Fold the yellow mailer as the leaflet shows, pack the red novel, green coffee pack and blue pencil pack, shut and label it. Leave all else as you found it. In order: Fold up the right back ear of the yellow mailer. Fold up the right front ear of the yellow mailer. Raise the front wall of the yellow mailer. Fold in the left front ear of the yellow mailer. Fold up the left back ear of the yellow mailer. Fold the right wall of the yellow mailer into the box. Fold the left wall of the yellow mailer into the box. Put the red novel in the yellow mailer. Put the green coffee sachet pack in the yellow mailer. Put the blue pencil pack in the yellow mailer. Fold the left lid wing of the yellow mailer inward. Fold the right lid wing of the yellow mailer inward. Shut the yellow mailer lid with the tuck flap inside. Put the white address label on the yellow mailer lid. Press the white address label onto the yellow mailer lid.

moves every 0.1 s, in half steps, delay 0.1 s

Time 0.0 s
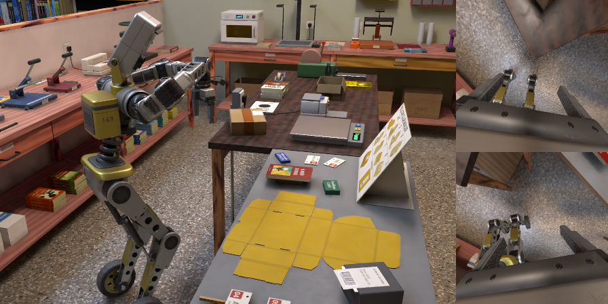C522 R474646695500600500556500417110e450601628 L469666770500600500556500417110e419622821

hold
R500496500 L500496500
R500482500e500482500 L500484500e500484500
R500466500e500466500 L500466500e500466500
R500454500e500456500 L500454500e500456500
R500448500e497452501 L500448500e501452498
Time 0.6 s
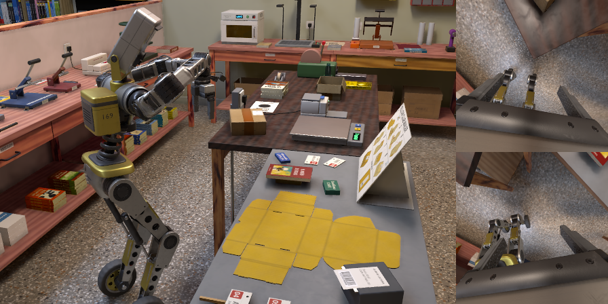C522 R474640695500600500556500417110e450595628 L469659770500600500556500417110e419615821

R500450500e497454501 L500450500e501452498
R500460500e500460500 L500458500e500458500
R500464500e502462501 L500464500e500462500
R500462500e500460500 L500462500e500462500
R500462500e500460500 L500462500e500462500
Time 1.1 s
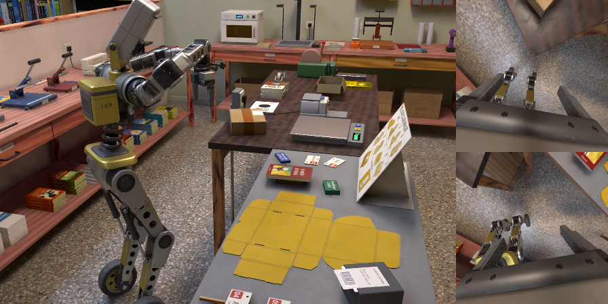C522 R474628695500600500556500417110e450583628 L469647770500600500556500417110e419604821

R500470500e503466499 L500470500e499466502
R500486500e503480497 L500486500e499480502
hold
hold
hold
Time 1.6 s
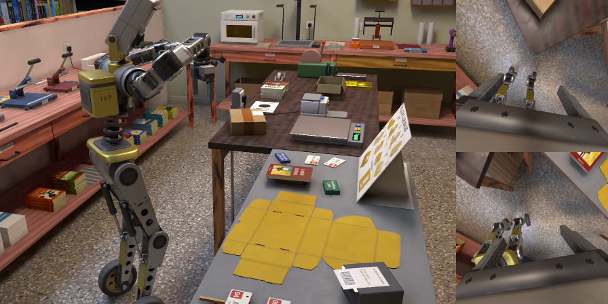C522 R474624695500600500556500417110e450579628 L469644770500600500556500417110e419599821

L500498500
hold
R499500502502500501500
R498502510507504505500
R494502519512508507500
R493502527521512513500e502514494
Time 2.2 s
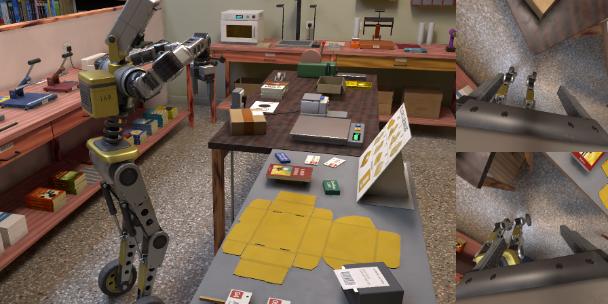C522 R474624696498600503554504416110e451580627 L469643770500600500556500417110e419599821

R490502539527518518500e501516492
R488498549533524525500e506522492
R488492560540528529500e508530490
R493482569546532536500e512536492
R497470575549538544500e514540493
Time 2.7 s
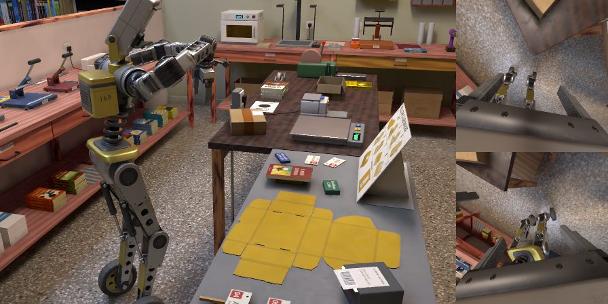C522 R471623709481592535531540413110e453587625 L469643770500600500556500417110e419599821

R507458578550542551500e516542493
R519444579554546559500
R533434577554550568500
R551426571552552578500e523552501
R574426563550552588500e529552508
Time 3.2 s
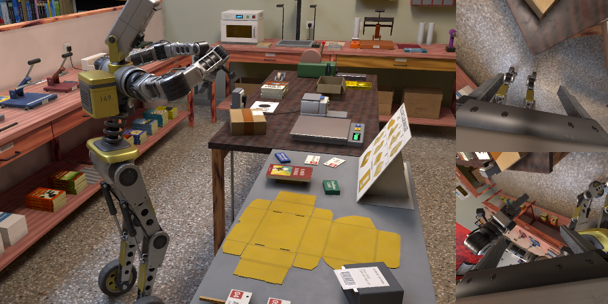C522 R476609730467546582463574444110e458599625 L469643770500600500556500417110e419599821

R597432553549552596500e533552514
R621448543543552604500e532550517
R637472535539550611500e536548523
R647506531534546618500e538546529 Le498498499
R652544530529544623500e541542532
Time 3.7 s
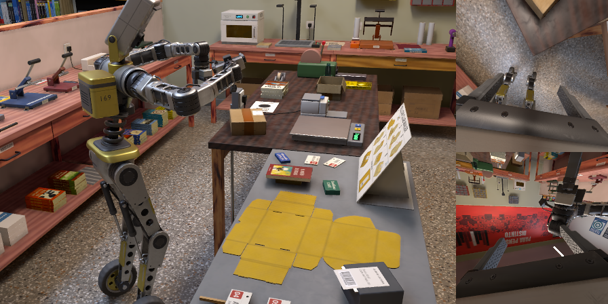C522 R506596743499488599401512500110e467613630 L469643770500600500556500417110e419599821

R645582532522542626500e542540541
R629622534515542627500e541532543
R607650533508542629500e541524547
R584664532505540630500e542520554
R564658529508544629500e542516561
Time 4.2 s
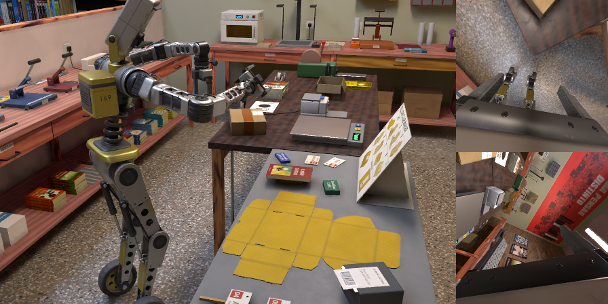C522 R540625752547505588459413527110e479621643 L469643770500600500556500417110e419599821

R544638525509550625500e539510562
R524612521511554615500e537502563
R508590518513554605500e532494559
R496574516510554597500e528488557
R483562515506554589500e526488558
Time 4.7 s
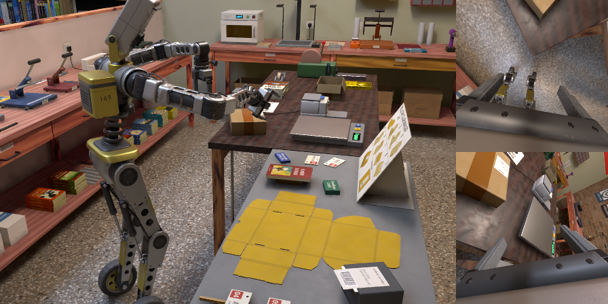C522 R548656758552551568561421512110e487622657 L469643770500600500556500417110e419599821

R471550514501554581500e521486554
R463540511497554575500e517486553
R461532506491552568500e515482552
R460528498487550562500e511482546
R461524488484548554500e510482543
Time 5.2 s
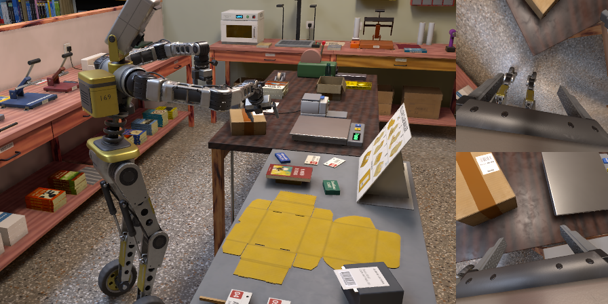C522 R540670761527586544593488466110e493617674 L469644770500600500556500417110e419599821

R464522477478544547500e508480538
R471522466475538539500e504486528
R480520459476532531500e502492520
R485520457477526525500e503492519
R489520459479520519500
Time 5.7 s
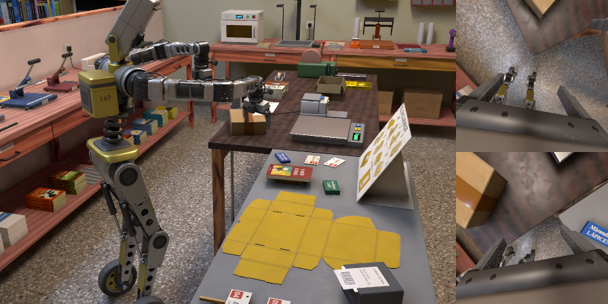C522 R532675753504598519574510433110e494614681 L469643770500600500556500417110e419599821

R495512465483514515500
R496506472487510510500
R496506483493506506500
R499504493497502503500
hold
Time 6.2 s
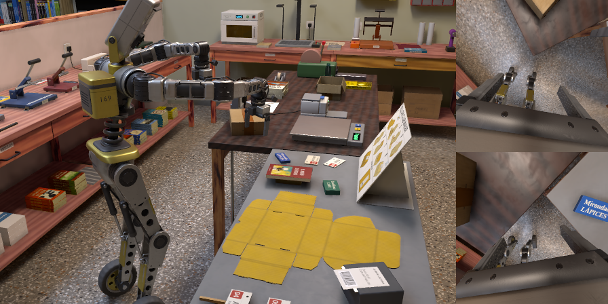C522 R530678746494600507565509425110e494614682 L469643770500600500556500417110e419599821

hold
L490506513498508499500
L477512529495520496500
L462518551493532491500
L451524566490544487497
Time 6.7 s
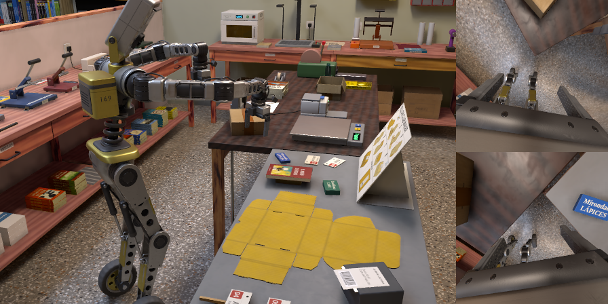C522 R530678746494600507565509425110e494614682 L466645775502600498547497412110e413602829

L443528576488550487500e413534585
L440528577491550485500e400532580
R500500500 L441528575492550484500
L444526572493548484500
L457520558496536488500
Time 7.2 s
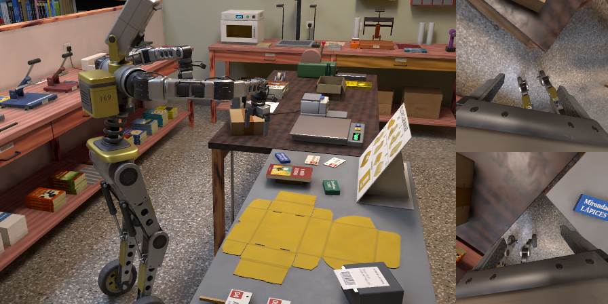C522 R530678746494600507565509425110e494614682 L450653795513598485502485401107e386612849

L472514536498524490500
L489506517500512496500
L498502506500504500500
hold
L500500500500500500497
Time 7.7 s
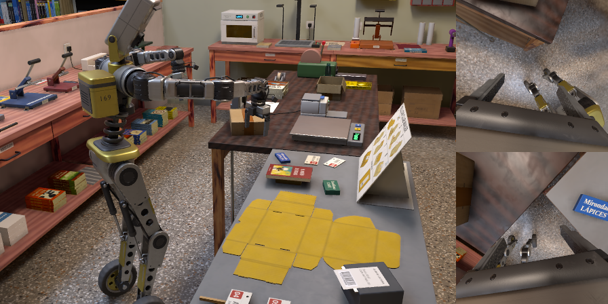C522 R530678746494600507565509425110e494613682 L445655802516597481485484402107e378614852

L500500500500500500497
B500500497
L500500500 B500500490
B500500483
B500500477
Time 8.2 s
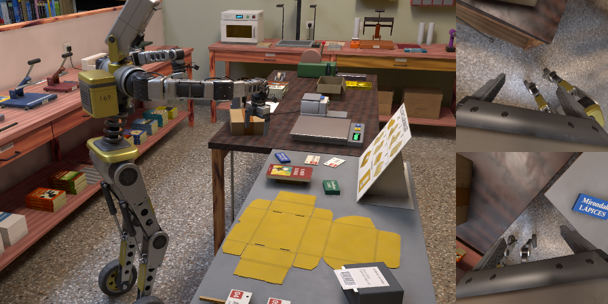C522 R531678743494600507564509424110e493613679 L447655800516597481483484403104e381614852

B500500470
R501500498 B500500463
L501500498 B500500457
R501500498500502500500 B500500452
B500500446
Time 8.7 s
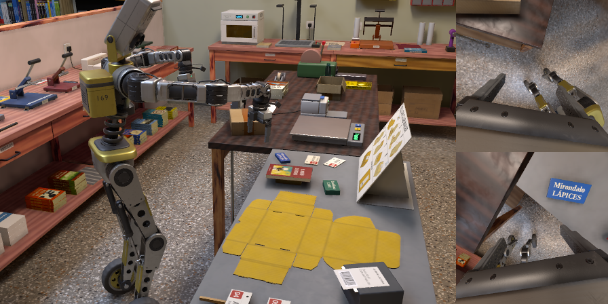C522 R532678725495600507555509417110e487613667 L455655792513597479472484405104e394614851

B500500441
R498500499 B500500436
B500500432
L501500498 B500500428
R501500498 B500500425
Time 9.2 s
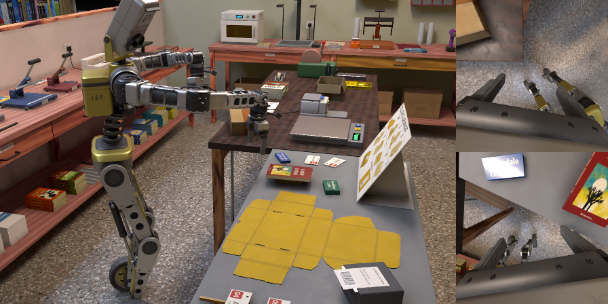C522 R526678686497600508531509405110e466613639 L469655770507597477449484416104e429614841

B500500422
B500500419
B500500417
B500500416
B500500416
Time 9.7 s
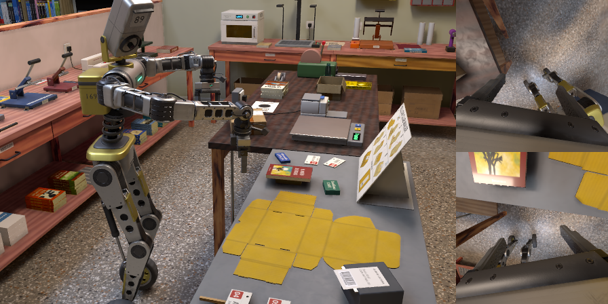C522 R507678643500600509501509400110e435613616 L478655741500597476426484435104e461614820

B500500416
B500500416
B500500417
B500500419
B500500421
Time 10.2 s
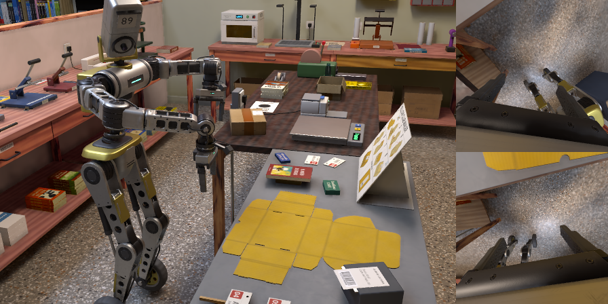C522 R478678610502600508473509404110e405613606 L478655712493597477410484459104e482614796

B500500424
B500500427
B500500431
B500500435
B500500439
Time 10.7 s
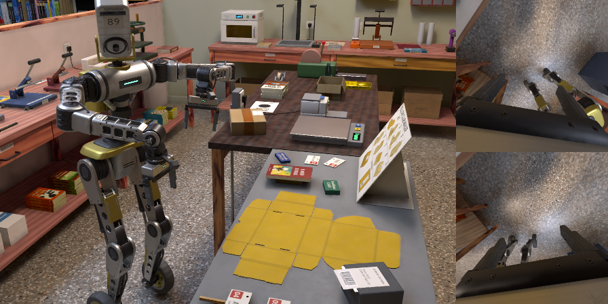C522 R438678585505600507445509417110e364613604 L468655683486597480402484488104e499614758

B500500444
R502500501 B500500450
L502500501 B500500456
B500500462
B500500468
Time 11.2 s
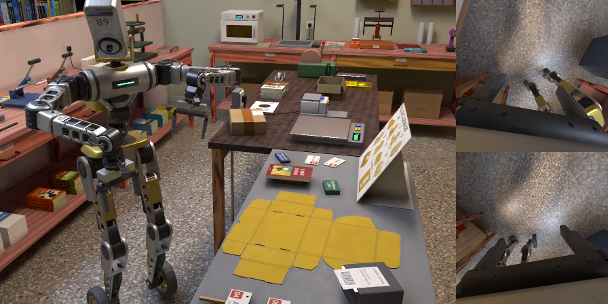C522 R410678577506600506430509429110e342614608 L458655666483597483402484507104e503614736

B500500475
R502500501 L501500503 B500500481
B500500488
R502500501
B504500502
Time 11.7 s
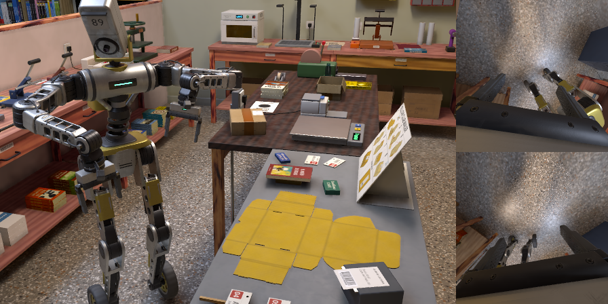C522 R398678575507600506425509435110e335614611 L454655660482597484402484514104e503614728

B512500508
B521500515
B530501521
R503502499500498500500 B538501526
B546501531
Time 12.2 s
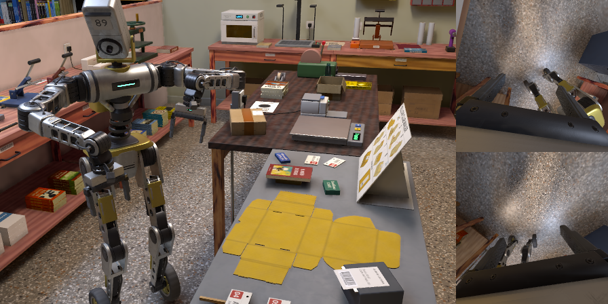C522 R412678568506600506428509431110e349614598 L463655656483597483402484509104e511614726

R503502499 L503500499 B552501536
R503500499 B558502540
B562503543
B566503545
B568503547
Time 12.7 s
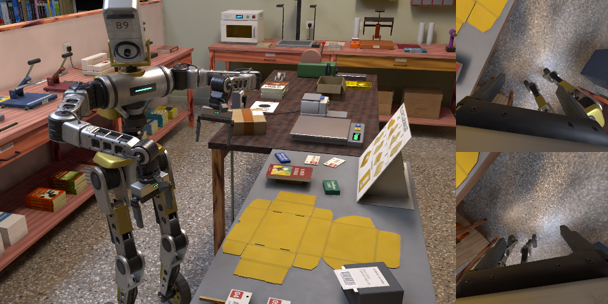C522 R449678552506600507438509422110e380614576 L488655646485597481401484497104e525614722

B569503548
B569503548
B568503547
B565503546
B562503543
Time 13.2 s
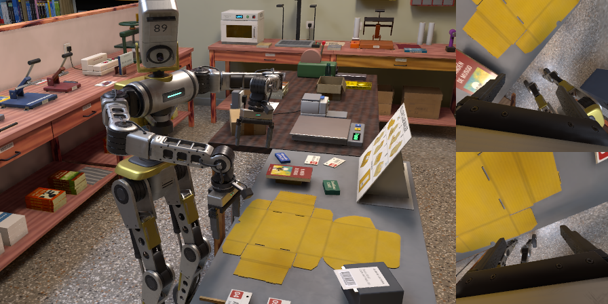C522 R503678539504600508453509412110e431614550 L524655638488597479404484479104e547614719

L499500502 B557502540
B552502536
B545501531
B537501525
B529501520
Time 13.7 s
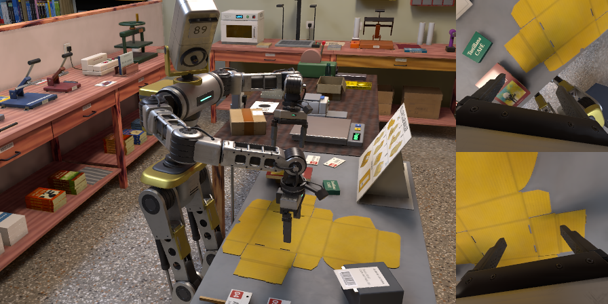C522 R551678535503600508467509406110e480614534 L557655637492597477408484464104e567614721

B521500515
R498500499 L498500499 B512500509
R496500498
hold
hold
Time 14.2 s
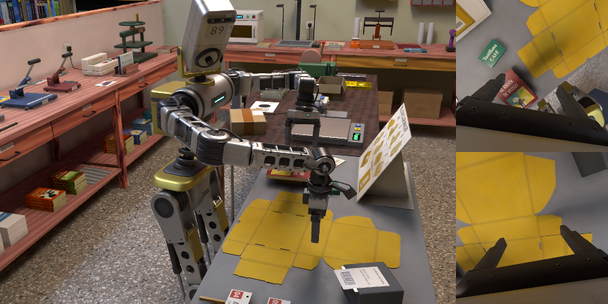C522 R563678535502600508471509405110e489614532 L564655637493597477409484461104e571614721

L500500500
hold
hold
hold
R490502492 L494508482498508499500
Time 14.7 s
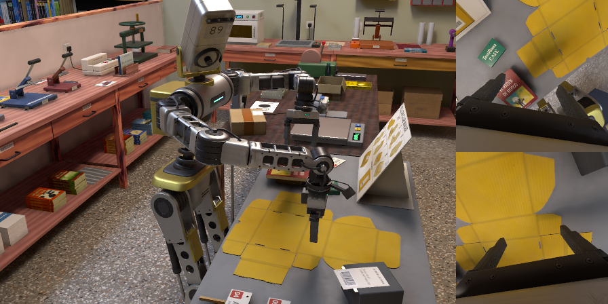C522 R562678535503600508471509405110e489614532 L564655637493597477409484461104e571614721

R481506483500502500473 L490518461494516498500
R469510470500506500500 L481532436489526495500
R461510462500506500467 L474542416485534494500
R465508468500504500500 L471546403483540493500
R474506479500504500500 L470546399482542492497
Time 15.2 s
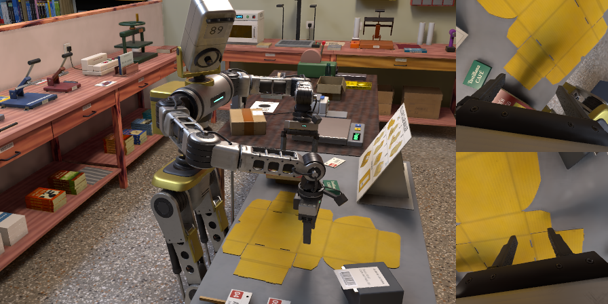C522 R554680528503600508468509406062e481614529 L559664619490595469402485488104e573621707

R487502488 L470546399482540491500e497532423
L471546402480538490500e493528428
R500500500 L471546402480538490500
L474544407481538488500
L478534428485530489500
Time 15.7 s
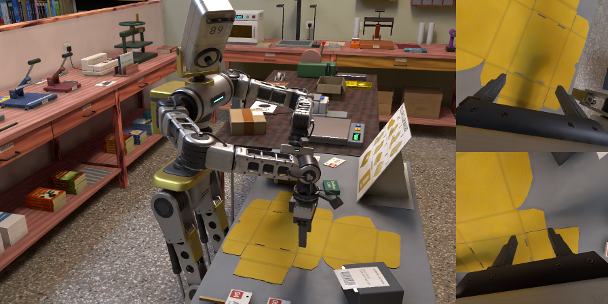C522 R553681527503600508466509406062e480615528 L551676592485590459403495526101e570630686

L486522451490518494500
L495510476494508498500
hold
hold
hold
R499514497 L501512498
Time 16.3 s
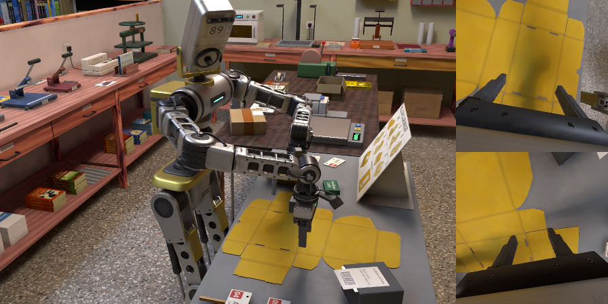C522 R553680527503600508466509406062e480615528 L549679586483588456406499534101e569632682

R498528495 L500528496
R497546492 L498548495
R497556492 L497562492
R497550492 L497564492
R498534495 L498558495
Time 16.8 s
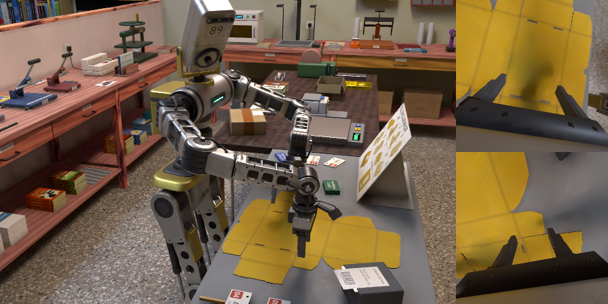C522 R552691525503600508466509406062e481620529 L549691584483588456406499534101e566638680

R499518497 L498546499e493516497
Re502496501 L497536501
L498532506
L496536509500502500500
L495544511
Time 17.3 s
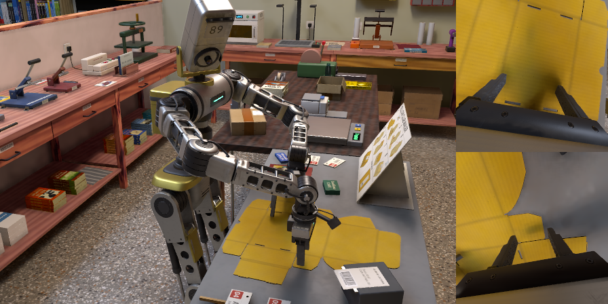C522 R552694525503600508467508406062e481620529 L548699584483587454406500534101e565641680

L495548513
L495550513
hold
hold
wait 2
R502502494
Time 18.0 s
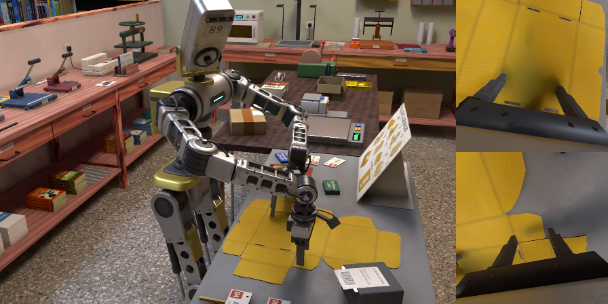C522 R551694525503600508466508406062e481620529 L548699584483586452406500534101e565642681

hold
hold
R503502499
hold
R503504499
R503518497
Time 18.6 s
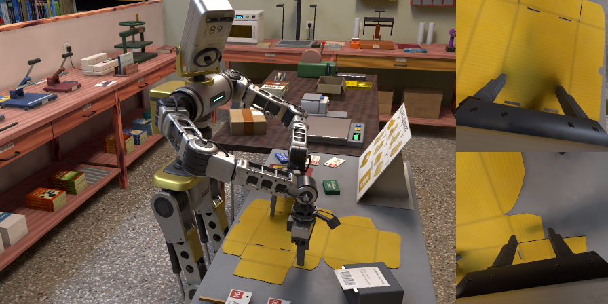C522 R552694525503600508466508406062e481620529 L548699584483586452406500534101e565642681

R504532495
R503530497
R504518502
R507510509
R508504516
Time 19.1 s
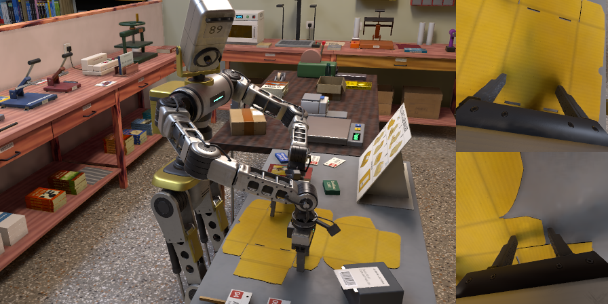C522 R552699525503600508466508406062e483623530 L548699584483586452406500534101e565642681

R508502516
R506498507
R507484509
R508472512
R510464517
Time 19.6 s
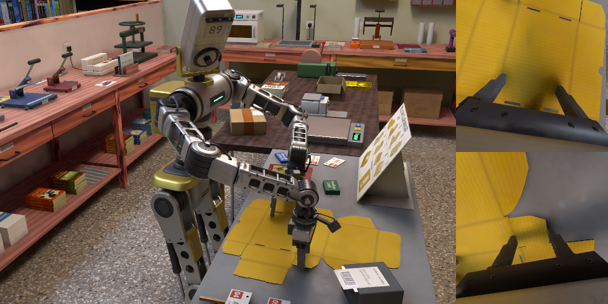C522 R553696527503600506466507406063e483621530 L548699584483586452406500534101e565642681

R509466519504500500500
R505484504
R497510486
R495536481
R498550488e507514505
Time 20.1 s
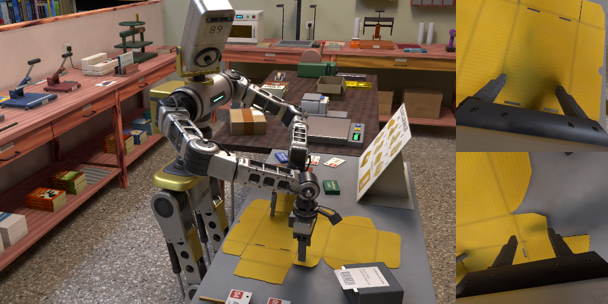C522 R552695526503600508466509406062e482621530 L548699584483586452406500534101e565642681

R504536502
R506510507
R505486509
R505470513
R511460522
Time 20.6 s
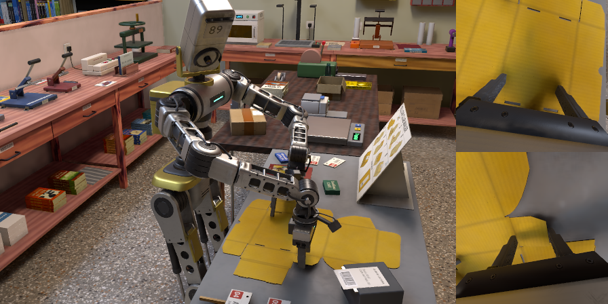C522 R553695527503600508466508406062e483621530 L548699584483586452406500534101e565642681

R513456531
R518460544
R521468554504500500500
R525482560512500496500
R526494563523500492500
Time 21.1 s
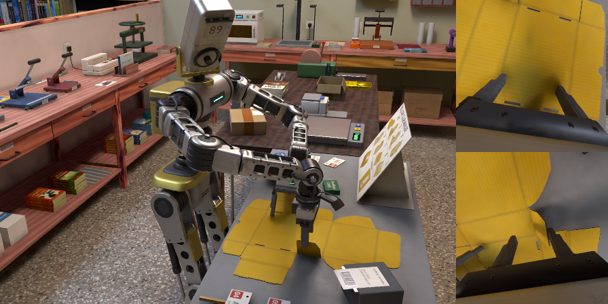C522 R557686539504599511466512407062e484617530 L548699584483586452406500534101e565642681

R526510558528500490500
R522522550531500489500e503524503
R517532537531500489500e495526502
R512536524528500490500
R507534514520500493500
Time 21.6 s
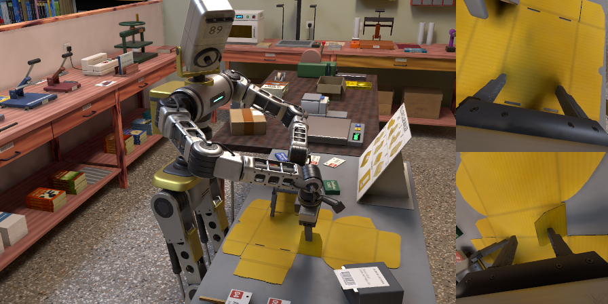C522 R562691551513592536469539413062e484624531 L548699584483586452406500534101e565642681

R506528507510500496500
R504516502505500498500
hold
hold
R500488496495500502500
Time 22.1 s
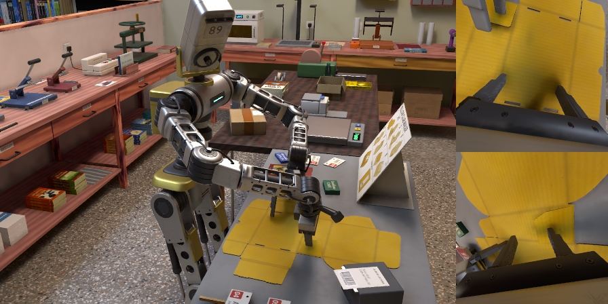C522 R562694553515590541469544415062e484627532 L548699584483586452406500534101e565642681

R498468488487500505500
R491444475476500510500
R481432462471500512500
R459444457475500509500
R434470460482500508500e445464477
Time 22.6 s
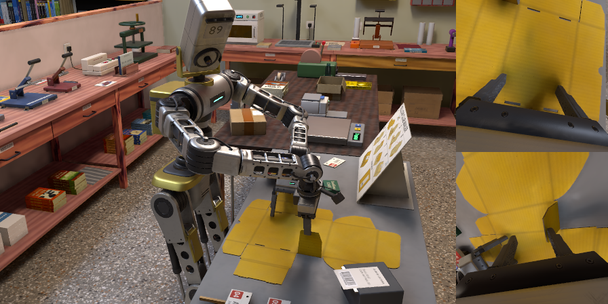C522 R557680546509597522467523409062e481617529 L548699584483586452406500534101e565642681

R416496468489500506500
R406514476494500504500
R400530485495500502500
R400536496495500502500
R402540503496500505500
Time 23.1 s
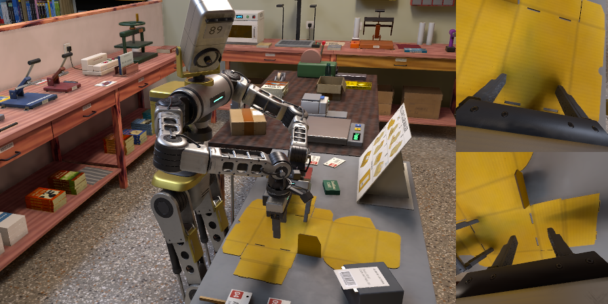C522 R531683541506599513466515407062e458615524 L548699584483586452406500534101e565642681

R403542503496500505500
R403542503494500504500
R410538504495500502500
R430530501497500503500
R454522501
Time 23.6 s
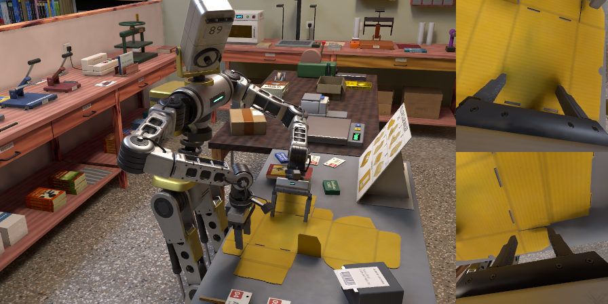C522 R506693542504600509466509406062e437615526 L548699584483586452406500534101e565642681

R478512500
hold
hold
hold
R503518499
R501534498
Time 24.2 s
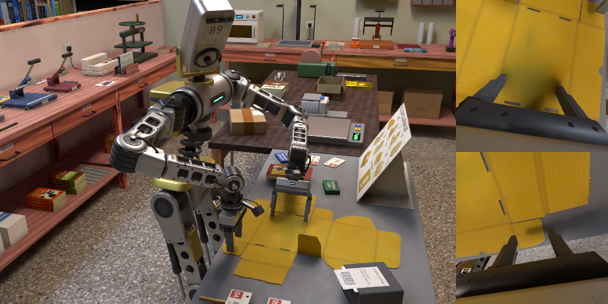C522 R503694542503600508466509406062e435615526 L548699584483586452406500534101e565642681

R501532498
R504518500
R507508509
R508504516
R509502515
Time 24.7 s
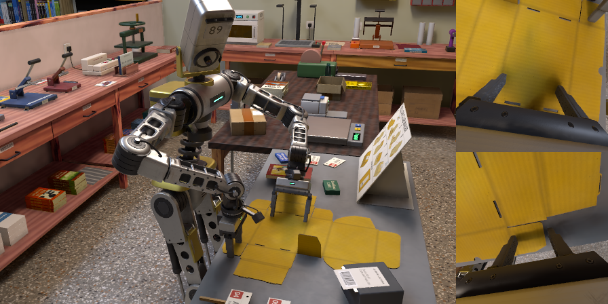C522 R504699543503600508466509406062e438616526 L548699584483586452406500534101e565642681

R507498509
R507486509
R509472510
R511462515
R512464518
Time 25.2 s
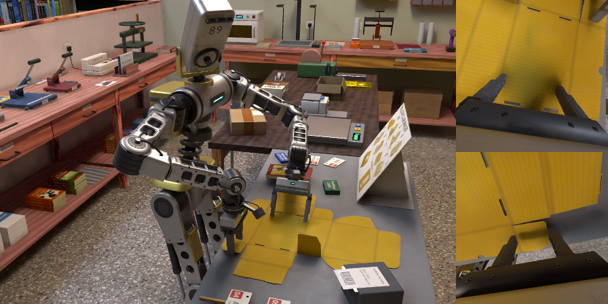C522 R504695545503600507465508407063e437615526 L548699584483586452406500534101e565642681

R506484502
R498510484
R497536481
R498548488
R503534499500500500500
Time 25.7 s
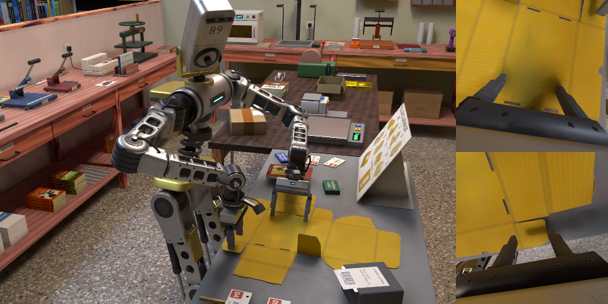C522 R504696544503600508466509406062e437616526 L548699584483586452406500534101e565642681

R506508507
R506486511
R508470512
R511460522
R514456529e506488496
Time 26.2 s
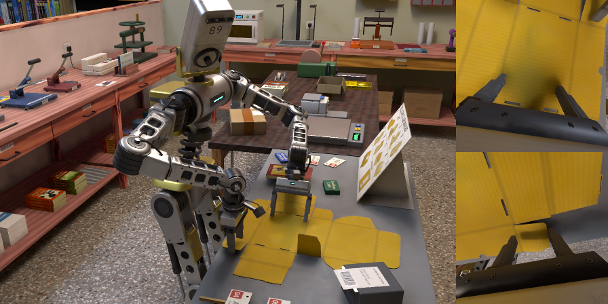C522 R505694545503600507465508406062e437616526 L548699584483586452406500534101e565642681

R519458543
R524466553505498498500
R524482562515498495500
R526494563523500492500
R526510558528500490500
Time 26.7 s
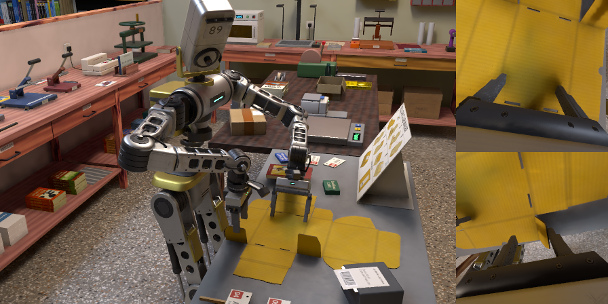C522 R509686558505599513466514407062e442615525 L548699584483586452406500534101e565642681

R522522550531500489500
R517530537531500489500
R511534526527500492500
R507532514520500493500
R506528507512500496500
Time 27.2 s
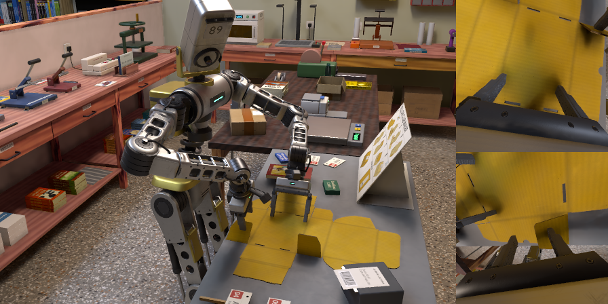C522 R513692570514592538469540414062e442617525 L548699584483586452406500534101e565642681

R504516502505500498500
hold
hold
R500488494495500502500
R498468488487500505500
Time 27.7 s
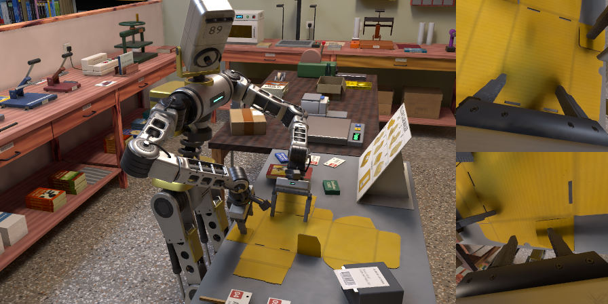C522 R514694570515590540469543415062e442618525 L548699584483586452406500534101e565642681

R495442474477498508500
R489430463470492509503
R488440461471474503500
R490462461473454497509
R494484467477436493500
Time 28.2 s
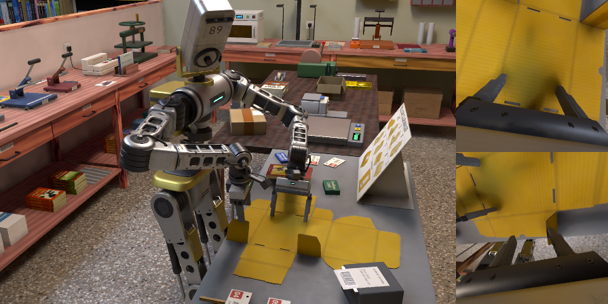C522 R511679563508598520481521404073e441614525 L548699584483586452406500534101e565642681

R495498474482422491508
R495502476482416491500
R497504477482414492508e496492500 Le491516496
R496504479483414495500
R497504477484416496507
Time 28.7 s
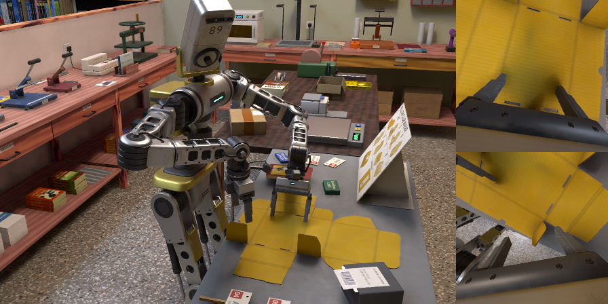C522 R509677556507600507552502415089e439613525 L548699584483586452406500534101e565642681

R496508479484420498500
R497518481485426500504
R497542486488446502500
R498562490493468501500
R498562495497486501500
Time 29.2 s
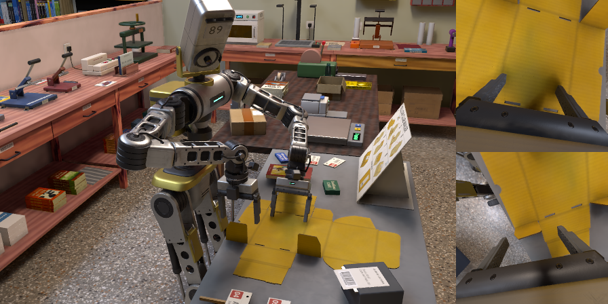C522 R508682552506600498591493460100e439614525 L548699584483586452406500534101e565642681

R499548497500496500500
R501528498
hold
hold
hold
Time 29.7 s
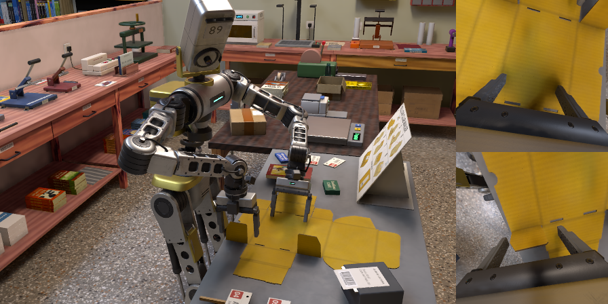C522 R507692552507600497594493466100e441616525 L548699584483586452406500534101e565642681

R510502496
R519500495
R520492493
R518482492
R524478490
R529476486
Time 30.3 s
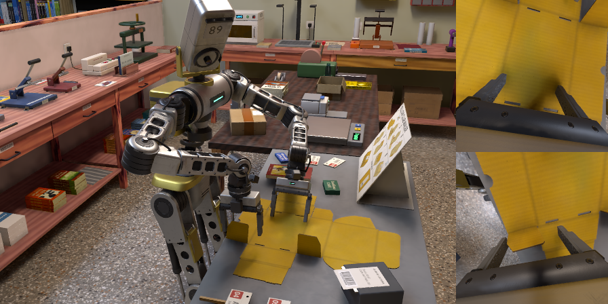C522 R510689551506600498594494466101e444615524 L548699584483586452406500534101e565642681

R535474484
R540474482e521488496
R544476482
R541482484 L494550510510504498500
R512498498
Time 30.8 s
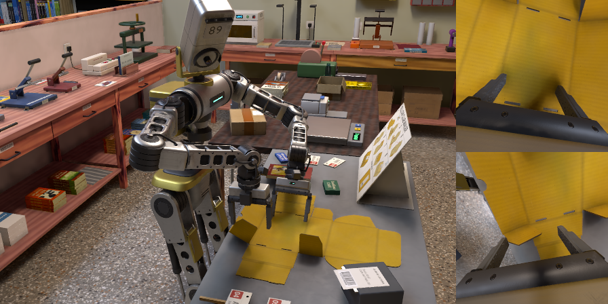C522 R517682549505600498594495466101e450613524 L549699584483586452406500533101e565642681

R482514517
R467534543 L494550510
R469548561
R478564564
R490568556
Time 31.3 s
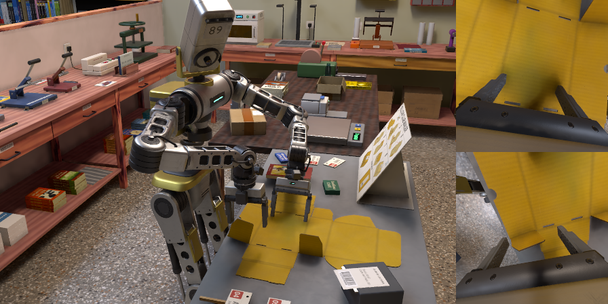C522 R512688559506600497594493466100e450617524 L549699584484586453406500533101e565642681

R497546533
R502516512
hold
hold
R515512491500498500500
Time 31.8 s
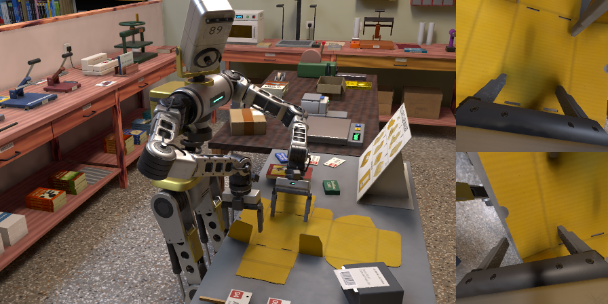C522 R511696565507600497594493466100e453619524 L549699584484587453406500533101e565642681

R527518487500496500500
R526502489
R518480492
R521468491501500498500
R524468490
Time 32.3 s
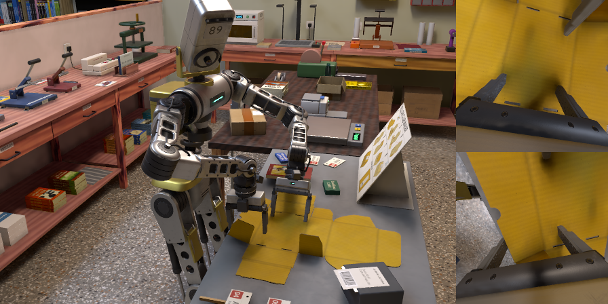C522 R515695564506600498594494468100e456619524 L549699584484587453406500533101e565642681

R526470489
R529472488e511486500
R531472487e513482499
R534476486
R537480485
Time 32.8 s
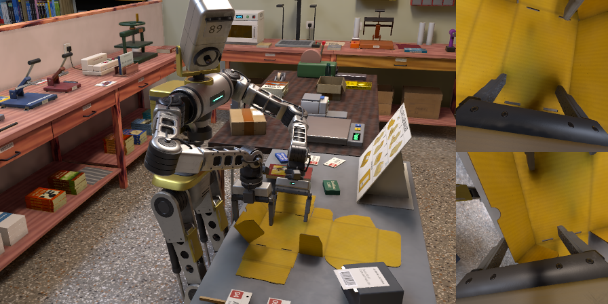C522 R520687562506600498595494468100e459616524 L549699584484586453406500533101e565642681

R539482484
R541488484
R538494486501500498500
R530506491509500499500
R518522499519500501500
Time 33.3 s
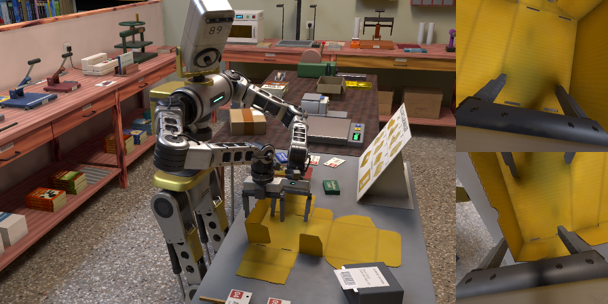C522 R528683559506600499595494468100e464615524 L549699584484587453406500533101e565642681

R510532502527500503500
R509536504532500502500
R511542505533500499500
R510546508530502495497
R506542507522502494500
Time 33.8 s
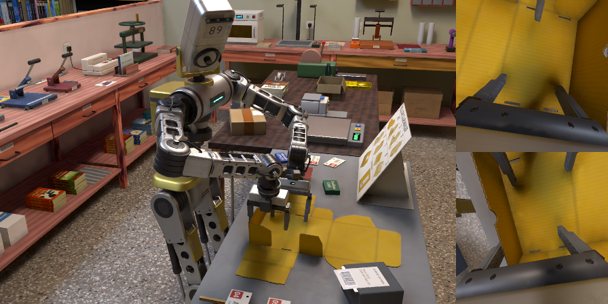C522 R530692561504597525595505468099e463620525 L549699584484587453406500533101e565642681

R504536506513500495500
R500534504507500499500
R498532506
R494530504
R491536505
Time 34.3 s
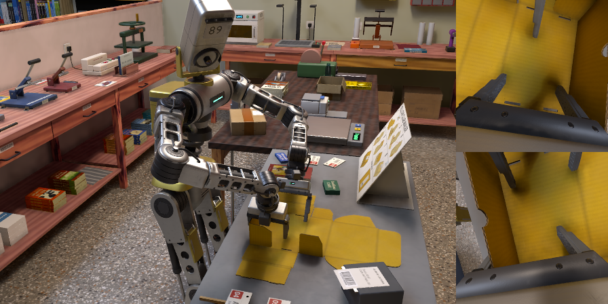C522 R530698563509594533594503467097e461623525 L549699584484587453406500533101e565642681

hold
R491534505
hold
hold
L494544508
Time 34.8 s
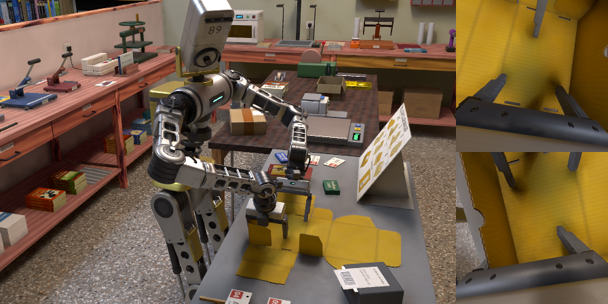C522 R530699563512594532594499467097e460623525 L549699584484586452406500533101e565642681

L495536507
L497518503
L500498500
L503466508507504499500
L511432515505502498460
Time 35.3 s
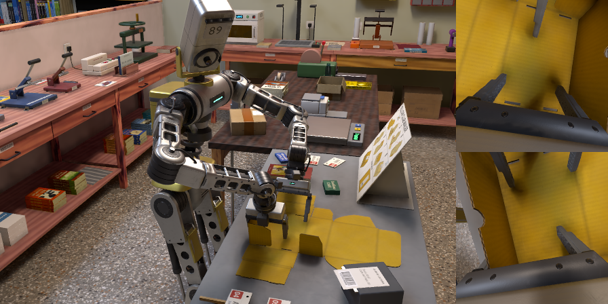C522 R530699563512594532594499467097e459623525 L548698584484588455406500534101e565642680

L519422534508500497460e525446523
L515426552512500496460e526444532
L493442564514500497460e522454537
L465460568514500497460
L442478567515500495469
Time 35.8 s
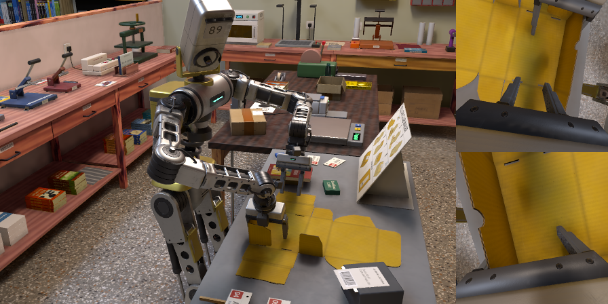C522 R530699563512594532594499467097e459623525 L548678598487592464406500534021e571628689

L427494563515498495500
L423516555514498497500
L431538547512500496500
L453566530510500498500
L477580514507500499500
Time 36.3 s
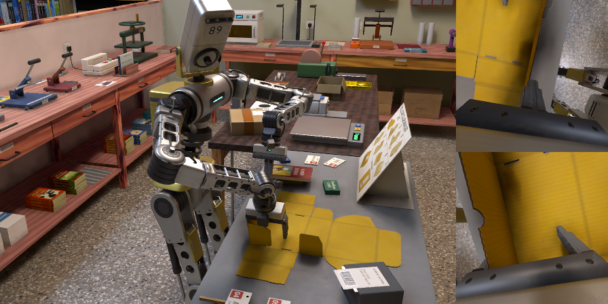C522 R530699563512594532594499467097e459623525 L529681613492596474406501533000e571630689

L496572505
L507552499502500501500
L508528497
hold
hold
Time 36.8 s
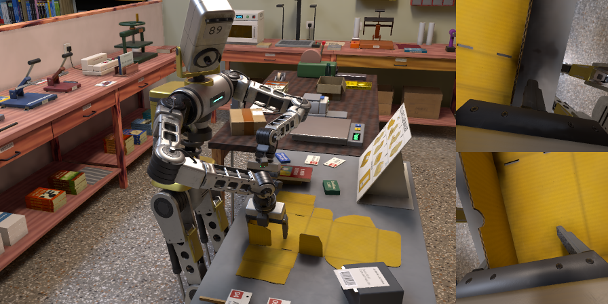C522 R530699563512594532594499467097e459623525 L528695614492597477405500533000e569636689

hold
hold
L506504496
hold
hold
L503502497
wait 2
L518502492
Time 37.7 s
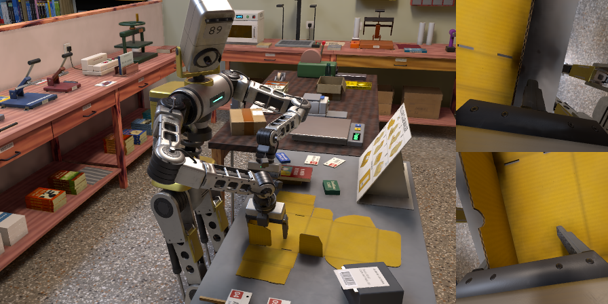C522 R530699563512594532594499467097e459623525 L528695614492597477405500533000e569636689

L536502487e506484502
L555502477e504484500
L564502466
L556504449
L536502435
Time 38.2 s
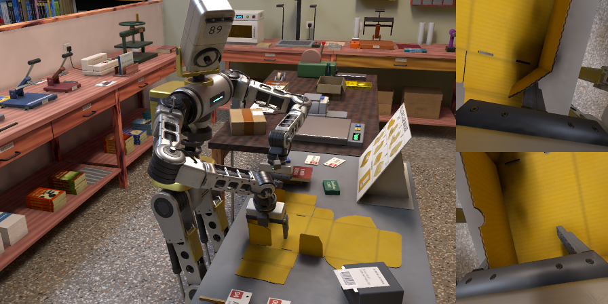C522 R531699563513594532594499467097e460623525 L541695607492597477405500533000e569633687

L510502428
L488502430
L468502446
L461502462
L468502478
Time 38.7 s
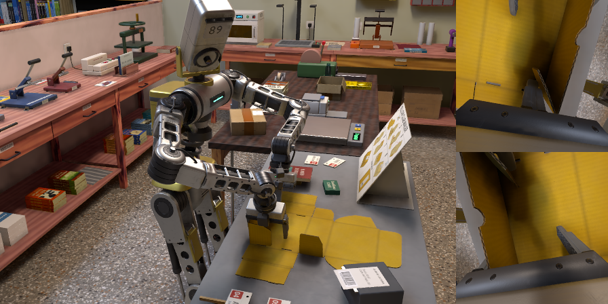C522 R531699563513594532594499467097e460623525 L537695592492597477405500533000e565634672

L477504486
L490504494
hold
hold
L518494499
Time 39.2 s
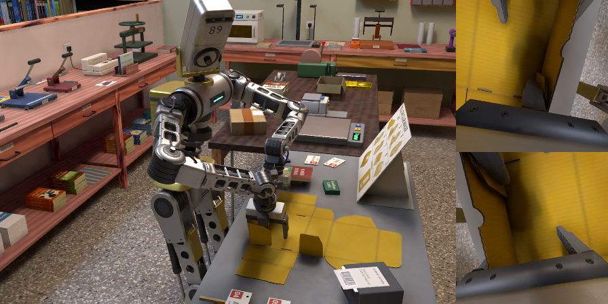C522 R531699563513594532594499467097e460623525 L534695590492597477405500532000e564635670

L538486498502498501500
L565476499503488503500e514474512
L581472499504474506500e515474515
L583476498507450509500
L574486498512430513520
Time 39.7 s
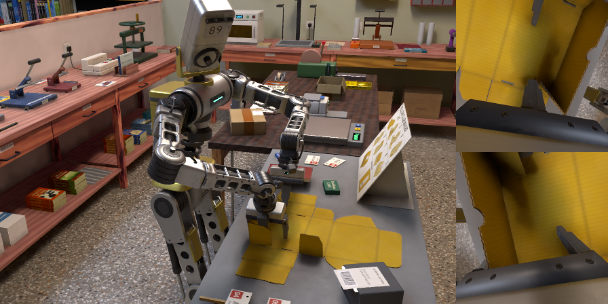C522 R531699563513594532594499467097e459623525 L550689591493597478401495512000e566630673

L572496504514418514500
L568506513516412513540
L568514519515410511529
L568516519513412510515e502498505
L566522519511412509500e501498503
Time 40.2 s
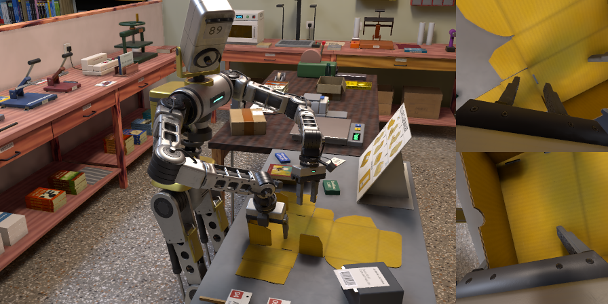C522 R531699563513594532594499467097e460623525 L568689595496599486424488436062e567630674

L559526514512416507500
L546526510508434506500
L531520504506456502500
L516512502504478502500
hold
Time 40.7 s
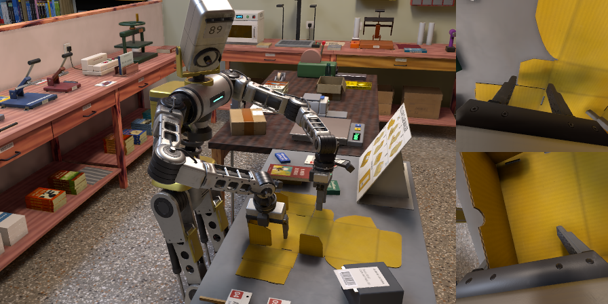C522 R531699563513594532594499467097e460623525 L578694598497600491467491406062e566632673

L503502497
hold
hold
L507520499500502500500
L513534501500504500500
L511532500
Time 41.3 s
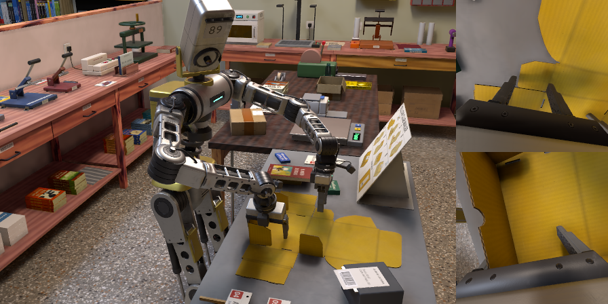C522 R531699563513594532594499467097e460623525 L579697598497600491466491406062e565633672

L504520495
L497512486
L495504481
L497502481
L497498486
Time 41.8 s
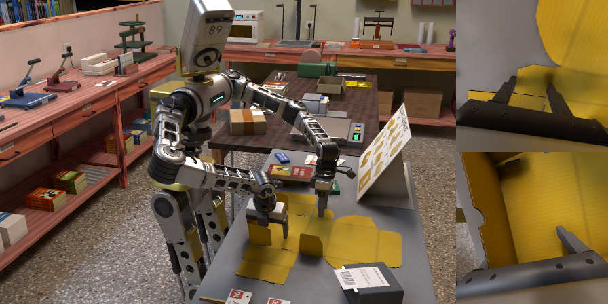C522 R531699563513594532594499467097e460623525 L579700596497600492466492406062e564634670

L497486486
L496472483
L492462477
L490464476
L495484491
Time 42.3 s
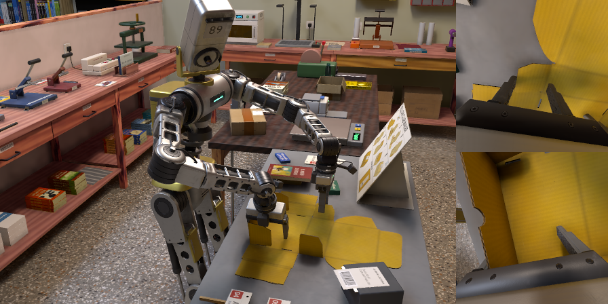C522 R531699563513594532594499466097e460622525 L579692594498600493466492406062e564631668

L502510510
L507536516e506514518
L507550509e499516508
L502536494
L499510487
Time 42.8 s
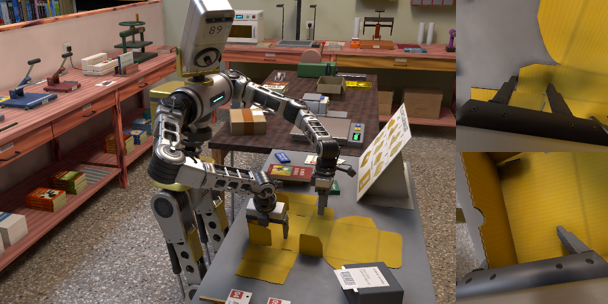C522 R531699563513594532594499466097e460623525 L579699597497600492466491406062e564633670

L497486486
L496468483
L494458474
L489456463
L485460453
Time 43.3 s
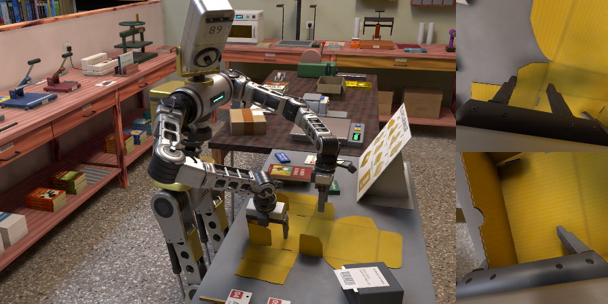C522 R531699563513594532594499466097e460622525 L578692593497600492466492406062e564631668

L481466442
L477482434487500505500
L478494433477500508500
L482510439472500510500
L484522446469500511500
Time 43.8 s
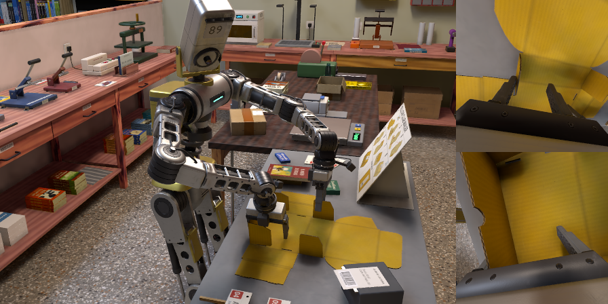C522 R531699563513594532594499466097e460622525 L572686577493597479467477408062e558629658

L489532459471500512500
L493536471474500511500
L497534481480500507500
L500528489488500504500e501516513
L502518494
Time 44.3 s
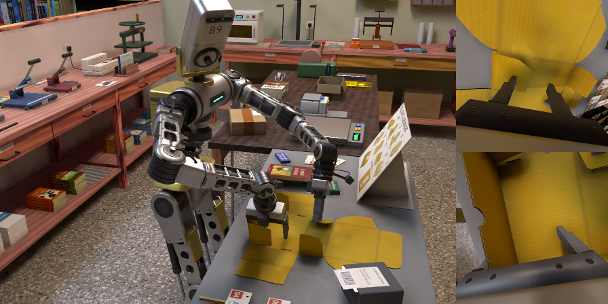C522 R531699563513594532594499466097e460622525 L569693570486590460469457415062e558637661

hold
L503506497
hold
L503502497
L504486502507500499500
L507464509515500495500
L511440522524504490500
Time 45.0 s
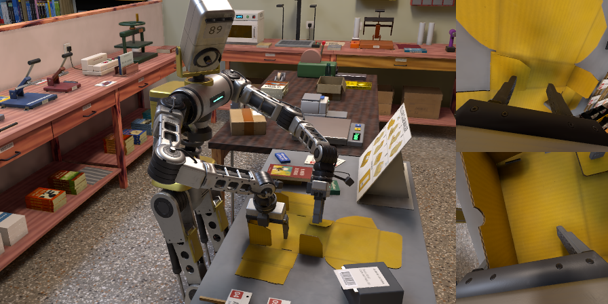C522 R531699563513594532594499466097e460623525 L570691570486591462469460414062e558634660

L517428533529510486500
L520442534525532480500
L522466531517556479500
L521488524512574481500
L520498519509584482500
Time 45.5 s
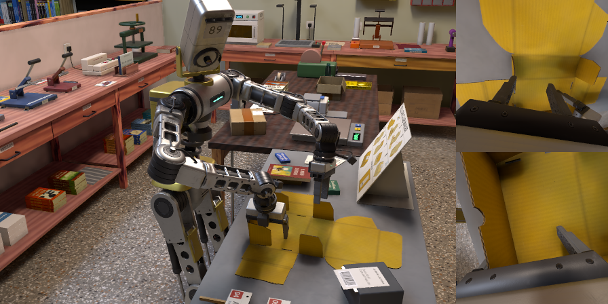C522 R531699563513594532594499466097e460623525 L574677579495598483439484423062e560623658

L519502517509590484500e499486497
L521500517509592484497e502484496
L520500515510592487500e498484499
L518504514511588489500e497488497
L516510513510578491500
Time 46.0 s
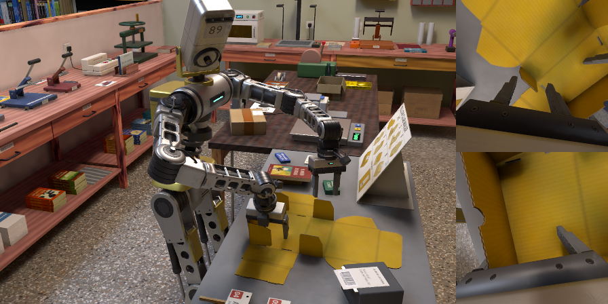C522 R531699563513594532594499466097e460622525 L578676584500600493401499486059e560620657

L515516511509564493500
L510520506506540496500
L504520500503518499500
L503514497
L503508497
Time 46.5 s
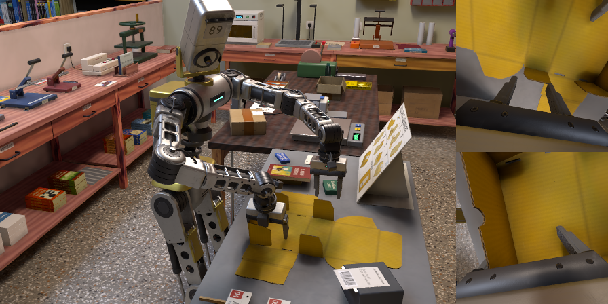C522 R531699563513594532594499466097e460623525 L580680587503600499406503534059e559621656

hold
hold
L503508497
L504514495
L502522494
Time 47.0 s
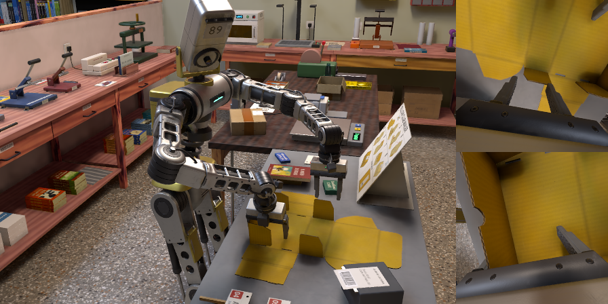C522 R531699563513594532594499467097e460623525 L580681586503600499406503534059e559621656

L501528498
L499532502
L494542504501502498500
L487544505500502496500
L477544508500500494500
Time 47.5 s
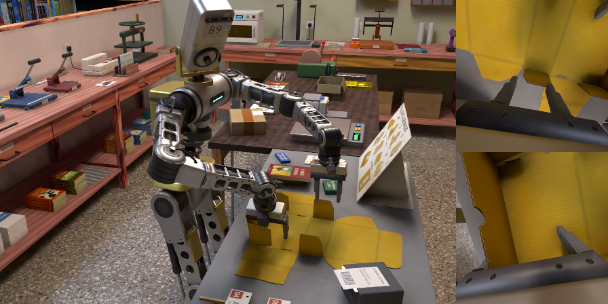C522 R531699563513594532594499467097e460623525 L580682587504600498406504535058e560622657

L470544509499500491500
L468546510498500488500
L468548510496500488500
L471550512497498486500e512514524
L480550511496498483500
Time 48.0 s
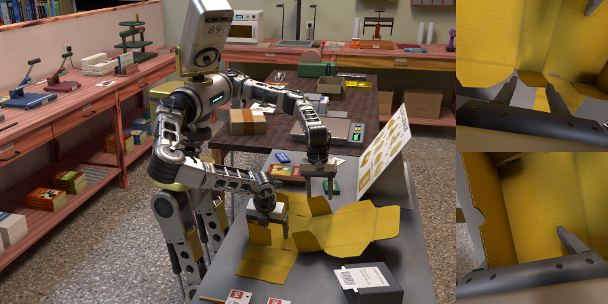C522 R531699563513594532594498467098e460623525 L572682589511599494407512535059e564623664

L487548510494498482500
L487542510495498487500
L483538510497500497500
L481534509499500508500
L478530511500502515500
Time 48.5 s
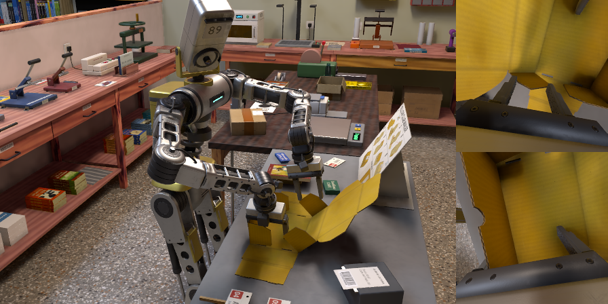C522 R531699563513594532594498467097e460623525 L567683591521597488409524533061e566623668

L479530509
hold
hold
hold
hold
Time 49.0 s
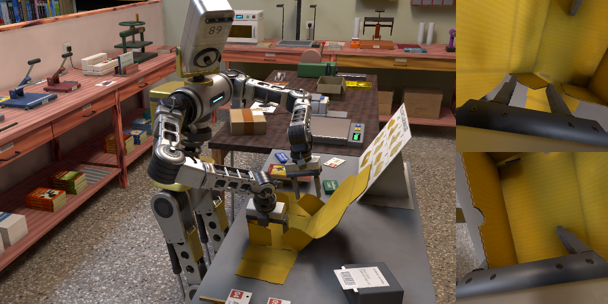C522 R531699563513594532594498467097e460623525 L566683591519597486408523533060e567623669

L480528507506502518500
L470528509503502523500
L461528512500502530500
L457530515501504535511
L456534517506504533500
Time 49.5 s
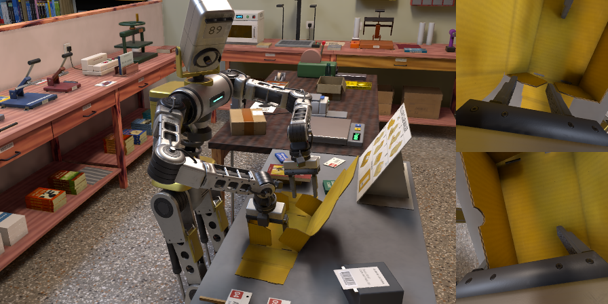C522 R531699563513594532594498467097e460623525 L561682593508598483407513533061e568625673

L461538516513502527505
L465544516517500516500
R489532506505498515497 L463548515520500508503
L463550511518500508500
L465552505514502508500
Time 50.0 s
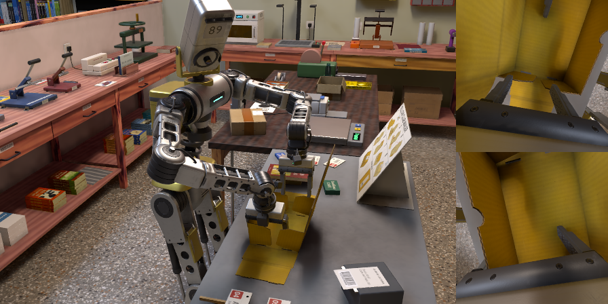C522 R530699563513594532595498468097e459623525 L555682594502599488406506534076e567625671

R491532505507500516500
hold
L475550507
hold
hold
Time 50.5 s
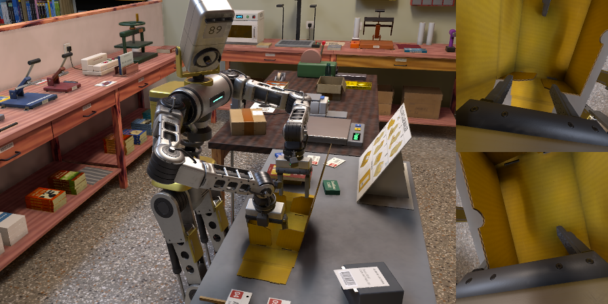C522 R530699563513594532595498468097e459623525 L554682594503599490406507534076e566625670

hold
L480544507510498517500
L482538506512498522500
L486532507513496525500
L490526509511496526504
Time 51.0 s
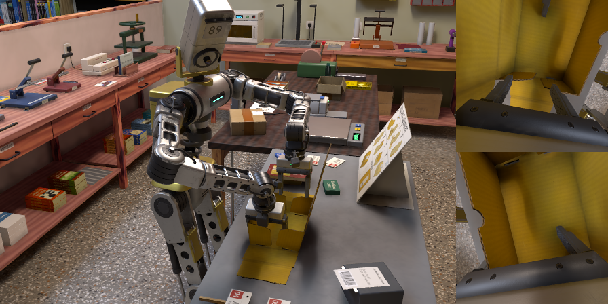C522 R530699563513594532595498468096e459623525 L553682594498600492406501534077e566626669

R491532505 L497526507509496519500e497510501
L496528509508496512505
L495534513505498504500
L497538514503498499500
L500542511502498494500
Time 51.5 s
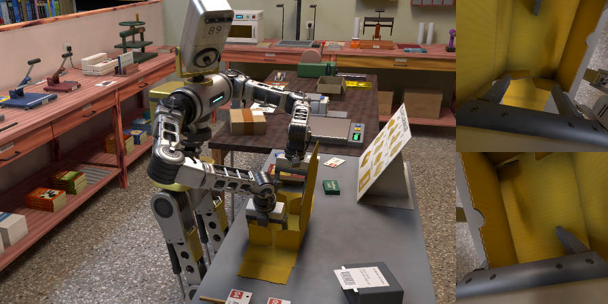C522 R530699563512594532595499468095e460623525 L550682595493599493406496533084e566626670

L503546508502496494500
L500548506505498498500
L496548505
hold
L496548505504500502500
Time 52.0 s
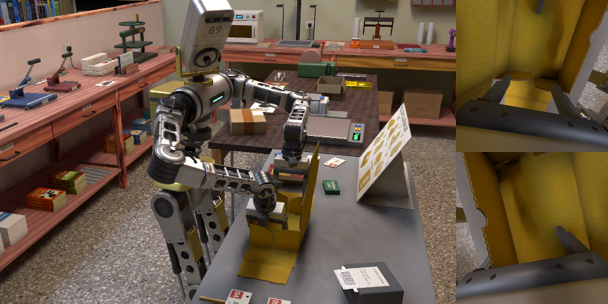C522 R531699563512594532594499467095e460623525 L550682595498600492405501532084e566625670

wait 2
R492526503
R495518502505498515513
R497498497
R498476488502496510510
R498442480e491472496
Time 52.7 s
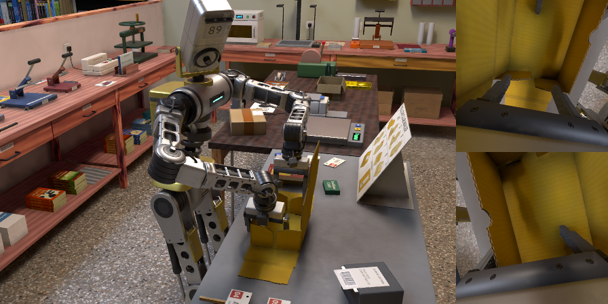C522 R530698562508594533595503468110e460622525 L550682595498600492405501531084e566625670

R488418471502500505500e476460495
R486418460501510507500e469468496
R487434447498524510500e468476498
R490458431495546517500
R492480419493564523500
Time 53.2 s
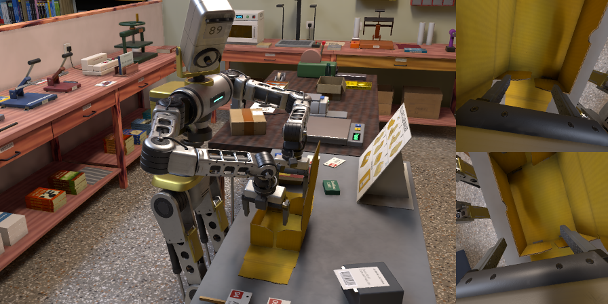C522 R527678552507595532590508457110e453614524 L551682595499600492405501531084e566625670

R495496412492576525500
R496504410492580525484
R494516411491582522500
R493528413490582520475
R490536414489582517500
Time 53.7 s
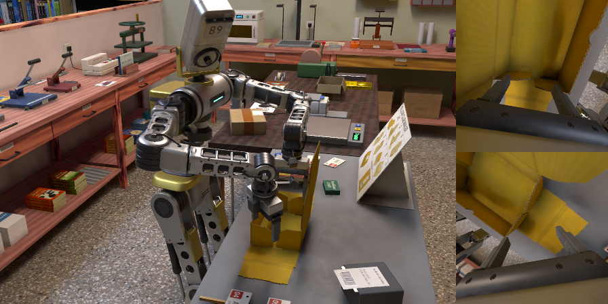C522 R524678529505598520535517408079e451614524 L551682595499600492405501531084e566625670

R490540418489580515475e504500500
R491550432491570511500
R494558446492554508500
R499556467494532504500
R502544486497512501500
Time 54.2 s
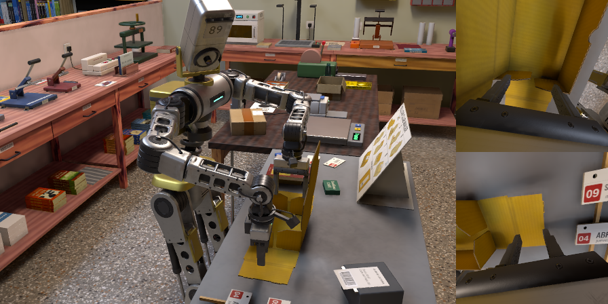C522 R522690511503600509472510404044e454616524 L551682595499600492405501531084e566625670

R502526496
hold
R503504499
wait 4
R503506497
hold
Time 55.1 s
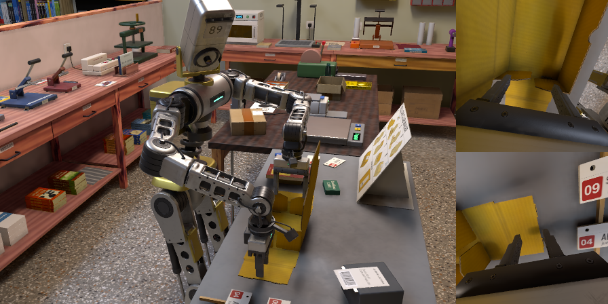C522 R522694510503600508470509405044e454617524 L551682595499600492405501532084e566625670

R503504499
hold
hold
R507520494 L494548504504500502487
R509534493499498502500
R509532495 L496546505
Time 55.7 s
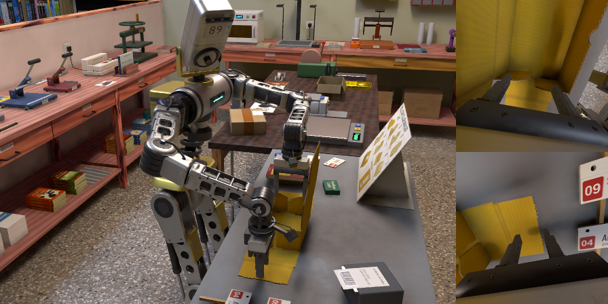C522 R522696510503600508470509405044e455618524 L550682595499600492405501532077e566625669

R506520500
R507510509
R508506516
R507504514
R505502509
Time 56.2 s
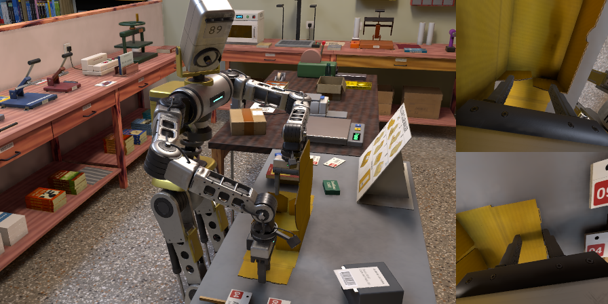C522 R523700511502600507470507405044e457619524 L550683595498600493405500532072e566625669

R505492509
R507480509
R507470514
R509466519
R512466524
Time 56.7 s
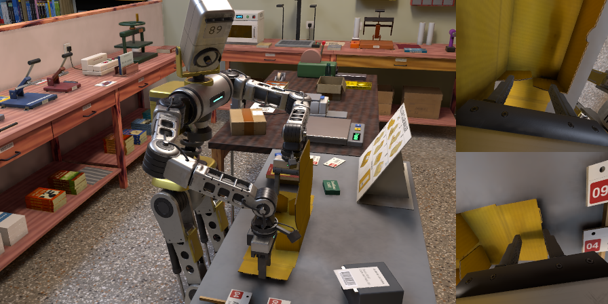C522 R524694512502600506470507405044e456617524 L550683595498600493405500532072e566625669

R512466529
R514466534
R514472534e498488499
R512486524e500492500
Re500498500
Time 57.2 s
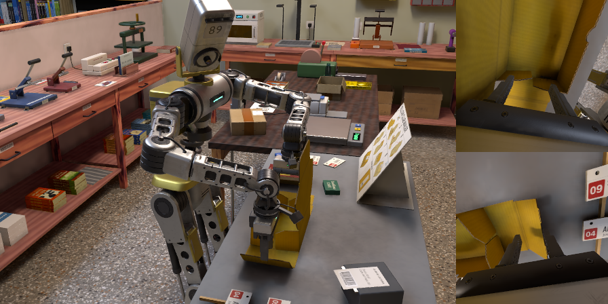C522 R526685518502600506470507405044e455614524 L550683595498600493405500532072e566625669

hold
hold
R505506504
R504506500504498500495
R498508484510498496500
R493510465518500494475
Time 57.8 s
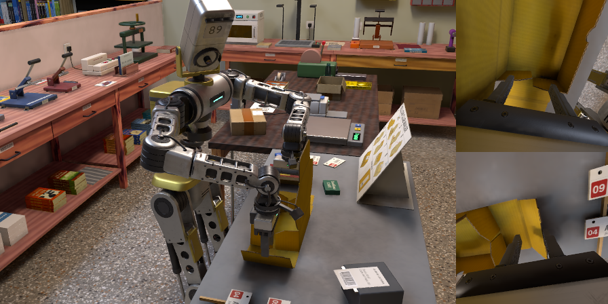C522 R525684518503600508471509405039e454615524 L550683595498600492405500532072e566625669

R485512442527500492500
R484520435534500490483
R482536439530500491500
R489554454522500494500
R494560472512500496500
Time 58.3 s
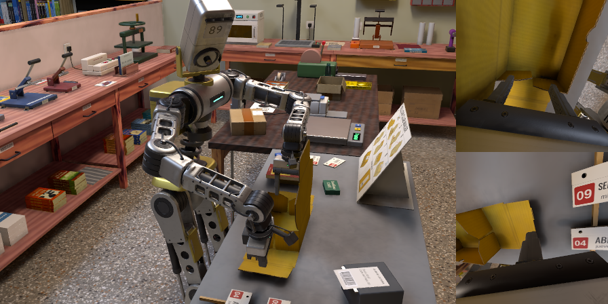C522 R521690504510594532473534410000e459620524 L550683595498600493405500532072e566625669

R501554487
R502534496
hold
hold
hold
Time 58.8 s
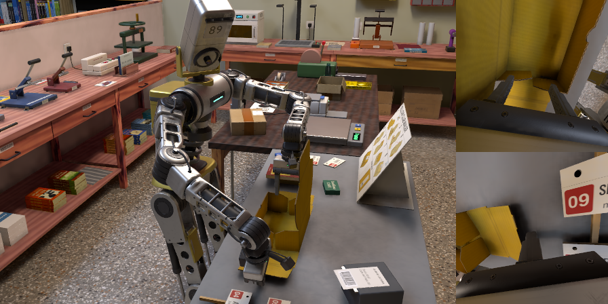C522 R520699502511593536473538411000e462624525 L550683595498600492405500532072e566625669

hold
R505502504504500500500
R505502513507500499500
R507500520515502495500
R508496523523502492500e509504499
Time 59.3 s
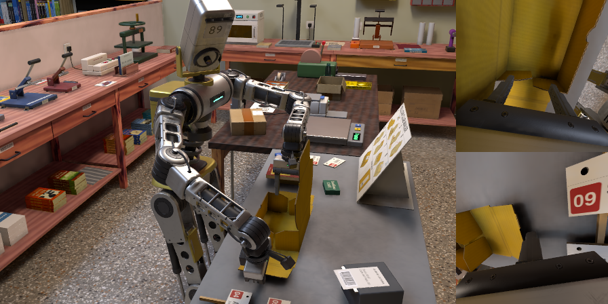C522 R521698505513590541473543414000e462624525 L550683595498600492405500532072e566625669

R510492524529500493500
R513484527530498491500
R516470535525498493500
R512452533517500496500
R513442536510500498500
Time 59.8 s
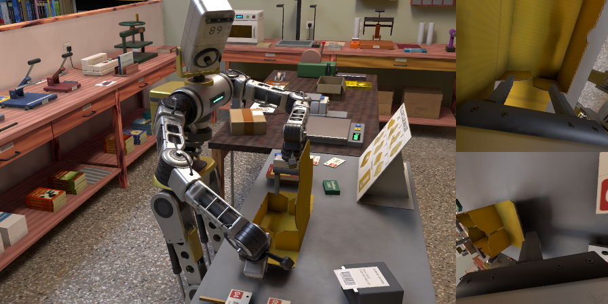C522 R523691512519578559477562425000e463624525 L550683595498600493405500532072e566625669

R514442538
R517446542
R520450547502500501511
R523458555 L500544504502500501500
R523468559503500499535
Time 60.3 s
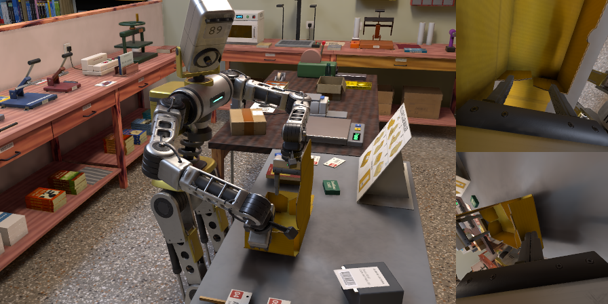C522 R527676525520577561477564426011e454619524 L550683595498600492405500531071e566625669

R525486565
R525500565499498502526e496492500
R525516560493498501500e504496500
R523526555487500501513e504498500
R518534540480502501500
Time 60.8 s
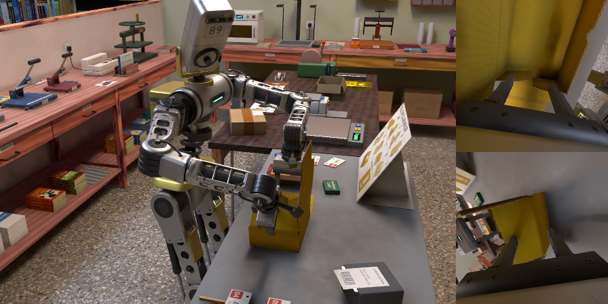C522 R533676542519580556477560423074e453617524 L550683595497600492405500531071e566625670

R516534524473502497500
R514534514470502494500
R513532510469502491500
R512532507469502491500
R511530505467504491491
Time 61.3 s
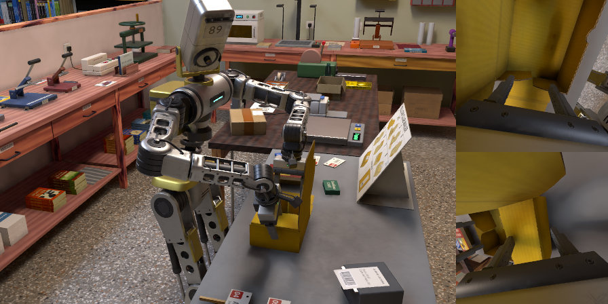C522 R536683547526591532478538410074e452617524 L550683595497600492405500531071e566625670

R509530504467506491500
R507528499469508491489
R505532498469508491500
R505534493470508490488
R503534488470508490500
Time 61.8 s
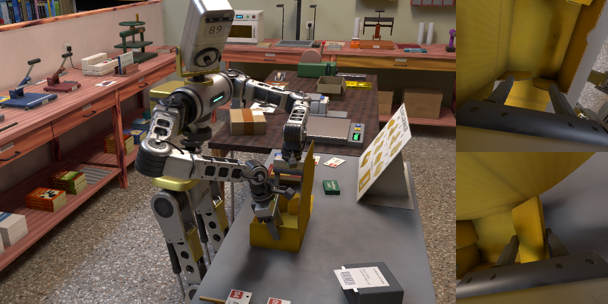C522 R537689547537593502475512404043e451618524 L550683595497600492405500531072e566625670

R502536490474508489490 L500544504
R501538483482506491500
R499540487490504492500
R499532487
hold
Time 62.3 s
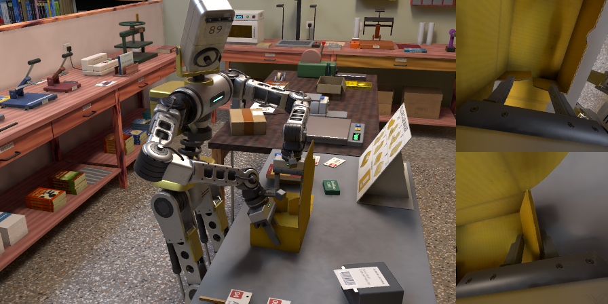C522 R537695546546588487471501404034e451621524 L550683595497600492405500531072e566625669

R497516486498502504500
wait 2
R498516484
R498516480
R497516477
R495516474499500502467
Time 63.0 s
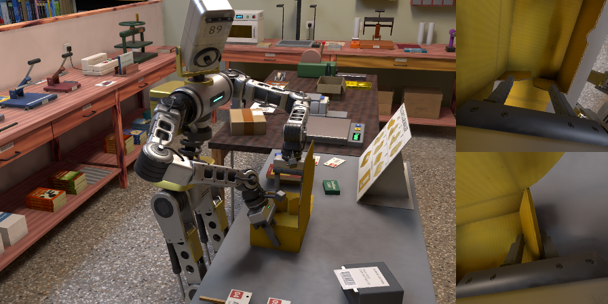C522 R537696546546588487471501404034e451621524 L550683595497600492405500531072e566625669

R495516474
R495516474497500501500
hold
hold
hold
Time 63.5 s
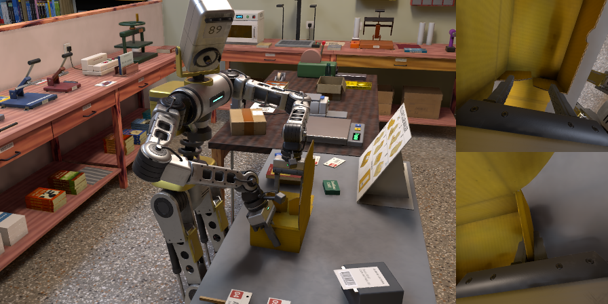C522 R536696543545588486471500404008e450621524 L550683595497600492405500531072e566625669

hold
R499524497
R496532498
R496534500
R496536500500500500510
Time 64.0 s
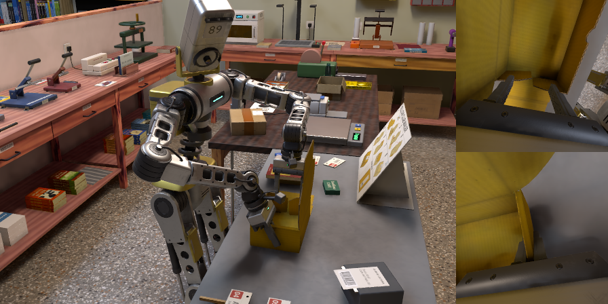C522 R536696543545588486470499404008e451621524 L550683595497600492405500531072e566625669

R496536500500500500507
hold
R497528497
hold
hold
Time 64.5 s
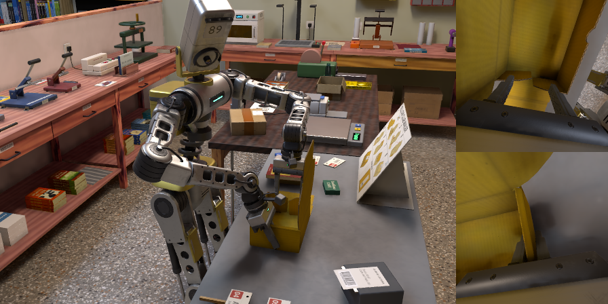C522 R536697544544589487471500404015e451621524 L550683595497600492405500531072e566625669

R502516496e504500500
R506508496
R507506494
R506508492497502497485
R504510491
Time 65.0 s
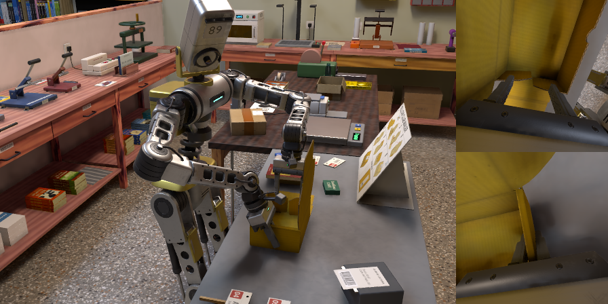C522 R536696544545589487471500404015e451620524 L550683595497600492405500531072e566625669

R503510493
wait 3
R504512495
R502520496501500498500
R498528499
R498530499
R496532498501500498510
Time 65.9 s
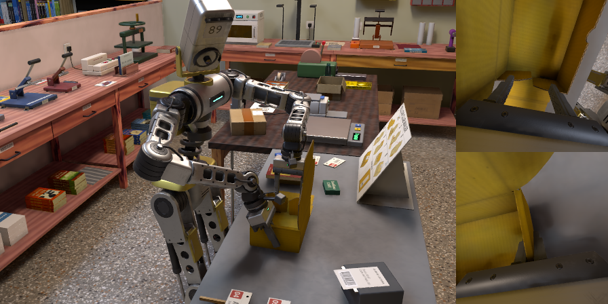C522 R536696543544589486470500404008e451620524 L550683595497600492405500531072e566625669

R496532498501500498507
hold
hold
hold
hold
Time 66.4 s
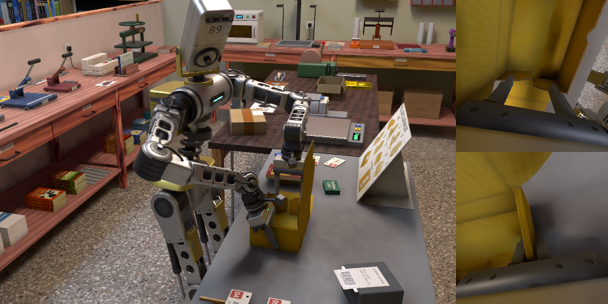C522 R536697543544589488471501404015e451620524 L550683595497600492405500531072e566625669

hold
hold
hold
hold
hold
hold
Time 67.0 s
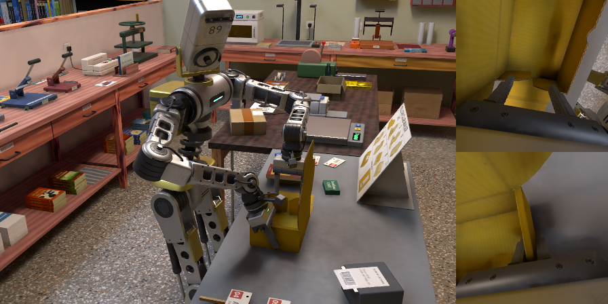C522 R536697544544589488471501404015e451620524 L550683595497600492405500531072e566625669

R502516496
R504506495
hold
R504508491496502498485
hold
hold
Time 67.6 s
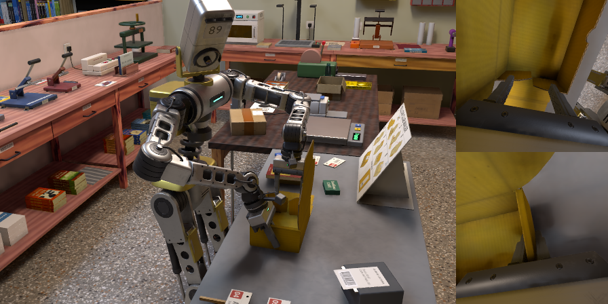C522 R536697543544589487471500404009e451620524 L550683595497600492405500531072e566625669

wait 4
R502518496
R498526499
R498530499
R496530498499500497510
R496530498499500497507
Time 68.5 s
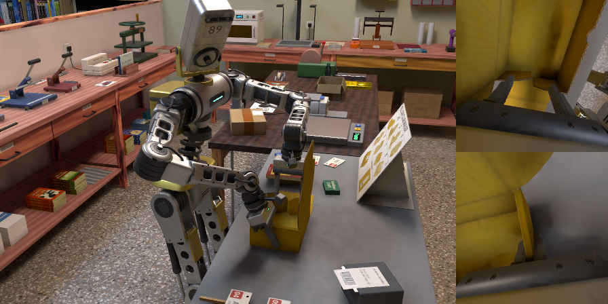C522 R536697543544589486471500404018e451620524 L550683595497600492405500531072e566625669

hold
hold
R497526497
hold
R497526497
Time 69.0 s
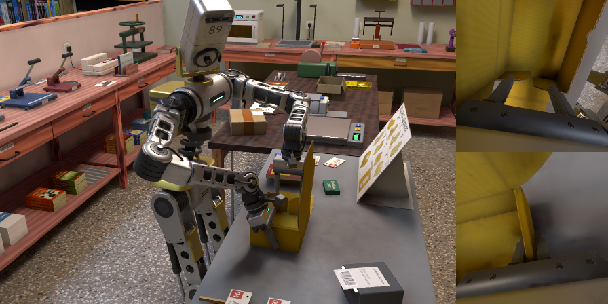C522 R536697543544589487471501404015e451620524 L550683595497600492405500531072e566625669

hold
hold
hold
hold
hold
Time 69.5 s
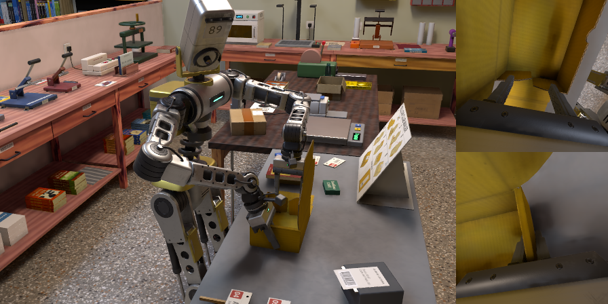C522 R536697543544589487471501404015e451620524 L550683595497600492405500531072e566625669

hold
hold
hold
hold
hold
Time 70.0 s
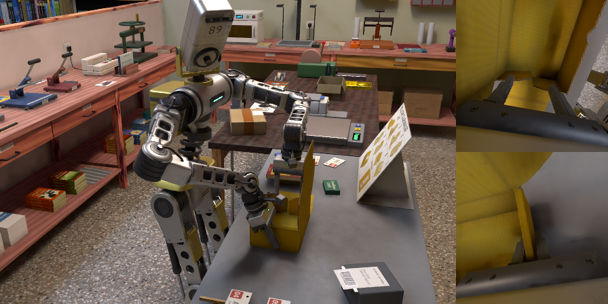C522 R536697543544589487471501404015e451620524 L550683595497600492405500531072e566625669

L503504497500500500500
hold
hold
hold
hold
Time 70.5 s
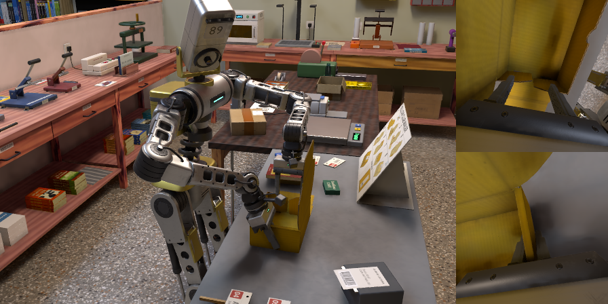C522 R536697543544589488471501404015e451620524 L550682595498600492405500531070e566625670

L501502498
hold
hold
hold
L501502498500500500508
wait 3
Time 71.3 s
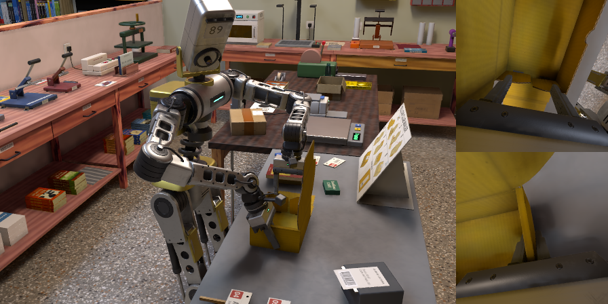C522 R536697544544589488471501404015e451620524 L550682595498600492405500531079e566625669

R496524494498502499493 L503504499
hold
R498524495497502497500
hold
hold
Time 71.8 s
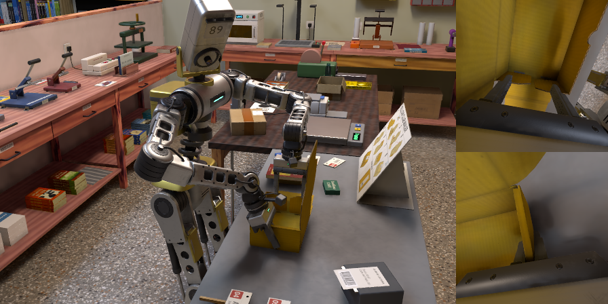C522 R536697543543589487471500404009e451620524 L550682595498600492405500531079e566625670

R497524497500500496497
hold
hold
L501524509504498500500
R497526497 L501542520506498500500
L498556521506498500500
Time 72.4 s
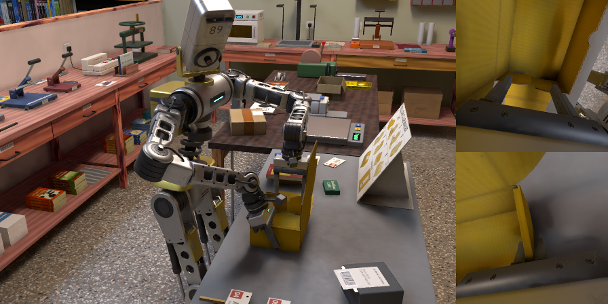C522 R536697543543589487471500404009e451620524 L550682595498600492405501531078e566625670

R496528498 L495570517
R494532498 L491582516
R503504497500500500500 L504504495500500500500
hold
hold
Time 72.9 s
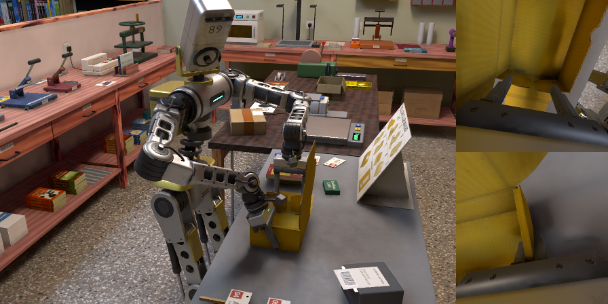C522 R536697544543590487471500404009e451621524 L551681595499600492405501531079e566626670

hold
L500496500
R500504496500500500500 L501498498500500500500
L501492498
L499484497500500500509
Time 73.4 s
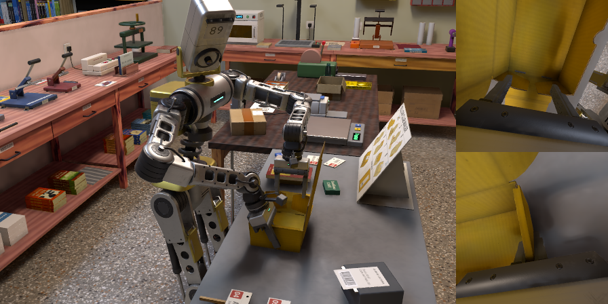C522 R536697544543589487471500404009e451621524 L551682595499600492405501530079e566626670

L497486507502500501500
L497492518504498502500
L498498516
hold
hold
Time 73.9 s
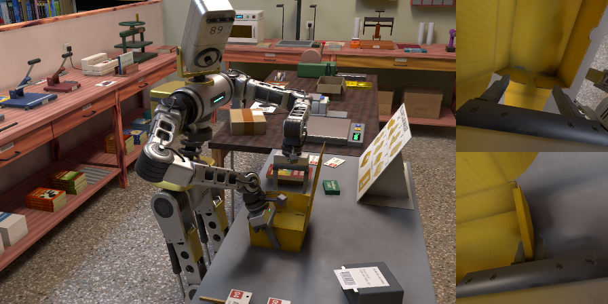C522 R536697543543589487471500404009e451621524 L550679598498600493404500529088e567624672

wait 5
L499502502
hold
hold
hold
R499508497 L500508500
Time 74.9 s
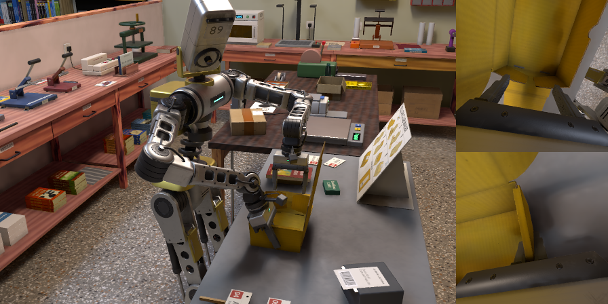C522 R536697543543589487471500404009e451621524 L550680598498600493404500529088e567625672

R496512498 L499514502500500500497
R496516498 L499522502
R494520500 L498526499500500500494
R493524501 L496532498
R493528501 L494540498
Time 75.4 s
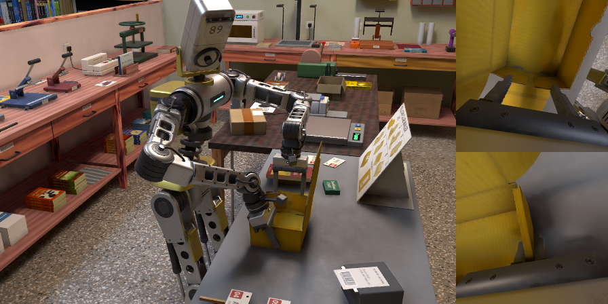C522 R536697543543589487471500404009e452621524 L550682598498600492404500529079e567626672

R490532502 L493542495
R490536504501500498504 L492542492
hold
R493534501
hold
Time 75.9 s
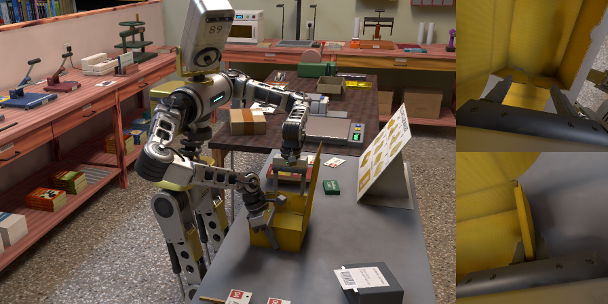C522 R536698544542590487471500404013e452621524 L550682597498600493404500530078e567626671

hold
R494534500499502497497
hold
hold
hold
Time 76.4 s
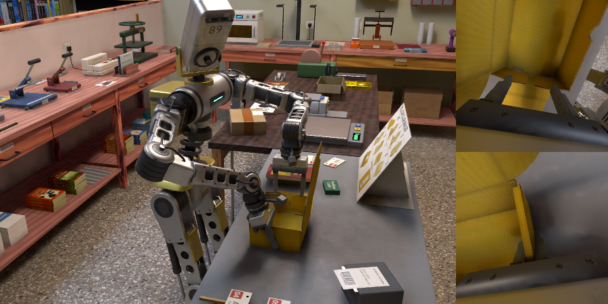C522 R536698544541590487470499404010e452621524 L550682597498600492404501530078e567626671

hold
R495530502499500493500 L494542500502500501494
R496528500499502491490
R496526500
R497524501
L496532498
L497522497
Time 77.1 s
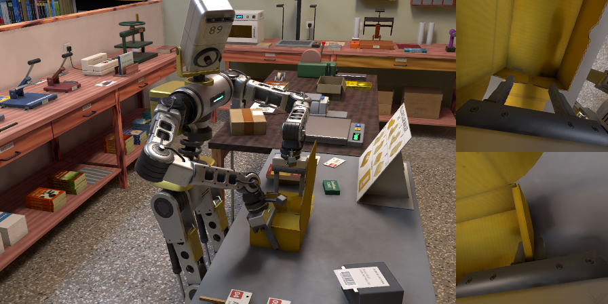C522 R536698544542590486470499405009e452621524 L549682597498600493405500530071e567626671

L497504497502496501500
L498482499500488500500e504484502
L499468517499466502500
L500466537500444504497
R495524496 L505488552501426507500
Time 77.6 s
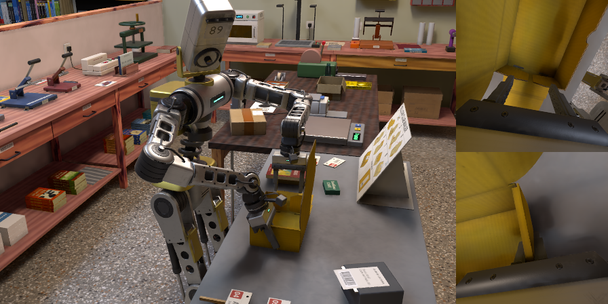C522 R536698544542590487471500404009e452621524 L549678600498600493401499512072e568624675

R493524491 L511506557501414507492
R492524484 L519520558501408507500
R490524476 L525526554503408508492e509518562
R488524471 L528532553503408508500e505518561
R489524469 L529534551503410508491e501522561
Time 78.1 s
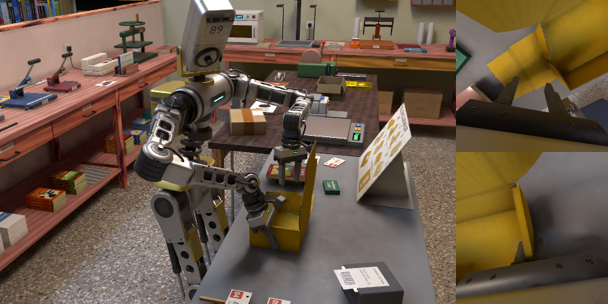C522 R535698543542590488469501405009e450620524 L553680614498600492418493443053e571628688

R491524470 L527542544501422507500e497526555
R493526475 L520550534502438505500
R495524481 L511552520501462503500
L507544505501484503500
L503526499
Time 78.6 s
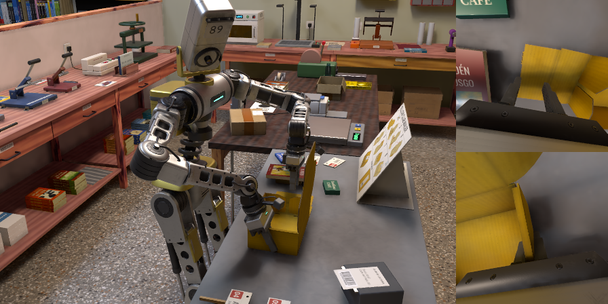C522 R534698540542590488469501405009e448620524 L558692626498600491469491405044e570636701

L500508496500500500500
hold
L501502498
L503504499
R498524488 L507512505
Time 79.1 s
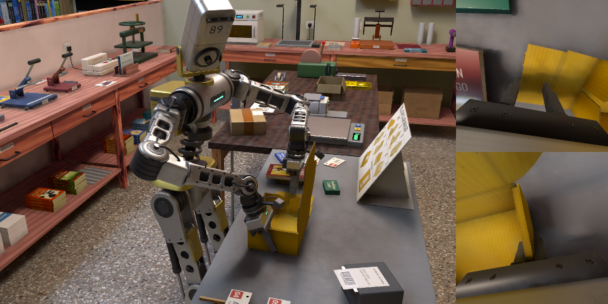C522 R534698540542590488469501405009e448620524 L558694626497600491470491405044e569636701

R499524491 L508518512502502501500
R500524494 L507514509
L504506502500502500500
hold
hold
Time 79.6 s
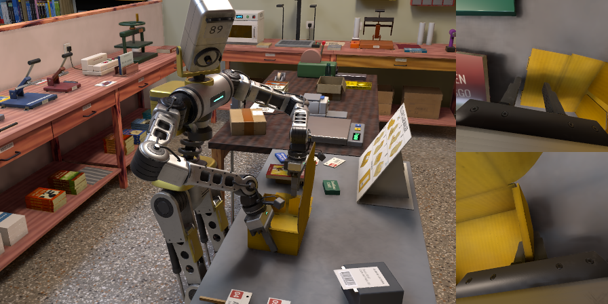C522 R534698540542590487470500405009e449620524 L560696627497600491469491405044e569637703

L497510497
L495518496500498500500
L498520495
L499514493
L497508486
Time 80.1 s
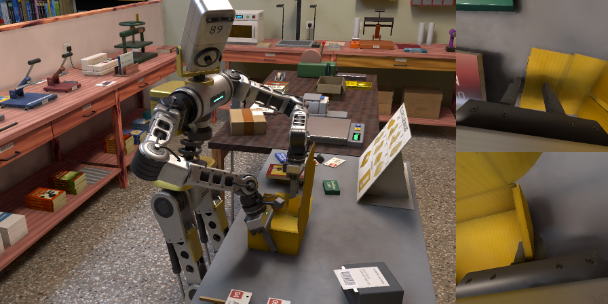C522 R534698540542590487470500405009e449620524 L559700627497600491470491405044e568639703

L494504478
L495502481
L497500486
L496490488497500501500
R499524493 L495478487
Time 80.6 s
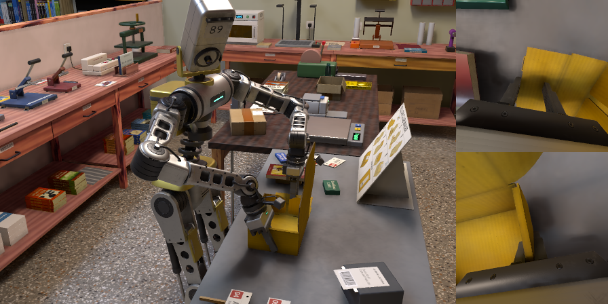C522 R534698540542590487470500405009e449620524 L559700625498600493470493405045e569639700

L494466482
L494462478
L491462475
L491462470
L488462465e505480472
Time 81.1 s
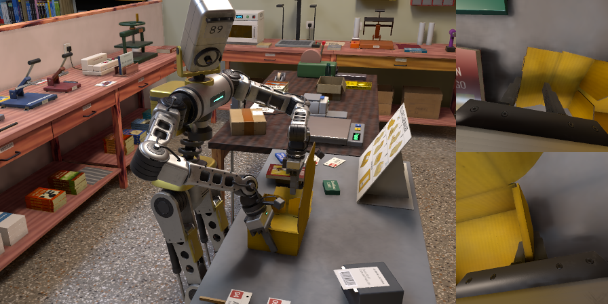C522 R534698539542590487470500405009e448620524 L558691623498600493470493405045e570635697

L487466464
L490482472
L495496485
hold
hold
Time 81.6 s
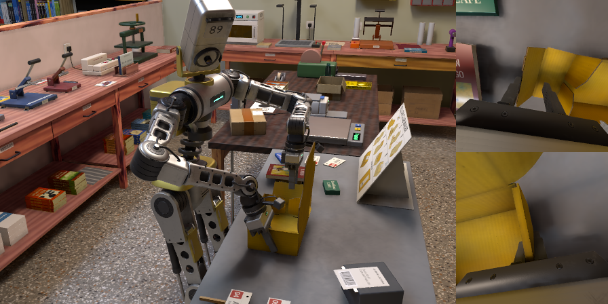C522 R534698539542590487470500405009e449620524 L556685618498600492470492405044e570632692

hold
L505504513492500503494
L512508535482500506472
L520510556472500510500
L522516563467500512484
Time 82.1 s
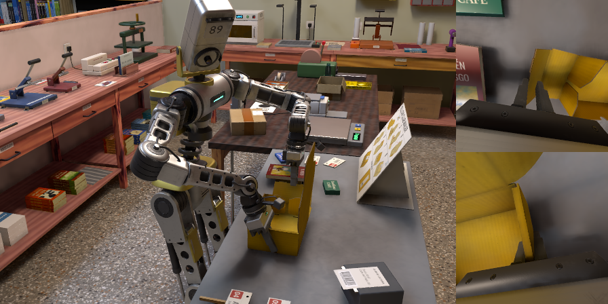C522 R534698539542590487471500404009e448620524 L558686625494598481470480407016e570635707

L522532557472500510500
L515552543480500507500
L508558523488500504500
L503552508
L503532499
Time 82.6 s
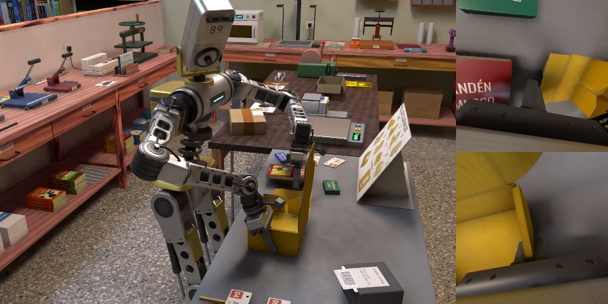C522 R534698539542590487471500404009e449620524 L561697635489593464472462412000e563640726

hold
L501502498
hold
hold
L498500490497500501500
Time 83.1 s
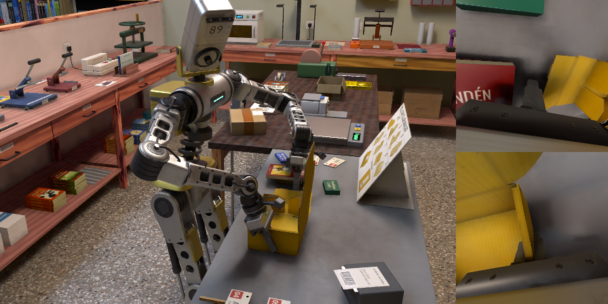C522 R534698539542590487471500404009e449620524 L561699635489593464472463412000e563640726

L494500482492500503500
L492496477484500507500
L493494475477500508500e491502516
L493488475473500508500
L491480470470500509500
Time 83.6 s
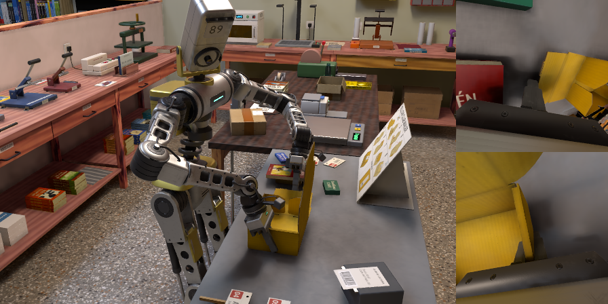C522 R534698539542590487470500405009e449620524 L560697630485585450474448419000e561641729

L487464464477500508500
L490448466485500505500
L488440461490500502500
L488440456497500503510
L486444451499500502506
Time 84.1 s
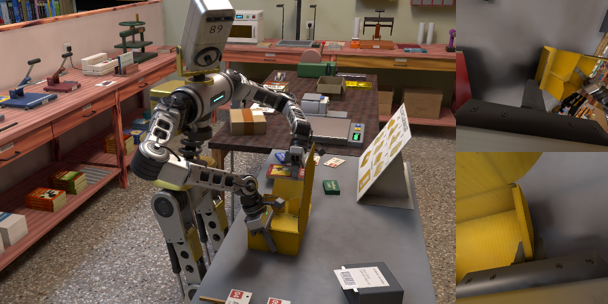C522 R534698539542590487470500404009e449620524 L556684621481577439477436427000e562641726

L485450446500500500512
L483458441
L481468436500500500524
L479486431e516498431
L479500431503500499525
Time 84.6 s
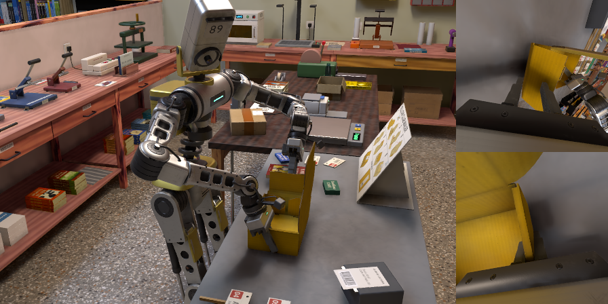C522 R534698539542590487470500404009e449620524 L551673605481577439477436427036e567640710

L481516436508500497500
L485524442512500492513
L490532457517500485500
L495532470519500480500
L500532478523498477500
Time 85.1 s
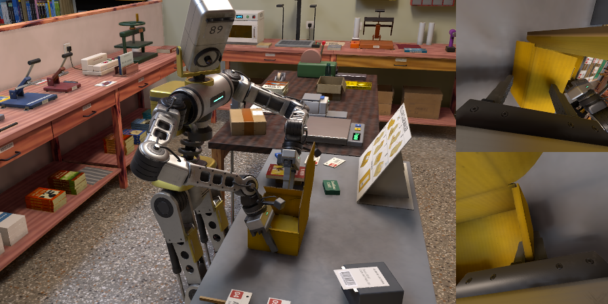C522 R534698539542590487471500404009e449620524 L548679591489585448471447420074e568639690

L502532484523496475500
L503530486521496474500
L503528486520496473491
L503526488520494473500
L503526493521494474487
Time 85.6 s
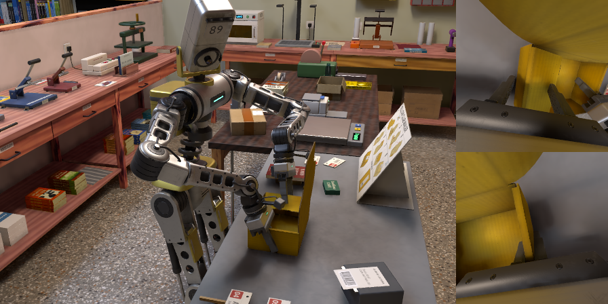C522 R534698539542590487470500405009e449620524 L548686588513593466465472411065e565636675

L504526495520492473500
L504526500518492473488e479488450
L505528504518492473500
L508530508515492474490
L508532512508492480500
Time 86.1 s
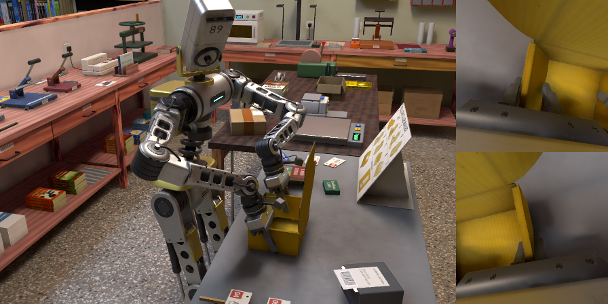C522 R534698539542590487470500405009e449620524 L549693589538591483468496405033e560634662

L506532511504496484500
L506520507
L505510504
hold
hold
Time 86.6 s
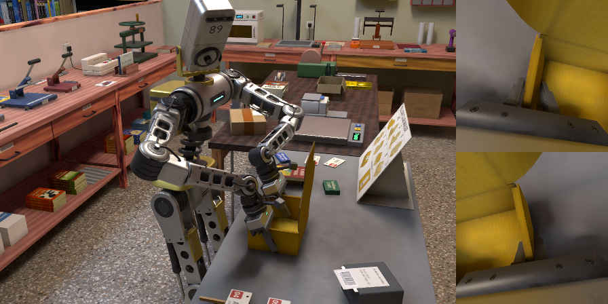C522 R534698540542590487471500404009e449620524 L550696590545588484469499405034e558635661

L501508507504496502500
L501510509
L500510511
L502508510504498502474
L504508510
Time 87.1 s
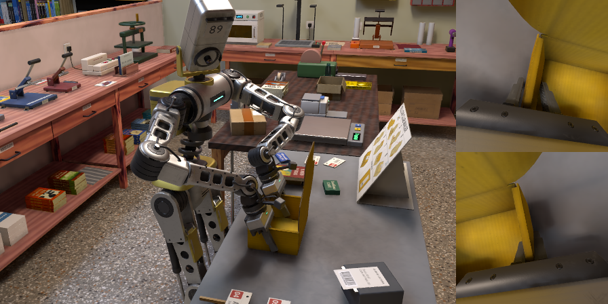C522 R534698540542590488472500404009e449620524 L549696591545588485471498404025e559636662

hold
hold
L499510497502500501500
L499510497502500501497
L499512497
L497520501
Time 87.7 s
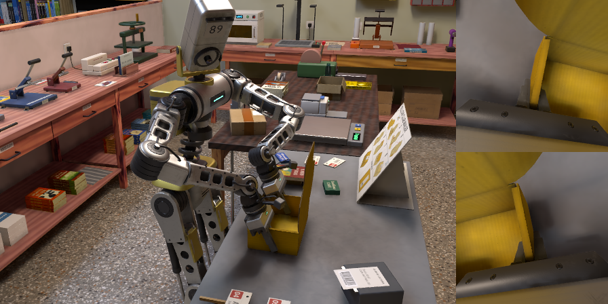C522 R534698540542590487471500404009e449620524 L550696593546588487472500404009e559636662

L497530503
L495538507
L494546508502500501504
L494548508
L500540506
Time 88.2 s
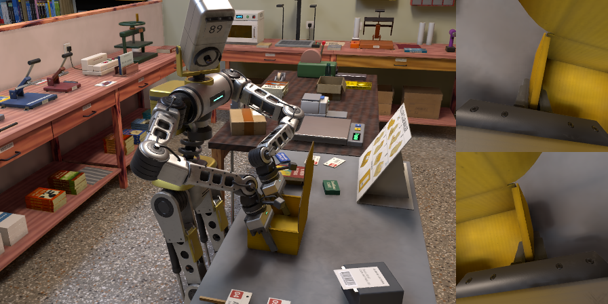C522 R534698540542590488471500404009e449620524 L549698593544589487472500404013e559637663

L500538506
hold
L501536507499500493497
hold
hold
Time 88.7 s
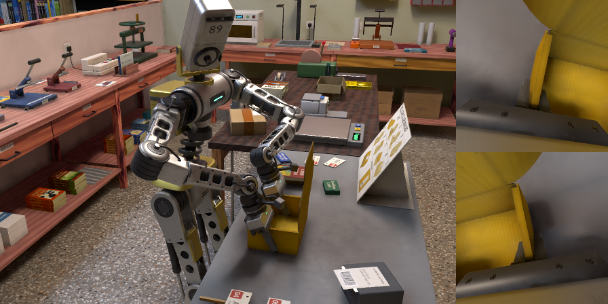C522 R534698540542590488471500404009e449620524 L549698593541590487472499404010e559637663

hold
hold
R503514488 L506516500e500496496
R506504485498504490521 L509498495500502489520e500490494
R506502485 L509494495e500494496
Le499496497
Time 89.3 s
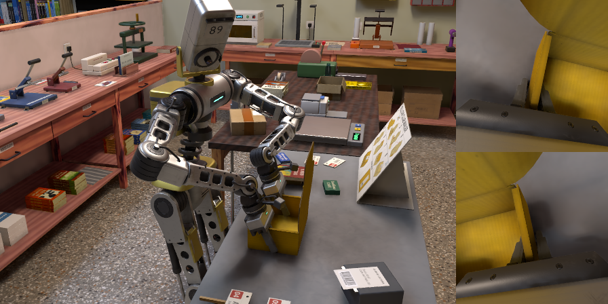C522 R534697539543589487470500405030e448620524 L550697593543589488472501404030e559636662

hold
L501502498
hold
hold
R499492493 L499486497
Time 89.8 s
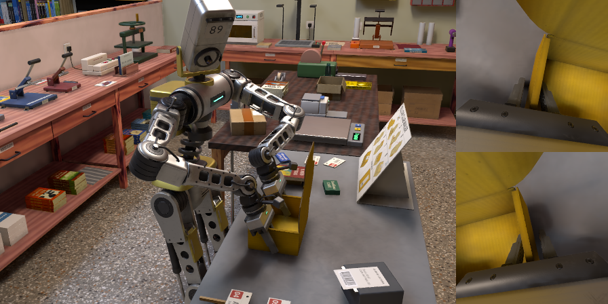C522 R535697539545588486470500405030e448620524 L550697593545588487472501404030e559636662

R499470493 L501464498
R501438498 L501434498
R500416504500500500500 L502416505
R500420522501502503500 L512420518502506501500e525454519
R498438542504506506500 L526440537507512503506
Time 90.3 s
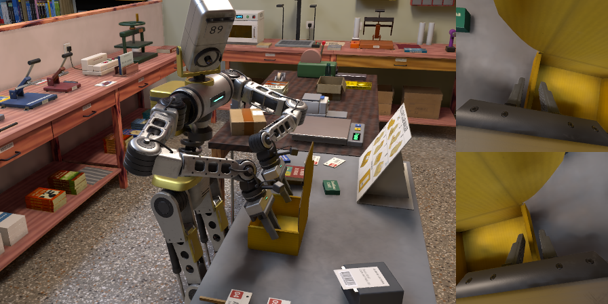C522 R534683539545588486469500405030e444616524 L550682593545588487471500404030e561630662

R497462570509510510500 L542466561511518505500
R495484591510514513500e559494494 L551486580513524505505
R494494604510514513500 L555496588515528506500
R493496605512516513503 L554498589517530507507e529478603
R491498606511516515500 L551498590517532507500e520474603
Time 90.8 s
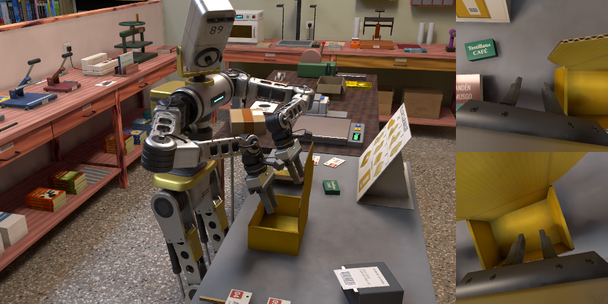C522 R532675564533594490457505410033e460614524 L564675615537592488449510415048e572621687

R493498607511516515500 L548500593518536508507
R493496607509516515500 L545500596518540508500
R493496607509516515500 L538500598520544510511
R493496607509516515500 L527502598521552513500
R493496605509516515500 L514504597523562514513
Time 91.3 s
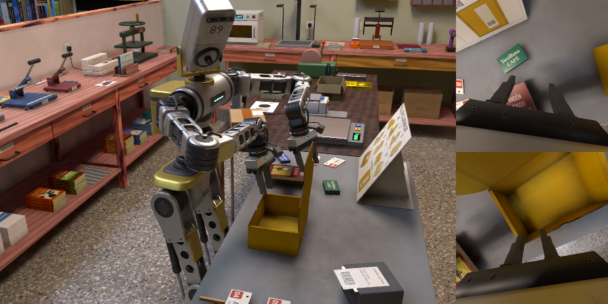C522 R530674591519598493445505417033e482616529 L574674638526596492422516439066e573617711

R491494605509516515500 L494508588522568515500
R491494605509516515500e588508569 L471510575518572518513e477488562
R492496603507516516500e583504576 L446512553516572519500e485492537
R493496596505516515500 L431514532514568519508e495498513
R495496576504512510500 L437514517509552515500
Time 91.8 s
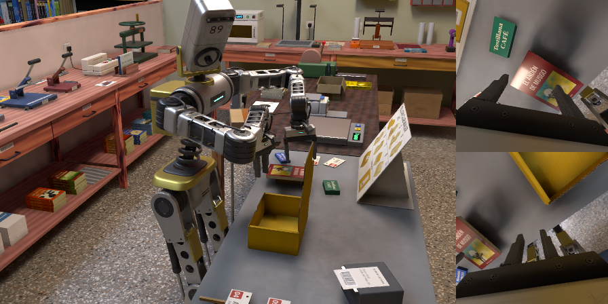C522 R528672621503600498431501427033e511619552 L564677658505600498400505507100e567614731

R496498550504508506500 L455508505505534509500
R498500525503504503500 L474504500502516505500
R499500508
L500502500
L502502501500500500500
hold
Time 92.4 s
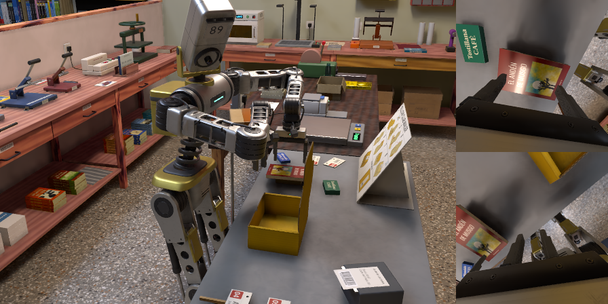C522 R527672628500600500429500430033e515620557 L558678659500600500403500523100e567614730

L500500500
hold
hold
R500500500
R500498500 L500498500
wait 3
L501514503
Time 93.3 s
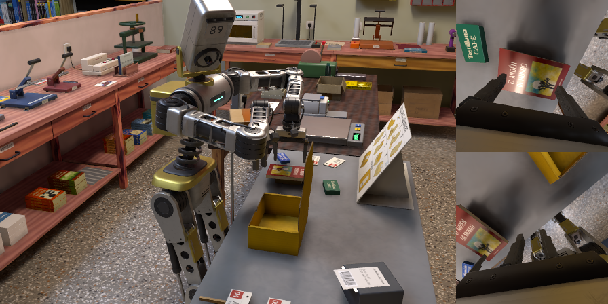C522 R527671628500600500429500430033e515620557 L558678659500600500403500523100e567614730

L502528505500502500500
L501542507
L501546507500502500500
L500542506
L498530504
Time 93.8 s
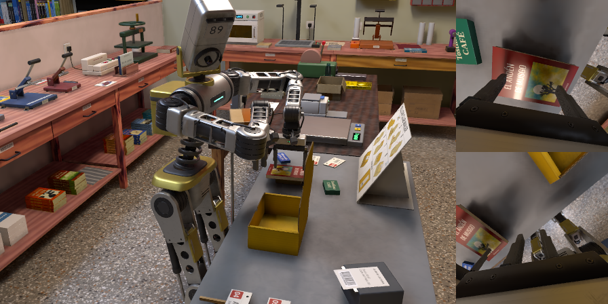C522 R527671628500600500429500430033e515620557 L558688661500600500403500525100e566619731

L497518503500492500500
L497512501500480500500
L499512502500462500500
L501512503500448500500
L499512502500440500500
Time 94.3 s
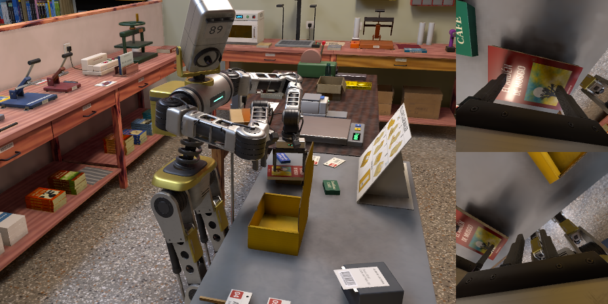C522 R527672628500600500429500430033e515620557 L558689661500600500400500500100e566621731

L499512502500436500500e499506497
L498512504500434500500
L499512502500434500500
L499512502500436500500
L499512502500438500500
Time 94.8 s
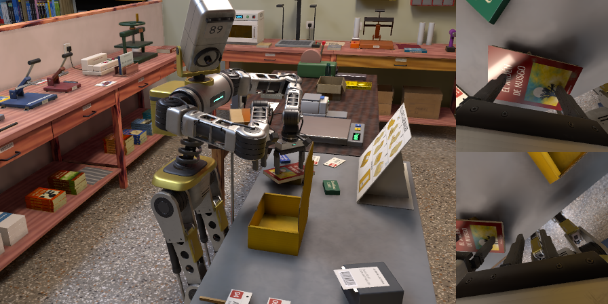C522 R527672628500600500429500430033e515620557 L558689661500600500417500444100e566622732

L498512504500448500500
L501512503500462500500
L501512503502480501500
L499512502502492501500
R500500500
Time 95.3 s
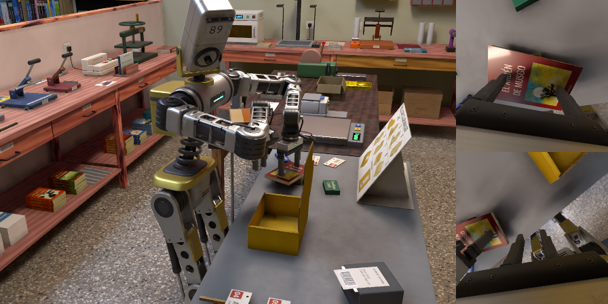C522 R527671628500600500429500430033e515620557 L558689661500600500436500423100e565623732

hold
R502502501
R511508509500498500500 L501502503
R523518518500494500500 L503486503
R535530530500492500500 L511462509
R544538540500490500500 L520444519500500500478e493466523
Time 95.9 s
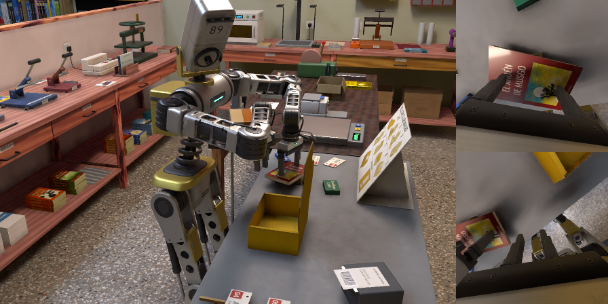C522 R530674631500600500431500428033e518622561 L559687661500600500436500423100e565621733

R539534536500492500500 L539458542500502500500e480466544
R527522524501494498500 L556480564500502500461
R514512512 L564496576500502500500
R505504504 L566502575500504500482
R500500500502500501500 L553504561
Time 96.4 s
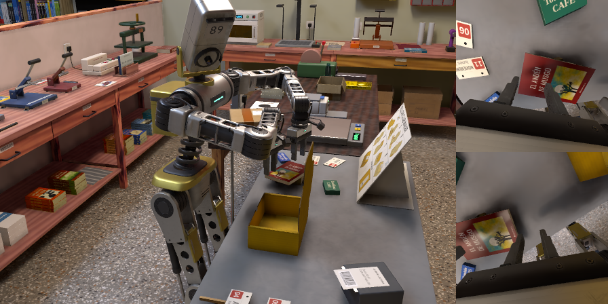C522 R538681638500600500435500424033e521625568 L572680676500600500435500424037e556616748

L535502540
L518500520
hold
hold
hold
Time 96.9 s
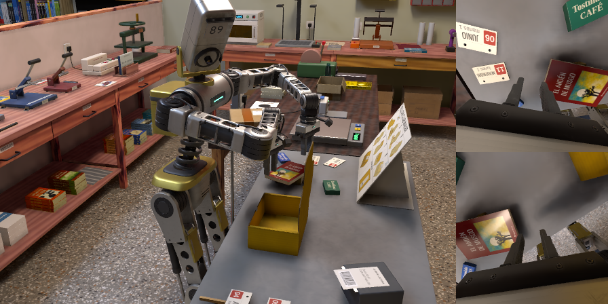C522 R538680638500600501435501424033e520625567 L578680684500600500435500424034e553615751

R503516499500498500500 L497518503500498500500
R504534500500496500500 L494534504500496500500
R504546502500496500500 L494546504500496500500
R504548502500496500500 L496548500
R505538504 L496538498500498500500
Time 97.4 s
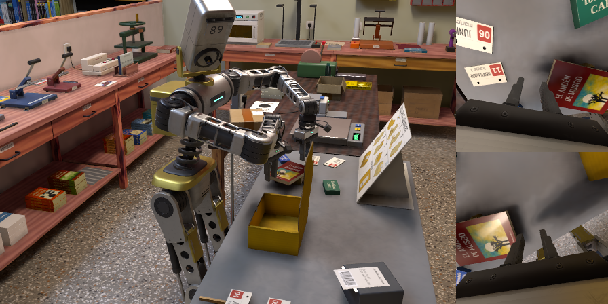C522 R538688638500600501437500423033e520628568 L577688684500600500436500423034e553617751

R506524507 L495524496
R506512507 L494512493
R505504509 L493504491
R507500509 L493500491
R508498508 L492498492
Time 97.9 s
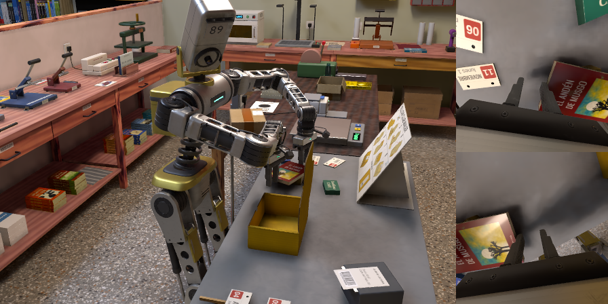C522 R540693640500600500437500422032e520631571 L575693683500600500437500422034e554619749

R508498508 L492500492
R509498510 L492500488
R509498510501500498503 L490498487
R509494510502500496503 L490496487
R509482510 L490484487
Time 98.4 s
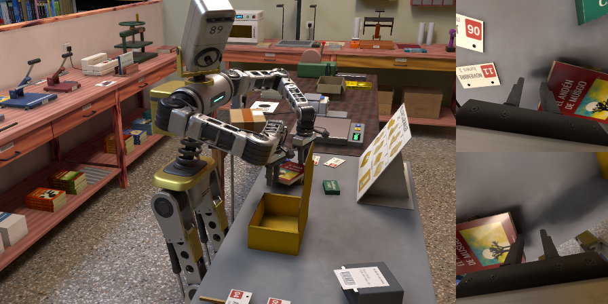C522 R540693640498600498437498422033e521631572 L575692683501600502437502422033e555619749

R508466512e506478500 L489468489
R508462512 L489464489
R509466510 L487470488
R509478510 L489482489
hold
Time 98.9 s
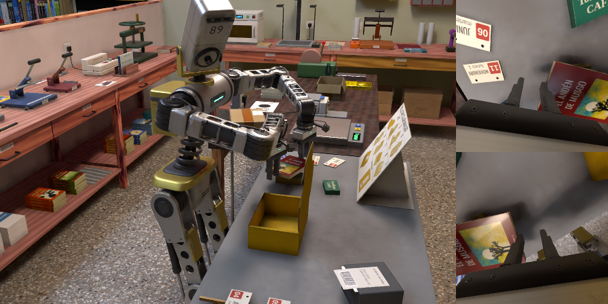C522 R540686640499600498437498422033e522627571 L575685683502600502437503422033e554617750

hold
hold
R506490500505498498500 L485494479497500503500e508496492
R503484486505496498500 L478488469497498503500e515492485
R499476467504492495500 L468480452496494505500
R495470450504490495500 L461474438494492504500
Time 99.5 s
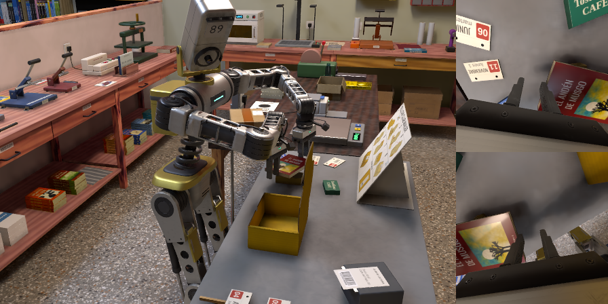C522 R540684638498600498438497421033e521626569 L574684681502600502438503421033e555616748

R489464437506488496500 L453470424495490502500
R486466429506488496500e455474425 L450470417497490503500
R486468425505488498500e449470425 L448470411494490504500
R485472422505488498500 L449474410494490504500
R485476422506488496500 L451478408495492502500
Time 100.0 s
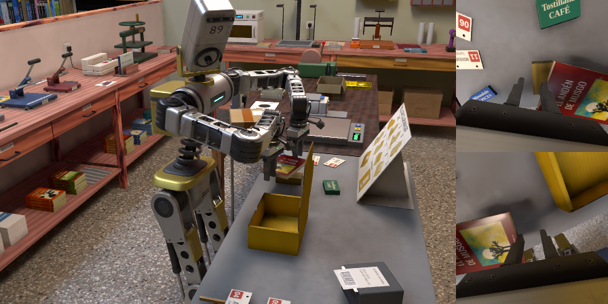C522 R534676615498600498447498415033e507619547 L564676662501600502448503415033e567616731

R485478422506490496500 L453480405495492502500
R487480421503490497500 L455482404494492504500
R490484420503490497500 L457484404492492503500
R492486419505490498500 L458488403492492503500
R492490419505488498500 L461490400495490502500
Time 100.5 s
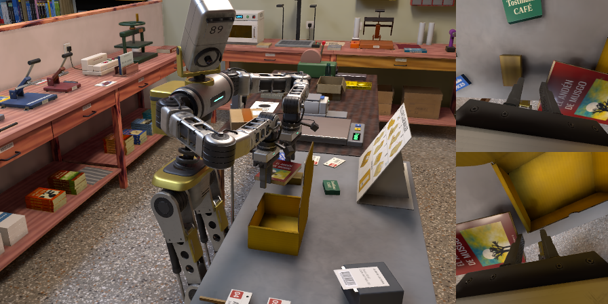C522 R529672591499600498455498411033e487616531 L554672640501600503456503410033e573616706

R497492419505488498500 L467494397495490502500
R499496419503490497500 L470496399493492501500
R502500421503490497500 L475498399493492501500
R508502419505490498500e446490489 L477500398492492503500e482500413
R512504418506490496500 L483504395492492503500
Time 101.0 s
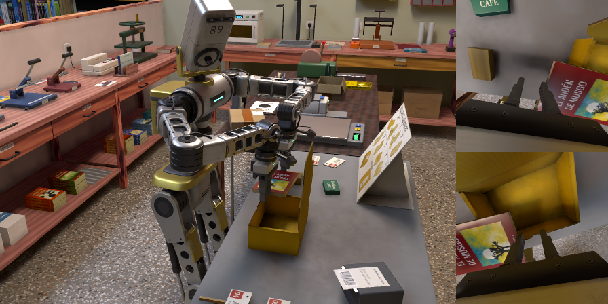C522 R528672566498600498463497407033e468615525 L548672617501600504464504407033e571617681

R515506422506490496500 L488506398493492501500
R518508430503490497500 L491508407493494501500
R520510441503490497500 L493506417493494501500
R516508461 L494504435
R513504479505494498500 L494502452493498501500
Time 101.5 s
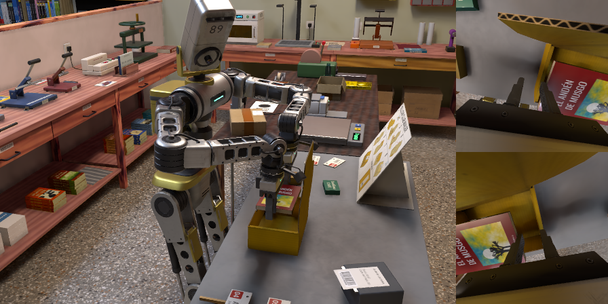C522 R531674543499600498470498405033e462615524 L548674596501600504471504404033e564618664

R510500498 L495500470
hold
hold
hold
R507512516 L493508486493500501500
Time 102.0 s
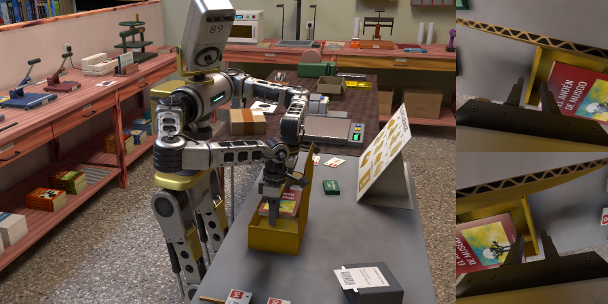C522 R532674540499600498471498404033e462615524 L548675593501600503472503404033e563618662

R507526514 L493524484
R507542514 L494542482
R506556511 L492554482
R504564510 L492560482e490526492
R502566510e506518502 L491562481
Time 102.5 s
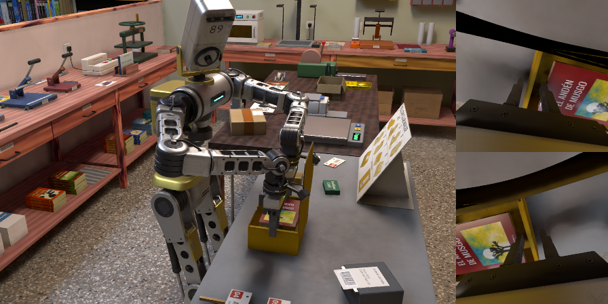C522 R532687539499600498471498404033e463619525 L548687592501600503472503404033e562624661

R502562510e507516503 L491558481
R504552510e509518504 L491552481
R505538513e507516503 L492536484
R505522515e506510502 L493520486
R505510515e502502501 L494508489
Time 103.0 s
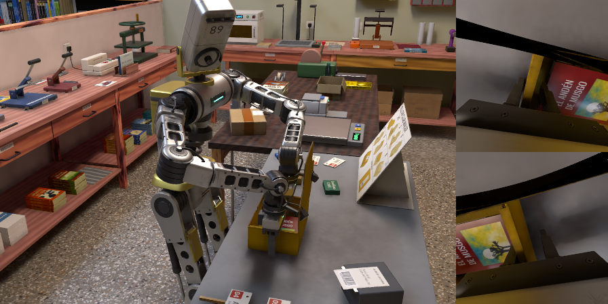C522 R532699538499600498471498404033e464623525 L548699591501600503472503404033e559630659

R503504514 L495502491
R504500510 L497502497
R502500505 L499500502
R501500503 L500500504
R499500497 L500500504
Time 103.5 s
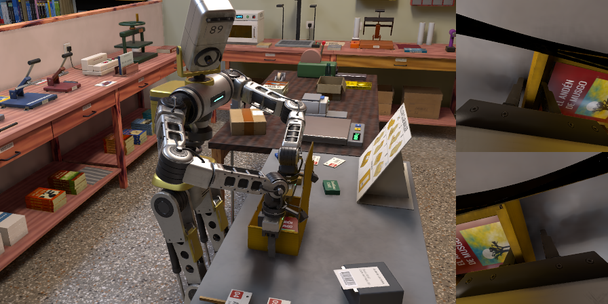C522 R532699538500600500472500404034e464622525 L548699592500600500472500404034e560630661

L500500504
hold
hold
hold
R500482500 L500478500
R500462500 L500454500
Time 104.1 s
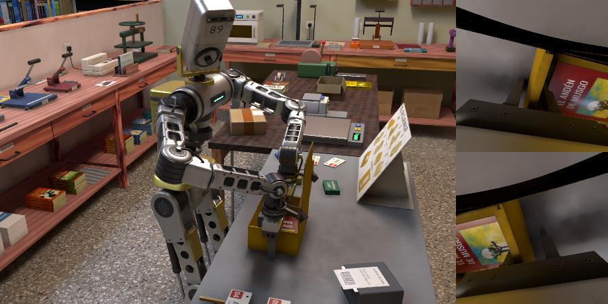C522 R531699537500600501472500404035e463622525 L548699592500600500472500404034e561630662

R501436503 L502424501
R500416500 L502404505500502500500
R490412492 L509402521496514500500
R478422480 L520416541491530501511e535454556
R461444462 L539442564487548499500
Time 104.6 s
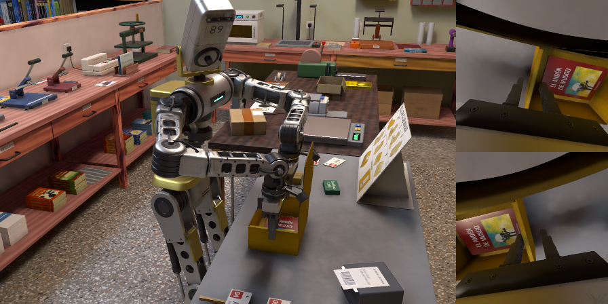C522 R530680536500600500472500404035e458616524 L549677595500600497465498406037e567618669

R450466449 L552466578484560498508
R454482453 L566490581483562495500
R468490467 L575504581483560493507
R485496483 L581516577484560491500
L583524571485558489508
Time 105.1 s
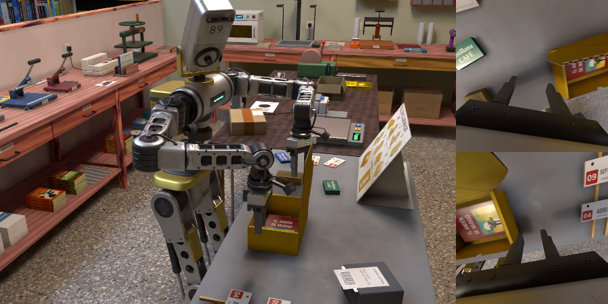C522 R520672526500600501472501404035e448614524 L565671616499598482421488439060e573619701

L584532569485556489500e490510598
L583534567484556487507
L584534563483556484500
L580534559483554482506
L564528548487542484500
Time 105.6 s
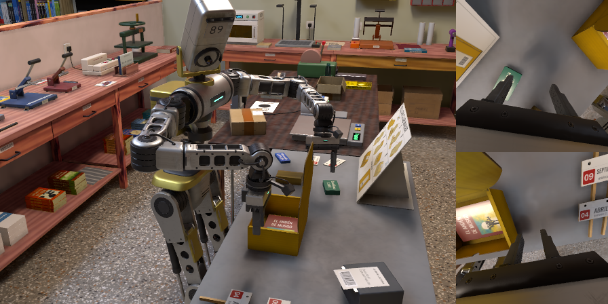C522 R520672525500600501472501404035e448614524 L588680634497595467401493488081e569623723

L543520533491530490500
L522508515496516494500
hold
hold
hold
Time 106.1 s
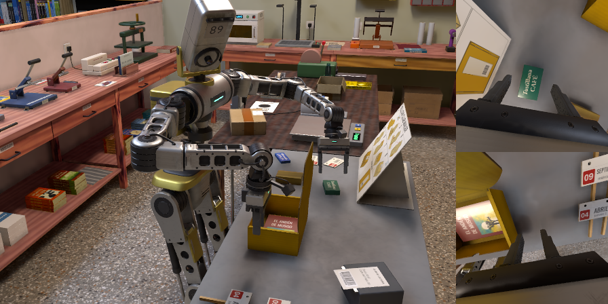C522 R520672525500600500472500404035e448614524 L596683640497593463400500507081e568624726

L498524499
L498548499500500500491
L498562499
L500560500500500500491
L500546500
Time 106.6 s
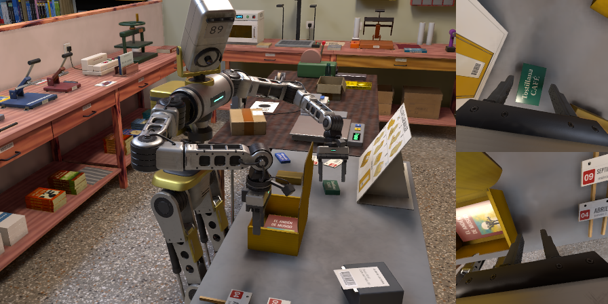C522 R520672525500600500472500404035e448614524 L596695640497593463400500507063e567629725

L498528499e500506496
L500512500e501498498
hold
hold
L500500500500500500488
hold
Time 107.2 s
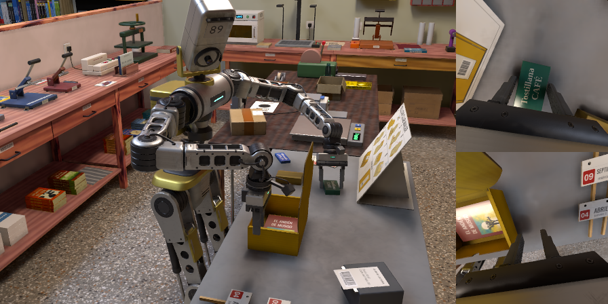C522 R520672525500600500472500404035e448614524 L596699640497593463400500507063e567630724

hold
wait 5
L500498500
L500480500
L500458500
L500446500
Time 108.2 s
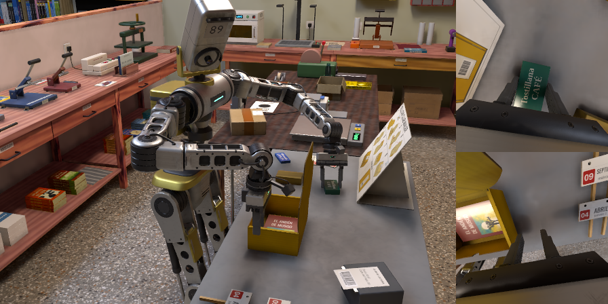C522 R520672525500600500472500404035e448614524 L596696640497593463400500507052e567629725

L500450500
L500470500
hold
hold
hold
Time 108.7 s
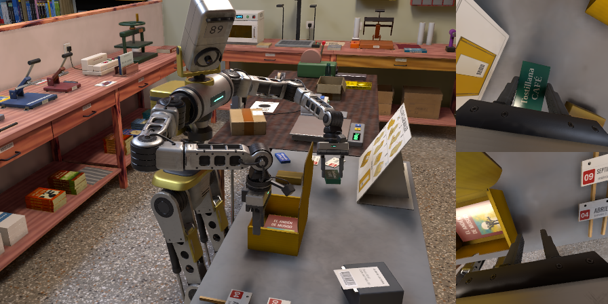C522 R520672525500600500472500404035e448614524 L596687640497593463400500507052e567626726

L484494498500502500500
L464486494500504500500
L439474486500504500500
L417466475500506500500
L409464464500508500500e508486486
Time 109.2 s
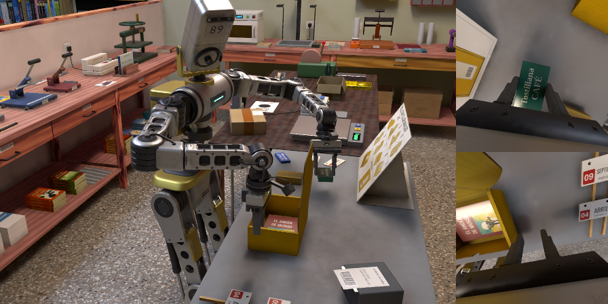C522 R520672526500600500472500404035e448614524 L586683638496593463400500510052e567625727

L411464454500508500500e513486473
L414466445500506500500e516492455
L417468440499506502500e517494442
L422470431499506502500e518492425
L425474426500506500500
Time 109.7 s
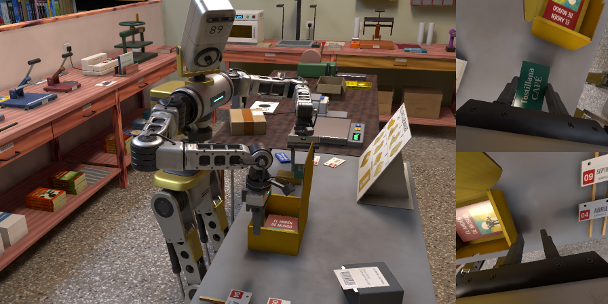C522 R520672526500600500472500404035e448614524 L560673622494593463401500517052e572622714

L431476420500506500500
L437480416499506502500
L444486410499506502500
L450492406500506500500
L461498402498508499500
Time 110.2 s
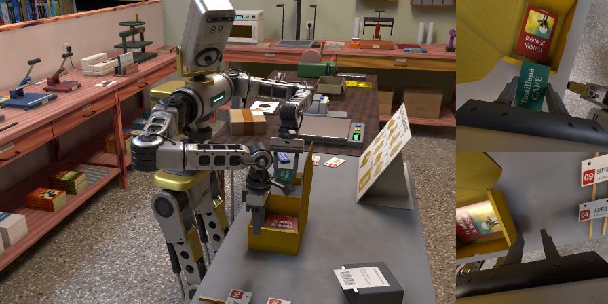C522 R520672525500600500472500404035e448614524 L544669598491593464402500522052e572621686

L470506399498506499500e472494400
L480514401500506500500e465500406
L490518405500506500500e461508417
L496518425e465512438
L501514451498502499500e477504462
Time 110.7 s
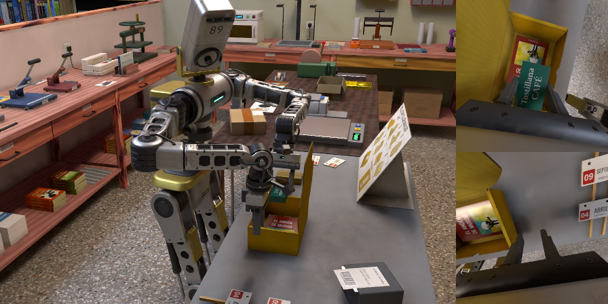C522 R520672525500600500472500404035e448614524 L539672573490593465404500527052e563622662

L503506477e489504485
Le497504497
hold
hold
hold
L501518498
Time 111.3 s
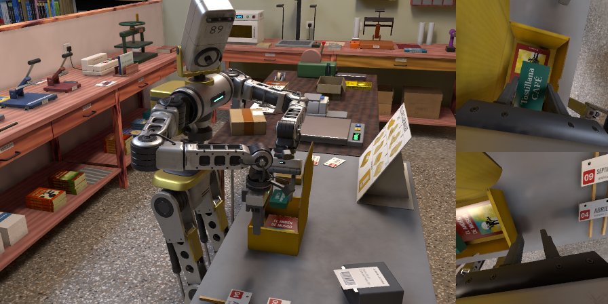C522 R520672525500600500472500404035e448614524 L539673570490593464404500528052e561623660

L502536496500502500500
L501558498
L500570500
L500570500e491532501
L500560500e492524499
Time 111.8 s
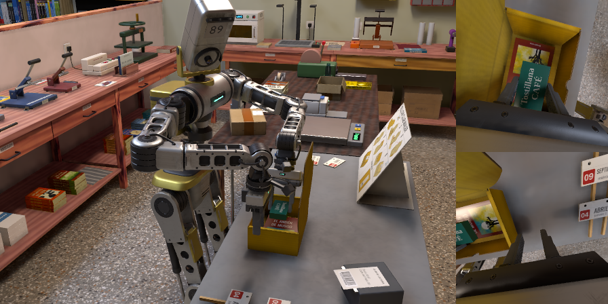C522 R520672525500600500472500404035e448614524 L539687569489593464404500529052e559631660

L500542500
L500524500500500500511
hold
hold
hold
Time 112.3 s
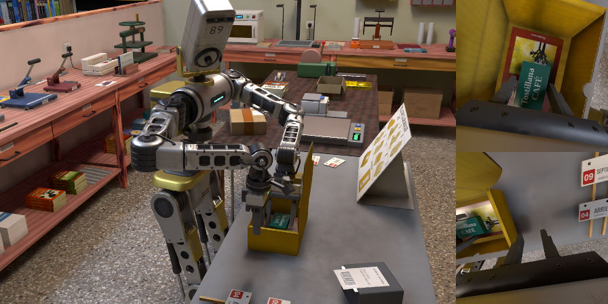C522 R520672525500600500472500404035e448614524 L540694569489593464404500529063e558633659

L500500500
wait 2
L500480500
L499456502
L501426503
L501408509
L506420533500498500500
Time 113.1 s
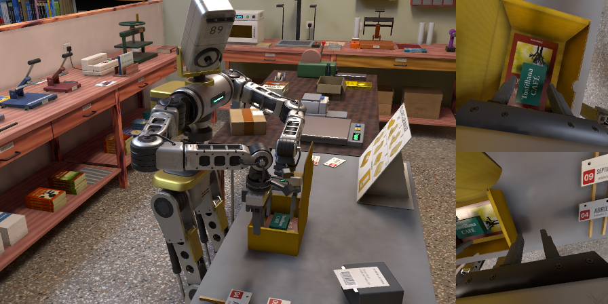C522 R520672525500600501472500404035e448614524 L540683570490593464404500529063e561627660

L513444562500494500500e538466555
L520468588500492500500
L522486604502492501503
L526494610502492501500
L528496611502490501500
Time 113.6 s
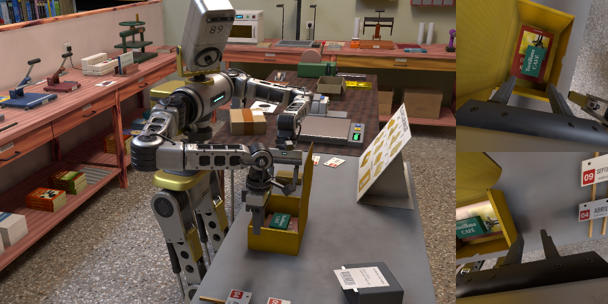C522 R520672525500600501472501404035e448614524 L544671591492593464403501523066e571622682

L530498612502488501500e518494613
L531502613502488501500e508492616
L532504611502486501500e498494616
L532506611502486501500e487496620
L532510611502486501500e476496622
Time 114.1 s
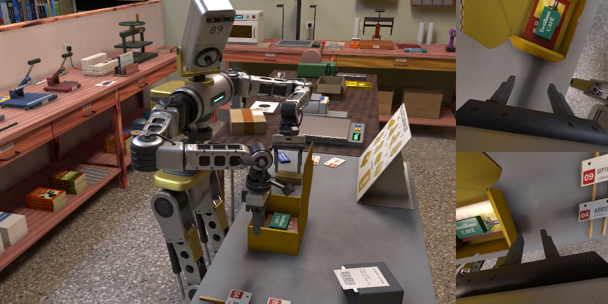C522 R520672525500600501472501404035e448614524 L552671621496593463401500511066e572621714

L530512612502486501503
L528514611500486500500
L526518610500486500500
L529518609500486500500
L529518609500486500500
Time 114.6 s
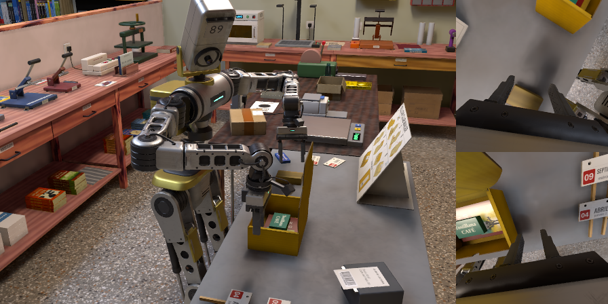C522 R520672525500600501472501404035e448613524 L559675651501593463400500498069e557619746

L526518610502488501500
L523518611502488501503
L514516612500490500500
L504516612500490500500
L491514611500490500500e392466551
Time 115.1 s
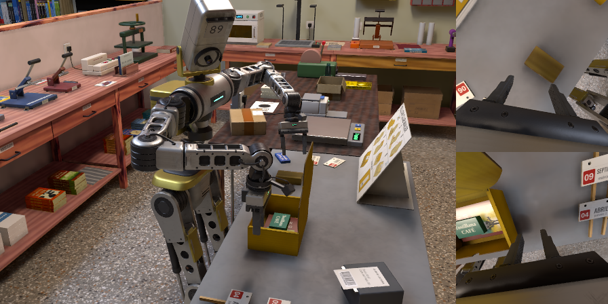C522 R520672525500600501472501404035e448613524 L565679681505593463401500487072e531611767

L483514610500492500500
L477512609500492500500
L472512603500494500500
L475510581500496500500
L484506554500496500500
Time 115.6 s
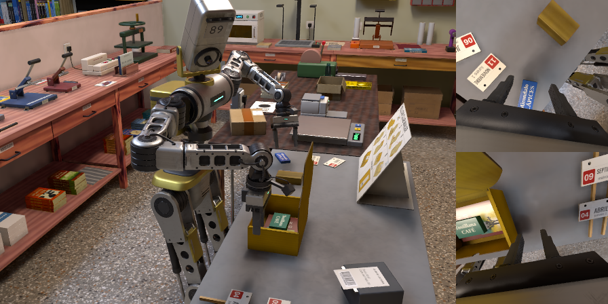C522 R520672525500600501472501404035e448614524 L559683710508593463402500480072e503601773

L493504527
hold
hold
hold
L502524501
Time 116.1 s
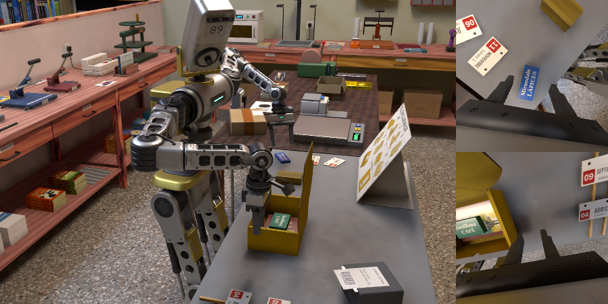C522 R520672525500600500472500404035e448614524 L557683715508592463402500478072e501600773

L503548503502502501490e525514502
L504560502
L504558502501500498482
L500544500
L500526500500500500500
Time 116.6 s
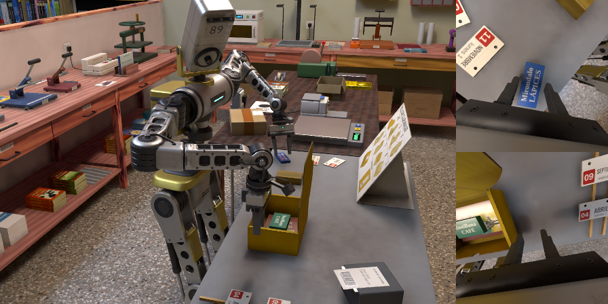C522 R520672525500600500472500404035e448614524 L558697715508593463402500479052e509603773

L500512500
hold
hold
L500500500500500500488
hold
L500502500
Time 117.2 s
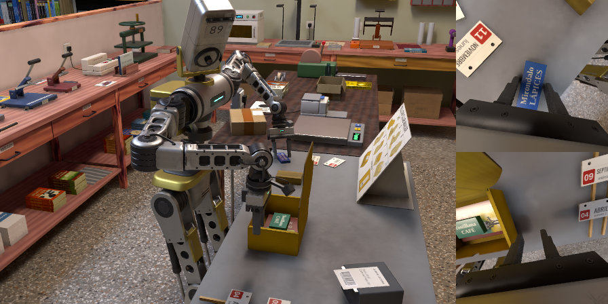C522 R520672525500600500472500404035e448614524 L558698715508593463402500479042e510604773

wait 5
L500498500
L500480500
L500458500
L500448500
L498452499
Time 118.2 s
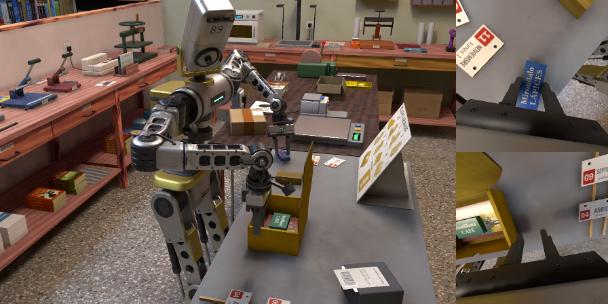C522 R520672525500600500472500404035e448614524 L558693715508593464402500479041e505602773

L500470500
hold
hold
hold
hold
L509496482500502500500
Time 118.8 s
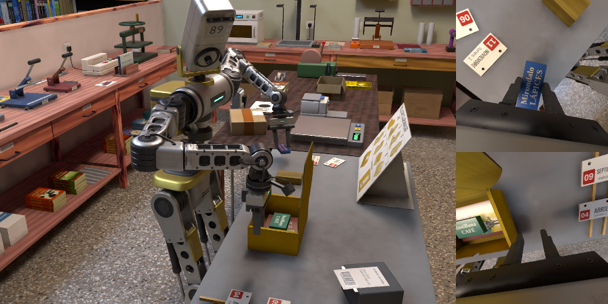C522 R520672525500600500472500404035e448614524 L558687715508593463402500479041e503601773

L518492462500504500500
L527488435500506500500
L531484415500508500500
L526482400500510500500
L516480394500512500500
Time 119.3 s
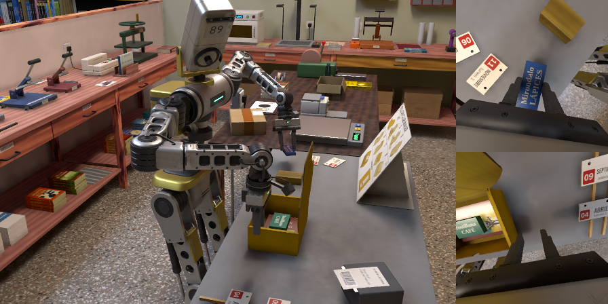C522 R520672525500600500472500404035e448614524 L564684700506593463401500485041e521607771

L500480394501512498500
L487480395501512498500
L476478395500512500500
L471478397500512500500e589524437
L471478397500512500500
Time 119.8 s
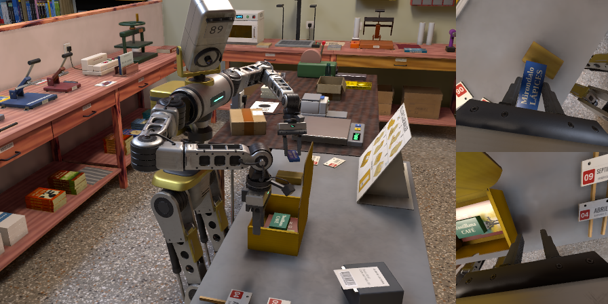C522 R520672525500600500472500404035e448614524 L562679671502593463400500496041e545616758

L476478395500514500500
L479482394499514502500
L479482394499512502500
L477484393500512500500
L475486392498512499500e551500382
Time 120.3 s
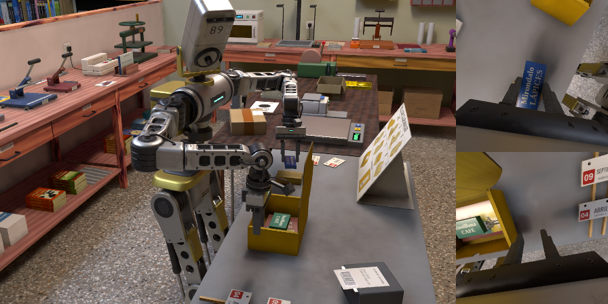C522 R520672525500600500472500404035e448614524 L556674642497593464400500508041e566621731

L475486392498512499500e539498384
L473488393498510499500e528502386
L473490393498510499500
L474490394499510502500
L474492394499510502500
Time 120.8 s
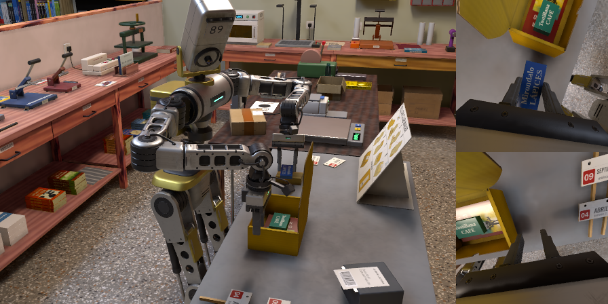C522 R520672525500600500472500404035e448614524 L549671613494593464402500518041e573621699

L474492394498508499500
L475492392498508499500
L477494393498508499500e473494398
L476496395498506499500e465492401
L478496400498506499500e459496410
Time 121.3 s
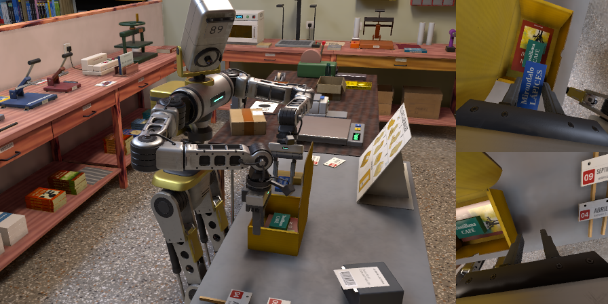C522 R520672525500600500472500404035e448614524 L542669584490593465403500526041e567620670

L485496422e464500431
L491498449498504499500e474498457
L497500475
hold
hold
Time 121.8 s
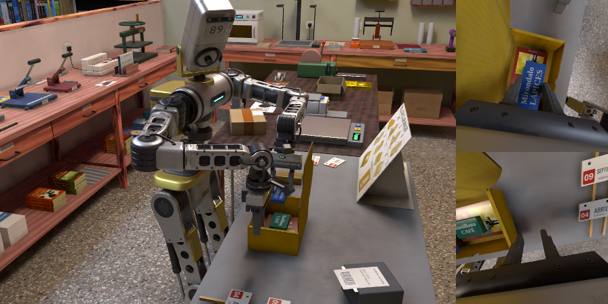C522 R520672525500600500472500404035e448614524 L539668569490593464404500529041e561619659

hold
hold
L500516500
L500536500
L500558500
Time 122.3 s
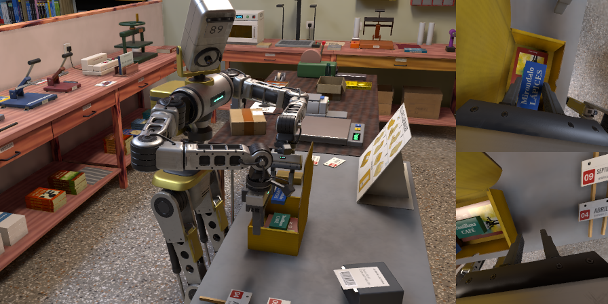C522 R520672525500600500472500404035e448614524 L539671569490593464404501529041e561622659

L500570500
L500570500
L500560500
L500542500
L500522500500500500511
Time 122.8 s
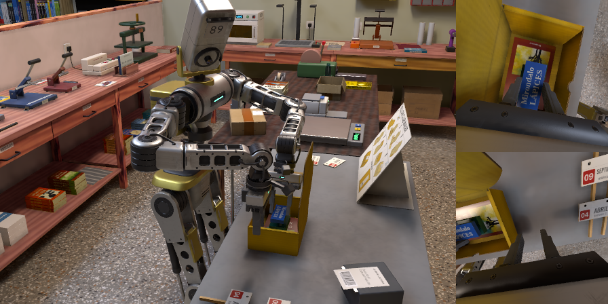C522 R520672525500600500472500404035e448614524 L539688569489593464404500529041e559631659

L500508500
hold
hold
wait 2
R506496518 L500480500
R513494538 L500456500e510470502
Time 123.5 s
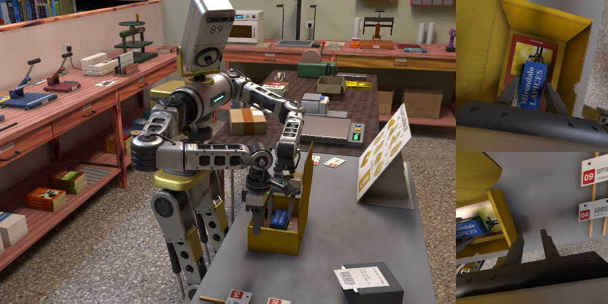C522 R520672526500600500472500404035e448614524 L539689569489593464404500529052e559630659

R519500558e520498498 L499426502
R519512569e527498498 L498404504497498501497
R513524557500502500500 L491400516489494500500
R506528537 L488412534483488499500
R503518519 L503432560478486500493
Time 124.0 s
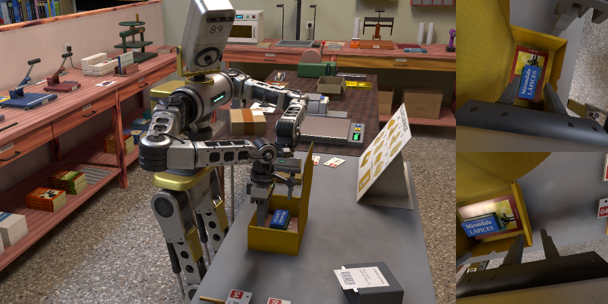C522 R524675540500600500471500404035e454614524 L538667571491591459403502526049e565619665

L521452580476486501489
L540468592477488503500
L550480594480488502495
L560488590481490503500
L568494587481490503496e501512639
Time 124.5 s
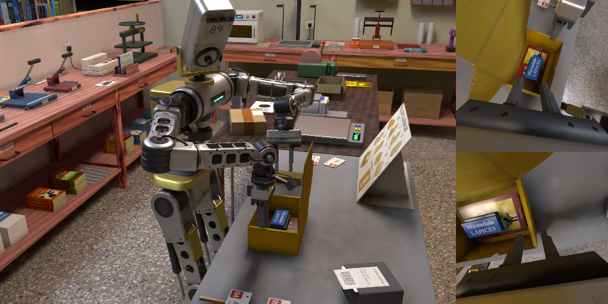C522 R524677542500600500471500404035e454615524 L547656594497580440401506513033e573621698

L577502581480490502500
L581510570479490504493
L586520542476488505500
L589530511474488505494
L575540470474488505500
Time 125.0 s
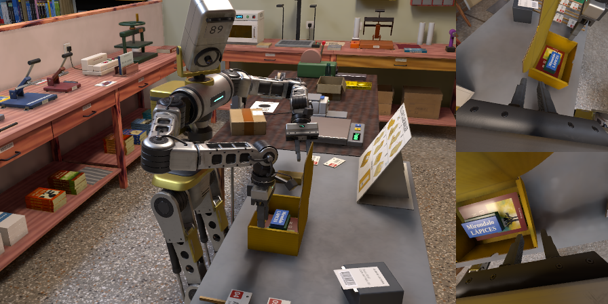C522 R524677542500600500471500404035e454615524 L568658611501566425400503502016e567627725

L555542440477490503500
L531534435484494502500
L514522450490496502500
L504510474
L501502492498498499497
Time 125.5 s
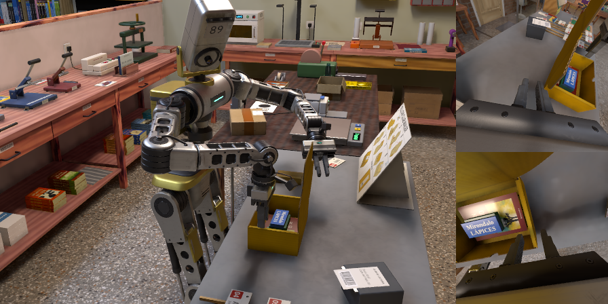C522 R524677542500600500471500404035e454615524 L579667598504553415400500495016e568636716

hold
L498500499
hold
hold
hold
R500514500 L498504495
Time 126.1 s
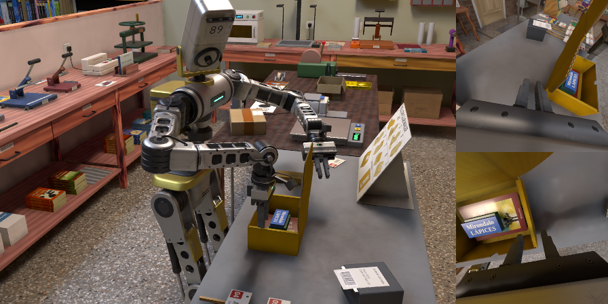C522 R524677542500600500471500404035e454615524 L579667598505553415400500494013e567636716

R500528500500500500490 L494508489
R500544500 L487512484e502504484
R500552500500500500487 L482514480
R500544500 L479512483
R499528502500500500492 L479510489
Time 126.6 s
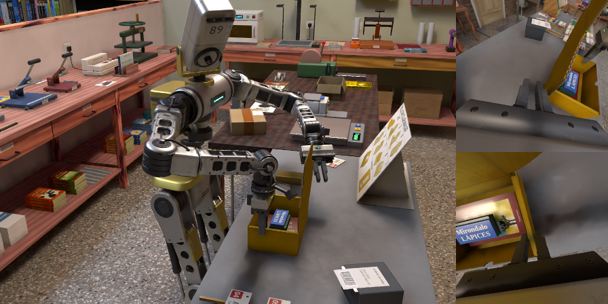C522 R524687542500600500471500404016e456618524 L576670594505553415400500494013e568638713

R499514502 L483504495
L489504500
L496502500
R497514501
R497520503
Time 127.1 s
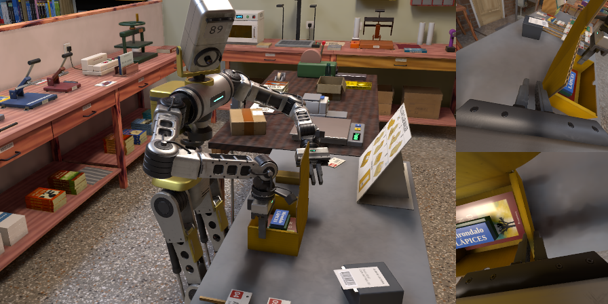C522 R524688542500600500471500404009e456618524 L573671594505553415400500494013e567640712

R494526504
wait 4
L502502496
hold
hold
hold
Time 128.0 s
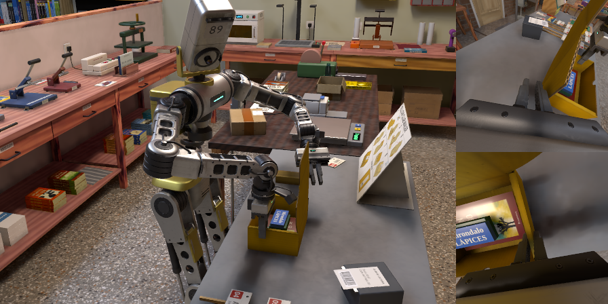C522 R524688542500600499471499404009e456618524 L573671594505553415400500494013e567640712

L492502499502506501500
L484502498502514501517
L479500493502526501500
L475500487500536500518
L476496475500536500500
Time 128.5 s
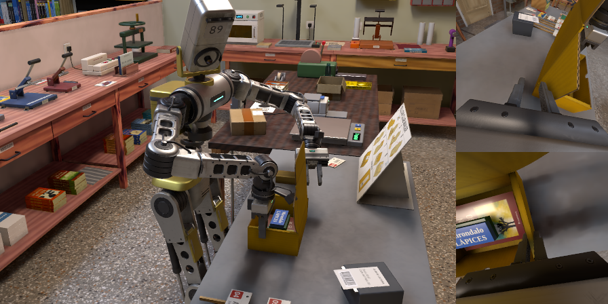C522 R524688542500600499472499404009e456618524 L569671593490553416401500512048e569635710

L474492468500532500506
L471486464497522501500
L469486465499512502496
L473486465499504502500
L480486466499500502484
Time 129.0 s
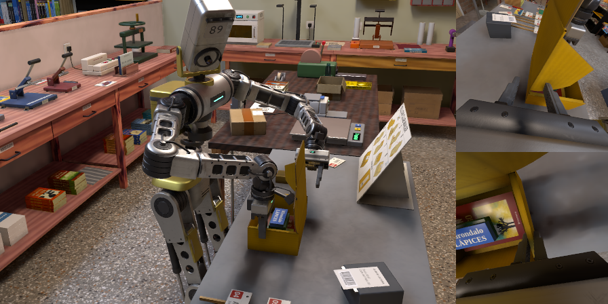C522 R524688542501600500472500404009e455618524 L562668585475553419404500529050e570636701

L489488463e504488465
L496490462500498500488
L501494470
L502498479500500500492
L504500484
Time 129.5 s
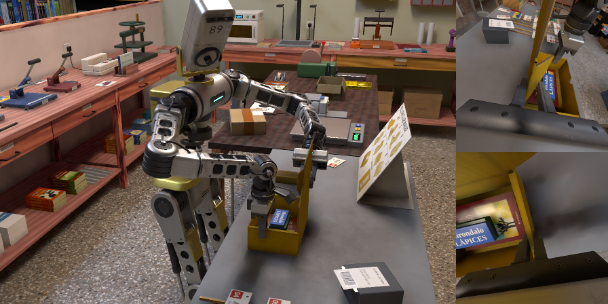C522 R524688542501600499471499404009e456618524 L561666578476553419404500529014e570634695

L503502488500500500495
hold
L501502492500500500495
hold
hold
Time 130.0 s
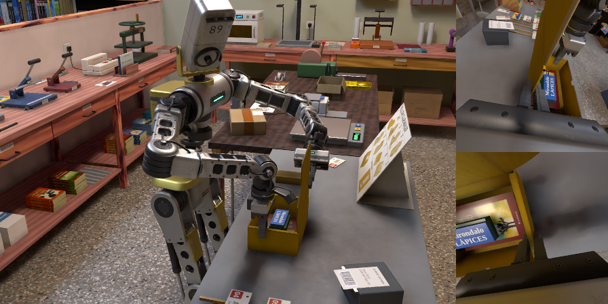C522 R524688542501600499471500404009e456618524 L561666578475553419405501530006e570634694

hold
R497516503
R497506501502498501521
R497502501
hold
R500500500
R502496501
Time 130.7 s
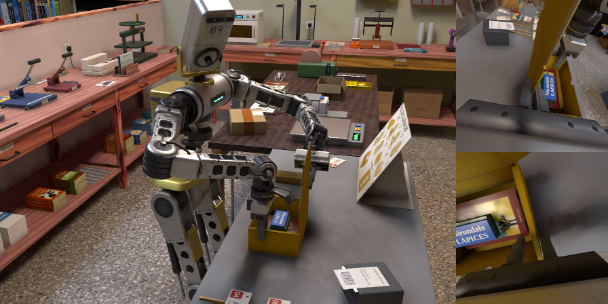C522 R524688542500600500472500404030e455618524 L561666576475553419404500529005e570635693

R500482500
R502466496503496499500
R503452488508484492497
R504450480514472486500
R506460470519458480500
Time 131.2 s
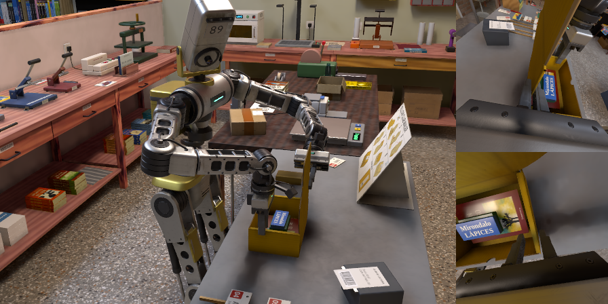C522 R524681541502600503477503403030e453616524 L561666577475553419404500529005e570635693

R507472462522446472500
R510480459521442465500
R517486459518444462500
R521490459515446459483
R526492459514446456481
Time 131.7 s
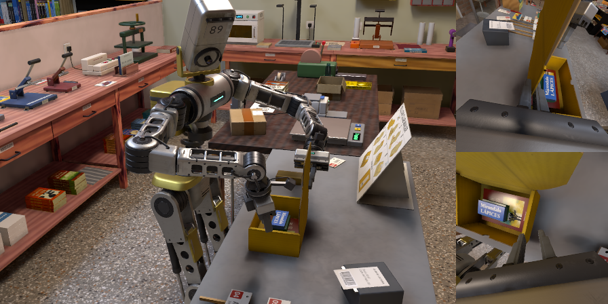C522 R528673530524592530532521408012e443615524 L561666577475553419404500529005e570635693

R526490457511448453500
R528490459509450452495e525508497
R536492459506458455500
R550492462503468460500
R566498475502480475500
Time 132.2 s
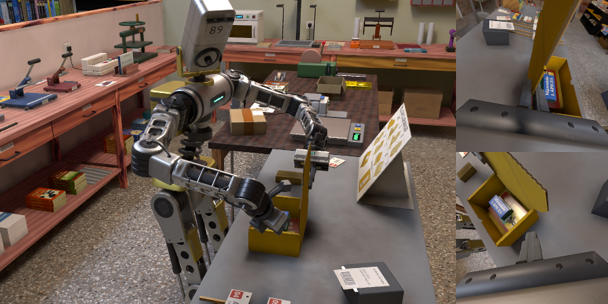C522 R536670519541574552574506433000e453619524 L561666577475553419404500529005e570635693

R577500493498492488500
R566500519499498497500
R543498537
R522498537
R509500532
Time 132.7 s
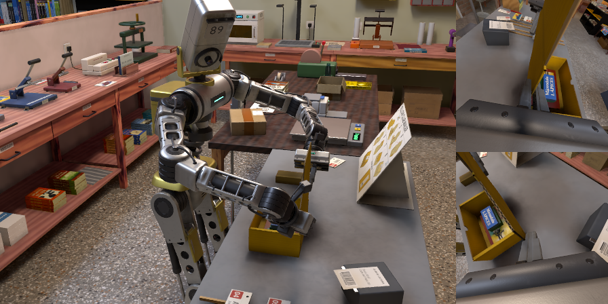C522 R551670521544571555578500437000e464622525 L562666577476552418404500529005e570635694

R506500526
hold
hold
hold
hold
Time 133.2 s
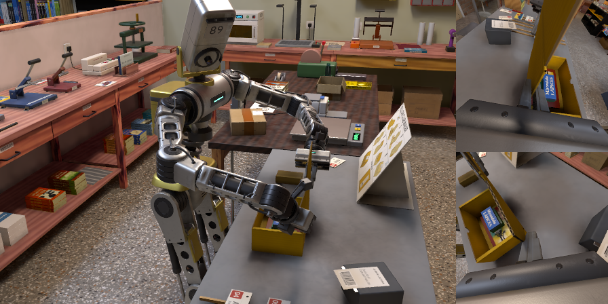C522 R551670522544571555578500437000e463622525 L562666578476553418404500528005e570635695

R508498518500492500500
R506496522500484500500
R496490524498474499500
R485486526497468501500
R477484529497466503500e513484501
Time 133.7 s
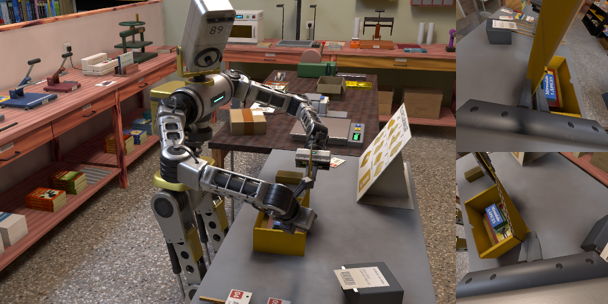C522 R550669524537572559585499448000e467622525 L563666578477552418404500527005e570635695

R473482534497466503500
R476480542497466503500
R476484538497472503500
R483484541497480503500
R488482539497486503500
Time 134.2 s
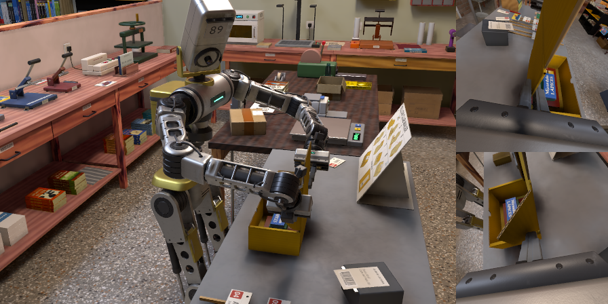C522 R543665532518575563596499473000e467618525 L561665577474552418405500530005e570635694

R493486532
R495492522500498500500 L501504498
R495500513 L494504498499500493500
R490504509 L491504501495500485500
R484508507 L486506503493498475500
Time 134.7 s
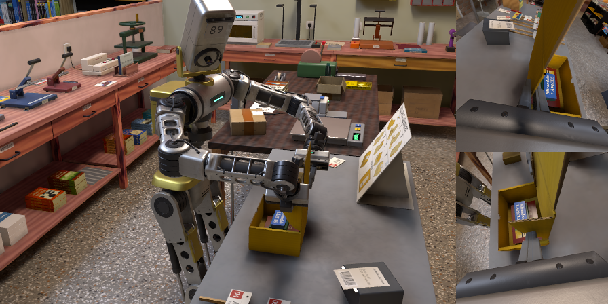C522 R542663537515577562597500477000e464618525 L561666577477554419404504529005e570633694

R478512506 L481510503492500466500
R475516507 L479512504489500463500
R477520508 L479514504490502461500
R478522506 L481518505490502461500
R481522505 L481518505490502461500
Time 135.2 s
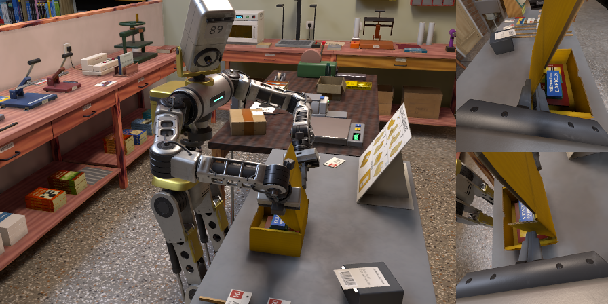C522 R536667539515576563597500477000e458619524 L556667578495552415411536527005e570636696

R481524505 L481520503490502461500
R482526506 L481522503489502463500
R485526505 L483522504489502463500
R488526504 L486522503490500466500
R490520502 L488520502494500474500
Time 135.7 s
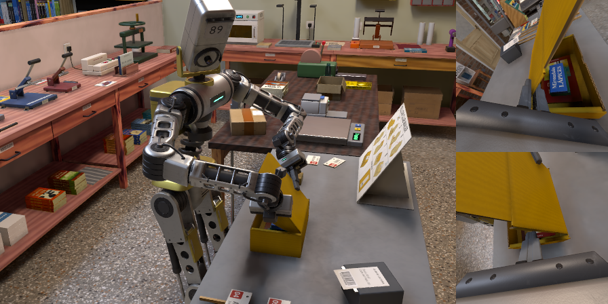C522 R532673540515576563597500477000e455620524 L552670579511543411428566523005e565647698

R494514504 L491518501496502483500
R497508501 L496514500499502493500
hold
R500502500
L498508499501500503500
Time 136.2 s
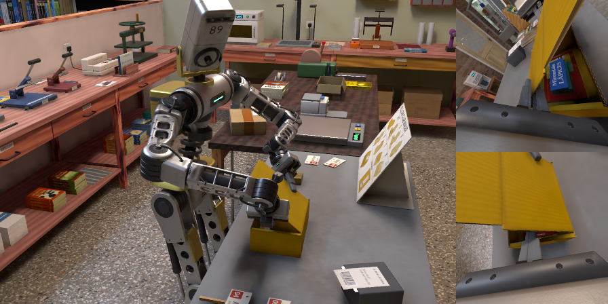C522 R530676540515576563597500477000e453620524 L550672579517538409440577520005e561652699

hold
hold
R496492488
R492480477497500501500
R485458474494502500500
R478440480487502499500
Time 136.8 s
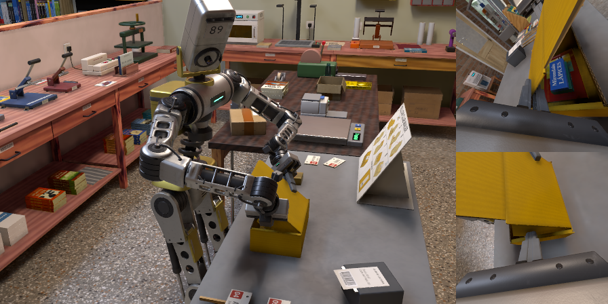C522 R528671537515578561597499477000e451619524 L550672579517538409440577520005e561653699

R473424497482502497500
R472414515479502498500
R474412526477504497500
R479416535477504497500
R488428549477504499500
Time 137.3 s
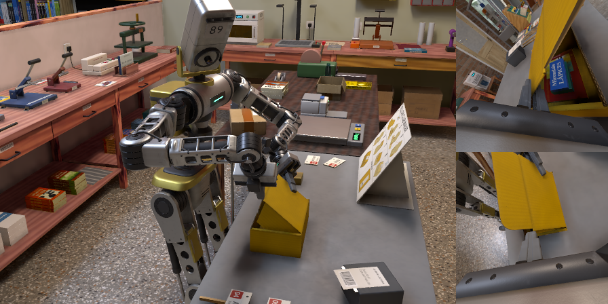C522 R521649541519588544596491475000e440612525 L550672579517538409440577520005e561653698

R499442560477502499500e499482502
R511464574477502497500e518484499
R518484583479504498500e536488496
R522504587483504499500
R523514581488502497500
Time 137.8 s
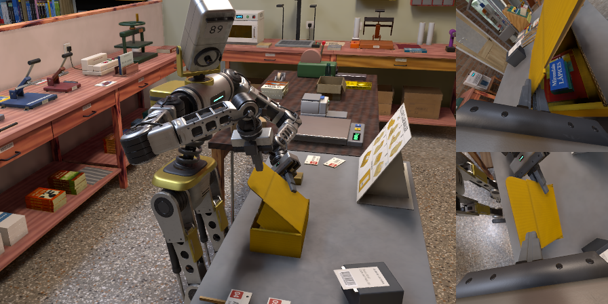C522 R523640559522594525595485474000e443609524 L550672579517538409440577520005e561652698

R517520563494500498500
R509518541498500499500
R505512519
hold
hold
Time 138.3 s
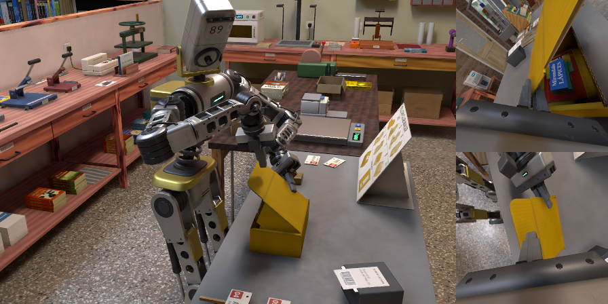C522 R526644571523595520595482475000e453609524 L550672579517538409440577520005e561653698

hold
R496506500
R488516504
R481526505
R476532505
R476538505
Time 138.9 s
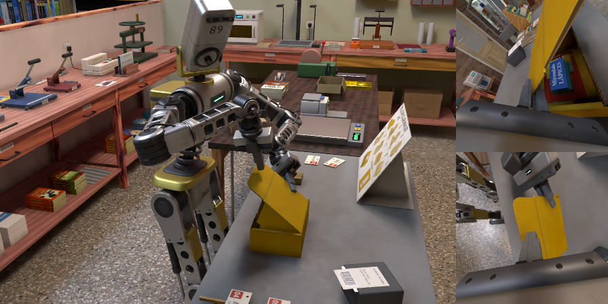C522 R523648572523595521595482475000e449610524 L550672579517538409440577520005e561653698

R478542506 L500508500
R486546503
R493548501
R503548499
R510548496
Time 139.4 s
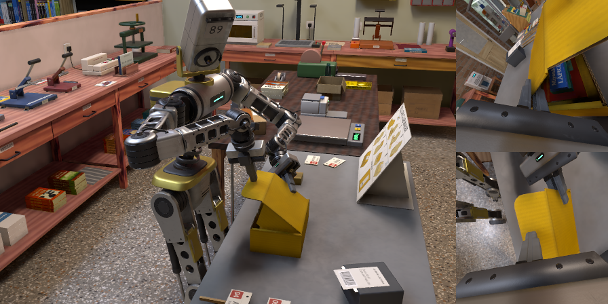C522 R519659573523595521595482475000e445613524 L550672579517537409441578521005e561653698

R520546493
R525542493
R525534493
R519524495
R512516496 L500506500500500504500
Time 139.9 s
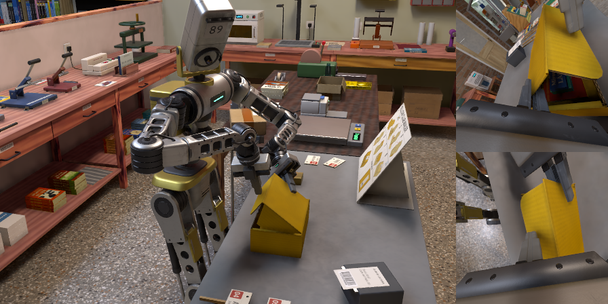C522 R524668572523595521595482475000e449616524 L550672579518537409441578521005e561653698

R508510497 L500506500499500502500
R506508496 L500508500498500499500
R508510497 L497508501499500497500
R508512497e507494499 L497510501498500495500
R507516499e506500500 L495512502497502492500
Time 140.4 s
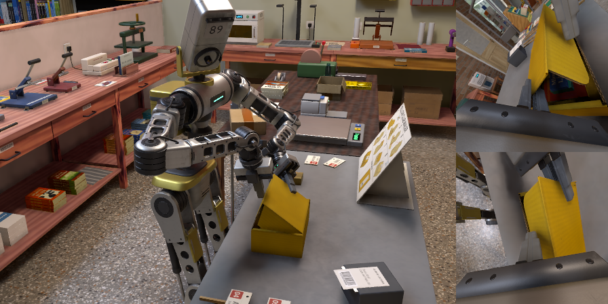C522 R525671571523595521595483475000e450616524 L550673579520535409444581519005e559655699

R504520500e504506502 L493514501495502487500
R500524500e500502500 L490518502494502482500
R498526499e497508501 L490520502493502480500
R498522499e497506501 L490520502495502481500
R498516499e499502502 L493518501497502486500
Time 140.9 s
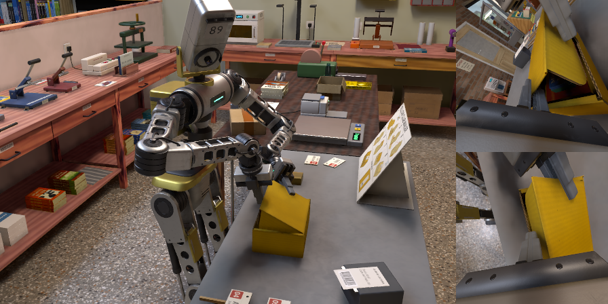C522 R524677572522595521595483475000e450617524 L549675580526526407460591514005e554662700

R500510500 L493514501499502491500
hold
hold
L496510500
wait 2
R500494500
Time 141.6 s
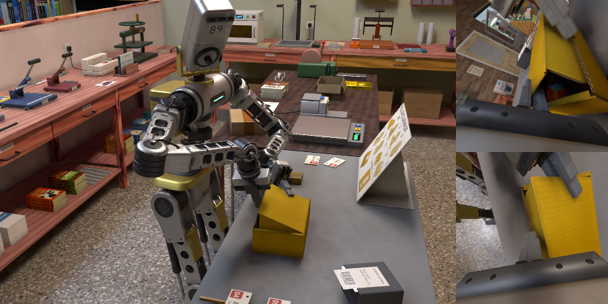C522 R523679572522595521595483475000e449617524 L549676580528523407466593513005e552663701

R493490501
R482480501 L496510500501502503500
R478470502
R489450500
R508434497499500502500
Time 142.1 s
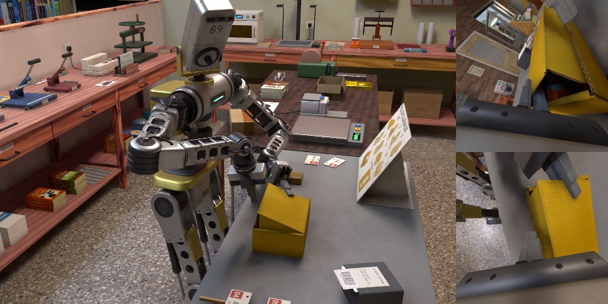C522 R520672572523595521595482475000e445615524 L549676580528522407467593512005e552663701

R538440487496500505500 L496510500501502503500
R563460478495500507500
R566482477495502507500
R551498482496502505500
R524514490
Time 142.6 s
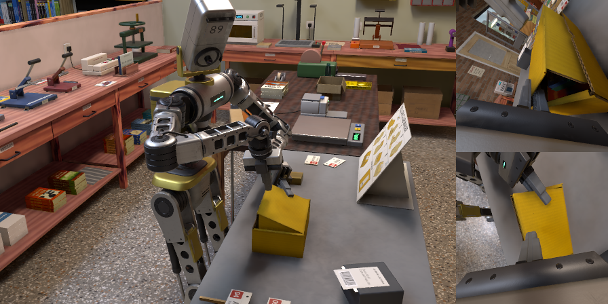C522 R533662568519597517596486474000e459614524 L549676580528522407467594512005e552664701

R501524498
R491524501
R493518501
hold
hold
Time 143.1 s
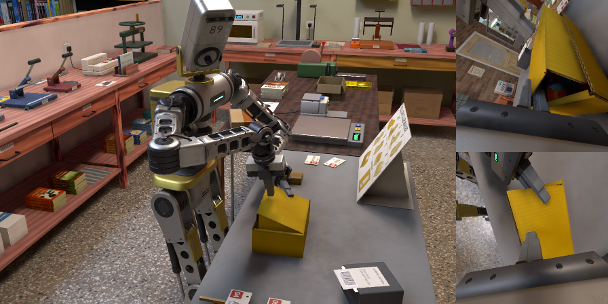C522 R532667568519597516596486474000e459616524 L549676580528522406467594512005e552664701

hold
L500500500500500500500
hold
hold
hold
L500500500500500500515
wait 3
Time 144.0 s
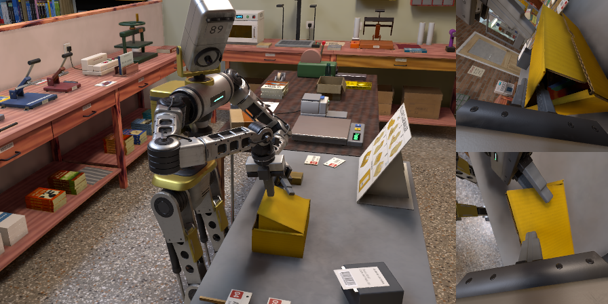C522 R532667568519597516596486474000e459616524 L549676580528522407467594513020e552664701

L498500504501500503500
L493502517500502504500
L488500534
L487494547
R500502500 L486490549
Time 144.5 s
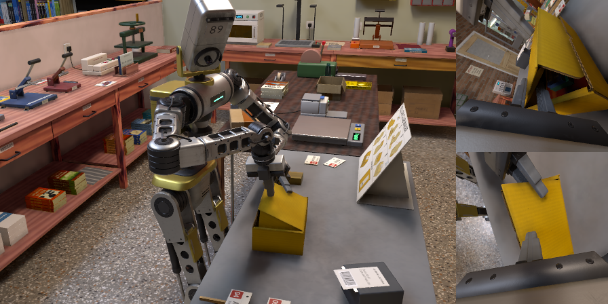C522 R532667568519597517596486474000e459616524 L546676586527523406466593513020e552663707

L489490543
L492492529500500500500
L497496514
hold
hold
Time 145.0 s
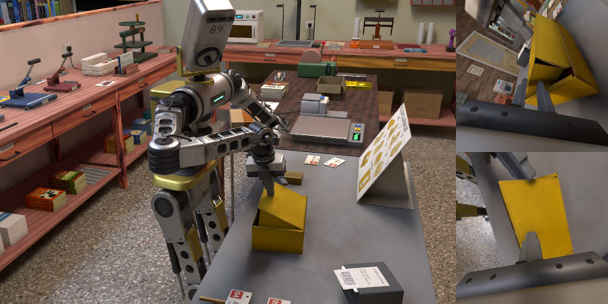C522 R532667568519597516596486474000e459616524 L545674593527523406466593513020e551662713

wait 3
L498498499
hold
hold
L496496516
L491492531
L491492537
L491492533
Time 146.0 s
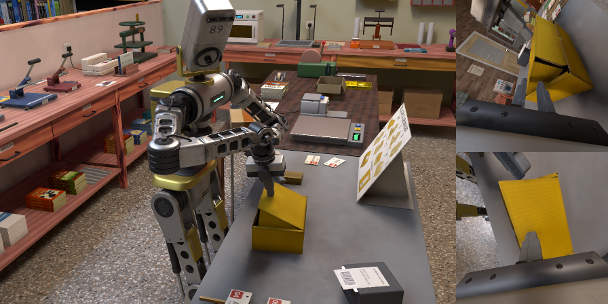C522 R532667568519597516596486474000e459616524 L543673598527523406466593513020e550662718

R497506501500496500500 L493494521
R494512504500494500500
R491520507500492500500
R487524510500492500500
R489528511
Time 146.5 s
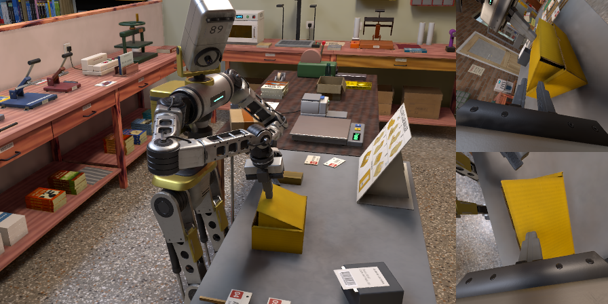C522 R530671569518597517597486480000e458617524 L542672601527523406466593513020e550661721

R494530510
R494530508
R497530507
R496530505
R497530503
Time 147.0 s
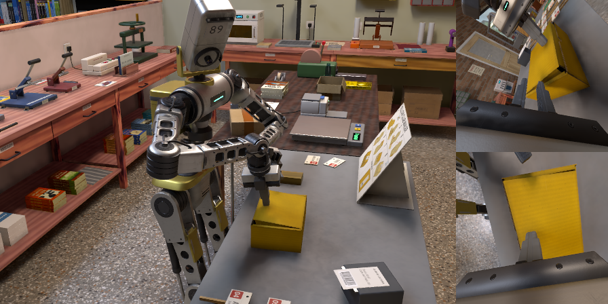C522 R529678571518597517597486480000e457619524 L542672601527523406466593513020e550661721

R497524501
R497518501
hold
hold
L503502499
hold
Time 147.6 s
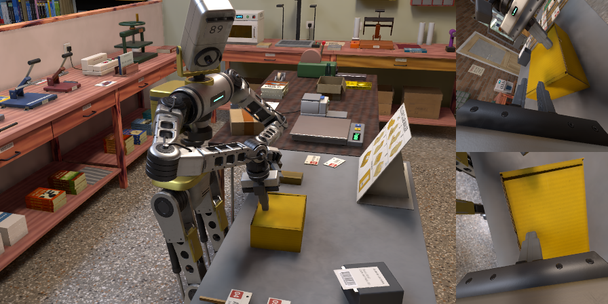C522 R529681571518597517597485480000e457620524 L542672601527523406466593513020e550661721

R497506501
R499496502 L500500500
R501480498
R511460483499498497500
R519450460494498493510
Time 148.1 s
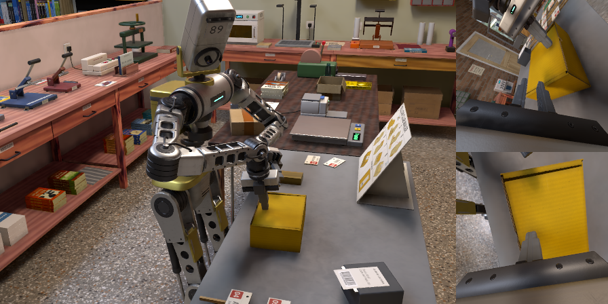C522 R529678571518597517597486480000e457619524 L542672601527523406466593513020e550661721

R530462432487500488500
R539480410485498483507
R546492398484498481500
R548496394482498482509
R548494394480498481500
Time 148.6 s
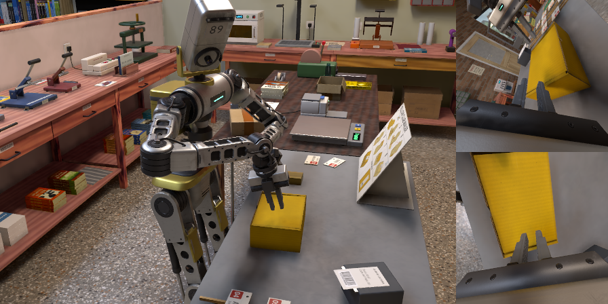C522 R539672549531595506594470484026e453617524 L542672601527523406466593513020e550661721

R547494396481498479508e494496500
R545494395481498479500e498492499
R546494394480498481509
R548494394482500482500
R547494396482500482509
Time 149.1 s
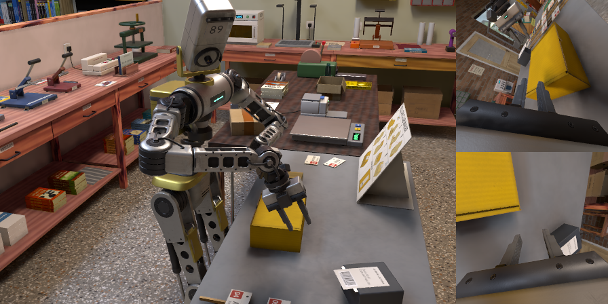C522 R552670521547588491588452493043e454617524 L542672601527523406466593513020e550661721

R547492396480498481500
R547492396480498481508
R546492398480500481500
R543494405482500482506
R535496426486500486500
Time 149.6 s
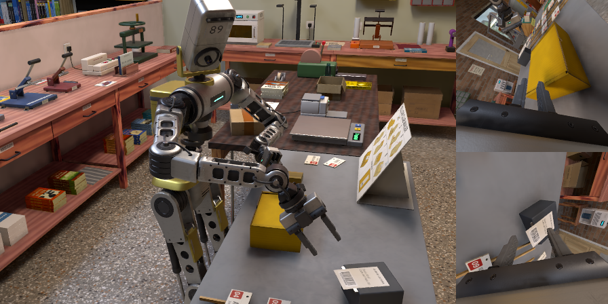C522 R564668493561575477578438504066e462620525 L542672601527523406466593513020e550661721

R523496449489500489500
R512496477
hold
R502500501
hold
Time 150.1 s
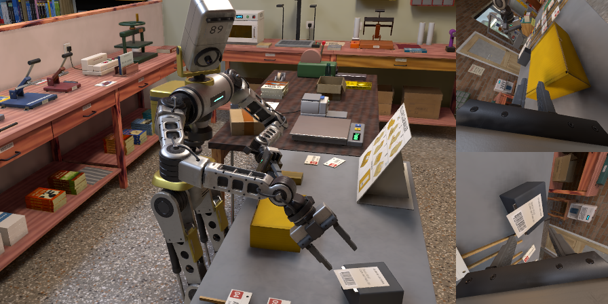C522 R568667483566570473574433508066e465621525 L542672601527523406466593513020e550661721

R500506500500500500485
R502524501
R503546499500500500470
R503556499
R503554499
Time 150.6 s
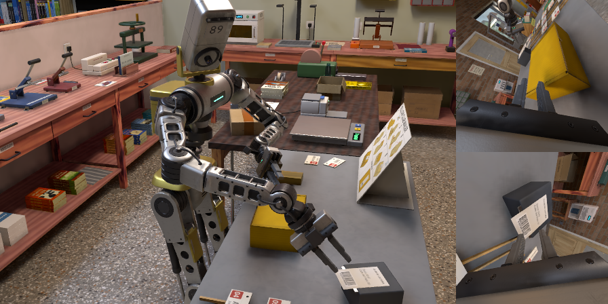C522 R569675483566570473574433508030e467624526 L542672601527523406466593513020e550661721

R504544500500502500500
R508534501
R514536502
R521534502
R521532502e524502505
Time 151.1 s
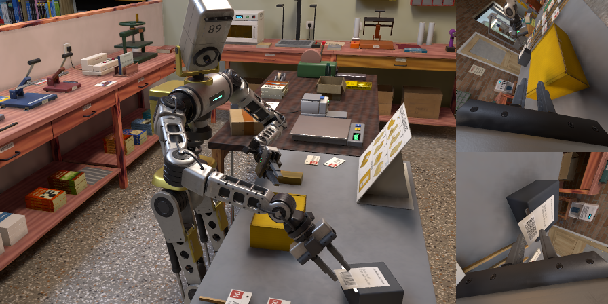C522 R569678483566569471574433507030e469626527 L541672601527523406466593513020e550661721

R521526502
R524520504
R524514504500498500497
R525504502
R525494502
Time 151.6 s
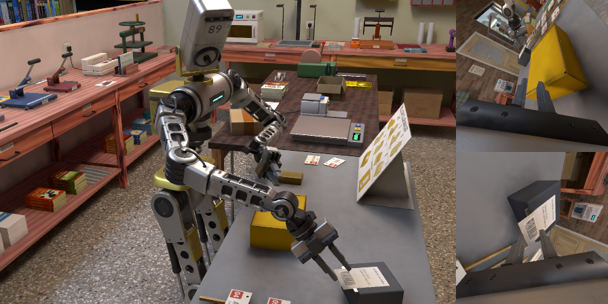C522 R569678483564572472576436507028e470625527 L541672601527523406466593513020e550661721

R527490503500498494472
hold
hold
hold
R494498498
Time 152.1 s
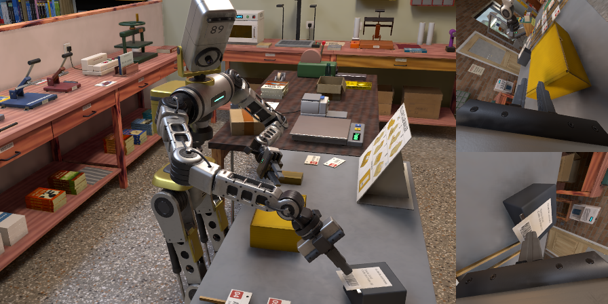C522 R573677483566570472574434508000e472625527 L542672601527523406466593513020e550661721

R498498499
R506490500
R512478503
R516468502
R516460502
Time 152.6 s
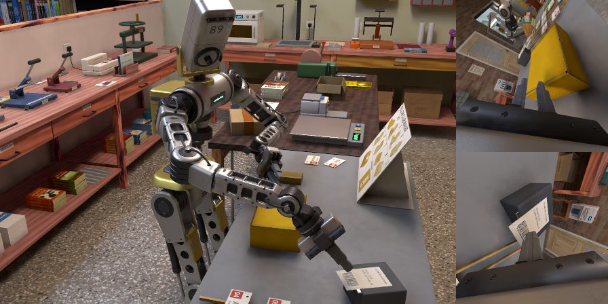C522 R574673484566570472574433508000e473623527 L542672601527523406466593513020e550661721

R509444499
R500432500
R494434500
R494448500
R496472498
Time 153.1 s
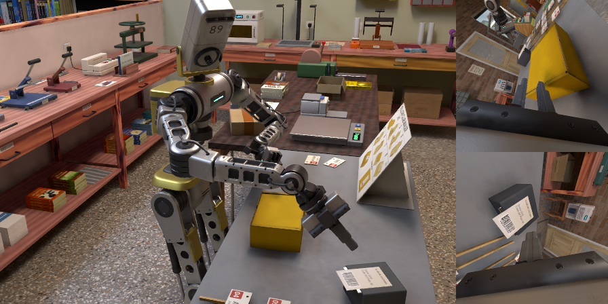C522 R574657483566570472574433508000e471618526 L542672601527523406466593513020e550661721

hold
hold
R490520498501500492510
R478542495502498486531
R467562491501496481500
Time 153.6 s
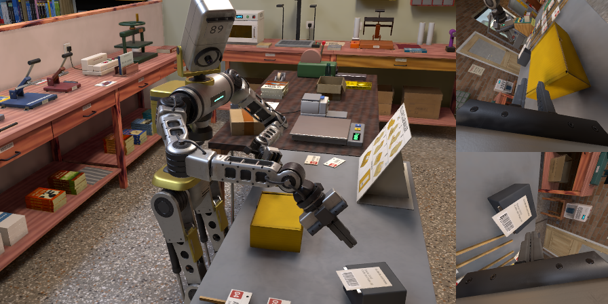C522 R572661483569567473571430508031e467620525 L542672601527523406466593513020e550661721

R469570491503496477504
R476570495502498479500
R486566497501498483500
R501554498500500489500e503528508
R513542501502500494500e518520508
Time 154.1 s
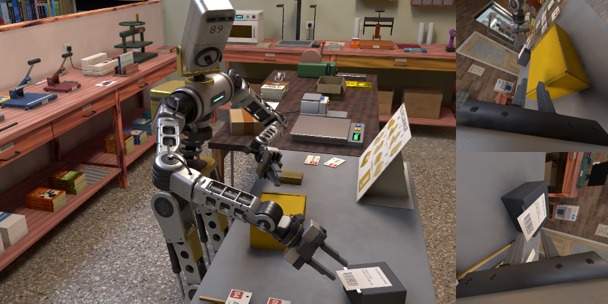C522 R567677482580555476558419508035e460628526 L542672601527523406466593513020e550661721

R520524504
R523512503
R523502503
R520500504
R511500500
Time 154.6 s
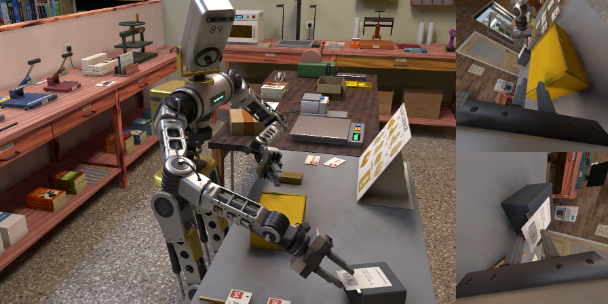C522 R573681482581554476557418507035e467632528 L542672601527523406466593513020e550661721

hold
hold
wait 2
R500496500500500500494
R497490501500500500488
R497486501
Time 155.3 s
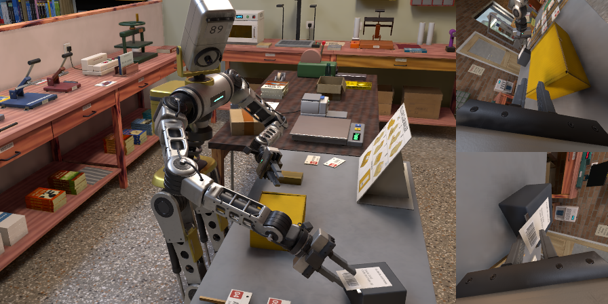C522 R573681482581554476557418507023e467631528 L542672601527523406466593513020e550661721

R498486499
R498490499
hold
hold
R500500500498500499478
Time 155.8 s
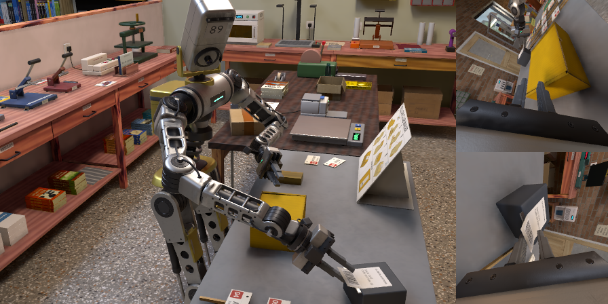C522 R573678482581554476557418507023e466630527 L542672601527523406466593513020e550661721

hold
R500500500500500500500
hold
hold
hold
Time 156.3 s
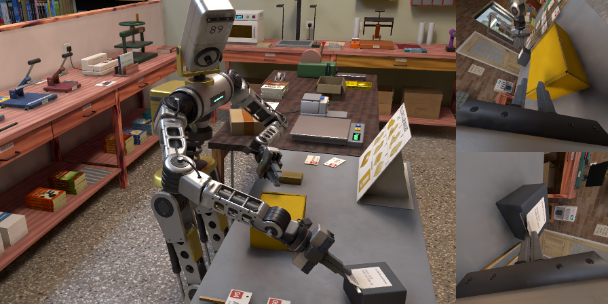C522 R573678482581554476557418508000e466630527 L542672601527523406466593513020e550661721

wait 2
R500498500
R504492502500500504500
R506484500499500508500
R510476502498500510500
R514472502499500513500
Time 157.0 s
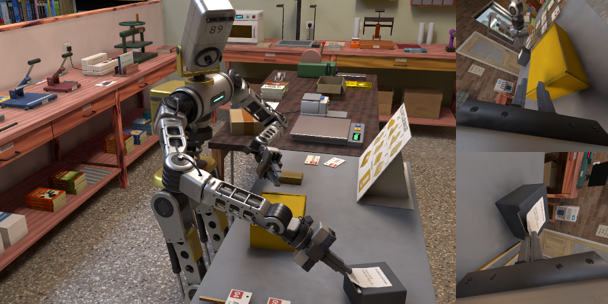C522 R573676482578557475560421508000e468627527 L542672601527523406466593513020e550661721

R512464503498500514500
R508454501498500514500
R504444500498500514500
R502438501498500514500
R502444501498500510500
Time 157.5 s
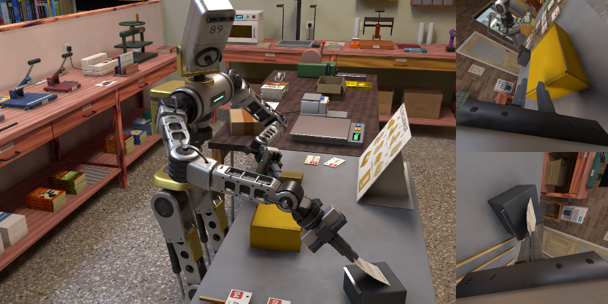C522 R576664483570567474570430509000e472620526 L542672601527523406466593513020e550661721

R502458501499500508500
R500478500
hold
hold
hold
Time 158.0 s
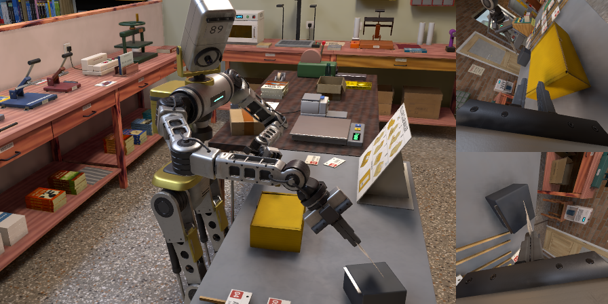C522 R576656483567570474574433510000e473617526 L542672601527523406466593513020e550661721

R497494514501502503500e490488498 L505492493506504500500
R489486532501504507500 L512484487514508502497
R481476557502506512500 L519476480524514504500
R474472578503508514500 L521474474531522504497
R470470589502510516500 L522476472535526504500
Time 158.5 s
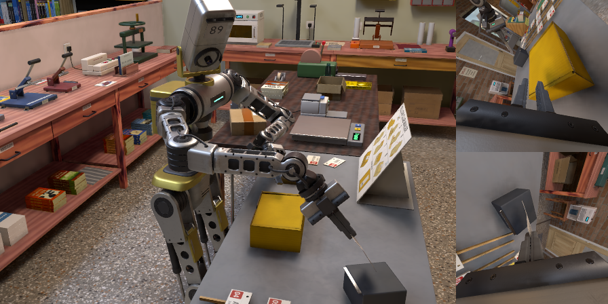C522 R573652492561574472578438506000e468613525 L545668597519536408466590528014e563647714

R467474595501510518500 L521484476536528506497
R467480595501510518500 L517492479533528509500e544362451
R469484591504510517500 L514498482528528510500
R473490580503510514500 L510500487525526508500
R478496569501508513500 L510502491519520506500
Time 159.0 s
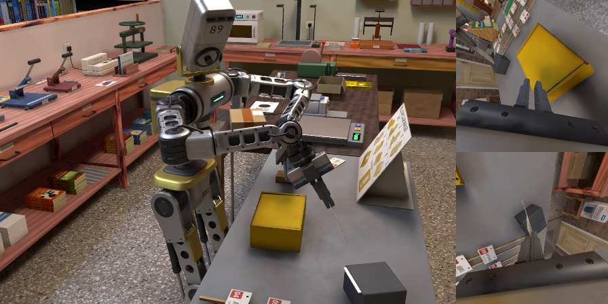C522 R564646516547582468586450498000e467609525 L550666591493561421473575561011e574612700

R480498563502506512500 L512504492517518507500
R478500569501508513500 L511506489518522508496e498492469
R473504582502510516500 L511508485520528510500e502550475
R470510594501512518500 L505512487522532515491
R468516599499512517500e550486516 L505510487519534517500
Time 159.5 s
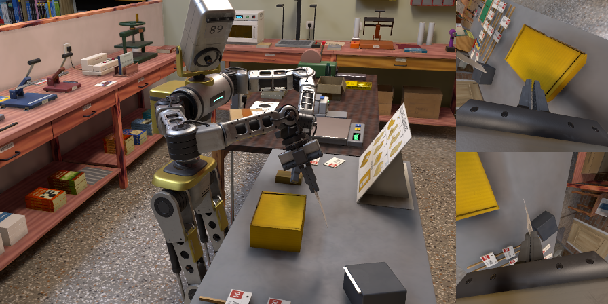C522 R557646536533588465592461490000e474606527 L553668588473573437482561578000e573612691

R467522597499512517500 L503506488515532515500
R468524593499512517500 L504504491511524511500
R473524582500510515500 L502500494506514507500
R480520559500508511500 L501500498
R487514536
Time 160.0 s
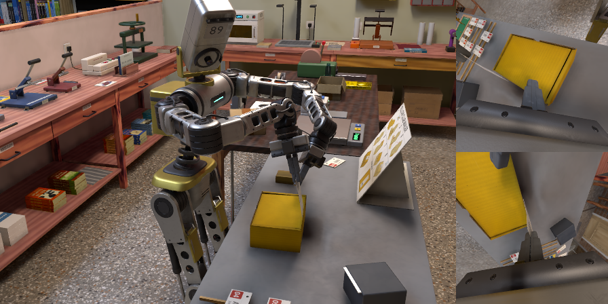C522 R549652560517591462595474481000e488606532 L554669586452575453494550586000e572618682

R494506515501502503500 L500502500500500500500
hold
L501500498
hold
hold
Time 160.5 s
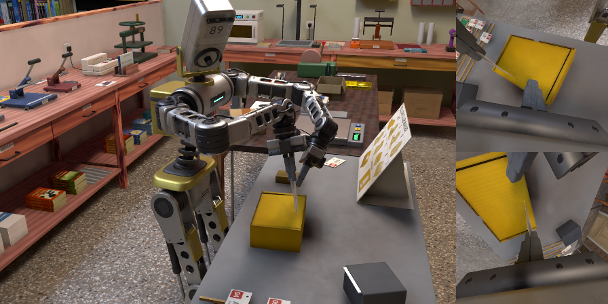C522 R548653563514591462595476479000e489606533 L554669586452574453494550586000e572618682

R500512500
R496524498
R480528501500502500500
R465526507
R459528511
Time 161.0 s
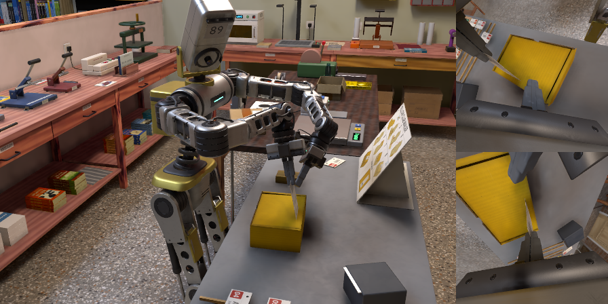C522 R545658564514591462595476478000e487609532 L554669586452575453494550586000e572618682

R459530509 L499500497
R466530508 L495504481
R474530505 L490508461
R481530505 L488510445e481504447
R486526503 L487510438e475504434
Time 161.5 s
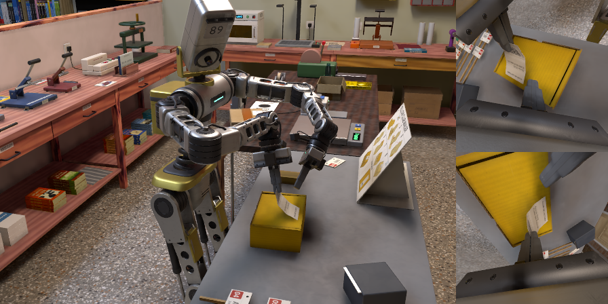C522 R536665566514591461595476478000e484612530 L553670581452575453494550586000e570619678

R490520502 L485510442e473506439
R493516501 L487508453
L494504474
R497504501
hold
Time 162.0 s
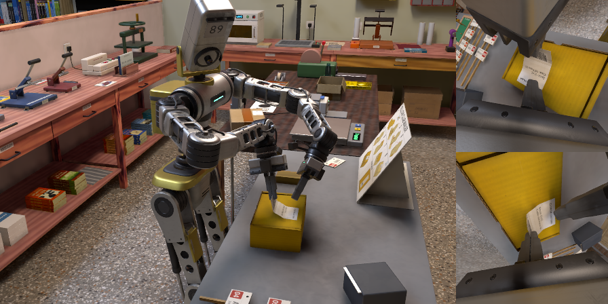C522 R534670566514591462595476478000e483614530 L550672568452575454495550586000e564621664

R500500500
L500500500500502500500
hold
L498504495500500500500
L495510487
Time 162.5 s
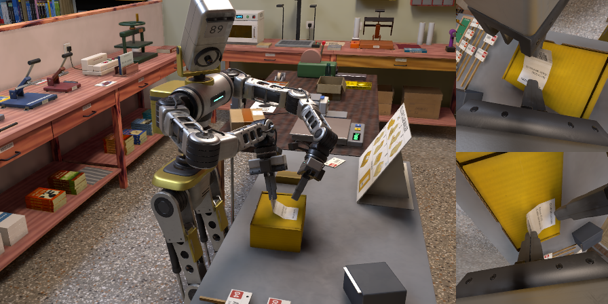C522 R534670566514591462595476478000e483614530 L550672568452575454495550586000e564621664

L491516481
L485522472
L485526472500498500500
L489526480
L494522489
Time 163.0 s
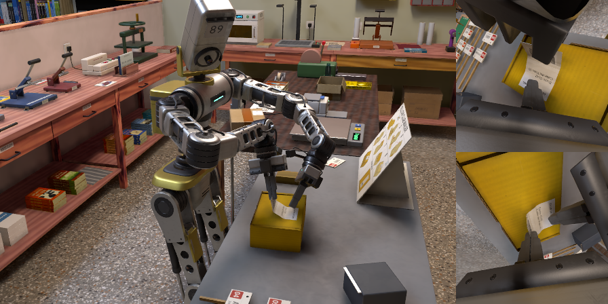C522 R534670566514591462595476478000e483614530 L547677562452575454494550586000e559625657

L497520497
L499516502
hold
hold
R499500502500498500512
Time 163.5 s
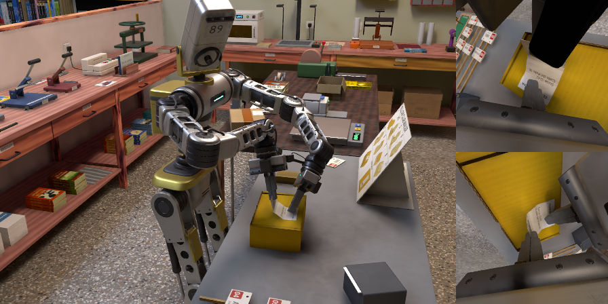C522 R534670566514591461594476478000e483614530 L546679561452574453494551586000e559626657

hold
hold
hold
hold
R499500502501500503500
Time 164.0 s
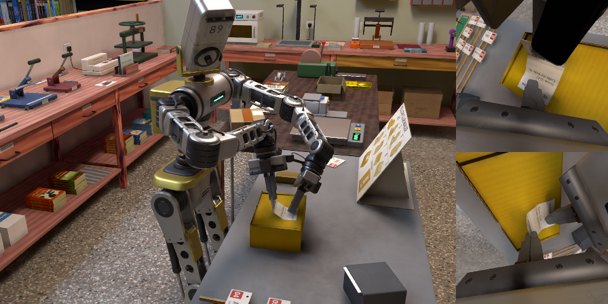C522 R534670566515591461595475478012e483614530 L546679561452574453494551586000e558626657

R500498500
R490492498
R475484492
R466476482500498500500
R463470470
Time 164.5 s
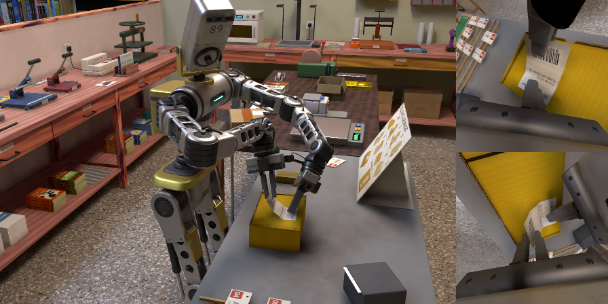C522 R530668565514591461595476479012e478613528 L546679561452574453494551586000e558626657

R466468445
R471468423 L502512501
R473466413 L502502501
R475468414 L498490499
R479472426 L481486503e510482508
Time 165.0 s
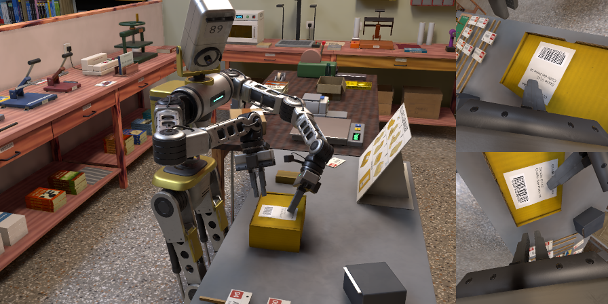C522 R521659548515591462595476479012e455609524 L546679561452574453494550586000e559626657

R482476443 L464486509e515482517
R490486468 L456498512e513490516
L459510511e508498512
L473520508e503506508
L489524506e500510504
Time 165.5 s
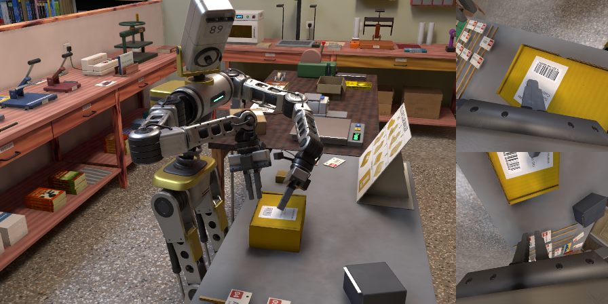C522 R519655537515591462595476479012e447609524 L537679563453575453494550586000e561624660

L498518504
L499514502
L497502501
L496490500
L481484503
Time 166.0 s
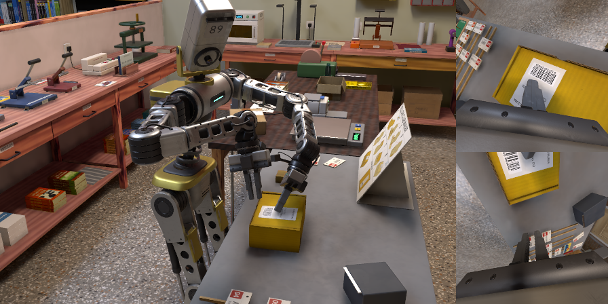C522 R519655537514591461595476479012e448609524 L536679564452574453494551586000e561623660

L469486507
L464500509
L464510509
L475520507
L490524504
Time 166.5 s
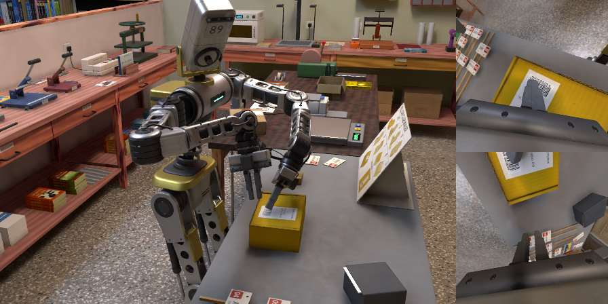C522 R519655537514591461595476479012e448609524 L528679565452575453494550586000e562623661

R500500500 L498518504
hold
hold
hold
L499510502
R501498498 L499502502e499492493
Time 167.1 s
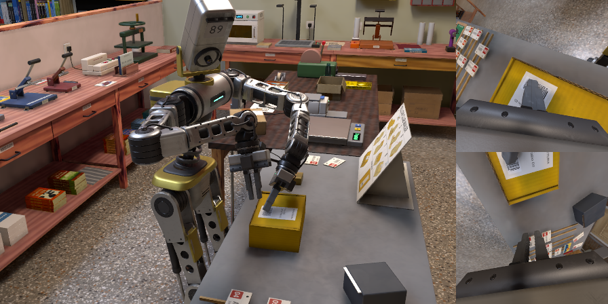C522 R518655538514591461595476479012e448609524 L527680566452574452494551586000e562623662

R498486499 L499486502e502482496
R494472500500500500518 L500470504500500500510e506474500
R478460495 L499450517500500500508e515468517
R464454492500500500539 L501444533500500500523e522462531
R462462493 L499442549e528456548
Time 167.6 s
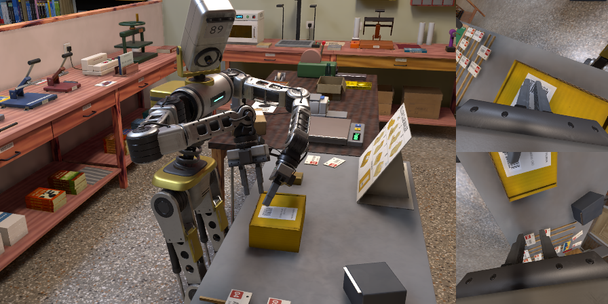C522 R516649537514591461595476479030e445608524 L527674567452574453494551586010e564618663

R470476494 L499442560500500500522e529456555
R484488498 L500442563e524458557
L499448560502502501514e518458555
L498458547e512468544
L500472532
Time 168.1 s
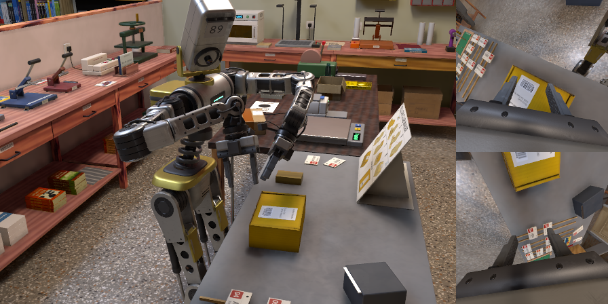C522 R510643536514591462595476479060e439607525 L527657584453575453494551586060e571605680

L500486515500500500500
hold
hold
hold
hold
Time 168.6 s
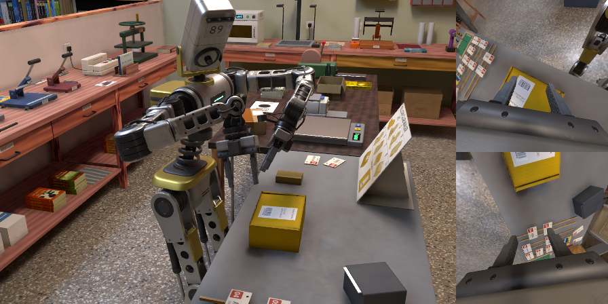C522 R510643536514591461595476479060e439607525 L527655587453575453494551586060e571604682

hold
hold
hold
hold
hold
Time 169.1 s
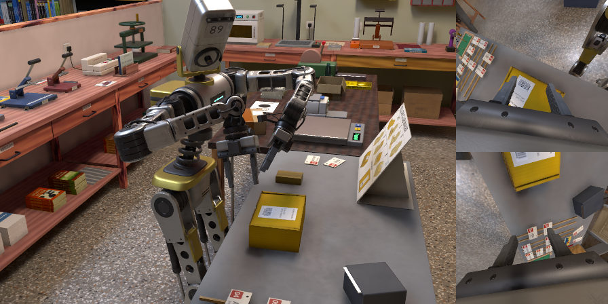C522 R510644536514591461595476479060e439607525 L527655587452575453494550586060e571604682

done
